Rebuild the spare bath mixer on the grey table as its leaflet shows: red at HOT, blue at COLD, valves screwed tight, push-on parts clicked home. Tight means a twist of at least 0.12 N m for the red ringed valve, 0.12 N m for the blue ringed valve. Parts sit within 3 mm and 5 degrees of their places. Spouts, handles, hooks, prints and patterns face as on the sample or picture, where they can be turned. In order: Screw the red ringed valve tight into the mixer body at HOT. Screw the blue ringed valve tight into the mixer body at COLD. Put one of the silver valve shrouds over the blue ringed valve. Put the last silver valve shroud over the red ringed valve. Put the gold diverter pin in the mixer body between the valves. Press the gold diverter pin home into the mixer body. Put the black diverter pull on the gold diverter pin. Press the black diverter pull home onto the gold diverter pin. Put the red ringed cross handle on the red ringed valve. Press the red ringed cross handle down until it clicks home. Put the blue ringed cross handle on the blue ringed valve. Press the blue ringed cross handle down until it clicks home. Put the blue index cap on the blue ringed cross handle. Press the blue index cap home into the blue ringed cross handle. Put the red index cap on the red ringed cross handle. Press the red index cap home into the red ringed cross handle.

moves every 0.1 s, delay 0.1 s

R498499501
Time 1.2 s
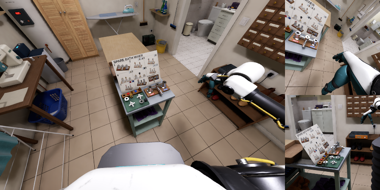C552 R593610349500600500495500600096t515488623i521606624m504606625r487607622l472604602e623570249 E498552

Rm500498500
Ri498500500m500481499r500489501l500498501
Ri496500500m500456485r500458494l502476507
Ri495500500m502445462r502437467l506446496
Rm502459456r503449447l507439468
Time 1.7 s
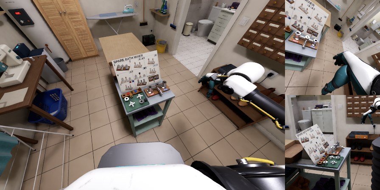C552 R593610349500600500495500600080t515488623i517606624m504562610r488563614l474577609e623572249 E498552

Ri498500500m502482469r502476456l505461455
Rr501496479l501489465
Rm500499493l500501483
Rr500500498
Rr500501496l501500497 B500499503
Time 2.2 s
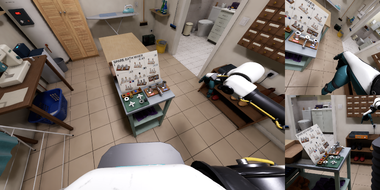C552 R593610349500600500495500600072t515488623i516605624m506544576r490539570l478539561e623572249 E498552

B498496511
Rr500500498 B496491523
R500499500r500500499 B495486535
B494482546
B493478556
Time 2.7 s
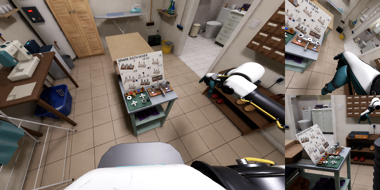C552 R594610349500600500495500600072t515488623i516605624m506543575r490540566l479539560e624570249 E498552

B492475563
B491473570
B490471575
B490469578
B490468580
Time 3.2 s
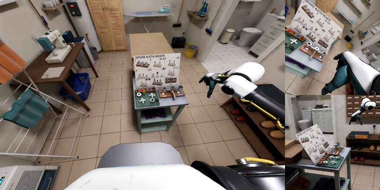C552 R594610349500600500495500600072t515488623i516605624m506543575r490540566l479539560e624570249 E498552

B490469580
B490469579
B491471575
B492473569
B492476561
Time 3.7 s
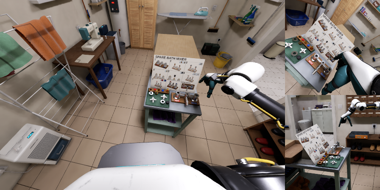C552 R593610349500600500495500600072t515488623i516605624m506543575r490540566l479539560e622570247 E498552

B493479554
B494483544
B496488532
B497492521
B499497509
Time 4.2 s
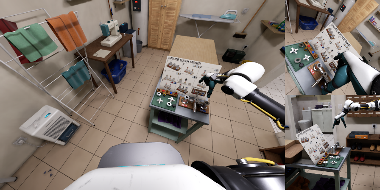C552 R593610348500600500495500600072t515488623i516605624m506543575r490540566l479539560e622570249 E498552

hold
hold
hold
hold
hold
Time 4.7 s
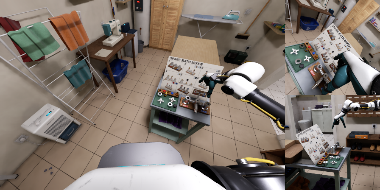C552 R593610349500600500495500600072t515488623i516605624m506543575r490540566l479539560e623570249 E498552

E493500
E471500
E441500
E418500
E414500
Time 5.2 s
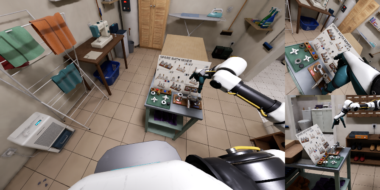C552 R563610368500600500472500596072t515488623i516605624m506543575r490540566l479539560e616570278 E484552

E434500
hold
hold
hold
hold
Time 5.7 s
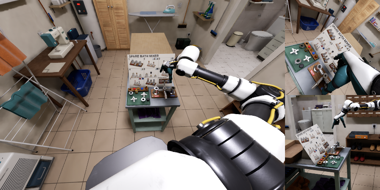C552 R538610377500600500455500589072t515488623i516605624m506543575r490540566l479539560e606570298 E473552

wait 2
Rt500501500i500499500
R497502503t500512501i500489501
R493507505t500512501i500488501
R486513508500499500500t500515501i500485501
R482517511500498499500t500513500i500486500
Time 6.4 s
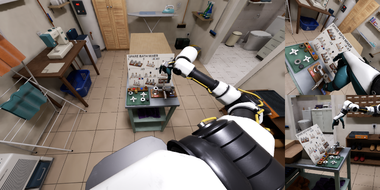C552 R535613379499600500455500589052t515500624i516592625m506543575r490540566l479539560e596591299 E473552

R479523514500497499500t500513500i500487500
R476528517500496500500t500513500i500488500
R474532519500495500500t500512500i500490500
R471536521501495500500i500495500
R470538521501495499500t500502500i500496500
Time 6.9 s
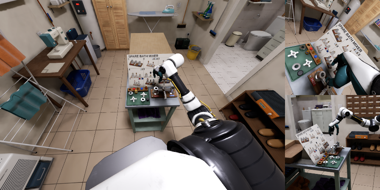C552 R522630389500600499447500585024t515520624i516574625m506543575r490540566l479539560e565615302 E473552

R470538520501494499500t500502500i499498500
R473534519501495500500t501510498i501488498m500500499r500500499l500500499
R477531517501496500500t500502500i500499500r500501500
R482526514501497500500t501514497i502486497m500500498r500501498l500500499
R485522511501497500500t499496501i499505501m500500501r500500501l500500501
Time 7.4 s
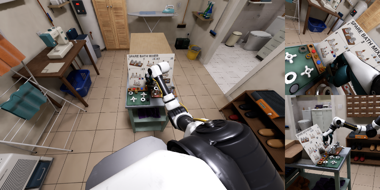C552 R511646397500600499441501581014t516526624i516567625m506543573r490541566l479539559e544618305 E473552

R489518508m500500501r500500501l500500501
R491513505501499500500
R494509503
R496505501
R499503500
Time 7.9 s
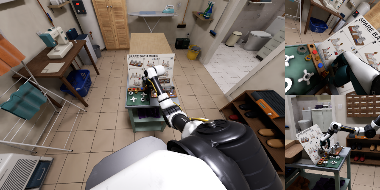C552 R507654401500600500439500579021t515522624i515572625m506543574r490540567l479539560e539618306 E473552

R500501499
R500500499
hold
hold
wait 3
R499496498
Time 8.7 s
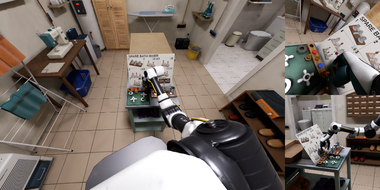C552 R507655401500600500439500580021t515522624i515572625m506543574r490540567l479539560e539618306 E473552

hold
R499497498
hold
hold
R500504498500504500500
R501511498500508500500
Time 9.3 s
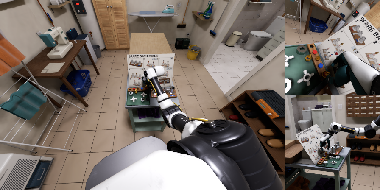C552 R507655401500600500441500581021t515522624i515572625m506543574r490540567l479539560e539618305 E473552

R501516497500511500500
R501517498500511500500
R500516498
R500513499
R500510499
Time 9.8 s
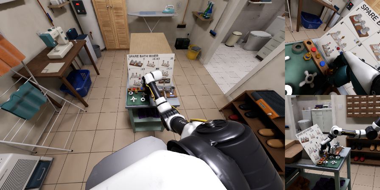C552 R507663400500600500452500588021t515522624i515572625m506543574r490540567l479539560e537620302 E473552

R500507499t501507500i500495500
R499503499
R499501499t500506500i499495500
R499500498t500500499i500495500
Rt500499500i500495500
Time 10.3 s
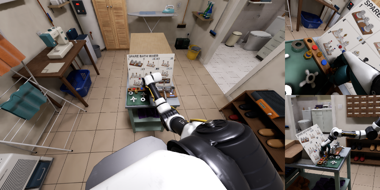C552 R507666400500600500452500588013t515527625i515567626m506543574r490540567l479539560e536621302 E473552

Ri501494500
Ri500498500
Rt501507499i501493498m500500499r500500498l500500499
Rt501511497i501491497m500500497r500500497l501500497
hold
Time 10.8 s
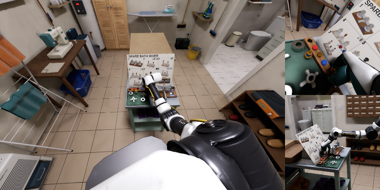C552 R507666400500600500452500588011t515527625i516563625m506543573r490540565l479539559e536621302 E473552

R500496499t500512497i501490497m500500497r500500497l501501497
R500492499t501513497i502488497m500500497r500500497l501500497
R500485499t501514497i502487496m500500497r500500497
R499478499m500500497r500500497l500500498
R501473498500495500500t501514496i502486495m500500497r500500497l500500498
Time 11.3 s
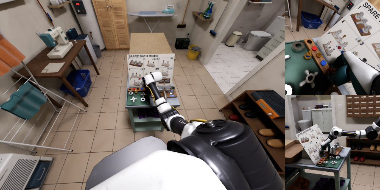C552 R507662400500600500452500588010t515528624i516563626m506544569r490540561l479539555e537620302 E473552

R503471497500484500500t501516495i502484494m500500497l500500498
R507474496500475500500t502519495i503482494m500500497r500501497l500501498
R511479495500471500500t502521494i503480493m500500497
R513484494500469500500t502522493i503479492l500501499
R513487493500469500500m500501498r499501499l500501499
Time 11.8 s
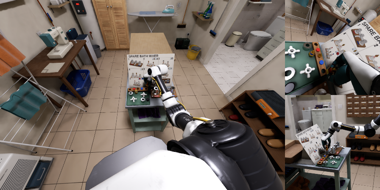C552 R512651398501600500418500557010t515528624i515562625m506544564r490541557l479541552e546615308 E473552

R514489492500469500500
R515490492499470500500
R515491492499470501500r500502499
R515492492500470501500
R516494492500470500500
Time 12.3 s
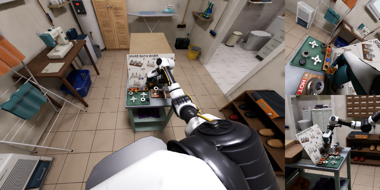C552 R520647395500600500400500507010t515528624i515562625m506545563r490543556l478541551e551606317 E473552

R516495491500470500500
R516497491500471500500
R517499491500474500500
R514501493500480500500
R509502495500487500500
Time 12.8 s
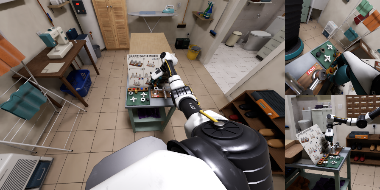C552 R527647392500600500406500466010t515528624i515562625m506545563r490543556l478541551e548597324 E473552

R504502496500492499500
R501501497500495499500
hold
R499498498
hold
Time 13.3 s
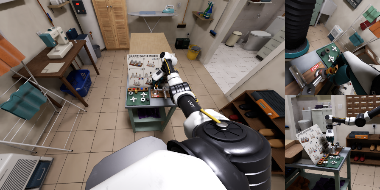C552 R529649391500600500409500458010t515528624i515562625m506545563r490543556l478541551e546595326 E473552

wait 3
R501500497500500501500
R502503496
R502505497500500501500
R500504498
R499503498
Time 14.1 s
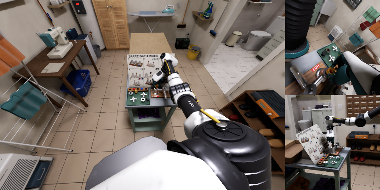C552 R529651391499600500409499458010t515528624i515562625m506545563r490543556l478541551e546594326 E473552

R499503498
R500502498
R500501498
hold
hold
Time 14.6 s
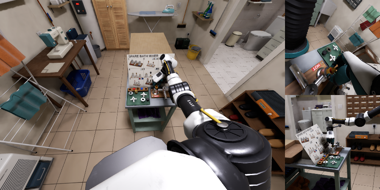C552 R529653391499600500409499458010t515528624i515563625m506545563r490543556l478541551e545594326 E473552

R501499499501512499500
R501499499501526498500t501520494i503480493l500501500
R501498499500537499500
R501499499500543500500
R501499499500546500500t502518495i504481493
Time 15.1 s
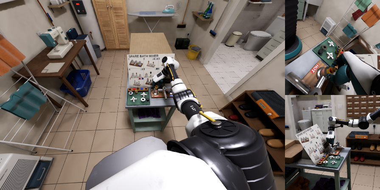C552 R529653391500600500400500494010t515529624i515563626m506545563r490543556l478542551e558606315 E473552

R501498499501548500500t501516495i503482493
R500499499501549500500t501514496i503483494
R500499499500550500500t501516495i502481493
R501498499500550500500t502519494i503478492
R501498499501551500500t502520494
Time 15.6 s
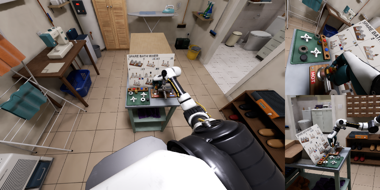C552 R529653391500600499430501571010t515529624i515563625m506545563r490543556l478542551e566617298 E473552

R501499499501553500500i504478492
R501498499500555500500i504478492
R501498499500557499500
R500499499500557499500
R500499498500557499500
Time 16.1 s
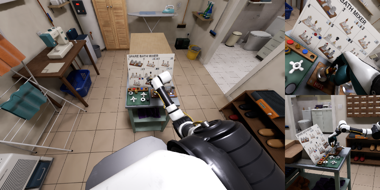C552 R530653392499600500518500598010t515529624i516563625m506545563r490543556l478542551e545625293 E473552

R501498498500556499500
R501498498500557499500
R500498498499557499500
R500498498499557499500
R500498498500555499500
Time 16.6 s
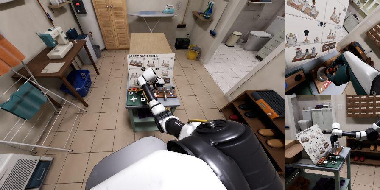C552 R530653391499600500592501538010t515528624i516563625m506545563r490543556l478542551e524616306 E473552

R500498498500553500500t503521493
R500498498500547500500
R500498498500539500500i502480493
R500498498500528500500t501510497i501490497
R500498498500518500500t500499500i501500500
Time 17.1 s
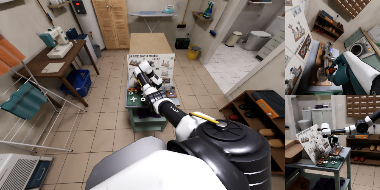C552 R530653391500600500590500456010t514528624i515563625m506545563r490543556l478542551e517596322 E473552

R500498498500509500500t500498500i501502500
R500498498500503500500t500496500i500504500
Rt501494500i500507500m500499503r500498502l500499502
Ri499507500m500499507r500499504l500499503
Rt501498500i499504500m500499508r500498507l501498505
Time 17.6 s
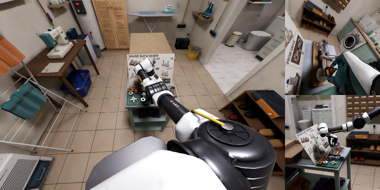C552 R530653391500600500586500448019t514522624i516569626m506544564r490542557l478542552e516592325 E473552

R500498499500497500500m500500506l501499503
R500498499500487500500t500501500m500500505r500500504l501498504
R500499498501474500500m500500503r500500502
R501500498501462500500m500500504r500500502l501499503
R501500498500455500500m500501504l500500502
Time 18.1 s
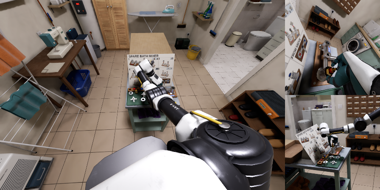C552 R530653391500600500598500478020t515522624i515571625m506543572r490541564l479539558e519605317 E473552

R500499499500450500500m500501504r500499501
R499499499500445500500m500501503r500499501
R499499499501443500500m500501500
R500498499501442499500m500500499
R500498499501443499500
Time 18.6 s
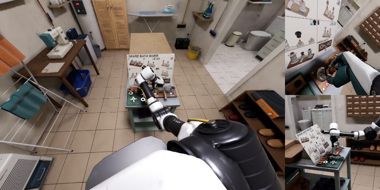C552 R530654391499600500581501559021t515522624i515571625m506544575r490540566l478539559e531623298 E473552

R499498499500442500500
R499498499500443500500
R499498499500442500500
R499498499500443501500
R499498499500445501500
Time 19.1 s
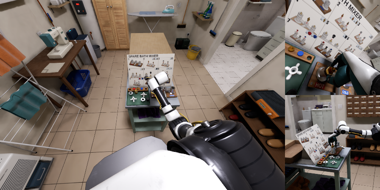C552 R530653391501600500482500598020t515522624i515571625m506544575r490540566l478539559e556623293 E473552

R499498499500447501500
R499499499500448501500
R499498499499452501500t500505500i500495500
R499498499500459501500
R498498499500470501500t500505500i500494500
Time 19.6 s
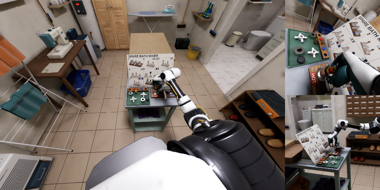C552 R529653391500600500417500556017t515524624i515569626m506543574r490540566l478539559e567613303 E473552

R499498499500484500500t500504500i500494500
R499498498500499500500t500504500
R500498498500515500500t500502499i500497499
R501498498500529500500t501509498i501491497m500500498r500500499l500500499
R500499498500540499500t502516495i503483494m500500497r500500497l501500497
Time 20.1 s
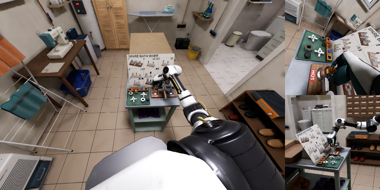C552 R529653391500600500417500556011t514528624i515565626m506544574r490540566l478539559e567613302 E473552

R500499499500547499500t503520493i504478492
R500498499500552500500m500500497r500500497l501501497
R500498499501556500500t503520494i503478492m500500497r500500497l501501498
R500498499501557499500m500500497l500500498
R500498499500558499500m500500497r500500497l500500498
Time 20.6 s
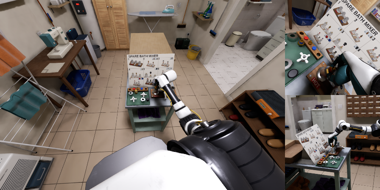C552 R529654391499600500482500598009t515529624i515564625m507544570r490540561l479540555e554624292 E473552

R500498499500557499500
R500498499500558499500m500500497r500501497l500501498
R500498498500557499500
R500498498500557499500t502521493i503480493m500500497l500501498
R500498498500556499500m500500497r500501499
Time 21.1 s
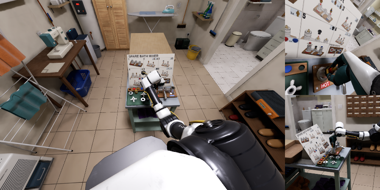C552 R530654391499600500573501568010t515529624i515563625m507544566r490541558l479541552e530622299 E473552

R500498499499557499500t501514496i502486496l500501499
R500498499499554499500t501509498i501491498m500501498r499501499l500501499
R500498498500552500500t502511497i502490497r499501499
R500498498500545500500t502514496i502487496
R500498498500537500500t502509498i501491498r500501499
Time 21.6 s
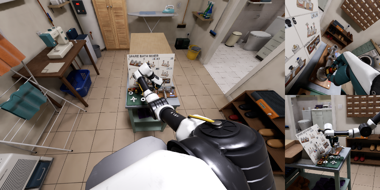C552 R530654391499600500598501480011t514528624i515563625m507545563r490542556l478542551e518603318 E473552

R500498498500525500500t501504499i500497499
R500498498500516500500t500499500i500501500r500499500
R501498498500508500500t500497500i500503500r500499501
Rt501496500i500505500
Rt501494500i500507500m500500503r500499502l500498503
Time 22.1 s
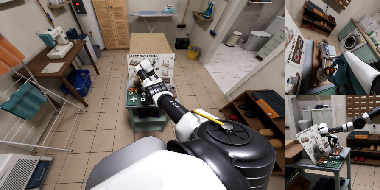C552 R530654391500600500586500448015t514525624i515565626m507545563r490542556l478542551e516593325 E473552

Rm500499506r500499506l500499503
Rt501499500i500503500r500499505l501498506
R499498499500496500500m500500506
R499498499500484500500m499500506r500500502l500500503
R499498498501471500500t500501500m499500503r500500502l500500502
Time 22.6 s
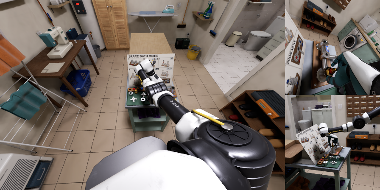C552 R530653391500600500588500452021t515522624i515572625m507544569r490540562l479539557e517596323 E473552

R501500498501461500500m500500504r500500502l500500502
R501500498500454500500m500500504r500500502
R500499499500448499500r500500502
R499499499500444499500r500500502l501500501
R499498498500443500500
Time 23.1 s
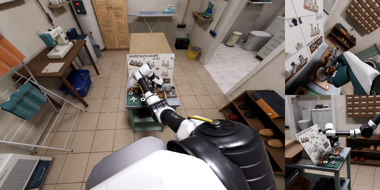C552 R530654391500600500597500526020t515522624i515572626m506544575r490540565l478539559e525618304 E473552

R500498498500442500500m500500499
R500498499501442500500
R499498499501443500500
R499498499500443500500
R499498499500442500500
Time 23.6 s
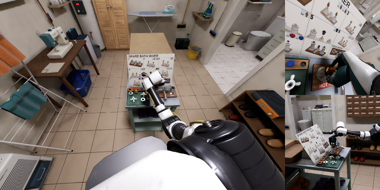C552 R530654391500600500529500596020t515522624i515572626m506544574r490540566l479539560e546626292 E473552

R499499499500443501500
R499499499500444501500
R499498499500447501500
R499498500500448501500
R499498499500454501500t500505500i500495500
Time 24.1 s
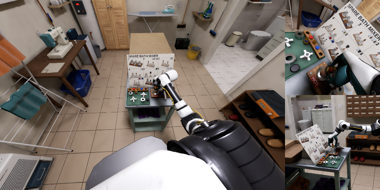C552 R529654391501600500430500571020t515522624i515572626m506543574r490540566l479539560e566616299 E473552

R498498499500461501500
R498498499500472500500i500495500
R498498498500486500500t500504500i500494500
R499498498500503500500t500504500
R500498498500518500500t500501500i500498500
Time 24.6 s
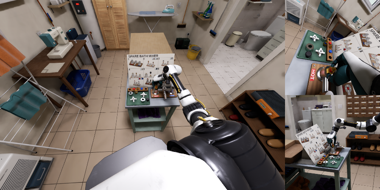C552 R529654391500600500407500538012t515527624i515565626m506543574r490540566l479539560e566611305 E473552

R501499498500531500500t501508498i501492497m500500499r500500499l500500499
R500499498500542500500t502515495i502484494m500500497r500500497l500500497
R500499498500548500500t502520493i503479492
R500498499500552500500m500500497r500500497
R500498499500554499500t502519494i503479493m500500497r500500497l501500498
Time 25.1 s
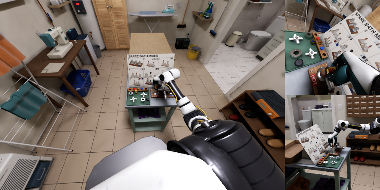C552 R529654391499600499448500585009t515530624i515564625m506544572r490540563l479539557e563620295 E473552

R500498499501557499500i504479493m500500497l501501498
R501498499501558499500m500500497r500500497l501501498
R501498498500557499500m500500497r500500497l500500498
R500498498500558499500
R500498499500558499500m500500497r500501497l500500498
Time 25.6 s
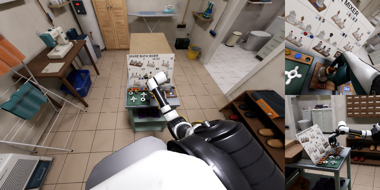C552 R530654391499600500542501591009t515529624i517564625m506544567r490540559l479540554e538625294 E473552

R500498499500558499500t502517495i501483494m500500497l500501498
R500498498500556499500t503519494i501481493
R500498498500556499500t502513496i500488496m500501498r499501499l500501499
R500498498499554499500t502509498i500492498m500501498l500501499
R500498498500551500500r500501499
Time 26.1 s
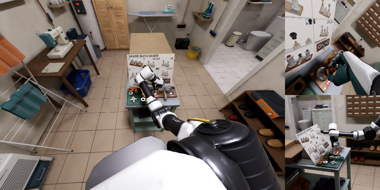C552 R530654391500600500599500513011t515528624i515563625m506545563r490541557l478541552e521612311 E473552

R500498498500544500500r500502499
R501498498500535500500t501508498i501493498r500501499
R501498498500525500500t500503499i500498499r499500500
R500498498500516500500t500499500i500501500r500499501
Rt501498500i500503500
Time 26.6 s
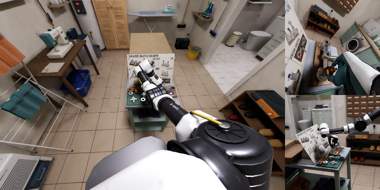C552 R530654391500600500587500450013t514526624i515564625m506545562r490542556l478542551e516594324 E473552

R500498498500502500500t501496500i500505500
Rt501495500i500507500m500499505r500499504l500499501
Ri500505500m500499506l501498505
Rt500499500m500500506l500499504
R500498499500494500500m500500506r500499505l500499503
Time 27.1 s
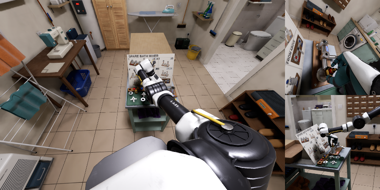C552 R530654391500600500586500448021t515521624i515571625m506544567r490541560l479540554e516592325 E473552

R500498499500483500500m500500505l501498503
R500498498500470500500m500499504r500500504
R500499498500459500500m500499505r500500502l501499502
R500500498500453500500m500500504r500500502l500500501
R500500498501448500500m500500504r500500501
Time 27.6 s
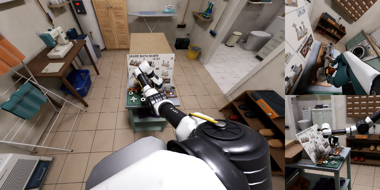C552 R530653391500600500600500491020t515522624i515571625m506543573r490540565l479538558e521610312 E473552

R500499499501444500500l500501501
R500498499501442500500m500501500
R499497499500442500500m500500499l500501501
R499498499500442499500l500500501
R499498499501441500500m500500499
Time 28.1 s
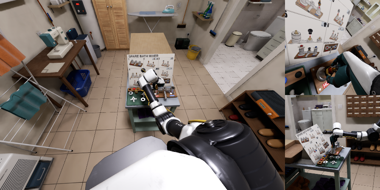C552 R530654391500600499562501579020t515522624i515571625m506543575r490540566l479539559e537625295 E473552

R499499499501443500500
R499498499500442501500
R499498499500443501500
R499498499500444501500
R499499499500446501500
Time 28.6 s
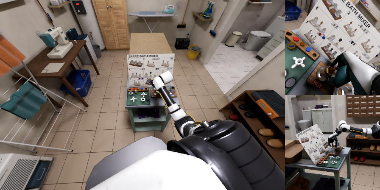C552 R529654391501600500466500594021t515522624i515571625m506544574r490540566l478539560e562621294 E473552

R499498499500448501500t500501500
R499498499500453501500t500505500i500491500
R499498499500461500500
R498497498500474500500t500504500i500495500
R499498498500488500500t500504500i500501500
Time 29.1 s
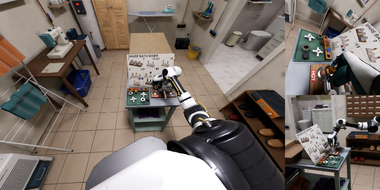C552 R529654391500600500409500541014t515526624i515566626m507543574r490540566l478539560e565611306 E473552

R500499498500504500500t500504500
R500498498500519500500
R500499498500533500500t500504499i501493499
R500499498500543500500t501511497i502485496m500500497r500500498l501500498
R499499498500549500500t502519494i503478493r500500497
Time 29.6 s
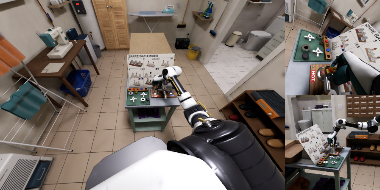C552 R529654391500600500428500569010t515530624i515566626m507544574r490540566l479539559e567615299 E473552

R500499499500552500500t502519493i503478492m500500497l501500497
R500498499501554499500t502520493i503478492m500500497r500500497l501500497
R500498499501556499500m500500497r500500497
R500498499501557499500m500500497r500500497l500500498
R501498499500558499500m500500497r500500497l500500498
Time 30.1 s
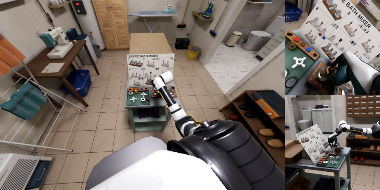C552 R530654391499600500514500599009t515530624i515565625m507544569r490540561l479539555e549625292 E473552

R501498499500558499500
R501498499500557499500t501516495i503483495m500500497r500501497l500501498
R501498499500556499500t500509498i501490498m500500497l500501498
R500498498500557499500i501491498m500500497
R500498498500556499500t500511497m500501498r499501499l500501499
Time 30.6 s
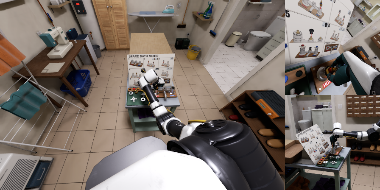C552 R530654391499600500591501541011t515528624i515564625m507544564r491540557l479540552e526619303 E473552

R500499498500555500500i501492498m500501498l500501499
R500499498500551500500r500501499
R501498498500543500500t502513497i502490497r500502499l500501499
R501498498499535500500t502511498i502491498r500501499
R501498498500524500500t501504499i501497499r499500500
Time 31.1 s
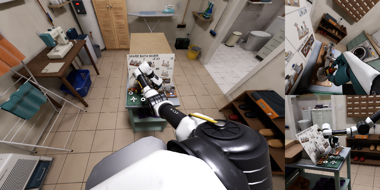C552 R530654391500600500594500466011t514528624i515564625m507545562r490542556l478541551e517599321 E473552

R501498498500515500500t500499500i499501500r500499501l500499501
R501499498500507500500t500497500i499504500
R500498498t501496500i499506500
Rt502495500i500507500m500500502r500498503l501498502
Ri500504500m500498507r500499506l501499505
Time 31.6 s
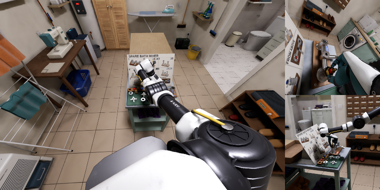C552 R530654391500600500585500448018t514523624i515568625m507545562r490541557l478541552e516592325 E473552

Rt501499500m500498508
R499498499500493500500t500501500m499500506r500500503l500500503
R499498499501483500500m499500505r500500502l500500502
R500499498501471500500r500500502l500500502
R501499497500461500500m500500504r500500502
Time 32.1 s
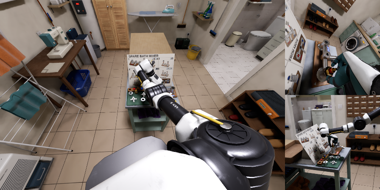C552 R530654391500600500592500462020t515522624i515571625m506543571r490540563l478539557e518601319 E473552

R501499498500454500500m500501504r500500502l500500502
R500499499500450500500m500501502
R499499499500448500500l501500501
R499498499500447499500
R499498499501447500500
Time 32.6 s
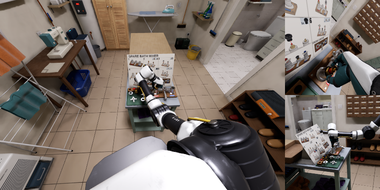C552 R530654391499600499590501543021t515522624i515572625m506544575r490540566l479539560e528621301 E473552

R500498499501448500500
R500498499501447500500
R499498499500447500500
R499499499500447500500
R499499499500446500500
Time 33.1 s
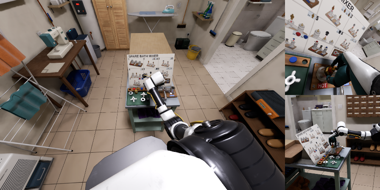C552 R530654391500600500519500598021t515522624i515572625m506544575r490540566l479539560e549625292 E473552

R499498499500447501500
R499498499500449501500
R499498499499449501500m500500499
R499498499499449501500
R499498499500451501500t500505500i500495500
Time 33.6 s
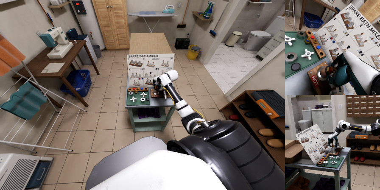C552 R529654391501600500433501574021t515522624i515572625m506544574r490540566l479539560e567616299 E473552

R498498499501458501500
R498497499500467501500t500505500i500494500m500500501
R498497498500480500500t500505500i500494500m500500501
R499498498500494500500t500504500
R500499497500512500500t500504499i500494499
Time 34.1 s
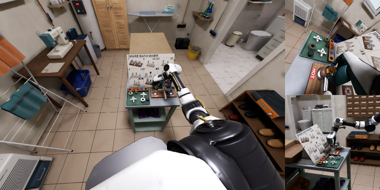C552 R529654391500600500404500527012t515528625i515566626m506543574r490540566l479539560e564610308 E473552

R500499497500526499500t501512496i502488496m500500498r500501498l500500498
R500499498500539499500t502520493i503480492m500500497r500500497
R500499498500547500500t503520493i504479492l500500497
R500498498501552500500t503521493i503479492m500500497r500500497
R500498498501554500500m500500497r500500497l501500498
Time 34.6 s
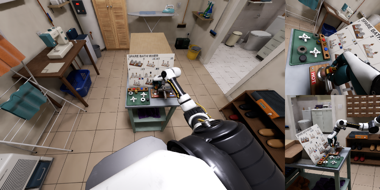C552 R529654391500600499433500574009t514530624i516564625m506544572r490540563l479540557e566618297 E473552

R500498498501556499500m500500497r500500497l501501498
R501498498501558499500m500500497r500500497l501501498
R501498498500559499500
R501498498500561499500m500500497r500501497l500500498
R501498498500560499500
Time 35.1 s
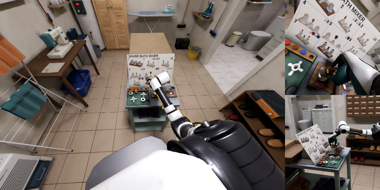C552 R530654391499600499525501597009t515530624i515564625m506544567r490540559l479540554e543626293 E473552

R501498498501559499500m500500497l500500498
R501498498500560499500
R501498498500559499500t500514496i502485496m500501497r499501499l500501498
R501498498500557499500t500509498i502491498
R501498498500556499500r499501499
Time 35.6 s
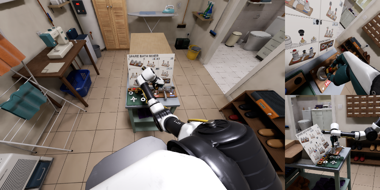C552 R530654391499600500596501527010t516529624i515563625m506545563r490541557l479541551e523615308 E473552

R500498498500550499500t501514497i502489497r500502499l500501500
R500498498500543500500t502517495i502487496
R500498498500533500500t502510498i501492498r500501500
R501498498500522500500t501501500i500499500r500499500l500499500
R501498498500512500500t501498500i500502500
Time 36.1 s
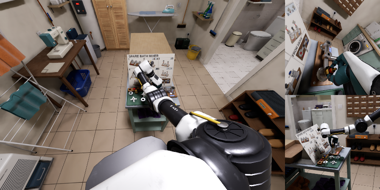C552 R530654391500600500589500454011t514528624i516563625m506545562r490543556l478542551e517595323 E473552

R501499498500505500500t501496500i500504500r500499500
R500499498t501495500i500507500m500499502r500499502l501500501
Rt501495500i499506500m500499506
Rt501498500r500499506l501498505
Rm500500506r500499504l500499504
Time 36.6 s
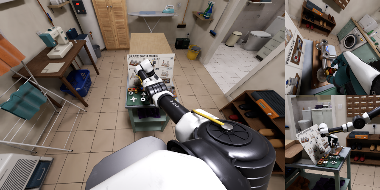C552 R530654391500600500585500448021t515521625i515571625m506544567r490541559l479541553e516593325 E473552

Rt500501500m500500506l501498504
Rr500500502l501499503
R499498498m500499504r500500502
Rm500500503r500500502l500500502
Rm500500503r500500502
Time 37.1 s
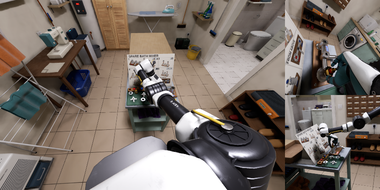C552 R530654391500600500586500448020t515522625i515571625m506543573r490540563l479539558e516593325 E473552

Rm500500501r500500502l500500501
Rr500500502l500500501
R500498498500499500500
R500498498500490500500m500500499
R500498498500478500500
R500498497500465500500
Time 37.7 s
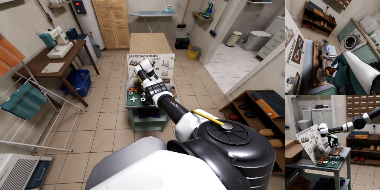C552 R530654391500600500592500461020t515522625i515571625m506543574r490540566l479539559e517599321 E473552

R500498498500457500500
R499499499500452500500
R499499499501447500500
R500498499501443500500
R500498499501442500500
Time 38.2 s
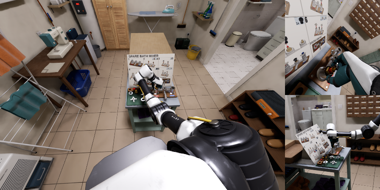C552 R530654391499600500589501545020t515522625i515571625m507543574r490540566l479539559e527620302 E473552

R500497499500442499500
R499498499500442499500
R499498500501443500500
R499498500500442501500
R499498499500442501500
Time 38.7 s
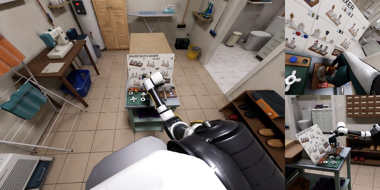C552 R530654391501600500508500600020t515522625i515571625m507543574r490540566l479539559e550625292 E473552

R499498499500444501500
R499498499500445501500
R498498499500447501500
R498498499500450501500t500506500i500495500
R498498499500457501500
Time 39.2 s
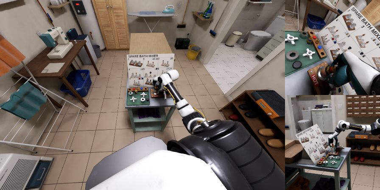C552 R529654391501600500429500571020t515522625i515571625m507543574r490540566l479539559e567615300 E473552

R497497499500466501500t500506500i500499500
R497497498500479500500t500505500i500501500
R498498498500494500500t501511497i501488497m500501500r500500499
R499499497500511500500t502526490i504472490m500501498r500500497l500501498
R499499497500525500500t505540480i507460480m500500497l501500497
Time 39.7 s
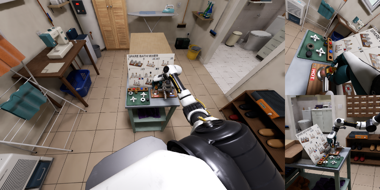C552 R529654391499600500409499542009t515530624i516565625m507543573r490540565l479539559e566612304 E473552

R499499497500538499500t506543476i508458476m500500497r500500497l501501497
R499499498500546499500t507543476m500500497r500500497l501501498
R499499498500551500500i508458476m500500497r500500497l500500498
R499499498500555500500t507540478i508459477m500500497r500500497l500500498
R499499499500557500500t506536481i507462480m500500497r500500497l500500498
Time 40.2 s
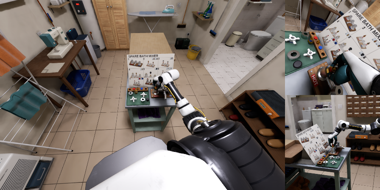C552 R529654391499600500457500590007t515532624i516565625m507544568r490540561l479540555e561621294 E473552

R500499499500558499500t505533484i506464483m500500497l500501498
R500499499500560499500t505530486i506467485m500500497r500501498l500501498
R500499499500559499500t504529488i505469487m500500497l500501498
R500499499500555499500t504528489i505471488m500501498r499501498
R501498499500548499500t503527489r499501499l500501499
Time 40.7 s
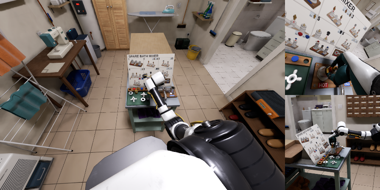C552 R530654391499600500553501585008t515531624i516565625m507544564r490541557l478541552e536625295 E473552

R501499498500542499500t503527489i505473489m500501499
R501499498500540499500t503526490i504475491r500502499
R501498497499537499500t505526490
R501498496499535499500t507529489i505474490
R501499496499532499500t508528489i504475490
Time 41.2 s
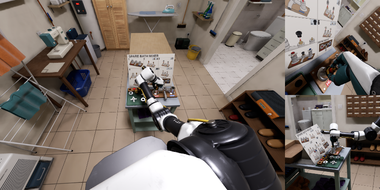C552 R530654391499600500595500530009t511530624i515563625m507545562r490543556l478542551e524616306 E473552

R501498496500529500500t509526490i504478491
R501498495500520500500t511524492i504480493
R500498494499510500500t514523493i503482494
Rt515525492i502482493
Rt515528490i501479492
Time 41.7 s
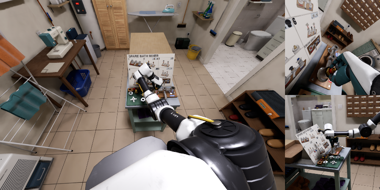C553 R530654391500600501600500496010t508529624i518562625m507545562r490543556l478542551e520610311 E473552

Rt515527491i501480492
Rt512519495i501486495
R500497495t504506499i501496499
Rt500499500i501501500
R499496496t500497500i500503500
R499495498t500494500i500505500m500500501
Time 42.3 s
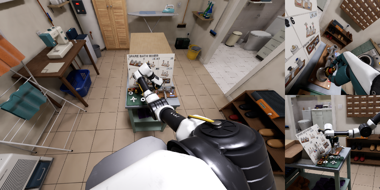C552 R530654390500600500600500495013t508527624i518565625m507545562r490543556l478542551e520610312 E473552

R499491499t503490500i499510500m500499505r500499502l500500503
R499486500500496500500t505493500i498510500m500499506r500498506l501498505
R497479500500487500500t505497500i498505500m500500506r500499504l500499503
R495475499500478500500t503502500i498499500m500500506r500497504l501498505
R490477497500472500500t502503500m500500505r500498504
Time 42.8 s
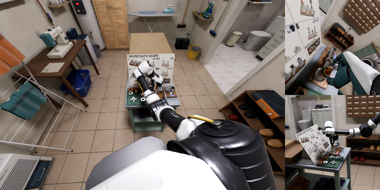C552 R529646390500600500599500512025t514519624i515574625m507544570r490541561l478540556e521612310 E473552

R485480498501470500500m500499504
R481486498501469500500l500500502
R480490499500469500500r500501502
R480495498500469500500
R480497498500470500500
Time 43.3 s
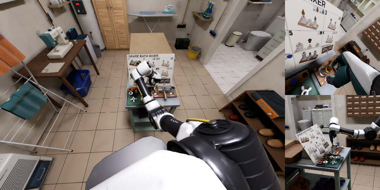C552 R520640390500600500579500561021t515521624i515573625m507543574r490540565l478539560e521619302 E473552

R481499498500470500500
R480500498500469500500
R481502498501469500500
R481502498501469501500
R483503498500469500500
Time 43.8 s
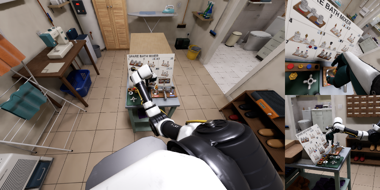C552 R511641390500600500536500593021t515521624i515573625m507543574r490540566l478539560e523623295 E473552

R483503499500470500500
R483505499500470500500
R483505498500470501500
R483505498500469500500
R482506498500469500500
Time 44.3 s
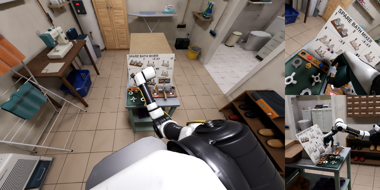C552 R502645390500600500483500598021t515521624i515573625m507543574r490540566l478539560e527624295 E473552

R482506498501469500500
R482507498501469501500
R482507498500470501500
R482508499500470500500
R481510499500470500500
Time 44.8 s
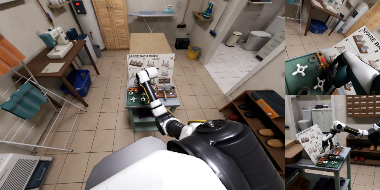C552 R493649390500600500434500575021t515521624i515573625m507543574r490540566l478539560e530622299 E473552

R480511498500470500500
R482510498500474501500
R486509498500479501500
R491508498500486500500
R494505499501491500500
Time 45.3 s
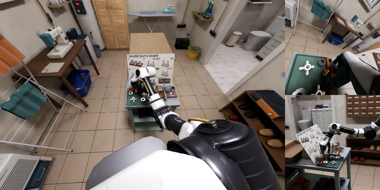C552 R485656389500600500409500541021t515521624i515573625m507543574r490540566l478539560e528617305 E473552

R496503499501495500500
R498501499500497500500
hold
hold
R500499498
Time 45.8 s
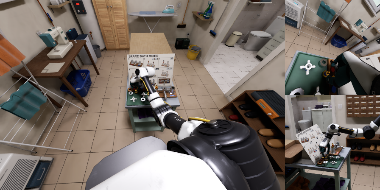C552 R484657389500600500407500537021t515521624i515573625m507543574r490540566l478539560e527616306 E473552

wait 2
R499499499500499500500
R501504499500497500500
R502509500500496500500
R502514500501497500500
R501516499501498500500
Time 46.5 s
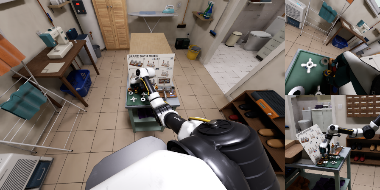C552 R485660389500600500406500533021t515521624i515573625m507543574r490540566l478539560e527616307 E473552

R500516498
R499513499
R499509499
R500506499t500504500i500496500
R500503499
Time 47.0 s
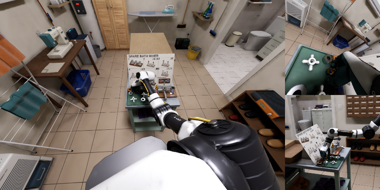C552 R485668389500600500405500532020t515522624i515572625m507543574r490540566l478539560e527616307 E473552

R500502499t500504500i500495500
Rt500504500i500495500
R499499498i500495500
Rt500503500i500495500
Rt500504500i500499500
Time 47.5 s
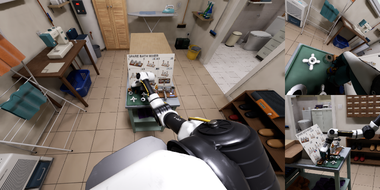C552 R485669389500600500405500532012t515527624i515565626m507543574r490540566l478539560e527616307 E473552

Rt501504499i501495499
Rt501512497i502487496m500500498r500500498l500500498
Rt502519494i503480493m500500497r500500497l501500497
Rt502519494i503479493m500500497
Rt502520494m500500497r500500497l501501497
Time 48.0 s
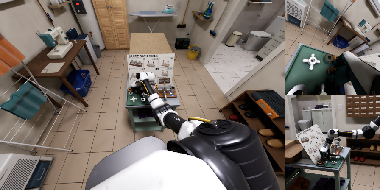C552 R485669389500600500405500532009t515529624i515564625m507543571r490540563l479539557e527616307 E473552

R500498499m500500497r500500497
Rm500500497l500500498
Rt502521493m500500497r500500497l500500498
hold
Rm500500497r500501497l500501498
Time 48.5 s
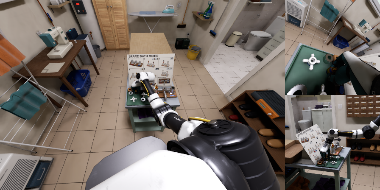C552 R485669389500600500405500532009t515529624i515564625m507544567r490540559l479540554e527616307 E473552

hold
R500496499t502520493m500500497l500501498
R500491499i504479492m499501498r499501499
R501484499
R502476499500499500500
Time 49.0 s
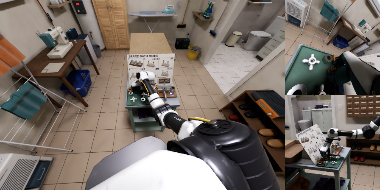C552 R485665389500600500405500532009t515529624i516564625m506544563r490541557l478541551e527616307 E473552

R505467499500498500500m500501499r500501499
R510460499500498500500
R519457499500497500500
R530457500500496500500
R540461500500495500500
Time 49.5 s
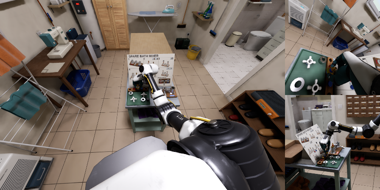C552 R495645390500600501404500527010t515529624i516563625m506545562r490542556l478541551e535615310 E473552

R548468500499495500500
R554476501499495500500
R557483501500495500500
R558490500500495500500t503520494r500501500
R558494500500494500500
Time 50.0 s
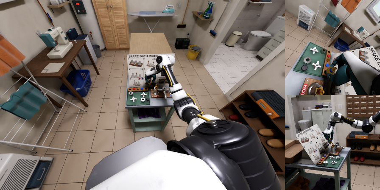C552 R520637391500600501402500519010t515529624i516563625m506545562r490542556l478541551e559607313 E473552

R559499501499494500500
R558503501500495500500
R557507501500495500500
R554510500500496500500
R547511500500496499500t504521493i502480493
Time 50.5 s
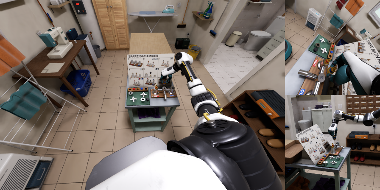C552 R552641392499600500400499510010t515529624i516563625m506545562r490543556l478541551e575597313 E473552

R540512500500497499500
R532511499
R524511499500498500500
R516509499
R508508498
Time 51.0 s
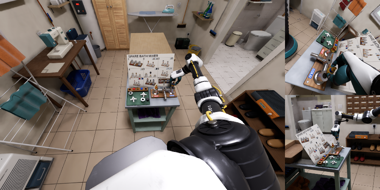C552 R565647392499600500400499506010t516529624i515563625m506545562r490543556l478541551e575593316 E473552

R504505498500500499500
R501502498
R500500498
hold
hold
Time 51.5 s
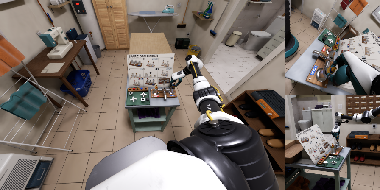C552 R566649392500600500400500506010t516529624i515563625m506545562r490543556l478541551e574593317 E473552

Rt501520493
hold
hold
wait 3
R499497497
hold
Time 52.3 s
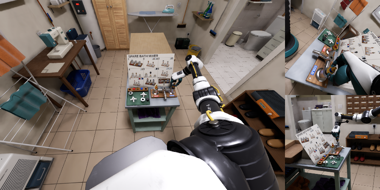C552 R566649392500600500400500506010t516529624i515564625m506545562r490543556l478541551e574593317 E473552

hold
hold
R500500499500500501500
R500502500499500503500
R499503500
R498503498
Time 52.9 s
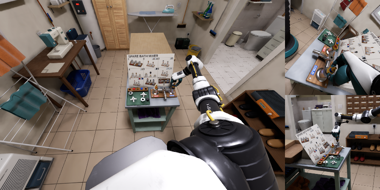C552 R567650393497600499400498506010t516529624i515564625m506545562r490543556l478541551e572591320 E473552

R499504497
R499503497
R499501498
R499501498
hold
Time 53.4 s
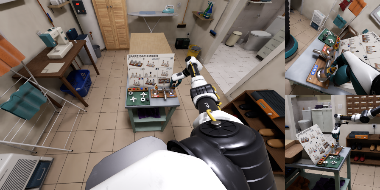C552 R566653393497600499400497506010t516530624i515564625m506545562r490543556l478541551e570591320 E473552

Rt501519494i504479492
hold
hold
R500498497501509499500
R500497497501518498500
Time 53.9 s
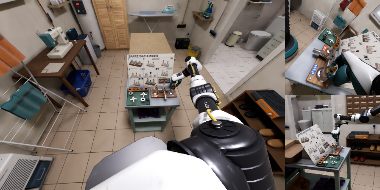C552 R566653393498600499400498507010t515529624i516564625m506545562r490543556l478541551e572593318 E473552

R501497497501525497500
R501498498501533498500
R501498499501540499500
R501497498500541500500
R501498498500539501500
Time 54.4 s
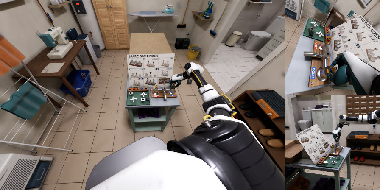C552 R567653393501600500422501563010t513530624i517564625m506545562r490543556l478541551e590597300 E473552

R500498499501537501500
R500497499501537500500t505519494
R500497499501538500500
R500498499501538500500
R500498499500541499500
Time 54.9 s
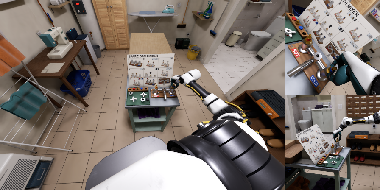C552 R567653393499600500477500597010t515530624i517564625m506545562r490543556l478541551e593601291 E473552

R500498499500547499500
R500498499500553500500
R500497499500555500500
R500497499500556499500
R500498499500555499500
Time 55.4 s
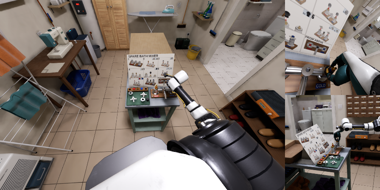C552 R567653393499600500554501584010t516529624i517564625m506545562r490543556l478541551e570617295 E473552

R500498499500556499500
R501498499500555499500
R501497499499554499500
R501497499499552500500
R501497498500547500500
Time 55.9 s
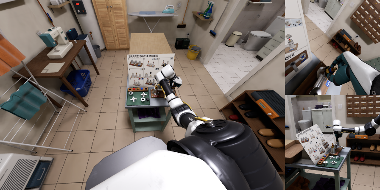C552 R567653393499600500600501503010t515529624i517563625m506545562r490543556l478541551e545611313 E473552

R501497498500539499500
R501497498500530499500t503512497i501489497
R501497498500520500500t500501500i500499500
R501497498500511500500t500498500i500502500
Rt500496500i500504500
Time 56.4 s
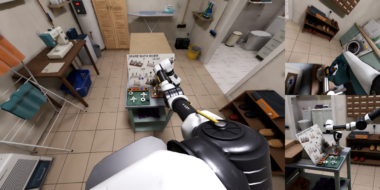C552 R567653392500600500586500450012t514527624i517564626m506545562r490543556l478541551e538597325 E473552

R500498498t501495500i500506500m500499502r500499502l500499501
Rt501496500i499506500m500498507
Rt501498500m500498507r500498506l501498505
R499498498500499500500m500499507r500499504l501499504
R499498498500489500500m500500505
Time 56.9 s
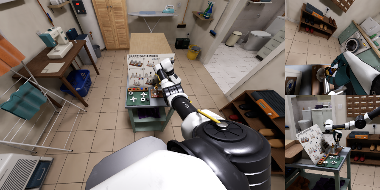C552 R567653392500600500586500448020t515522624i516571625m506543569r490541560l479539554e538597325 E473552

R500498498501477500500i499500500m500500503r500500502l500500502
R500499498501465500500m500500503r500500502
R501499499500457500500m500501503r500500502l500500502
R500499499500451500500m500501503r500500502
R500498499500447500500r500500502l500500502
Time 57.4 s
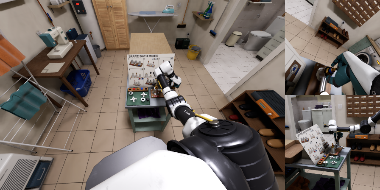C552 R568653393500600500600500499020t515522624i515571625m506543574r490541564l478539558e548614310 E473552

R499498499500445500500
R499498499500444500500m500500499r500499501
R499498499501443500500r500499501
R499498499501443500500l501500500
R499498499500443501500
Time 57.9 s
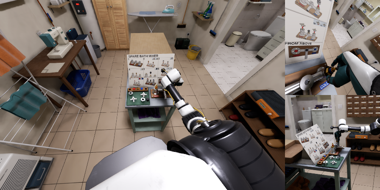C552 R567653393501600500557500582020t515522624i515571625m506543574r490540566l478539559e575616293 E473552

R499498500500445501500
R499498500500449501500
R499498500500456501500
R500498500500461501500
R499498500500464500500m500500501
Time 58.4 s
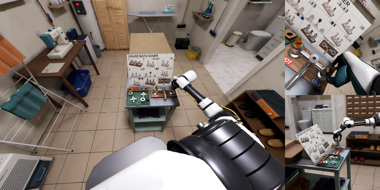C552 R566654393500600500466500594020t515522624i515571625m506543574r490540566l479539559e593600292 E473552

R499498500500464500500
R499498500500464500500
R499498499500464501500t500505500i500495500
R498498499500465501500
R497498499500471500500t500505500i500495500
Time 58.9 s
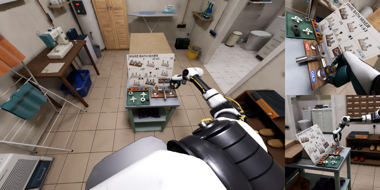C552 R567653393500600500417500556015t515525624i515568626m506543574r490540566l479539559e588597302 E473552

R498498498501483500500t500504500i500500499
R499498498500497500500t500504500i500501500
R501498498500513499500t500502499i500497499
R500498498500526499500t500509498i501489498m500500498r500500498l500500499
R500498498500533500500t501516495i502482495m500500497r500500497l500500497
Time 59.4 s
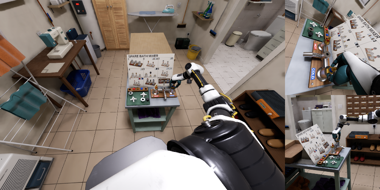C552 R567653393500600500416500554011t515529624i515567625m506543575r490540566l479539559e589597301 E473552

R500498498500536500500t502519493i503479493m500500497
R500498498501537500500m500500497r500500497l501500497
R499498499501537500500t503518494i504479493m500500497r500500497
R499498499501537500500m500500497l501501498
R499498499500539500500m500500497r500500497l500500498
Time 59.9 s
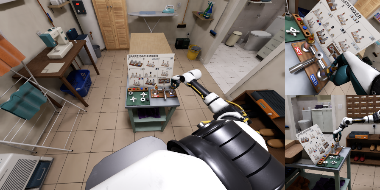C552 R567654393500600500463500593009t515530624i516565625m507544570r490540561l479539555e593600292 E473552

R499498499500545500500m500500497l500500498
R500498499500551499500
R500498499500555499500m500500497r500501498l500501498
R500498499500556499500
R500498499500557499500t502520494m500500497
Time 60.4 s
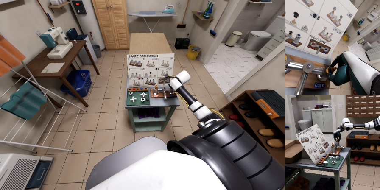C552 R567654393499600500545500589009t516530624i517564625m507544566r491540558l479540552e573616293 E473552

R500498499500556499500m500501498r499501499l500501499
R500498499499556499500
R500498499499555500500
R500498499500554500500t503521493i501482494m500500499r500501499
R500498499500551499500
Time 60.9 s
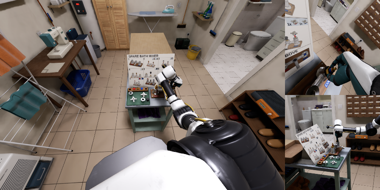C552 R567654393499600500599501513010t515528624i517563625m507545563r490541557l478541551e548613310 E473552

R500498498499544499500
R500498498500536500500t503518494i502486495r500501499
R501498498500524500500t501507498i501494498r500501500
R501498498500515500500t500499500i500501500r500499500
R501498498500507500500t500497500i500503500r500499500
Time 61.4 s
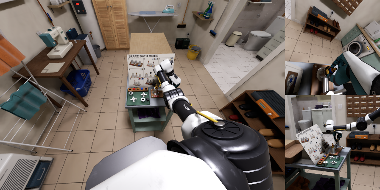C552 R567654392500600500588500452011t514527624i515563625m507545562r490543556l478541551e538598324 E473552

Rt501496500i500505500
Rt501495500i500506500m500501503r500499502l501498502
Rm500498507r500499506l500498505
Rt501499500m500499509r500499505l500499504
R499497499500494500500i500501500m500499508l500499503
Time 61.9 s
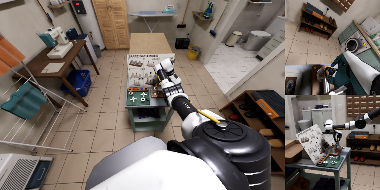C552 R568654392500600500586500448020t515521624i515570625m507543569r490540561l478539555e538597325 E473552

R499497499500483500500t500501500r500500502l500500502
R500499498500470500500r500500502
R500500498500459500500m499501504r500500502l501500502
R500499498500453500500r500500502l501500502
R500499499501447500500m500500501r500500502
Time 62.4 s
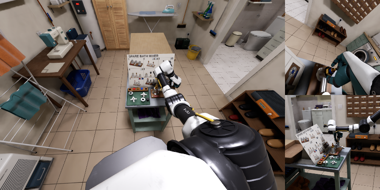C552 R567653393500600500600500492020t515522624i515571625m506544574r490540564l479539558e547612312 E473552

R500498499501444500500r500500502l500500502
R499498499501442500500
R499498499500442500500
R499498499500441500500
R499498499501442500500
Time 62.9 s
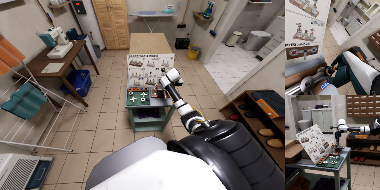C552 R567654393500600500561500579020t515522624i515571625m506543575r490540566l479539560e573616294 E473552

R499498499501444501500
R499498499500449501500
R499497500500454501500
R499498500500459501500
R499498501500463501500
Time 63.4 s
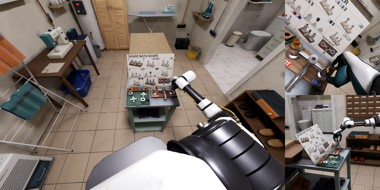C552 R567654393501600500475500597020t515522624i515571625m506543575r490540566l479539560e593601292 E473552

R499498500500464500500
R499497500500464500500
R499498499500463500500m499500500
R498498499500464501500t500505500i500493500
R498498499500465500500i500491500
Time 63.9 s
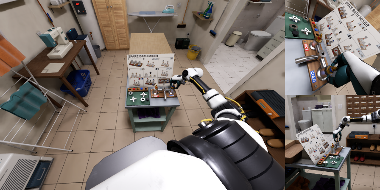C552 R567654393500600500418500558018t515523624i515570625m506543574r490540566l479539560e589597301 E473552

R498498499500470500500i500496500
R498498498500482500500t500504500i500501500
R499498497500497500500t500504500m501501500
R501498497500514499500t500501500i500498500
R501498498500526499500t501508498i501489498m500500498r500500499l500500499
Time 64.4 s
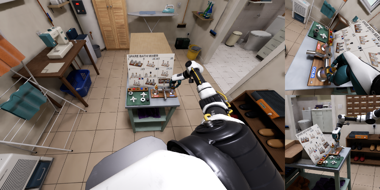C552 R567653393500600500407500537013t515528624i515568626m506544574r490540566l479539560e584597306 E473552

R500498498501534500500t502515495i502481495m500500497r500500497l501500497
R500498498501537500500t502519494i503479493
R500498498501537500500t502518494m500500497r500500497l501501497
R500498498501537500500t502519494i504478492m500500497r500500497l501500497
R499498498501537500500i503478492m500500497
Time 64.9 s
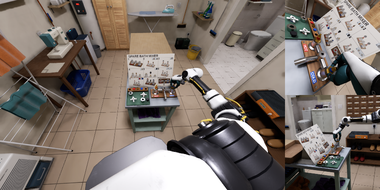C552 R567654393500600500443500582009t515531624i516565625m506544571r490540562l479540556e594598294 E473552

R499498499501538500500m500500497r500500497l500500498
R500498499500543500500m500500497r500500497l500500498
R500498499500546500500
R500498499500550499500t501517495i503480494m500500497r499501498l500501498
R501498499500554499500t501515495i503483494m500500497
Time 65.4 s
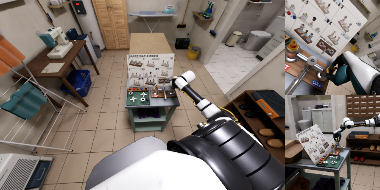C552 R567654393499600500513500599009t516530624i515565625m506544566r491540558l479539553e583611291 E473552

R501498499500557499500t499509498i501489497r500501498
R501498499500558499500t499508498i500491498m500501498r500501499l500501499
R500498498500557499500
R501498498500557499500t500510497i501492498r500502499l500501499
R501498498499557499500
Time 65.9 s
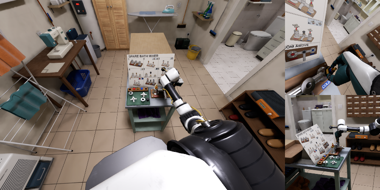C552 R567654393499600501590501543011t515528624i515564626m507545563r490541557l478541551e554617304 E473552

R501498498499554499500
R500498497500548499500t500513497i501492498r499501500
R500498497500541499500t501511497i501493498
R500498497500531500500t501506499i501496499
R501498497500520500500t501500500i500499500r501500500
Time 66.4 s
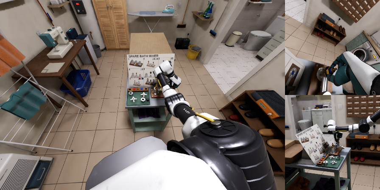C552 R567654392500600500590500457012t514528624i516564625m507545563r490543556l478542551e539601322 E473552

R501498497500511500500t501498500i500502500
Rt501496500i500504500
Rt501495500i500507500m500500502r500499501l500499501
Rm500499506r499498504l500499504
Rt500498500m500498507l500499503
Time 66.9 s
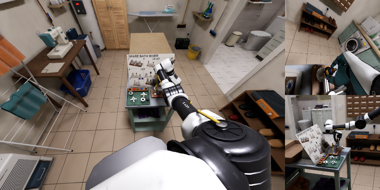C552 R567654392500600500586500448020t515522624i516569625m507545564r491542557l478541551e538598325 E473552

Rt500501500m500499508r500497504l501499505
Rr500499506l500500503
R499498499500495500500i499500500l500500503
R499498499500484500500m500500503l500500502
R500498498500472500500r500500502
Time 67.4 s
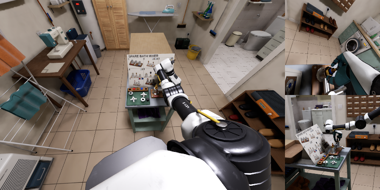C552 R567654392500600500588500453020t515522624i515571626m507544573r490540565l478540557e539601322 E473552

R500498498500462500500
R501498498500454500500m499500501l500500501
R500499499501450500500
R500498499501449500500
R499498499500447500500l501499501
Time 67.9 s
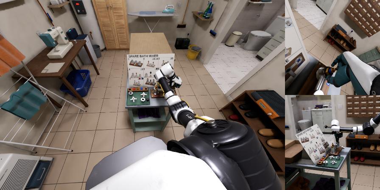C552 R568654393500600500597500524020t515522624i515571626m506543575r490540566l478540559e554617304 E473552

R499498499500447500500
R499498499501448500500m500500499
R499498500501448500500
R499498500500448501500
R499498500500449501500
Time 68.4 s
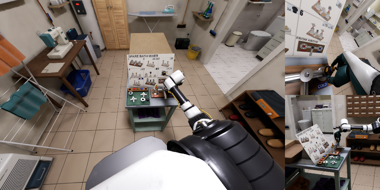C552 R567654393501600500538500592020t515522624i515571626m506543574r490540566l479539560e580613291 E473552

R499497500500453501500
R499498500500456501500
R500498500500459501500
R499497500501462501500m500500501
R499498500501463500500
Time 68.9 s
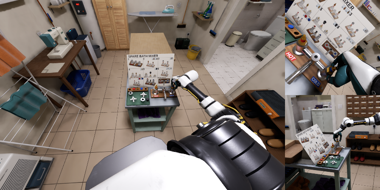C552 R567654393500600500455500589020t515522624i515571626m506543574r490540566l479539560e594598293 E473552

R499498500500463500500
R499498499500463500500m501501501
R498498499500463500500t500505500i500494500m500501500
R498499499500466500500
R497498498500470500500t500505500i500494500
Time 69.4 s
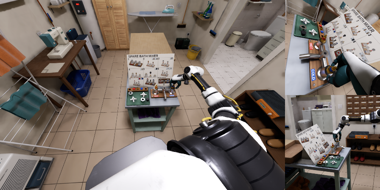C552 R567654393500600500411500545015t515526624i515568626m506544574r490540566l479539560e585597305 E473552

R498498497500481500500t500505500i500499500
R499498497500495500500t500502500i500498499
R500498498500512499500t500505499i501492498r500500499l500500499
R501498498500525499500t501513496i502484496m500500497r500500497l500500498
R501498498500533499500t502521493i503478493l501500497
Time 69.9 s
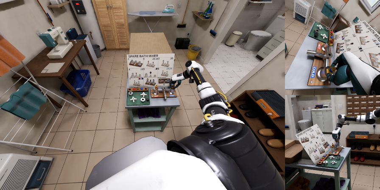C552 R566654393500600500408500540011t514529624i515565625m506544574r490540566l479539559e585597305 E473552

R501499498500536500500m500500497r500500497
R500499498501538500500i504477492m500500497r500500497l501501497
R500498498501538500500i504478492m500500497r500500497
R500498498501538500500m500500497r500500497l500500498
R500498498501538500500m500500497r500500497l500500498
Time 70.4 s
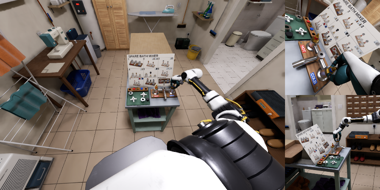C552 R567654393500600499450500586009t515530624i516565625m506544569r490540561l479540555e594598293 E473552

R500498498501541499500
R500498498500545499500t503519494m500500497r500501498l500501498
R500498498500548500500
R500498499501552500500m500500497r500501498l500501498
R500498499501557499500
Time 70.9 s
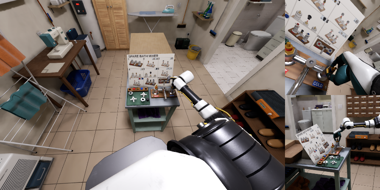C552 R567654393499600500523501597009t516530624i516564625m506544565r491540558l479541552e580613291 E473552

R500498498500559499500t501518494i503480493m500501498r499501499l500501499
R500498498499558499500i502482494
R500498498499558499500t500512497i501488497r499501499
R500498498500557499500t500510497i500491497r500502499
R501498498500555499500
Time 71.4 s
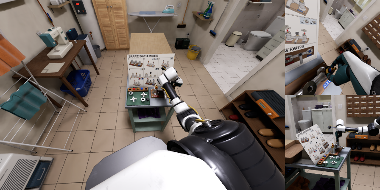C552 R567654393499600500595501531011t516528624i516563625m506545563r490541556l478542551e551616306 E473552

R501498498500552500500
R500498498499544500500i501492498
R500498498499535500500t501508498i500494499
R500498497500523499500t501502500i500498500
R500498497500513499500t501498500i500501500
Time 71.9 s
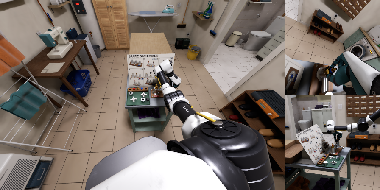C552 R567654392499600500589501455012t514527624i515563625m506545563r490543556l478542551e539599323 E473552

R500498497500506500500t501497500i501503500
Rt501495500i500506500m500500501
Ri500506500m500500502r500499502l500499501
R500498499m500498507r500498506l501498505
Rt500499500m500498507r500499505l500498504
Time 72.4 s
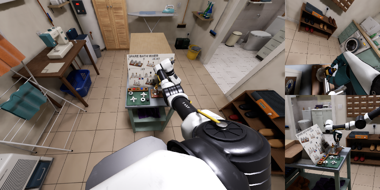C552 R567654392500600500585500448020t515522624i516570625m506545564r490542557l478541552e538597325 E473552

Rt500501500m500499508r500499503l501498504
Rt500501500i499501500m500500505r500498503l501498503
R500498498500492500500m500500503r500498503l501499503
R500499498500480500500m500500503r500499503
R500499498500468500500
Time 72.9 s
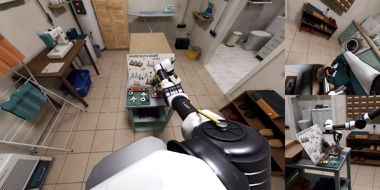C552 R567654392500600500591500459020t515522624i515572625m506543573r490539564l479538558e540602322 E473552

R500498498501458500500m500501503r500501501l500501501
R500498499501452500500m500501501r500501501
R499498498500448500500m500500499r500501501
R499498499500445500500m500500499l500500501
R499498499501443500500
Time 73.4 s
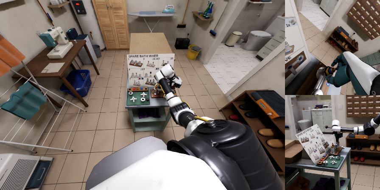C552 R567654392500600500591500541020t515522624i515572625m506544574r490540566l479539559e556618302 E473552

R500498500501442500500
R499497500500443500500
R499497500500444500500
R498498499500445501500
R499498499500447501500
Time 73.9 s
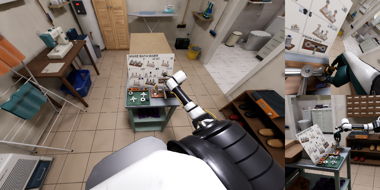C552 R567654393501600500524500597020t515522624i515572625m506544574r490540566l479539560e585610290 E473552

R499497500501453501500
R500497501501460501500
R499498501500463501500
R499498500500464500500
R499498500500463500500
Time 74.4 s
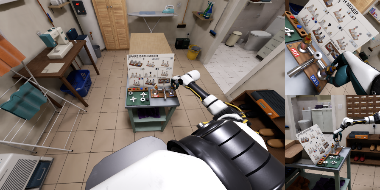C552 R567654393500600500449500586020t515522624i515572625m506544574r490540566l479539560e594597295 E473552

R499498499500463500500t500504500i500496500
R498498499500464501500t500505500i500495500
R497498499500467500500t500505500i500494500
R497498498500478500500t500505500i500499500
Rt500504500i500501500
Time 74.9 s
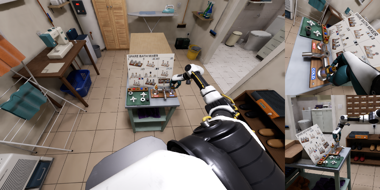C552 R566654393500600500408499540012t515528625i515567626m506543574r490540566l479539560e584597306 E473552

R500498497500507499500t500504499i501494499l500500499
R500499497500522499500t501512496i502485496m500500497r500500498l500500498
R500499498500532499500t502519493i503478493r500500497l501500497
R500499498500536500500t502520493i503479493m500500497
R500498498501538500500m500500497r500500497l501501497
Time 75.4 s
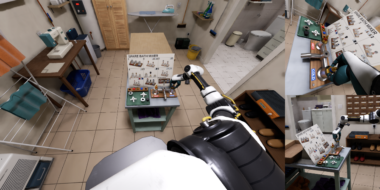C552 R567654393500600499428501570009t515530624i515565625m507544572r490540563l479539557e591597298 E473552

R500498498501538500500t502519494m500500497r500500497
R500498498501538500500m500500497l500500498
R500498498501539500500m500500497r500500497l500500498
R500498498501542499500
R500498499500546499500i504479493m500500497r500501497l500501498
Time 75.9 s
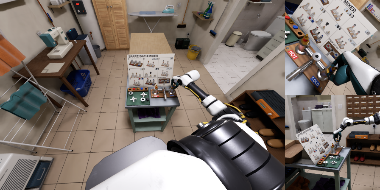C552 R567654393499600500488500599009t515531624i515565625m507544567r490540559l479540554e591604290 E473552

R500498499500550499500t501516495i503481494m500500497l500501498
R500498499501554499500t501514496i502483495m500500497
R500498499500556499500t500508498i500490497m500500497r499501498l500501499
R501498498500557499500t500508498i501491498m500501498l500501499
R501498498500557499500r499501499
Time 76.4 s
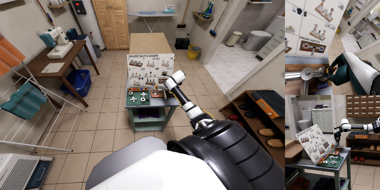C552 R567654393499600500566501575010t516529624i516564625m507544563r490542556l478541552e565618297 E473552

R501498498500557499500i501492498r500502499
R501498498499555499500t500510497
R501498498499553500500
R500498498500549500500t501512497
R500498497500541499500
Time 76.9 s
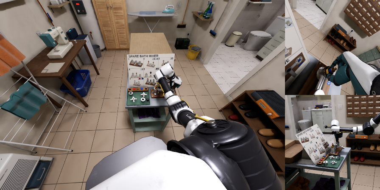C552 R567654392499600500599501488011t514528624i516563625m507545562r490543555l478542551e543608316 E473552

R500498497500531499500t501508499i500495499
R501498497500520500500t501501500i500499500
R501498497500512500500t500498500i500502500
Rt500496500i500504500
Rt501496500i500507500m500500502r500499501l500499501
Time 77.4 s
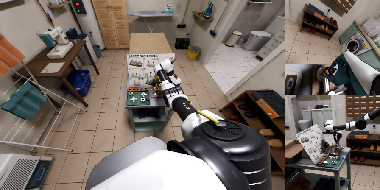C552 R567654392500600500586500448015t514525625i516564625m507545562r490543555l478542551e538598325 E473552

Rt502496499m500499506r500499502l501498503
Rt501498500r500498506l501498505
Rt501500500m500500506r500499504
Rt500501500i499501500m500500506r500499506
R499498499500496500500r500499505l500500502
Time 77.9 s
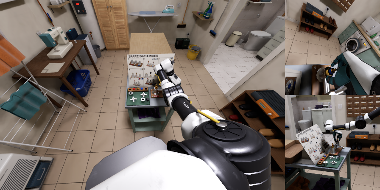C552 R567654392500600500586500448021t515521624i516571625m507544569r490541561l479539556e538598325 E473552

R499498499500486500500m499499503
R500498498500473500500l500500502
R500498498500462500500m500500502r500500501l500500502
R501498498500455500500m500500501
R500498499501451500500
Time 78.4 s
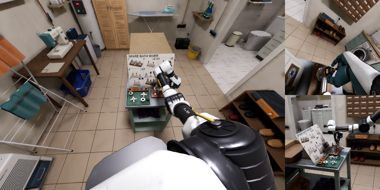C552 R567654392500600500599500488020t515522624i515572625m506543574r490540566l478539558e546612312 E473552

R499498499501449500500
R499498499500448500500l501500501
R499498499500448500500
R499498500501448500500
R499498500501448500500
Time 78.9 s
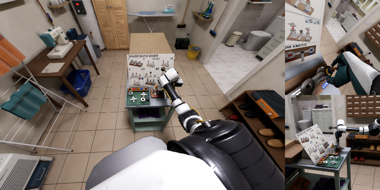C552 R567654393500600500564500577020t515522624i515572625m506543574r490540566l479539560e568618295 E473552

R499498499500448501500
R499498499500449501500
R499498500500452501500
R499497500500455501500
R500497500500459501500
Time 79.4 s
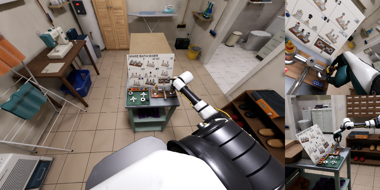C552 R566654392501600500490500599020t515522624i515572625m506543574r490540566l479539560e591603291 E473552

R499497501501462501500
R499498501500464500500
R499498500500464500500
R499498499500463500500
R498498499500463500500t500504500i500495500
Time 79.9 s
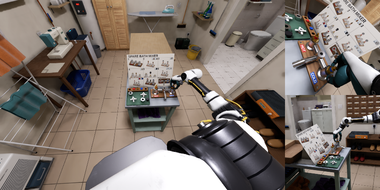C552 R567654393500600500426500567020t515522624i515572625m506543574r490540566l479539560e591597299 E473552

R498498498500465500500
R497498498500470500500t500504500i500495500
R498499498500481500500t500504500i500499500
R498499497500494500500
R500499497500511499500t500504500
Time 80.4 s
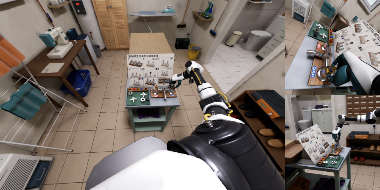C552 R566654393499600500405499531013t515527624i515568626m506543573r490540566l479539560e581597309 E473552

R500499497500524499500t500501500i500497500
R501499497500533499500t500507498i501490498m500500499r500500499l500500499
R500499497500537499500t501514495i502483495m500500497r500500497l500500497
R500499498501538500500t502520493i503479492
R500499498501538500500t502518494i503479493m500500497r500500497l501500497
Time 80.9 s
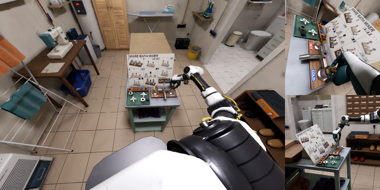C552 R567654393500600499430501571009t515530624i515566625m506544572r490540564l479539558e593597297 E473552

R500498498501538500500t502519494m500500497r500500497l501501498
R499498498501539500500m500500497l501501498
R500498498501541499500t502518494i504479493m500500497r500500497l500500498
R500498499501543499500m500500497l500500498
R500499499500547499500m500500497r500500497l500500498
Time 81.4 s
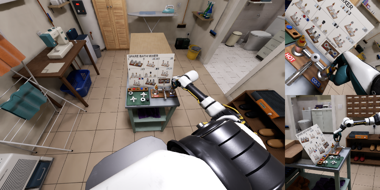C552 R567654393500600500490500600009t516531624i516566625m506544568r491540560l479540554e589606290 E473552

R500499499500552500500t501515495i502482494m500500497l500501498
R500499499500555500500t500509498i500488497m500500497r499501498l500501498
R500499499500554499500t500508498i500490497m500501498
R500498498500549499500m500501498l500501499
R500498498500539499500t500512497i501489497r500501499
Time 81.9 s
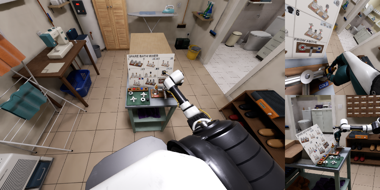C552 R567654393499600500573501569010t516529624i516565625m506544563r490541557l479541552e563618298 E473552

R501498498500528499500t500506499i500495499m500499500
R501498498499518499500t500499500i500501500m500499501r500500501l500499500
R501498498500509499500t500498500i500503500r500499501
Rt500496500i500505500
Rt500497500
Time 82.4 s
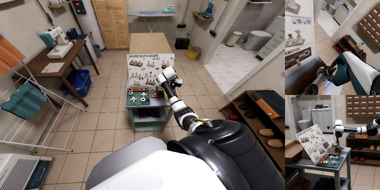C552 R567654392500600501593500537014t516526624i516567625m506544563r490541557l478541551e555618303 E473552

R499499499500500500500
Rt500498500i500501500m500500503r500500502l501500502
R499498499i500501500m500500506r500500504
Rm500499507r500499504l501499505
Rm500500506r500500506l500499503
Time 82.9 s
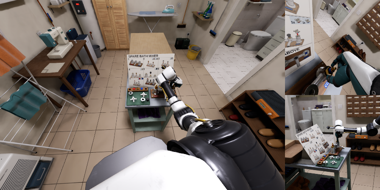C552 R567654392500600500593500537019t515523624i516571625m506543569r490540561l479540554e555618303 E473552

R500498499m500500505
R500498500i499501500m500500502l500500502
Rm500500502r500500502
hold
Rl500500502
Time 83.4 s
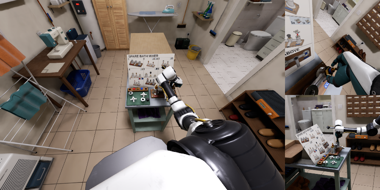C552 R567654393500600500593500537020t515523624i515572625m506543574r490540566l478539558e555617303 E473552

hold
R500498499500497500500
R500498499500486500500
R500499499500473500500
R500498499500458500500
R500498499500447500500
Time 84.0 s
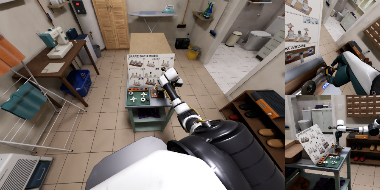C552 R568654393500600500575500566020t515523624i515572625m506543574r490540566l478539559e564618297 E473552

R499497499500443500500
R499498499501444501500t499505500i500495500
R498497499501453501500
R498497499501464501500t500505500i500495500
R498497500500480501500t500504500i500495500
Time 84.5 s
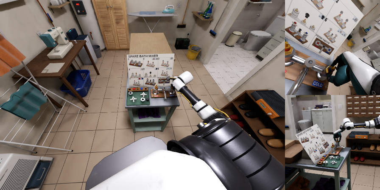C552 R567654393500600500498500600013t515527624i515568625m506543574r490540566l478539559e588606290 E473552

R499498500500495500500t500504500i500495500
R499498500500511500500t501505498i501493498r500500499
R499499499500523500500t502523491i504477491m500500498r500500497l501500498
R500499499500533500500t505537482i507463481m500500497
R500498499500540500500t506541479i508460478m500500497r500500497l501500497
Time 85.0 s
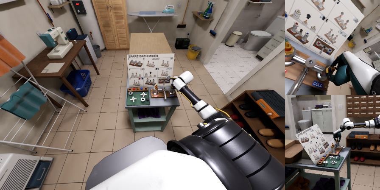C552 R567654393499600500526500596008t515531623i516564625m506543572r490540564l479540557e584610290 E473552

R500498499500543500500t506542478i508460477m500500497r500500497
R500498499500543499500t507543477i508459476m500500497r500500497l500500498
R500498499500540499500t509542477i508459477m500500497r500500497l500500498
R501498499500537499500t511539480i507462480m500500497r500500497l500501498
R502498498500532499500t513536483i506465483m500500497l500501498
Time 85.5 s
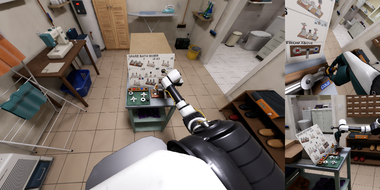C552 R567654393499600501579500561007t508531623i517563625m507543568r490540560l479540554e563618298 E473552

R502498498499526499500t514533485i505469485m500500497r500501497l500501498
R501498497499515500500t515530488i504473489m500500497l500501498
R501498497500506500500t516526490i503478491l500501498
Rt517524492i502480493m500501498r499501499
Rt518521493i502484494
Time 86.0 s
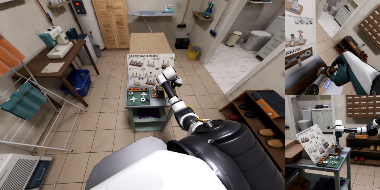C552 R567654393500600501591500540008t508530623i517563625m507544563r490541557l478542551e556618302 E473552

Rt515520494m500501499
R501497497t508510498i500492498
R501496497t499500500i501500500m500499501r501500500
Rt500498500i500502500
R500496499
R499493500t500499500i500501500
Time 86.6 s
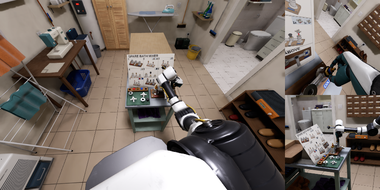C552 R568654392500600500592500540012t508528624i518565625m507544564r491541556l478542551e556618302 E473552

R499487500500499500500t500495499i500505500r500499501l500500501
R496480498500496500500t503485500i499515500m500500505r499499502l500499501
R493474496500492500500t505487500i498512500m500500506r499499506l500498505
R484472493500486500500t506491501i498508500m500500506r500500505l500499503
R474472489500482500500m500500506
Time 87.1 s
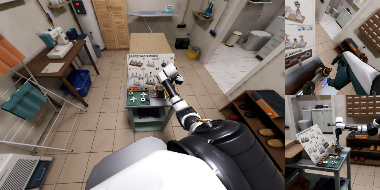C552 R563643391500600501585500553032t513514624i516579625m507543570r490540562l478540555e558617302 E473552

R462478484500477500500i499501500r500500502l501498503
R453484482500472500500t501500500r500500502l501498503
R449491481500469500500l501499503
R450496482500468500500i500501500r500500502
R452502482500468500500r500500502
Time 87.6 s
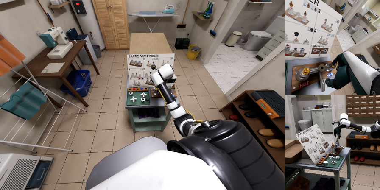C552 R542637383500600501554499584033t514514624i515579625m507543574r490540564l479539558e553624293 E473552

R452505482500468500500l500500501
R452508482500468500500
R452511482500468500500
R452514482500468501500
R454517482499470501500
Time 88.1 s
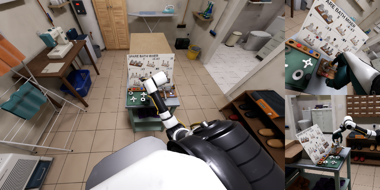C552 R518643374500600501499499600033t514514624i515580625m507543574r490540566l479538559e542630282 E473552

R459520485500474500500
R466521487500479500500
R475520490500484500500
R483518493500488500500
R489515496500492501500
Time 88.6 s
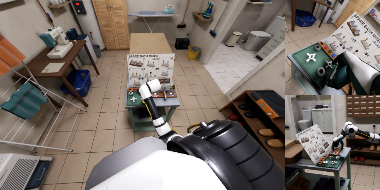C552 R503653369500600500465500594033t514514624i515580625m507543574r490540566l479538559e534632275 E473552

R494511498500495501500
R497507498
R499504499500499500500
hold
hold
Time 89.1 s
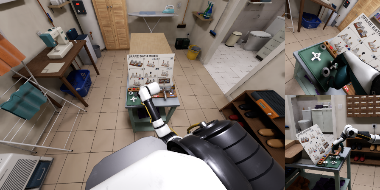C552 R501658368500600500460500592033t514514624i515580625m507543574r490540566l479538559e534632274 E473552

hold
R499504500
R499511500
R499516499500500499500
R499517499
R499515500
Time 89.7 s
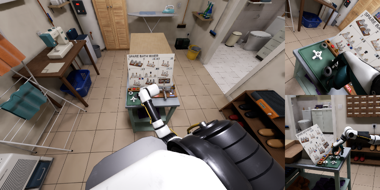C552 R501664369500600500460500592033t514514624i515580625m507543574r490540566l479538559e534633273 E473552

R499513499
R499510499
R499507499t501505500i500495500
R500505500
Ri500495500
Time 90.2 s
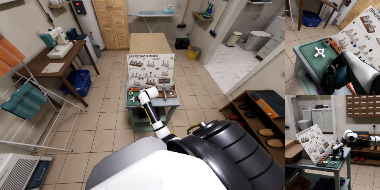C552 R501669369500600500460500592028t515517624i515576625m507543574r490540566l479538559e534633272 E473552

R500500499t500504500i500495500
R499499499
Rt500503500i500495500
Rt500503500i500501500
Rt500499500i500499500
Rt501509499i501490498m500500499r500500499l500501499
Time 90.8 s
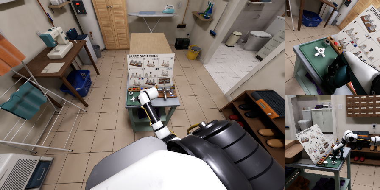C552 R501670369500600500460500592022t515520624i515573625m507543574r490540566l479538559e534633272 E473552

Rt502520495i503479494m500500497r500500497l501501498
Rt503528492i504473491l501500497
Rt502527492m500500497r500500497l501500497
Rt502528492i503474491m500500497r500500497
R499499500t503527492m500500497l500500498
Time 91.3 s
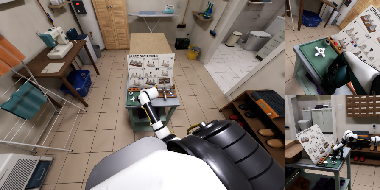C552 R501670369500600500460500592019t514523624i517570625m507543570r491540562l479539556e534633272 E473552

Rm500500497r500500497l500500498
hold
Rm500500497r500500497l500501498
hold
R499497499
R500493499m500501498r499501499l500501499
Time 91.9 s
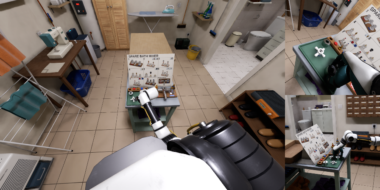C552 R501670369500600500460500592019t514523624i516570625m507543565r491540558l479540552e534633272 E473552

R501486499
R503479500
R507473502t504527491m500501499r500501499l500501499
R514469505
R523467509
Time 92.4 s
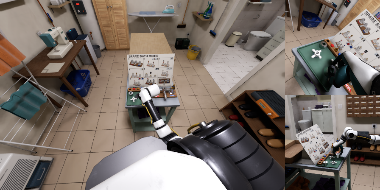C552 R504659370500600500460500592019t515523624i516570625m507545563r490541557l478542551e538632275 E473552

R532467512t504527492r500502499
R539468514
R543471515
R546474516
R547477516
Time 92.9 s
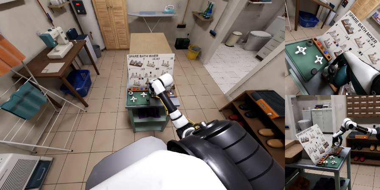C552 R524645377500600500460500592020t515523624i516570625m507545563r490543556l478542551e564624287 E473552

R549480517
R549483517
R549486517
R548488517
R546492517
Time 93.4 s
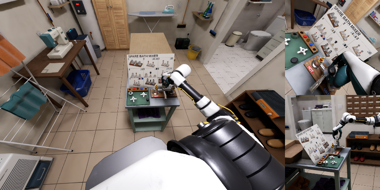C552 R548638386500600500460500592020t515523624i516570625m507545563r490543556l478542551e594599293 E473552

R541495515
R534499512501500500500
R527502510
R519507506
R510511503
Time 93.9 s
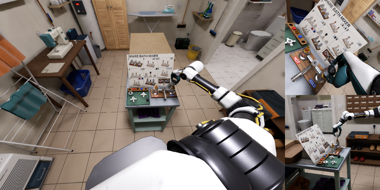C552 R565638392500600500460500592020t515523624i516570625m507545563r490543556l478542551e601586294 E473552

R503512501
R500509500
R499505499
R499503499
hold
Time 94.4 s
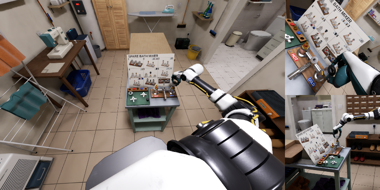C552 R566643393500600500460500592020t515523624i516570625m507545563r490543556l478542551e599591293 E473552

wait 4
R499499499
hold
hold
hold
R499501499500500498500
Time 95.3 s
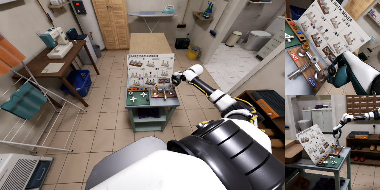C552 R566644393500600501460500592020t515523624i516570625m507545563r490543556l478542551e599591293 E473552

R499505499500500497500
R499508499
R500509499
R499509499
R499508499
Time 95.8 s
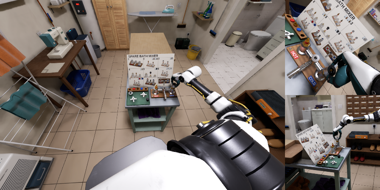C552 R566648393503600500460501592020t515523624i516570625m507545563r490543556l478542551e596596293 E473552

R499507499
R499505499
R499505499
R499504499
R499504499
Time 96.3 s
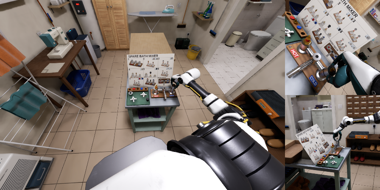C552 R566652393503600501460501592019t515523624i516570625m507545563r490543556l478542551e594599292 E473552

R499502499
hold
hold
R500499499t502514497i501486497
R500498499t500499500i500499500
Rt500498500i500502500
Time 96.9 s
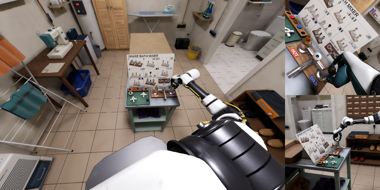C552 R567652393503600501460501592021t516522624i515570625m507545563r490543556l478542551e594599293 E473552

R499497499t500499500i501500500
R499492499t500499500i500502500
R498486499t500497500i500504500
R496483499t500493500i500509500m500499505r500498504l500498504
R491484498501499500500i500506500m500498507r500499504l500499503
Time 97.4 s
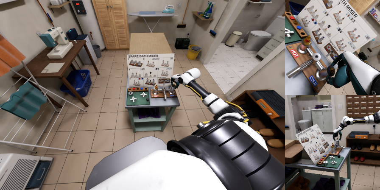C552 R566649393503600500460501592026t515519624i516575625m507545563r490543556l478542551e595597293 E473552

R483487498501497500500t500496500m500498507r500498507l501498506
R474491497500496500500m500500506r500500504l500500503
R464495497499495500500m500500505r500500503l500500503
R457497497500494500500r500500502l500500502
R450498496500492500500
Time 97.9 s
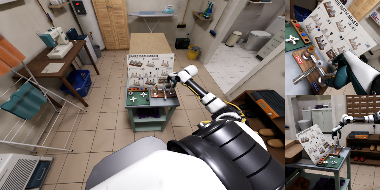C552 R554645392503600501455500589033t515513624i516579625m507543573r490541563l478540557e588604295 E473552

R446499495500490500500r500500502
R444500495500489501500r500500502l501500501
R443501495500488501500r500499501
R442502495500488501500r500499501
R443503496499488500500l500499501
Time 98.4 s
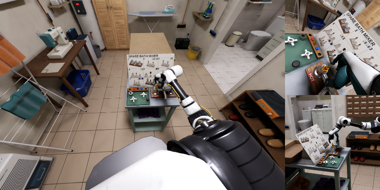C552 R527646390501600501439500579033t515513624i516579625m507543574r490541566l479540559e563618298 E473552

R444504495499488500500
R444504495500488501500
R445505495500489501500
R446506495500489500500
R449507495500490500500
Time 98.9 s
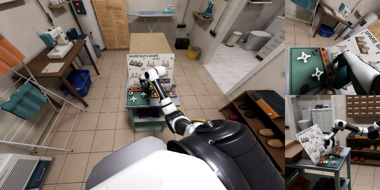C552 R498649388500600500424500565033t515513624i516579625m507543574r490540566l479539560e536622300 E473552

R453508495500492501500
R459508496500494501500
R466508496500495500500
R475507497500496500500
R481507497500497500500
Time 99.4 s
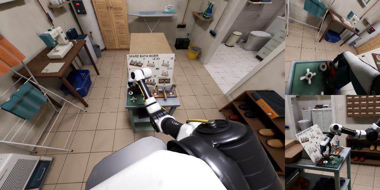C552 R476654386500600500416500554033t515513624i516579625m507543574r490540566l479539560e520619300 E473552

R487506498
R493505498501499500500
R497503498
R499502499
hold
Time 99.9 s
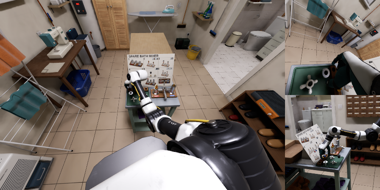C552 R473657386500600500415500552033t515513624i516579625m507543574r490540566l479539560e517619300 E473552

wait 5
R500498498
hold
hold
hold
R500504500500495500500
R500511501500491500500
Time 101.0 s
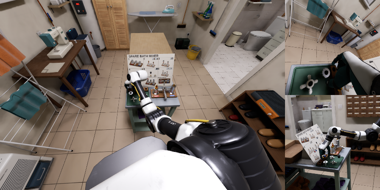C552 R473657386500600500415500552033t515513624i516579625m507543574r490540566l479539560e517619300 E473552

R500516501500493500500
R500516500500497500500
R500515498
R500513498
R499510498
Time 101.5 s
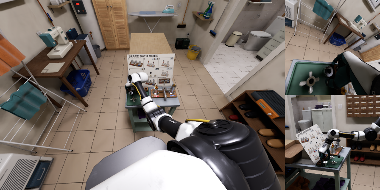C552 R473666386500600500411500545033t515513624i516579625m507543574r490540566l479539560e518618302 E473552

R499507499t500505500i500495500
R499503499
R500502499t500505500
Rt500504500i500496500
Rt500504500i500496500
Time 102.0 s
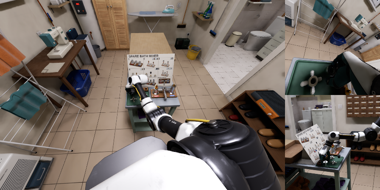C552 R473670386500600500411500545025t515518624i516575625m507543574r490540566l479539560e518618302 E473552

Ri500496500
Rt500504500i500496500
Rt499500500i499500500
Rt501510498i501490498m500500499r500500499l500501499
Rt501520495i502480495m500500497r500500497l501500497
R499496499t503528492i504473491
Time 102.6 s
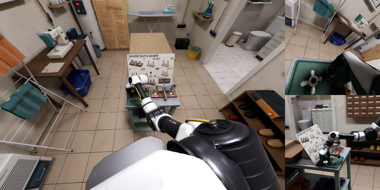C552 R473670386500600500411500545019t515522624i515570625m507543573r490540565l479539559e518618302 E473552

R500492499t502527492m500500497r500500497l501500497
R504486499t503528491i504473490m500500497r500500497l501500497
R511481499m500500497
R520477500m500500497r500500497l500500498
R529474501m500500497r500500497l500500498
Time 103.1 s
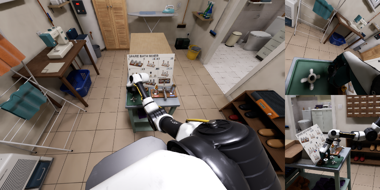C552 R477663386500600500411500545018t515523624i516570625m507543568r491540561l479539555e522619302 E473552

R537472502
R543471502m500500497r499501498l500501498
R547470503
R549470502
R551470503m500501498r500501499l500501499
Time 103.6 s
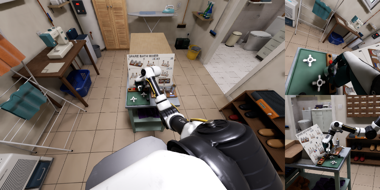C552 R499649388500600500411500545018t515523624i516570625m507543564r490541558l479540552e541618305 E473552

R550473502
R547477502
R543481502m500501500r500501499l500501499
R536487502
R530491502
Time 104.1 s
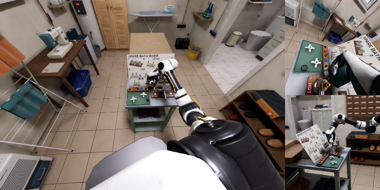C552 R522639390500600500411500545019t515523624i516570625m507545563r490542556l478542551e564611307 E473552

R522499500r500501499
R513506500
R506511499
R501510499
R500507499
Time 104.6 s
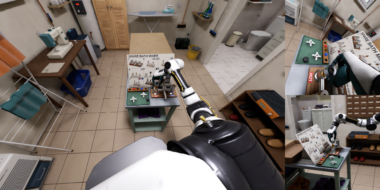C552 R529642390500600500411500545019t515523624i516570625m507545563r490543556l478542551e570609306 E473552

R499503499
R500501499
hold
hold
Rt504528491
hold
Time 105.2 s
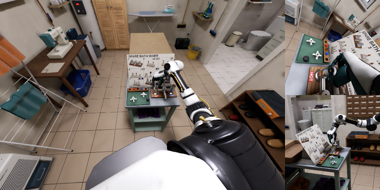C552 R529644391500600500411500545019t515523624i516570625m507545563r490543556l478542551e569609306 E473552

hold
R499501499
R499504500
R499507500501500500500
R499508500
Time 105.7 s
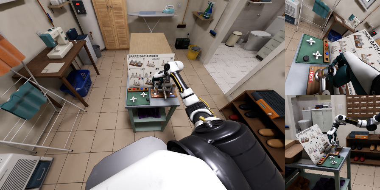C552 R529645391500600500411500545019t516523624i516570625m507545563r490543556l478542551e568610306 E473552

R500509499
R500508499
R500507499
R499506499
R499505499
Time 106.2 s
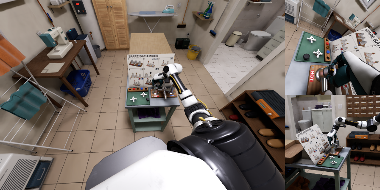C552 R529650391500600501411500545019t516523624i516570625m507545563r490543556l478542551e567611305 E473552

R499504499
R500502498
R500501498
hold
hold
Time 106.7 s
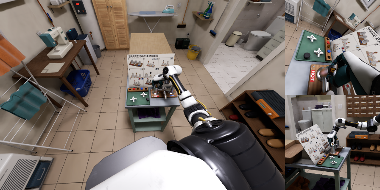C552 R529652391500600501411500545019t516523624i516570625m507545563r490543556l478542551e567612305 E473552

R499498499t502514497i501486497
R499497499t501500500i500499500
Rt500498500i500502500
R499496499t500496500i501504500
R499491499t499491500i500508500m500499503r500499502l500499501
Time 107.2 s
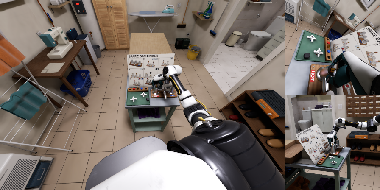C552 R529652391500600501411500545023t516520624i516573625m507545563r490543556l478542551e567612304 E473552

R499485499i499508500m500499507r500498506l501498505
R498479499500503500500t499495500i499504500m500498507r500499505l500499504
R495475500500507500500t500507500i499495500m499500508r500499508l501498507
R487476501500511500500t500507500i500495500
R478482502500515500500t500506500i500495500
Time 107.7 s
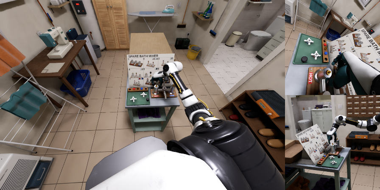C552 R527643392500600501415500552026t515519624i515575625m506544573r490540565l479539558e567611305 E473552

R468490504500521500500t500504500i500495500m500500501
R461498506500526500500t500504500
R458504506500529500500t500506499i500494499
R458508506500530500500t500502500i500498500
R460513506500530500500t500509498i501490498m500500499r500500499l500501499
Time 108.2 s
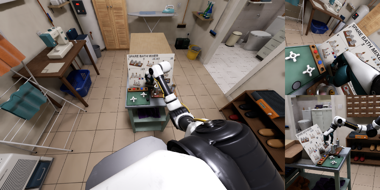C552 R509643395499600500446500584016t515525624i515569625m506544574r490540566l479539559e543620303 E473552

R461515506500530500500t500499500i500499500m500500501r499500500l500500501
R464516505500526499500i499502500m500500501l500500501
R469515504501521499500i499505501m500500501r500500501
R475514503501516499500
R482512502501512500500
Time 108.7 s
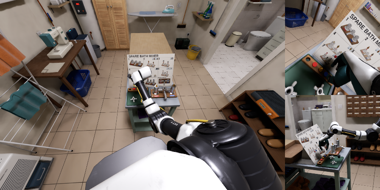C552 R492651398500600500485500599017t515524624i515569625m506543575r490540566l479539560e519620299 E473552

R489508501500507500500
R494506500500504500500
R497504499
R498502498500502500500
R499500498
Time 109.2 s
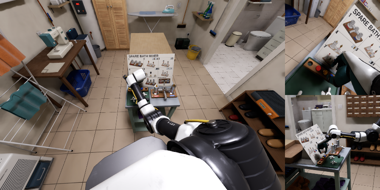C552 R489655398499600500494500600017t515524624i515569625m506543575r490540566l479539560e515619299 E473552

hold
hold
R500503500
R500508501501500499500
R500514500
R499516499
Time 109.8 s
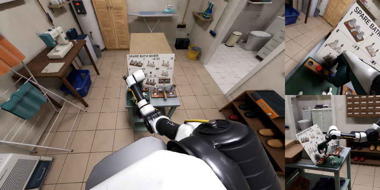C552 R489657399500600500494500600017t515524624i515569625m506543575r490540566l479539560e514619299 E473552

R500516498
R500513499
R500511499
R500507499
R500503499
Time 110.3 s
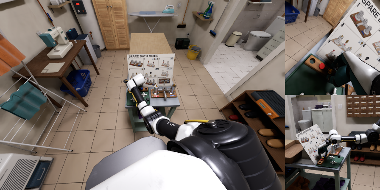C552 R489666399500600500494500600017t515524624i515569625m506543575r490540566l479539560e515619298 E473552

R500501499t500504500i500495500
R499501499
Rt500504500i500495500
R499499499t500503500i500495500
Rt499503500i500495500
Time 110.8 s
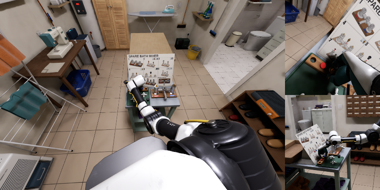C552 R489667399500600500494500600010t515528624i515565626m506543574r490540566l479539560e515619298 E473552

Ri500499500
Rt500503500
Rt500504500
hold
Rt500505499i501490498m500500499r500500499l500500499
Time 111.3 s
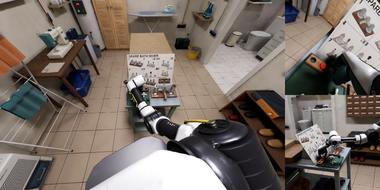C552 R489667399500600501494499600007t515531624i515565626m506543575r490540566l479539560e515619298 E473552

R500496499t501513496i502482495m500500497r500500497l501500497
R500492499t502519493i504476491
R500485498m500500497r500500497l501501497
R500477498t502521492i504478491m500500497r500500497l501500497
R502471498t502515495i502485495m500500497r500500497
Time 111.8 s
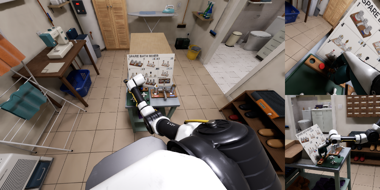C552 R489661399500600501494499600005t515532624i516561625m506544570r490540562l479539555e515619298 E473552

R505469498t501510497i501490497m500500497r500500497l500500498
R514470498t502512497i502488497m500500497r500500497l500500498
R524471496t502515496i503486496m500500497l500501498
R536471495t502517495i503483494m500500497r500501498l500501498
R544471494t502519494i503481493m500500497
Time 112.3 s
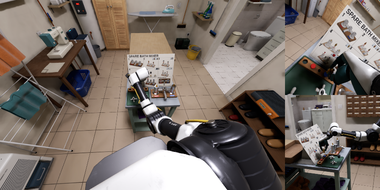C552 R499648398500600501494499600005t515532624i517561626m506544566r491540558l479540552e522621299 E473552

R550473493t502520493i502479492m500500497r499501498l500501499
R553475493t503521492i503478491m500501498
R555480493r499501499l500501499
R556484493m500501499l500501499
R555491493t502518494i502481493r500502499
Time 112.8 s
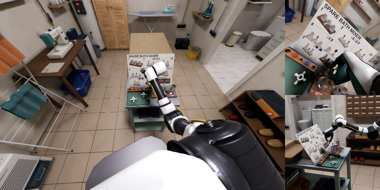C552 R526637395500600501494499600005t515533624i517561626m506545563r490542556l478541551e549621300 E473552

R550498493t501511497i500488496
R542506494t501509498i500490497
R534514495499500500500
R523518496t502511497
R514519497
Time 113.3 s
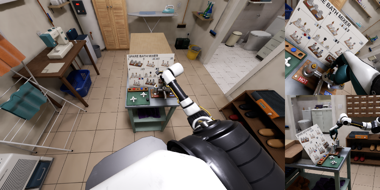C552 R545642393500600500494500600007t515531625i515561626m506545562r490543556l478542551e573615295 E473552

R506516498
R502512499
R500507499
R500503500
R499501499
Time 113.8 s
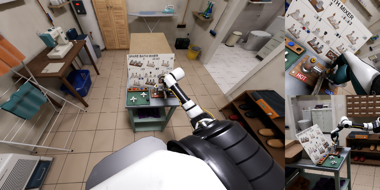C552 R548648392500600500494500600007t516531624i515561626m506545562r490543556l478542551e574616293 E473552

R499499499
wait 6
R499498500
hold
Rt500511497
hold
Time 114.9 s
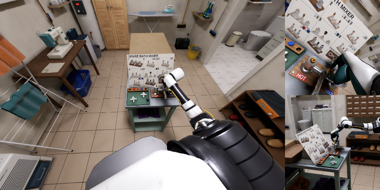C552 R548648393500600500494500600007t515531624i515561626m506545562r490543556l478542551e574616293 E473552

hold
R499500499
R499502499
R499504499
R499504499
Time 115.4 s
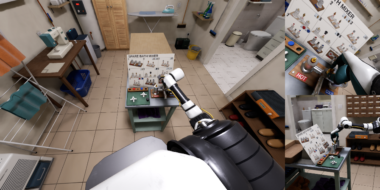C552 R547649392500600500494500600006t515532624i515561626m506545562r490543556l478542551e573616293 E473552

R500503499501500500500
R500502499
R500502499
R499502499
hold
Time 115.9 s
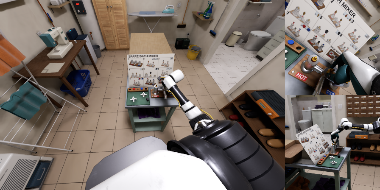C552 R548651393500600501494499600006t515532624i515561626m506545562r490543556l478542551e573617292 E473552

Rt502512496i502489496
Rt502514496i502486496
Rt502516495i503484495
Rt502518494i503482494
R499501499t502521493i503479492
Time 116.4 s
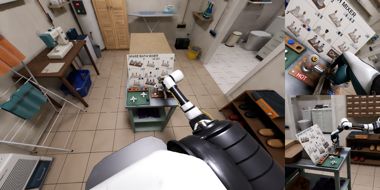C552 R548652393500600501494499600006t515532624i516561626m506545562r490543556l478542551e573617292 E473552

R499502499t502522492i503478491
R499503499
R500505499
R500505499t503521492
R500505499
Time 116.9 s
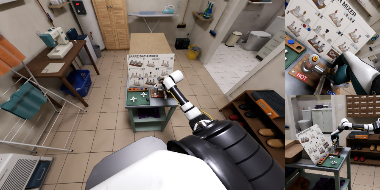C552 R548652393500600501494499600005t514532624i515561626m506545562r490543556l478542551e573617292 E473552

R499504500
hold
Rt501511497i502489497
R500500499t500500501i500500501
Rt500498500i500502500
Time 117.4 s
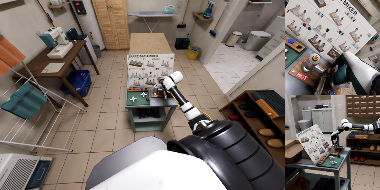C552 R548653393500600501494499600007t515531624i515562626m506545562r490543556l478542551e572617292 E473552

R500499499t500496500i499504499
R500497499t500494500i499506499m500500502r500499502l500499501
R500491499m500497504r500497503l501498505
R500488498t500498500i500503500m500500505r500499505l500499504
R500488498m500498505r500499503l501498504
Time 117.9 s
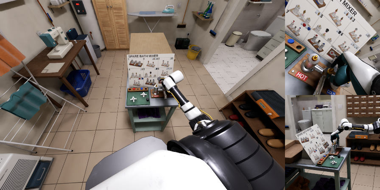C552 R548651392500600500494500600015t514525624i515568626m507543566r490541559l478540554e574617292 E473552

R500492499i500499500m500500507r500500502l500499505
Ri500499500m500500505r500500502l501499504
R499497499m500501504r500500502
R499498499r500500502
Rm500500502r500500502l500500501
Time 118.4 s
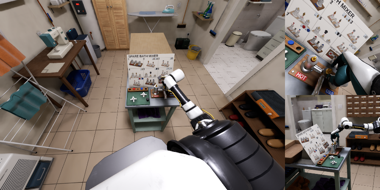C552 R548650392500600500494500600015t515526624i515568626m507543573r490541563l479539559e574616292 E473552

Rr500500502
R499497499r500500502
R499495499t501506500i501493500r500499502
Rt501504500i501495500
Rt501511498i501488497m500500498r500500499l501501499
Rt500504500i500494500m499500500r500500501l501500500
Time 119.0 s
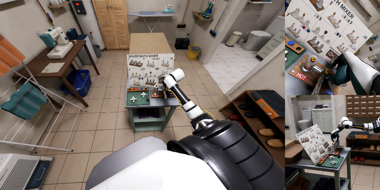C552 R548649392500600500494500600006t515531624i516561625m507543574r490540566l479539559e575616292 E473552

Rr500500501
Rt499500501i499504501m500500501r500500501
Rt500503501
Rt500505499i501492498r500500499
Rt501514495i503480494m500500497r500500497l500500498
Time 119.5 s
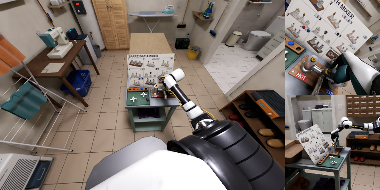C552 R548649392500600500494500600000t515536625i516559625m506543574r490540566l479539560e575616292 E473552

Rt500501500i501497500m500500501r499500500l500501500
Rt501509498i501495498m499500500r500501500l500500499
Rt502519493i503487494m500500498r500501498l500501498
Rt502521491i503484492r500500497
R499500500t502516494i502487494m500500497r500500497l501500497
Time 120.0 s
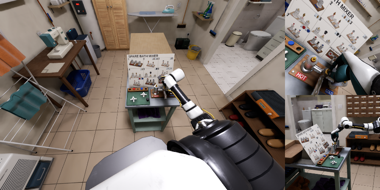C552 R548649392500600500494500600000t516539624i518556625m506543571r490541563l479540557e575616292 E473552

Rt501514495i501487495m500500497r500500497l501501498
R499501500t502518493i502482492m500500497l501501498
R500503499t503521491i503480491m500500497r500500497l500500498
R500506499t503519492i504481492m500500497l500500498
R500510499t503518493i503483493m500500497r500501497l500500498
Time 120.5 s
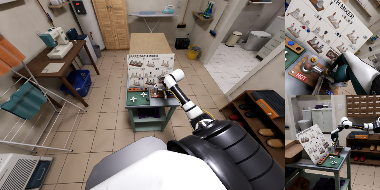C552 R548649393500600501494499600000t515540623i517556625m506544567r490540559l479540554e574616293 E473552

R499512499m500500497l500501498
R500515498t503517494i503484494m500500497r500501498l500501498
R502515499t501515494i502489495m500501498r500501498
R503519500t502509497i501495498
R503521500t501504499i499500500m500501501r499501500l500500501
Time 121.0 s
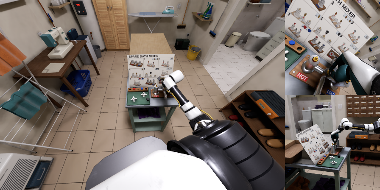C552 R548651394500600502494498600000t514541623i517551623m506544563r490542556l478541551e574617294 E473552

R503523500m500500502r499500502
R504521500m500499503r500500503l501499502
R505521499i500501501l501499502
R505521498t501510497i500501500m500500501
R505522498
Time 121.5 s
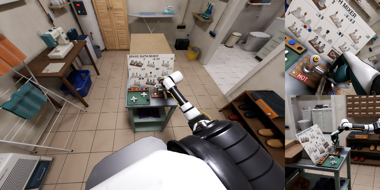C552 R548653395500600503494497600000t515537624i518549622m506544566r490542559l479540554e573618294 E473552

Rt501512496i500499500m500501499r500500499l500501499
Rt501513496i500497500
R505522499t501514495i500496499l500500499
Rt501516495i500496499m500499500l500499500
Rt502517494i501495498
Rt501515495i500497499m500499501r500500501l500500501
R505521498t501506498i499505501m500500502r500500502l501499503
R505520498t500495500i498514503m500500507r500497504l500499503
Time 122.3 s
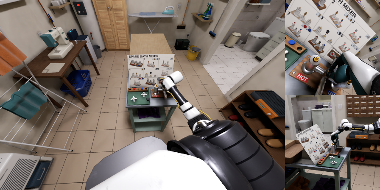C552 R547653395500600503494497600000t515537624i518548622m506544566r490542559l478540553e572618294 E473552

R505519498t500492500i498517503r500498506
R505515498t500485501i497524505m500500505l500500502
R505509498t500478501i497533505r500501503
R504500498t499477501i496537505m500500502l501500502
R504489499t500492500i496541505r500500501
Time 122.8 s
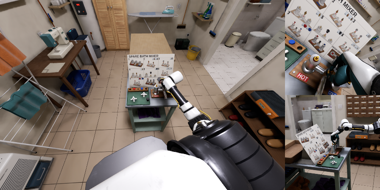C552 R548653393499600501494499600015t515520624i517558622m506544573r490540565l478540557e574617293 E473552

R498479498t500501500i499514500l500500502
R491475494t500505500i500493500
R482478489i501486500
R474481485
R467483481
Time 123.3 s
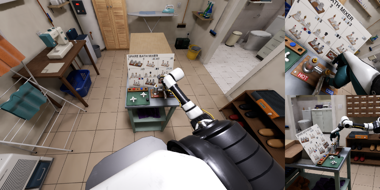C552 R544645390500600501494499600027t515519624i515577625m506544575r490540566l478539559e572617292 E473552

R461487478i500498500
R455491475
R452497473
R455505474
R461513477
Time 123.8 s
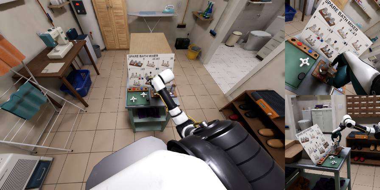C552 R521641377500600501494499600025t515519624i515574625m506544575r490540566l478539559e548629285 E473552

R470520482
R479525487
R487525492
R493521496
R496516498
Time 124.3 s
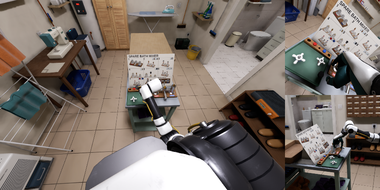C552 R511652371500600500494500600025t515519624i515574625m506544575r490540566l478539559e536632275 E473552

R498511498
R498506499
R499503499
R499501499
hold
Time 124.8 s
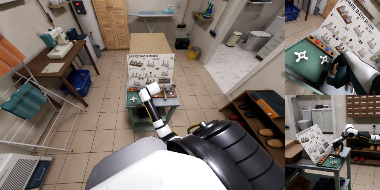C552 R511657371500600500494500600025t515519624i515574625m506544575r490540566l478539559e535633274 E473552

hold
hold
R501504499
R501510498
R501515498
R500516499
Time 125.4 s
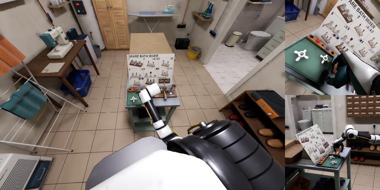C552 R511661370500600501494499600025t515519624i515574625m506544575r490540566l478539559e536633272 E473552

R500516499
R499514499
R499510499
R499507499t500504500i500496500
R500504499
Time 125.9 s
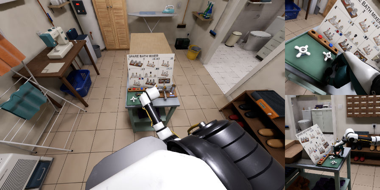C552 R511667370500600500494500600025t515519624i515574625m506544575r490540566l478539559e536633271 E473552

R500502499i500496500
R499500500t500503500i500496500
Rt500503500
R499499500t500503500i500496500
Rt500504500i500496500
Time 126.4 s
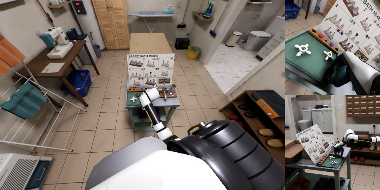C552 R511669370500600500494500600016t515524624i515568625m506544575r490540566l478539559e536633271 E473552

Ri500496500
Rt500501500i500499500
Rt500509498i501491498m500500498r500500499l501500499
R500496499t502519494i503481494m500500497r500500497l501500497
R500492499t502527490i504474489m500500497
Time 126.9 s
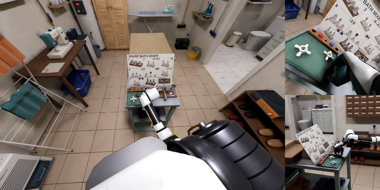C552 R511669370500600500494500600012t515527624i515565625m507544574r490540566l479539559e537633271 E473552

R500486500m500500497r500500497
R501479501t502526491i505473490m500500497r500500497l500500498
R505472503i505474490m500500497l500500498
R510466506m500500497r500500497l500501498
R518463510t503527490m500500497r500500497l500501498
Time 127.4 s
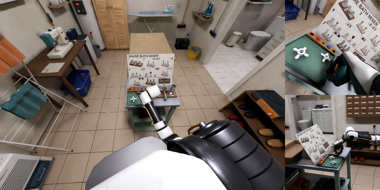C552 R513660371500600501494499600011t514528624i519564625m507544569r491540561l479540555e539632275 E473552

R526463515
R534465520t508526491i497474489m500500497r500501498l500501498
R539469523499500500500
R541475524t510526490i497474488m500500497r499501498l500501498
R540481523
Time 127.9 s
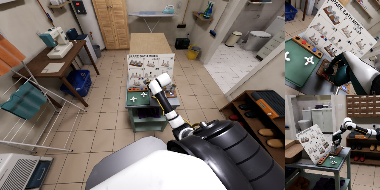C552 R529643381500600500494500600010t513529624i522564626m507544565r491541558l478541552e561624289 E473552

R536489520
R531494518i503475490m500501499r500502499
R525500515
R519503511t499527490
R512505507
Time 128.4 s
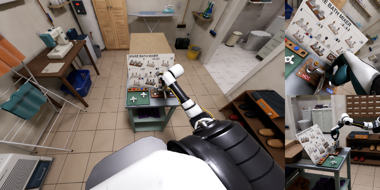C552 R545640391500600500494500600011t521529624i515564625m507545562r490542556l478542551e576614295 E473552

R506506503
R502505501
R500503499t498526491
R499501499
hold
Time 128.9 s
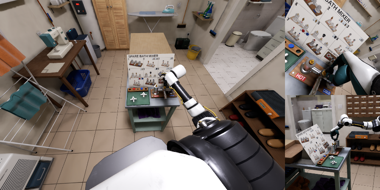C552 R548643392500600500494500600011t520528624i515564625m507545562r490543556l478542551e576614294 E473552

hold
hold
hold
hold
R500500500501500499500t499527490i505474489
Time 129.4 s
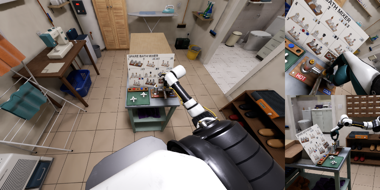C552 R548643392500600500494500600011t518528624i515564625m507545562r490543556l478542551e576614294 E473552

R501502500501500498500
R501504499
R500504499
R500503499
R499502499
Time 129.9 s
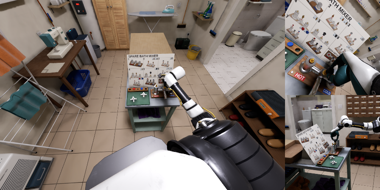C552 R548646392502600500494500600011t516528624i515564625m507545562r490543556l478542551e575615293 E473552

R499502499
R499502499
hold
hold
hold
R499500499
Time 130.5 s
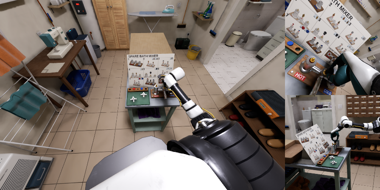C552 R548647392502600501494499600011t516528624i515564625m507545562r490543556l478542551e575615293 E473552

R499502500t500527490
R499503500
Rt500520494i504480493
Rt500507498i501493498
Rt501499500i499501500
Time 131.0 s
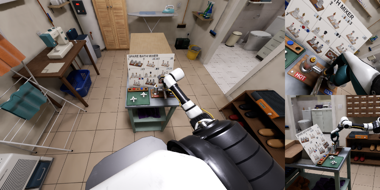C552 R548648393502600501494500600013t515527624i516565625m507545562r490543556l478542551e574616293 E473552

R500497499t501497500i498503500
R499496499t501496500i499505500
R499493499500500501500t500495500i500506500m500499505r500500503l501498502
R498490498t499505500i500495500m499499512r500498510l501497509
R499489498500500501500t499505500i500495500
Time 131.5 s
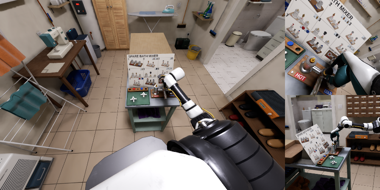C552 R548646392501600501494500600018t516523624i515570626m507544568r490542560l479540554e575615293 E473552

R499491498
R499494499t500504500i501494500m500500502
Rt500504500
Ri500494500
Rt500504500i500494500
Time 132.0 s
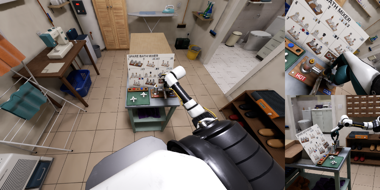C552 R548644392500600501494500600006t515531624i516560626m506543574r490541566l479539560e576614294 E473552

Rt500504500i500494500
Rt500504500i501494500
Rt500504500i501494499
Rt500504500
Rt499504500
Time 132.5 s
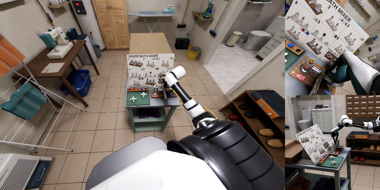C552 R548644392500600500494500600000t515537624i517552625m506543574r490541566l479539560e576614294 E473552

R499500499t500504500i500499500
R499502499t500505500
R500504499t500503500i500499500
R500506499t501511496i502489496m500500498r500500499l500501498
R500509499t501508497i501492497m500500497r500500497l500500497
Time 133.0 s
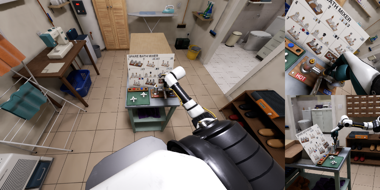C552 R548645393500600501494499600000t515539625i517551625m506543574r490541566l479539560e576614294 E473552

R500511499m500500497
R500513499m500500497r500500497l500500498
R500515499l500501498
R500516499m500500498
R500518499
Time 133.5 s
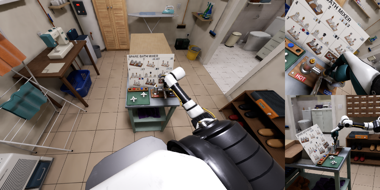C552 R548645394500600502494498600000t515538625i517549625m506543569r490541562l478540556e576615295 E473552

R500519500r500501499
R500520499
R500521499
hold
Rm500500499
hold
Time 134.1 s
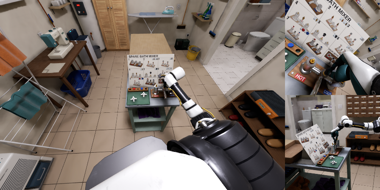C552 R548645395500600502494498600000t515537625i517548624m506543568r490541561l478540555e575615296 E473552

hold
R500515499i501496499
R500508499t501503499i500504501m500500502r500499501l501500501
R500497499t500491500i498516502m500500504r500499503l501499502
R499487498499499500500t500485500i497527502m500500506r500499505l501499503
R493480497500497500500t500485500i497528501r500499503
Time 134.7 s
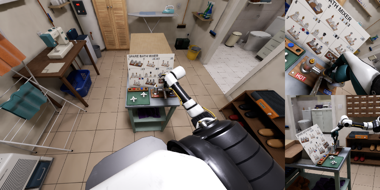C552 R548644392500600500494500600006t515531625i516560626m506543572r490540564l479539557e577614294 E473552

R485479495501495500500i499513499r500500502l500500502
R474487494501491500500i500502499
R466495493500488500500
R459503493500484500500
R456507493500482500500
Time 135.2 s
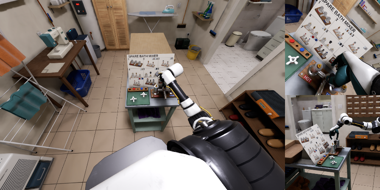C552 R535639390500600500476500597022t515521625i515573626m506543574r490540566l479539559e569617296 E473552

R456511492500481500500
R458513492500480500500
R459516492500480500500
R459517492500480500500
R463518493500483500500
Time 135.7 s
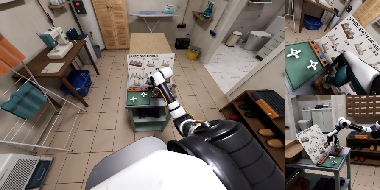C552 R513647386500600500444500583022t515521625i515573626m506543574r490540566l479539559e551623295 E473552

R468518494500486500500
R477517495500490500500
R484514496500493500500
R491511497500495500500
R494508498
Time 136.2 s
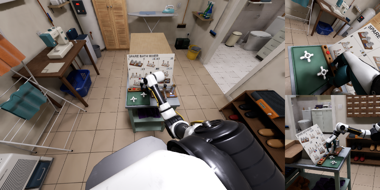C552 R503656384500600500431501572022t515521625i515573626m506543574r490540566l479539559e542625294 E473552

R497504498501499500500
R499502498501499500500
R500501498
hold
hold
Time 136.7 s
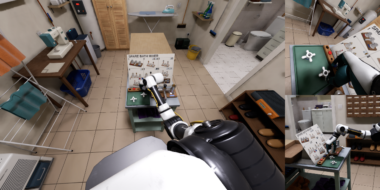C552 R502658384500600501429500571022t515521625i515573626m506543574r490540566l479539559e541625293 E473552

R499498499
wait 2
R500504500
R501510500
R501515500499500501500
R500516499
R499515499500500500500
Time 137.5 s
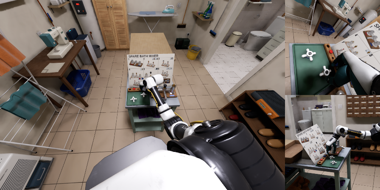C552 R502664385499600499429500571022t515521625i515573626m506543574r490540566l479539559e541626293 E473552

R499513499
R500510499
R500507499t500507500i500494500
R500504499
R499502499t500507500i500494500
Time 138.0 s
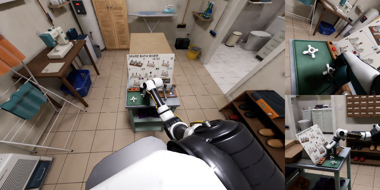C552 R502669384500600500429500571018t515524625i515570626m506543574r490540566l479539559e541626292 E473552

Rt500506500i500494500
Rt500500499i500494500
Rt500501499i500497499
R500498499t501511497i502489497m500500499r500500499l500500499
Rt502522493i503482493m500500497r500500497l500500497
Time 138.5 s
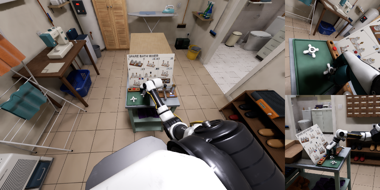C552 R502670385500600500429500571012t515527624i515564626m506543574r490540566l479539559e540626292 E473552

Rt503528490i504476490
Rt503525491m500500497r500500497l501501497
R500496499t502517495i503484495m500500497r500500497l501501498
R500492499t501511497i502490497m500500497l501501498
R501486499m500500497r500500497l500500498
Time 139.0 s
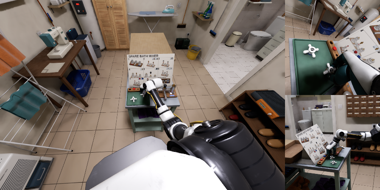C552 R502669384500600500429500571009t515530624i516563625m506544569r491540561l479540555e541626292 E473552

R503480500m500500497l500500498
R508474502i501489497m500500497r499500497l500500498
R513469503500499500500
R520464504m500500497r500501498l500501498
R526460506500498500500
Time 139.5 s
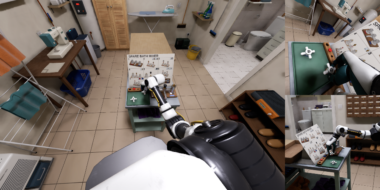C552 R506658386500600500429500570009t515530624i515564625m506544566r490540558l479540552e547624296 E473552

R531460507500498500500
R531464506500498500500m500501499r499501499l500501499
R529470506
R526476506500499500500
R522483505r500502499
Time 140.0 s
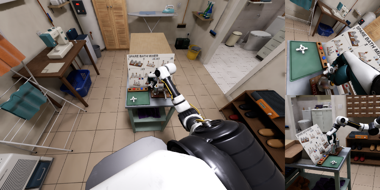C552 R523640390500600500427500568009t515530624i515564625m506545563r490542556l478542551e564615302 E473552

R518490504
R513497502
R507502501
R503503500
R501503499
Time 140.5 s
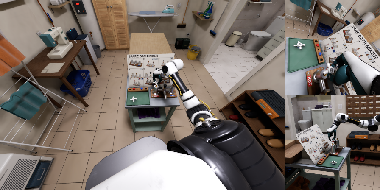C552 R528638392500600500427500568009t515530624i515564625m506545563r490543556l478542550e570611303 E473552

hold
hold
hold
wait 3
R500501499500499501500
R502503499500498502500
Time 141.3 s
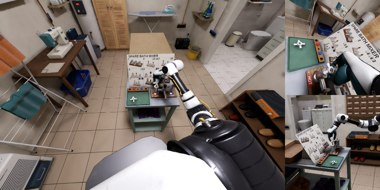C552 R529640391499600500426500568009t515530624i515564625m506545563r490543556l478542550e571611303 E473552

R502504499
R500502499
R499502499
R499502499
R499502499
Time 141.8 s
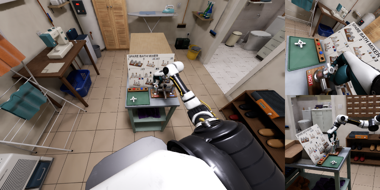C552 R529642392498600500426499567009t515530624i515564625m506545563r490543556l478542550e571611302 E473552

R499502499
hold
hold
hold
R500500499
R500502499500501500500
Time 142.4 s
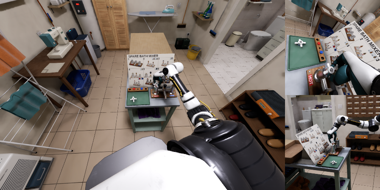C552 R529643392498600500426499567009t515530624i515564625m506545563r490543556l478542550e571612302 E473552

R500502499500502500500
R499501499t501508498i501491497
Rt500503499i500497499
R499498499t500499500i500501500
R500497499t500497500i500503500
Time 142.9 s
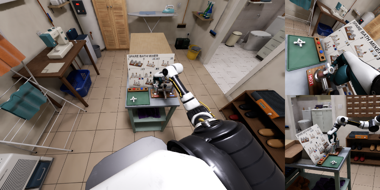C552 R530645392498600500427499568010t515529624i515565625m506545563r490543556l478542550e570612301 E473552

R500496499t500496500i500505500
R499493498500500499500
R498489498500501498500t500505500i500496500m500499511r500497511l501497509
R498488498t500505500i500496500
R498491498500500499500i500495500
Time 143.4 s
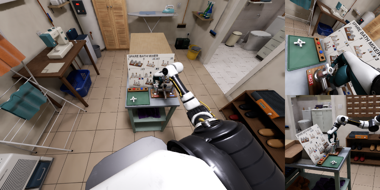C552 R529642391499600500427500569012t515528624i515567625m507543569r490541561l479540555e570612302 E473552

R499494499t500503500i500495500
Rt500503500
Ri501495500
Rt500503500i501495500
Rt500503500i501495500
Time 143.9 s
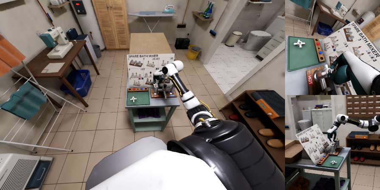C552 R529640391500600500427500568004t515533624i516560626m507544574r490540566l479539559e570611302 E473552

Rt500503500i500495500
Rt500504500i500495500
Ri501495500
Rt500504500i501495499
R499499499t500504500
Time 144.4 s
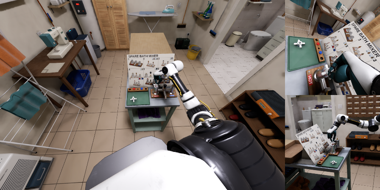C552 R529640391500600500427500568000t515538624i517552626m507544574r490540566l479539559e570611302 E473552

R499500499t500504500
R499502499i500499500
R499504499t500505498i500495498m500500499r500500499
R500507499t501510496i502489496m500500497r500500497l500500498
R500510499t502515494i503484494l501500497
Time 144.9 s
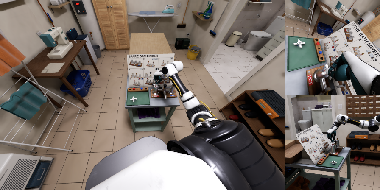C552 R529641392500600500427500568000t515540624i517551625m507544574r490540566l479539559e570612303 E473552

R499512499t501515495m500500497r500500497
R498514500m500500497r500500497l501501497
R498515500t500515495m500500497r500500497
R499517500t500511497i497493497m500500497r500500497l500500498
R499519500499500500500t500510497i497494497m500500497r500501497l500501498
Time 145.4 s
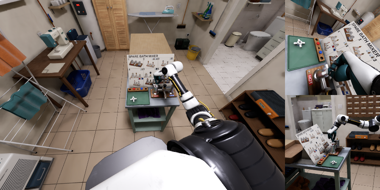C552 R529641393500600501427500568000t516540624i520549625m507544568r490540561l479540555e569612304 E473552

R499520500t501513496i499491496r500501498
R499521500t501517494i502486494m500501497r500501498
R499522500r500501498l500501498
Rm500501498
Rm500500498r500501498
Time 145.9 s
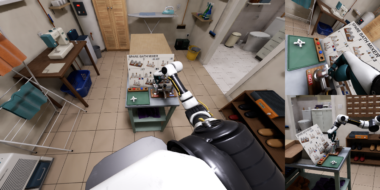C552 R529641394501600501427500568000t516540624i517550625m507545564r490542558l479541552e569612306 E473552

hold
Rm500500499r499501499
hold
R499519500t500514495i502489496
R499514500t500503498i501501499m500499504r500499502l500500501
R499506500t499487500i498516501m500499509r500499503l500499503
R499496499t499480500i497527502m500500508r500498508l501498507
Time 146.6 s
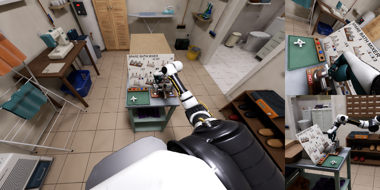C552 R530641393500600499427501568000t516536623i517551625m507544569r490541559l478541553e569612304 E473552

R497488498t499478500i497529501m500500506r500499505l500499504
R490484495t499487500i497527500m500500504
R483489491501499500500t500496500i500506499m500500502r500500502l500500502
R475497488501498500500t500501500i500498499m500500502
R468503486500498500500t500502500i500495500r500500502
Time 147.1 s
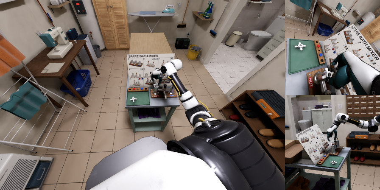C552 R524638389500600500426500567026t515519624i515577625m507544574r490540564l478540558e567613302 E473552

R459509484500497500500r500500502
R454514482500496500500r500500501l501500501
R450517479500495500500t500501500
R449518478500495500500i500499500
R451519479500496500500
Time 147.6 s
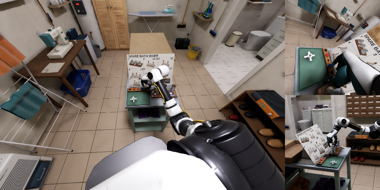C552 R501645380500600500422500562023t515520624i515573625m507544574r490540566l479540559e544624296 E473552

R455519481500496500500
R462517484500496500500
R470515487
R477513490500498500500
R483511492
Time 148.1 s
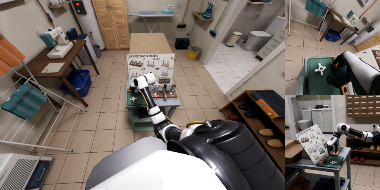C552 R483655373500600500418500558023t515521624i515573625m507544574r490540566l479540559e526627288 E473552

R489507495
R493505496
R496503497
R498502498
hold
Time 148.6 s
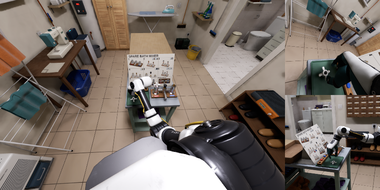C552 R480658371500600500418500557023t515521624i515573625m507544574r490540566l479540559e523628286 E473552

hold
hold
R500504499
R500510499501500500500
R501515499
R500516499
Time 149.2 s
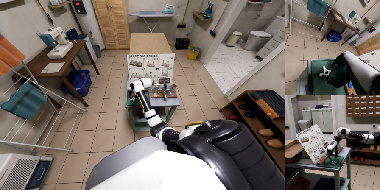C552 R480663372500600500418500557023t515521624i515573625m507544574r490540566l479540559e524628285 E473552

R500516499
R499513498
R500510498
R499507499t500504500i500496500
R500504499
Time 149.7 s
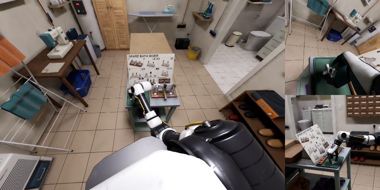C552 R480669371500600500418500557021t515521624i515572625m507544574r490540566l479540559e524629284 E473552

R499502499i500496500
Rt500503500i500496500
Rt500503500i500496500
Rt500503500i500495500
Rt500503500i500495500
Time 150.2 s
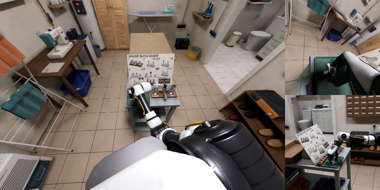C552 R480670371500600500418500557013t515527624i515566625m507544574r490540566l479540559e524629284 E473552

Rt500503500i500495500
R500498499t500501500i500499500
Rt501510498i502490497m500500498r500500499l500500499
Rt502519494i503482493m500500497r500500497l500500497
Rt502525491i504476490m500500497
R500494499m500500497r500500497
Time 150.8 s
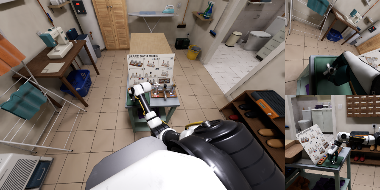C552 R480670371500600500418500557009t515529624i515562625m507544572r490540564l479540557e524629284 E473552

R500489499t502521493i504480492m500500497r500500497l501501498
R501482500t501513497i502487496m500500497l501501498
R503476500t501510497i502490497m500500497r500500497l501501498
R509469502500501500500m500500497l500500498
R516465503t501511497m500500497r500501497l500500498
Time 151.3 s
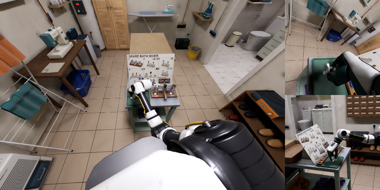C552 R483659372500600501419500558010t515528624i516563625m507544567r490540560l479541554e525628286 E473552

R527463506500502500500m500500497l500500498
R536463508
R543468509500502499500m500500497r500501498l500501498
R546472510499502500500
R549476511499502500500
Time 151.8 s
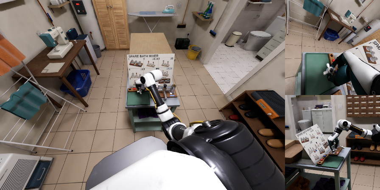C552 R500644377500600501420500561010t515528624i516563625m507544563r490542557l478541551e544625294 E473552

R551479512500502500500m500501499r499501499
R552482512500503500500
R552485511500503500500
R553488512500502500500
R552491512500502500500
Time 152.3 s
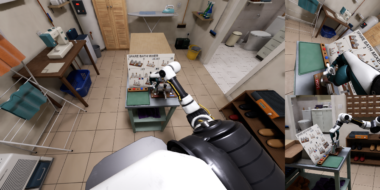C552 R529636384500600500423500564010t515528624i516563625m507545562r489542556l478542551e576611299 E473552

R553492513500502500500
R553494513500502500500
R550497512500502500500
R546499510500502500500
R539501509
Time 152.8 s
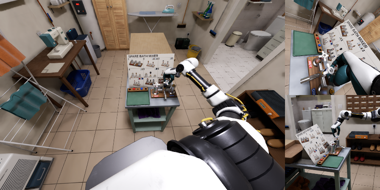C552 R553635390500600500425500566010t515528624i516563625m507545562r489542556l478542551e596591299 E473552

R532503507501501499500
R525505506
R518505504500501500500t502511497i501490497r500501500
R511505502
R506504500
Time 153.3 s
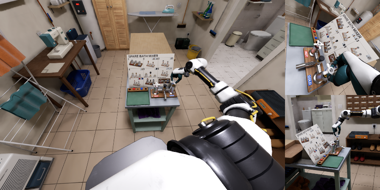C552 R565638393500600500426500567010t516528624i515563625m507545562r490543556l478542551e598587299 E473552

R502503499
R500501499
R499500499
hold
hold
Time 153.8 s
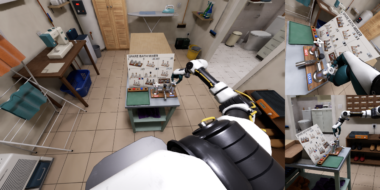C552 R566639393500600500426500567010t516528624i515563625m507545562r490543556l478542551e597588299 E473552

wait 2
R500501500
R501503500500499500500
R500504500
R500503500
R499503499
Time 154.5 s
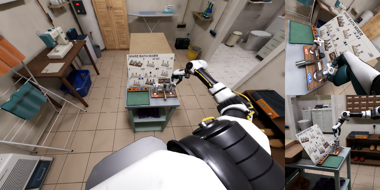C552 R566641394500600500426500567010t516528624i515563625m507545562r490543556l478542551e596590300 E473552

R499502499
R499502499
R500501499
R500500499
hold
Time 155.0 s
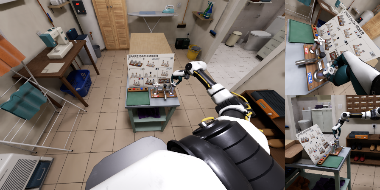C552 R567643394500600500426500567010t516528624i515563625m507545562r490543556l478542551e595591300 E473552

hold
R499500499
R499502499501501500500
R499503498
R500501498500501500500t500508498i501492498
Rt500503499i500497499
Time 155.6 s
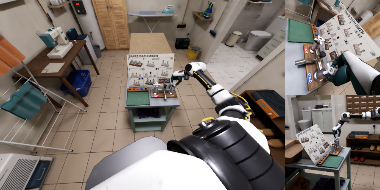C552 R566644393500600501426499567010t516528624i515563625m507545562r490543556l478542551e595591299 E473552

R499498499t500499500i500501500
R499497499t500497500i500503500
R499496499t500496500i500503500
R499492498
R499489498t499504500i500496500m499498512r500497510l501497509
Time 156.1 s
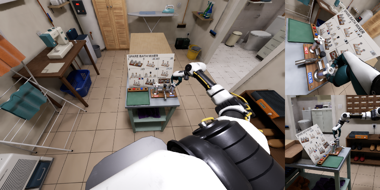C552 R567644394500600500427500568016t516525624i515566625m507545562r490543556l478542551e596591299 E473552

R500489498t499504500i500496500
R499490498i500496500
Rt500503500i501495500
Rt500503500m500501501
Ri500495500
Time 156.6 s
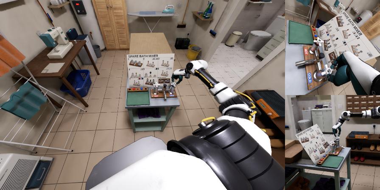C552 R567640393500600500426500568008t515529624i516561625m506543574r490540566l479539560e597588299 E473552

Rt500503500i500495500
Rt500503500i500495500
Rt500503500i501495500
Rt500503501i501495500
Rt500503501
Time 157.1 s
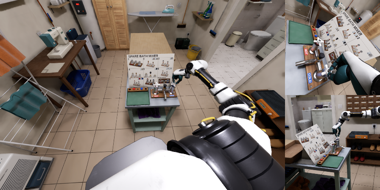C552 R567640393500600500426500568000t515533624i516554626m506544574r490540566l479539560e597588299 E473552

Rt500504500
R499499499t500506500
R499501499t500506500
R499503499t500505500i500499500
R499504499t500504499i500496499
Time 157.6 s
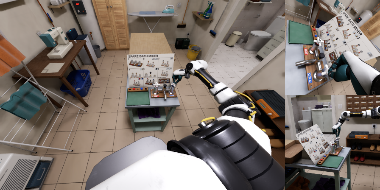C552 R566641393500600500426500568000t515539625i517552626m506544574r490540566l479539560e597588299 E473552

R499507499t500509497i501491497m500500498r500500498l500501498
R499510499t501513495i502486495m500500497r500500497l501500497
R499512500i502488495m500500497l501500497
R499513500t501508497i501495498m500500497r500500497l501500497
R499515500t500504499i500499500m500500497r500501498
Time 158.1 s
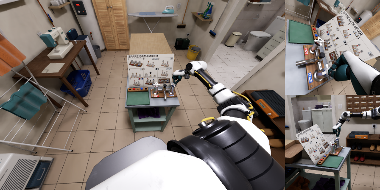C552 R567641394500600501426500568000t515539625i517549625m506544571r490540563l479539557e596590301 E473552

R499517500t501506498i501498499m500500499r500501500l500501500
R499518500t502516494i503487494m500500498r500501498l500501499
R499520500i503486494m500500497r500500497l500501498
Rr500500497
R496521499499500501500m500500497r500501497l500501498
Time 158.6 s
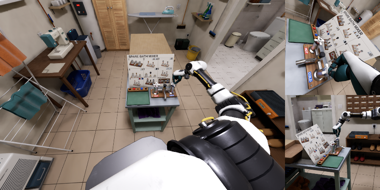C552 R568642396501600501427500568000t518540624i523548625m506544567r490541559l479540554e595591302 E473552

Rt498514496i496488495m500500497l500501498
Rt499515495i495490495r500501498
Rt500516495i496489495m500501498r500501498l500501498
Ri499488495
hold
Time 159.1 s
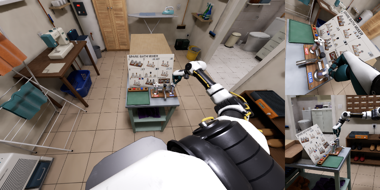C552 R567642396501600501427500568000t514540624i517549625m506544563r490542557l478542551e595591303 E473552

R499519501t502515495i502488495
R499514501t502505498i500500499m500499503r500499502l501498502
R499506501t501491500i498515501m500500506r500498507l501498506
R499496500t501484500i497525502m500498509r500498509
R497486500500501501500t500482500i498520501m500498505l500499504
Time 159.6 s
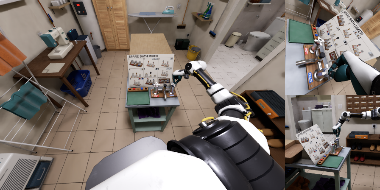C552 R567641394501600500427501568000t515538624i517552624m506544567r490541561l479540555e596590301 E473552

R491479499501502501500t500487500i498520501m500499504r500500504
R483479499501504500500t500496500i500505499m500500502l500500502
R474484500501506500500i500501499l500500502
R465491501500509500500t500501500i500498500m500501502
R457496503500512500500m500501501
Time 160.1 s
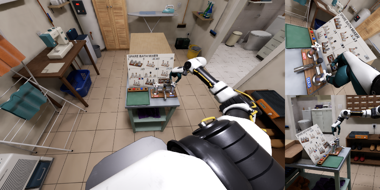C552 R559634394500600500431500573020t515522624i515572625m506543573r490540566l478539559e595591300 E473552

R450500505500514500500
R446503505500516500500l501500501
R443506505500518500500
R444508504500519499500
R445510504501519499500
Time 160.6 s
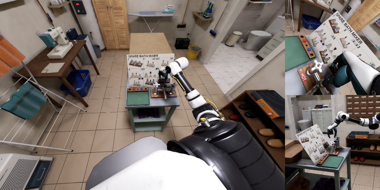C552 R533636396500600500454500589020t515522624i515571625m506544574r490540566l479539560e564614303 E473552

R446513504501519499500
R448516504500518500500
R453518503500516499500
R459519502501513499500
R467520502501510499500
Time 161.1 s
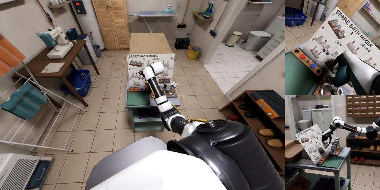C552 R508644398500600500484500599020t515523624i515571625m506544574r490540566l479539560e530621301 E473552

R476518501501508500500
R484516501500506500500
R490514500500504500500
R495511499
R497507498501502500500
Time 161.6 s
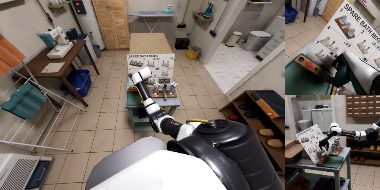C552 R498653399500600500495500600020t515523624i515571625m506544574r490540566l479539560e521620300 E473552

R499503498
R499501499
R500500499
hold
hold
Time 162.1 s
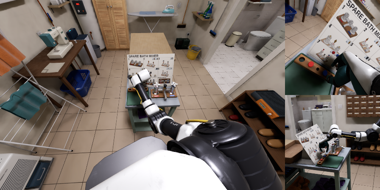C552 R498655399500600500496500600020t515522624i515571625m506544574r490540566l479539560e521621299 E473552

hold
hold
hold
R500498498
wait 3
R500503499
R501508500
R501513500
R500515499500500500500
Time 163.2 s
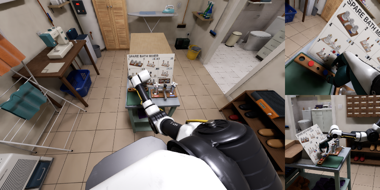C552 R498658400500600500496500600020t515522624i515571625m506544574r490540566l479539560e521621299 E473552

R499516498
R499514498
R499510499
R500507499
R500503499
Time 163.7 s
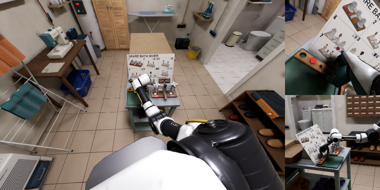C552 R498666399500600500496500600020t515522624i515571625m506544574r490540566l479539560e521621298 E473552

R500501499t500504500i500495500
R499500499
R499500499t500504500i500495500
Rt500504500i500495500
Rt500504500i500495500
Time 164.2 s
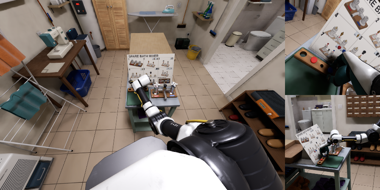C552 R498667399500600500496500600013t515527624i515566625m506544574r490540566l479539560e521621298 E473552

Rt500504500i500495500
Rt500504500i500499500
Rt500501500i500496499
Rt500505499i501492498m500500499r500500498l500500499
Rt501509497i502488496m500500497r500500497l500500497
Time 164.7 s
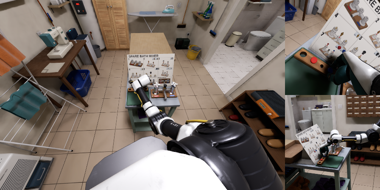C552 R498667400500600500496500600009t515530625i515564626m506544574r490540566l479539560e521621298 E473552

Rt501510497i502487496
R500499498m500500497r500500497l501500497
R500497498m500500497r500500497
R500492498m500500497r500500497l501500498
R500484499m500500497r500500497l500500498
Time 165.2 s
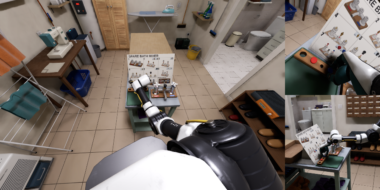C552 R498667399500600500496500600009t515530624i515564626m506544570r490540562l479539556e521621298 E473552

R500475500
R502466499m500500497r500500497l500500498
R506461498t501511497i502489497m500500497l500501498
R515458498t500508498i501492498m500500497r500501498
R527457497t500505499i501495499m500501498l500501499
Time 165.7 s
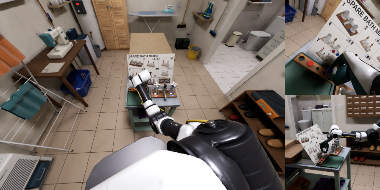C552 R500652399500600500496500600008t516530624i516562625m507544565r491540558l479540553e523621300 E473552

R538462495m500501500r499502500l500501500
R547468494m500500502r499501501l500500501
R553475493
R556481493r500500501
R557487493
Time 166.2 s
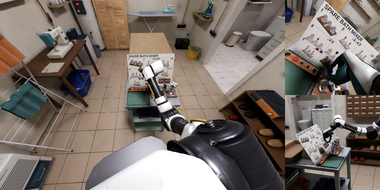C552 R525636397500600500496500600009t515530624i516562626m507544566r490541559l478541553e547620302 E473552

R557491493
R556495493
R555497493
R548500494
R541502495
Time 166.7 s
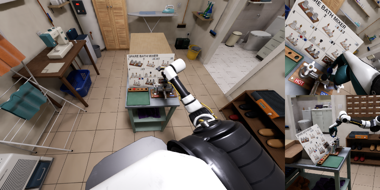C552 R551634394500600500496500600009t515530624i516562626m507544566r490541559l478541553e583607297 E473552

R534504496
R526504497
R519504497
R511503498
R506502499
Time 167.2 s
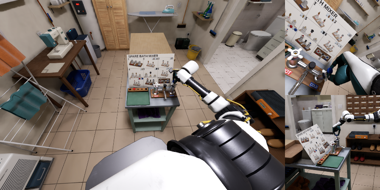C552 R565637393500600500496500600009t515530624i516562626m507544566r490541559l478541553e597594293 E473552

R503502499
hold
hold
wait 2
Rt501505499m500500501r500500501l500500501
hold
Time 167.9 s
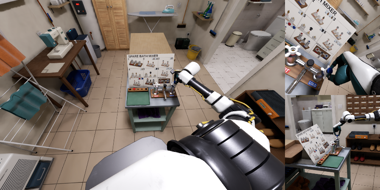C552 R567638393500600500496500600009t515530624i516562626m507544566r490541559l478541553e598594293 E473552

hold
hold
hold
R499499500
R498499500
hold
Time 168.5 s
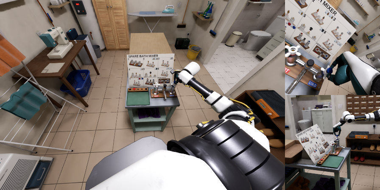C552 R567638393500600500496500600009t516529624i516562626m507544567r490541560l478541554e597594293 E473552

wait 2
R500500500
R501502501
R500503501
R499503500
R499503500
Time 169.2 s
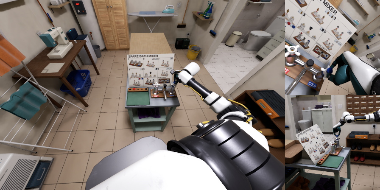C552 R567639393500600500496500600009t516529624i516562626m507544567r490541560l478541554e596596293 E473552

R499503499
R499503499
R499503499t502507499
hold
hold
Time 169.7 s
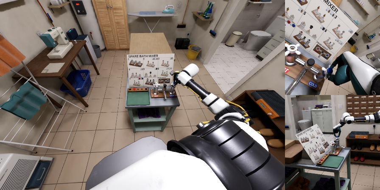C552 R567641394500600500496500600009t516529625i516562625m507544567r490541560l478541554e595597293 E473552

Rt501507498i500494498m500500499r500500499l501500499
Rt501509498i500492498m500500498r500501498
Rt501510497i501491497m500500497l500501498
Rt501505499i501496499m500500499r500500499l500500499
R499498500t500499500i500501500m500500502r500499501l500500501
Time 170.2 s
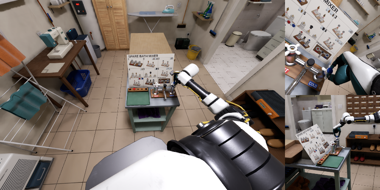C552 R567641394500600500496500600008t516530625i515562625m507544565r490542558l478541552e595597293 E473552

Rt500498500i500502500m500500502
R499497500t500496500i500504500
R499496499t500496500i500504500
R499492498
R499491498t499507500i500495500m499499508r500499507l501498506
R498491498t499507500i500495500
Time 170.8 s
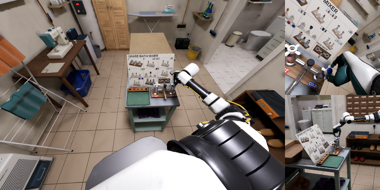C552 R567639393500600500496500600014t516526625i515566626m507544568r490541561l479540555e597595293 E473552

R498494498t499507500i500495500
R499496499t500506500i500494500
Rt500505500
Rt500505500i501494500
Rt500505500i501494500
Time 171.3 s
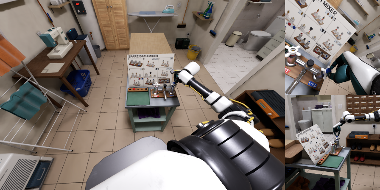C552 R567638393500600500496500600000t515536625i516557626m506543574r490540566l479539560e597594293 E473552

Rt500505500i501494500
Rt500506499i501495499
Rt500505498i501494498
R499500499t501510496i502489496m500500497r500500498l500500498
R499502499t500505498i500494498r500500497l500500497
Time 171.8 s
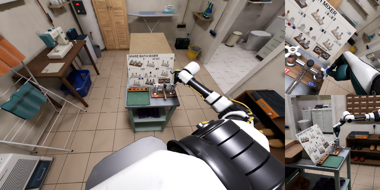C552 R567638393500600500496500600000t515541624i517552625m506543574r490540566l479539559e597594293 E473552

R499504499t500505499m500500497r500500497
R499505499m500500497r500500497l500500498
R500508499r500501498l500501498
R500510499t501508498i501494498
R500512499t501509497i501493498m500500499r500501499
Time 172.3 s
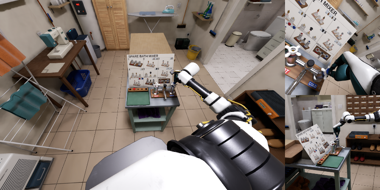C552 R567639394500600501496499600000t515540625i517551625m506543569r490541561l479540555e596596294 E473552

R500515499
R500516499
R500518499
R500519498t501511497i501494498m500501499r500500499l500500499
R500520498t501513496i501493497m500501498
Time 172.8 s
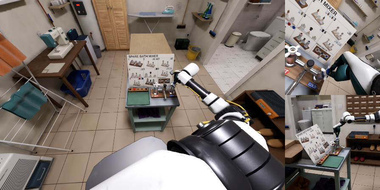C552 R567639395500600502496498600000t515538625i517548625m506543569r490541561l478540555e596597295 E473552

R500521498t501514496i501492497r499501498l500501498
Rt502516495i502491496m501500498
Rt502517494i502490496m501500498r500501498l500501498
Rt502518493i502489495m500500497r500501498
hold
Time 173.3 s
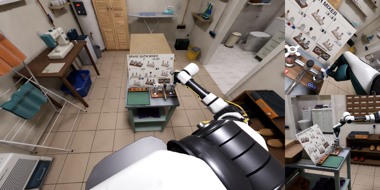C552 R567639396500600503496497600000t515537625i517548624m507544565r490542558l478541552e595598295 E473552

hold
Rm500501499r500501498l500501499
R500518497t502517495i502492497r500500499l500500499
R500513496t501505497i499505500m500499504r500498503l501499502
R500504497t501491499i498518501m500500507r500496505l501499504
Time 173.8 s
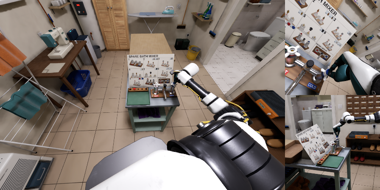C552 R567639395500600502496498600000t515537625i518548625m506545564r490542557l478541552e596597295 E473552

R499494497t500486499i497523501m500499510r500499505l501498507
R496485498i497524501m500498505r500500503
R489480499t500492500m500499504r500500502l500499504
R480483499i500504500r500500502
R470490500i500499500r500500502
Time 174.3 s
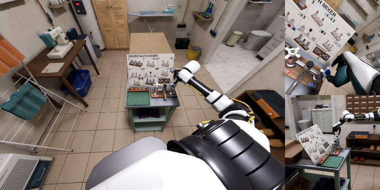C552 R564634393500600500496500600019t515524624i515573625m506543573r490540563l479539559e595595294 E473552

R461496502i500497500r500500502
R453500503i500498500r500500502
R448503504
R445506504
R443508503
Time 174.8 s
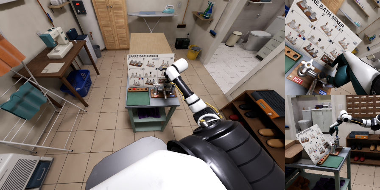C552 R543634395500600500496500600019t515523624i515571625m506543574r490540566l478539559e566616300 E473552

R442509502
R442511502
R443512503
R444513503500500500500
R444514503
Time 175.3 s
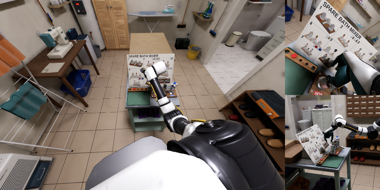C552 R511641397500600500496500600019t515523624i515571625m506543574r490540566l478539560e532621301 E473552

R447515502
R451515502
R456515501
R462514501
R471513501
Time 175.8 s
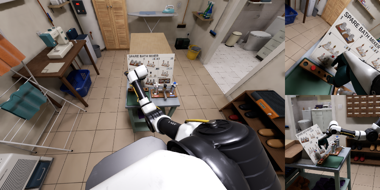C552 R488649398500600499496501600019t515523624i515571625m506543574r490540566l478539560e513617300 E473552

R478512500
R485510500
R491507499
R495505499
R498503499
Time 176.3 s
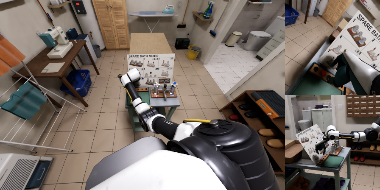C552 R480654399500600500496500600019t515523624i515571625m506543574r490540566l478539560e508616300 E473552

R499501499
hold
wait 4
R501498498
hold
hold
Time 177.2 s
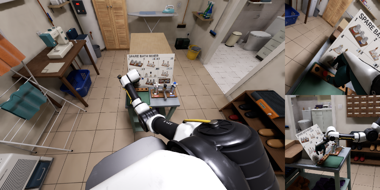C552 R480655399500600500496500600019t515523624i515571625m506543574r490540566l478539560e508616299 E473552

hold
R501503498
R502508498
R502514498
R501515498
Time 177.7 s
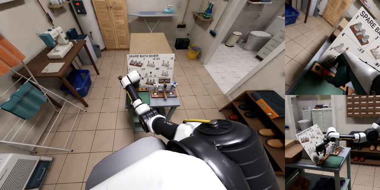C552 R481659399500600500496500600019t515523624i515571625m506543574r490540566l478539560e509617299 E473552

R500515498
R500514499
R500511499
R499507499
R499503498
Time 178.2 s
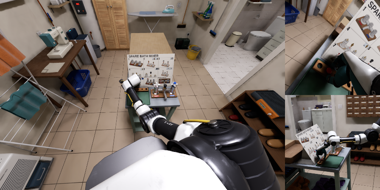C552 R481666398500600500496500600019t515523624i515571625m506543574r490540566l478539560e510617299 E473552

R499501499t500504500i500496500
R500501499
Ri500496500
Rt500503500i500496500
R499499498t500503500i500496500
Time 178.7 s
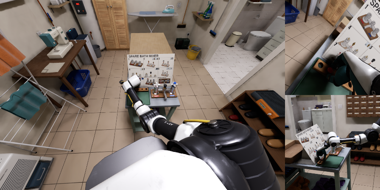C552 R481667399500600500496500600012t515528624i515566625m506543574r490540566l478539560e510617299 E473552

Rt500503500i500496500
Rt500503500i500495500
Rt500503500
Rt500499500i501495500
R500499499t500503499i501496499
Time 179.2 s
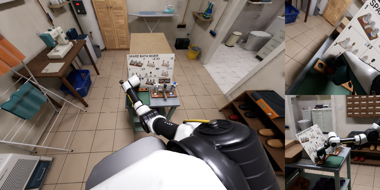C552 R481667399500600500496500600009t515529624i515563626m506543574r490540566l478539560e509617299 E473552

Rt500507498i501493498m500500498r500500498l501500498
Rt501513496i501490496m500500497r500500497
R500497499t501512497i501489496m500500497l501500497
R500493499m500500497r500500497
R500486499m500500497r500500497l501500497
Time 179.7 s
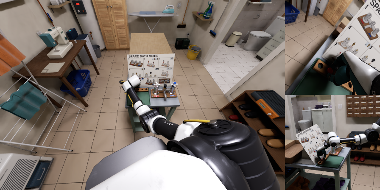C552 R481666398500600500496500600007t515530624i515561625m506543571r490540563l479539557e510617299 E473552

R499480499m500500497
R503476498t501509498i501492498m500500497r500500497l500500498
R510475497t501505499i501495499m500500497l500500498
R520476496t500504499i500496499m500500497r500501498l500501499
R528475495m500501498
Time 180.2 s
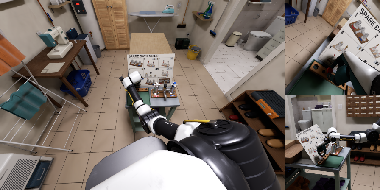C552 R485656398500600500496500600008t515530624i515562625m507544566r490540559l479540553e512618298 E473552

R535474494i501495499m500501500r499502500l500501500
R541472493m500500501
R546472492
R547473492
R546476492
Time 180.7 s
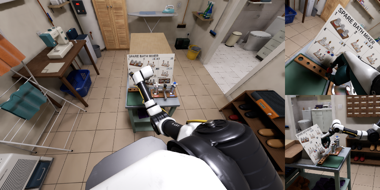C552 R506643395500600500496500600008t515530624i516562625m507544566r490542559l479541553e528622298 E473552

R543479493t501506499i501494498
R539484493t500504499i500495498
R534487494t501504499
R528492495i500496499
R521497495t501505499
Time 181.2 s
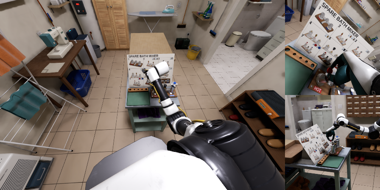C552 R525636392500600500496500600008t515529624i515562625m507544566r490542559l479541553e549622299 E473552

R514501496
R508502498
R504503499
R501502499
R500501499
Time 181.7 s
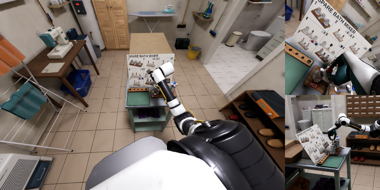C552 R530638391500600500496500600008t515530624i515562625m507544566r490542559l479541553e555621297 E473552

hold
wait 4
R500500499
R500502499500500501500
R500504499
R500503499
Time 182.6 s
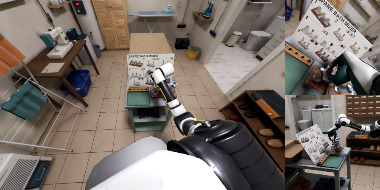C552 R530639391499600500496500600008t515530624i515562625m507544566r490542559l479541553e556621297 E473552

R499503499
R499503499
R499503498
hold
R500500499
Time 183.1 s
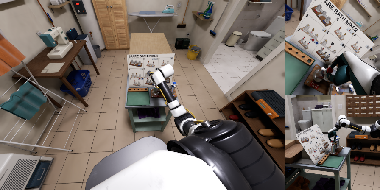C552 R530641391499600500496500600008t515530624i515562625m507544566r490542559l479541553e555622296 E473552

hold
hold
R499499499t499505499i501495499
Rt499504499
Rt500502500i501498500
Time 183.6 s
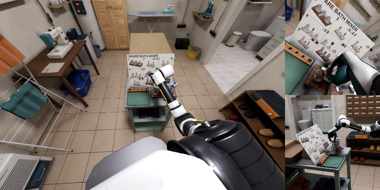C552 R530641392499600500496500600008t515530624i516562625m507544566r490542559l479541553e555622296 E473552

R499498499t501500500i499500500
Rt501498500i500502500
R499497499t501496500i500504500
R499495499
R499492499501500499500t500498500i500503500m500500501r500500501l500500501
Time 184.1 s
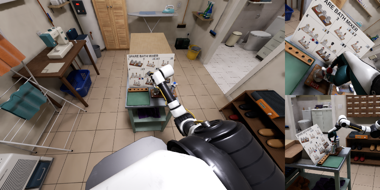C552 R530641391499600500496500600014t516526624i516566626m507544566r490542559l479541553e555622296 E473552

R498490498t500505500i500495500m500500508r500498507l500499506
R498491498500500499500i500495500
R498493499i500495500
Rt499504500i500494500
Rt499504500
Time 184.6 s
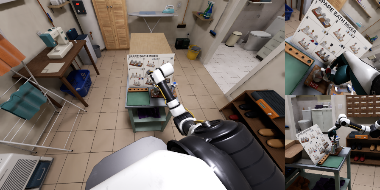C552 R530638391500600500496500600005t515532624i516559626m507544574r490540566l478539559e554621297 E473552

Ri501494500
Rt500504500i501494500
Rt500504500i501494500
Rt500504500i500495499
Rt500504500i500497499
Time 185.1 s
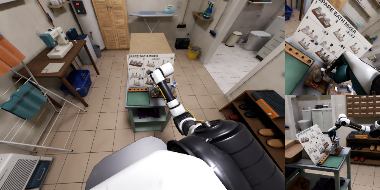C552 R530638391500600500496500600000t515537624i517550625m507544574r490540566l478539559e554621297 E473552

R499499499t500504500
R499501499t500506500
R500504499t500503499i500499500
R500505499t500502499i500501500
R500507498t500503499i500499500
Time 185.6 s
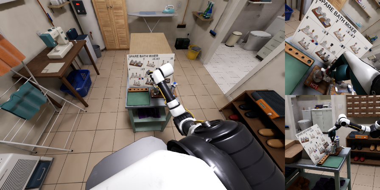C552 R530639392500600501496499600000t515538625i517551625m507544574r490540566l478539559e554622297 E473552

R500510498t501514495i502488495m500500497r500501498l501500498
R500512498t502516494i503485494r500500497
R500514498t502513495m500500497l501500497
R499516498t501509497i501490496m500500497r500500497
R499518499m500500497r500500497l500500498
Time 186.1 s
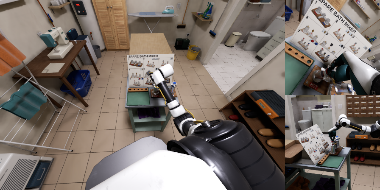C552 R529639393500600502496498600000t514538624i520546624m507544570r490540562l479540556e554622298 E473552

R499519499i497493497m500500497r500501498l500501498
R501519498i500493497
R502520498t504512497i501493497m500500498r500501499
R502521498t504513496i501492496r500501498l500500499
Rt503515496i500491496m500500498l500500498
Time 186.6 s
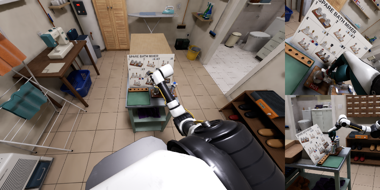C552 R530639394499600502496498600000t513537625i520545624m507544567r490541560l478541554e554622299 E473552

Rt503516495i500489495m500500498r500501498
hold
Rt505517494i502489494m500501498r500501498l500501498
Rm500501498
R503517498t505514495i501492496m500500499l500500499
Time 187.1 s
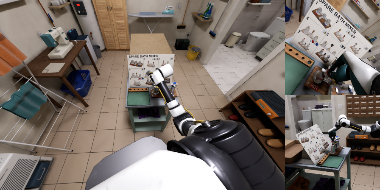C552 R529639394499600502496498600000t511537625i518544623m507545564r490542557l478541551e554622299 E473552

R503512497t504502498i499507501m500499504r500498502l500500502
R503503497t504487500i498524503m500500506r500498507l501498506
R503492497t504482500i497530502m500498508r500499505l501498507
R503478495i497532502m499499507r500500503
R502464491m499499504r500500502
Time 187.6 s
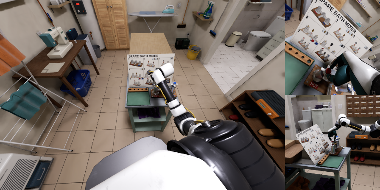C552 R530636391500600500496500600020t515522624i515572625m507543572r490541563l479539558e555621297 E473552

R503457485i500504500m500501502r500500502l500500502
R505456481i500497500r500500502
R507461480r500500502
R507467481i500498500
R506474484
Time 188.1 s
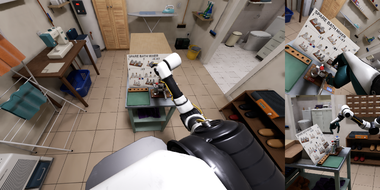C552 R534616382500600500496500600025t515519624i515575625m507544574r490540566l478539560e565615301 E473552

R505480486
R503487489
R502494492
R500499496
hold
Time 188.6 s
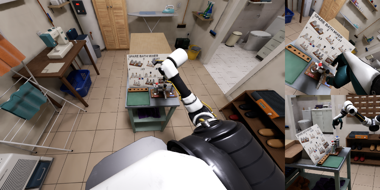C552 R535612378500600500496500600025t515519624i515574625m507544574r490540566l478539560e573611301 E473552

hold
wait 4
R498499499
hold
hold
R499498500
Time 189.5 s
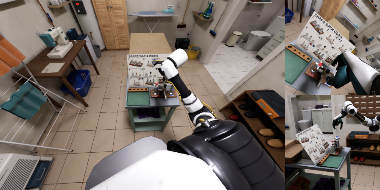C552 R535612378500600500496500600025t515519624i515574625m507544574r490540566l478539560e572612301 E473552

hold
hold
hold
hold
hold
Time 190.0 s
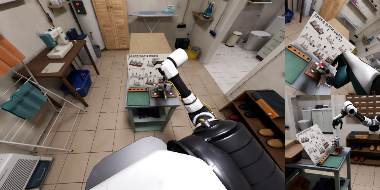C552 R535612378500600500496500600025t515519624i515574625m507544574r490540566l478539560e572612301 E473552

hold
hold
hold
hold
hold
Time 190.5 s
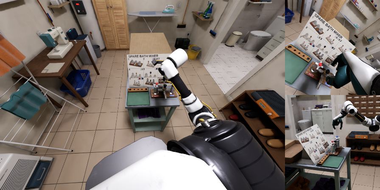C552 R535612378500600500496500600025t515519624i515574625m507544574r490540566l478539560e572612301 E473552

done
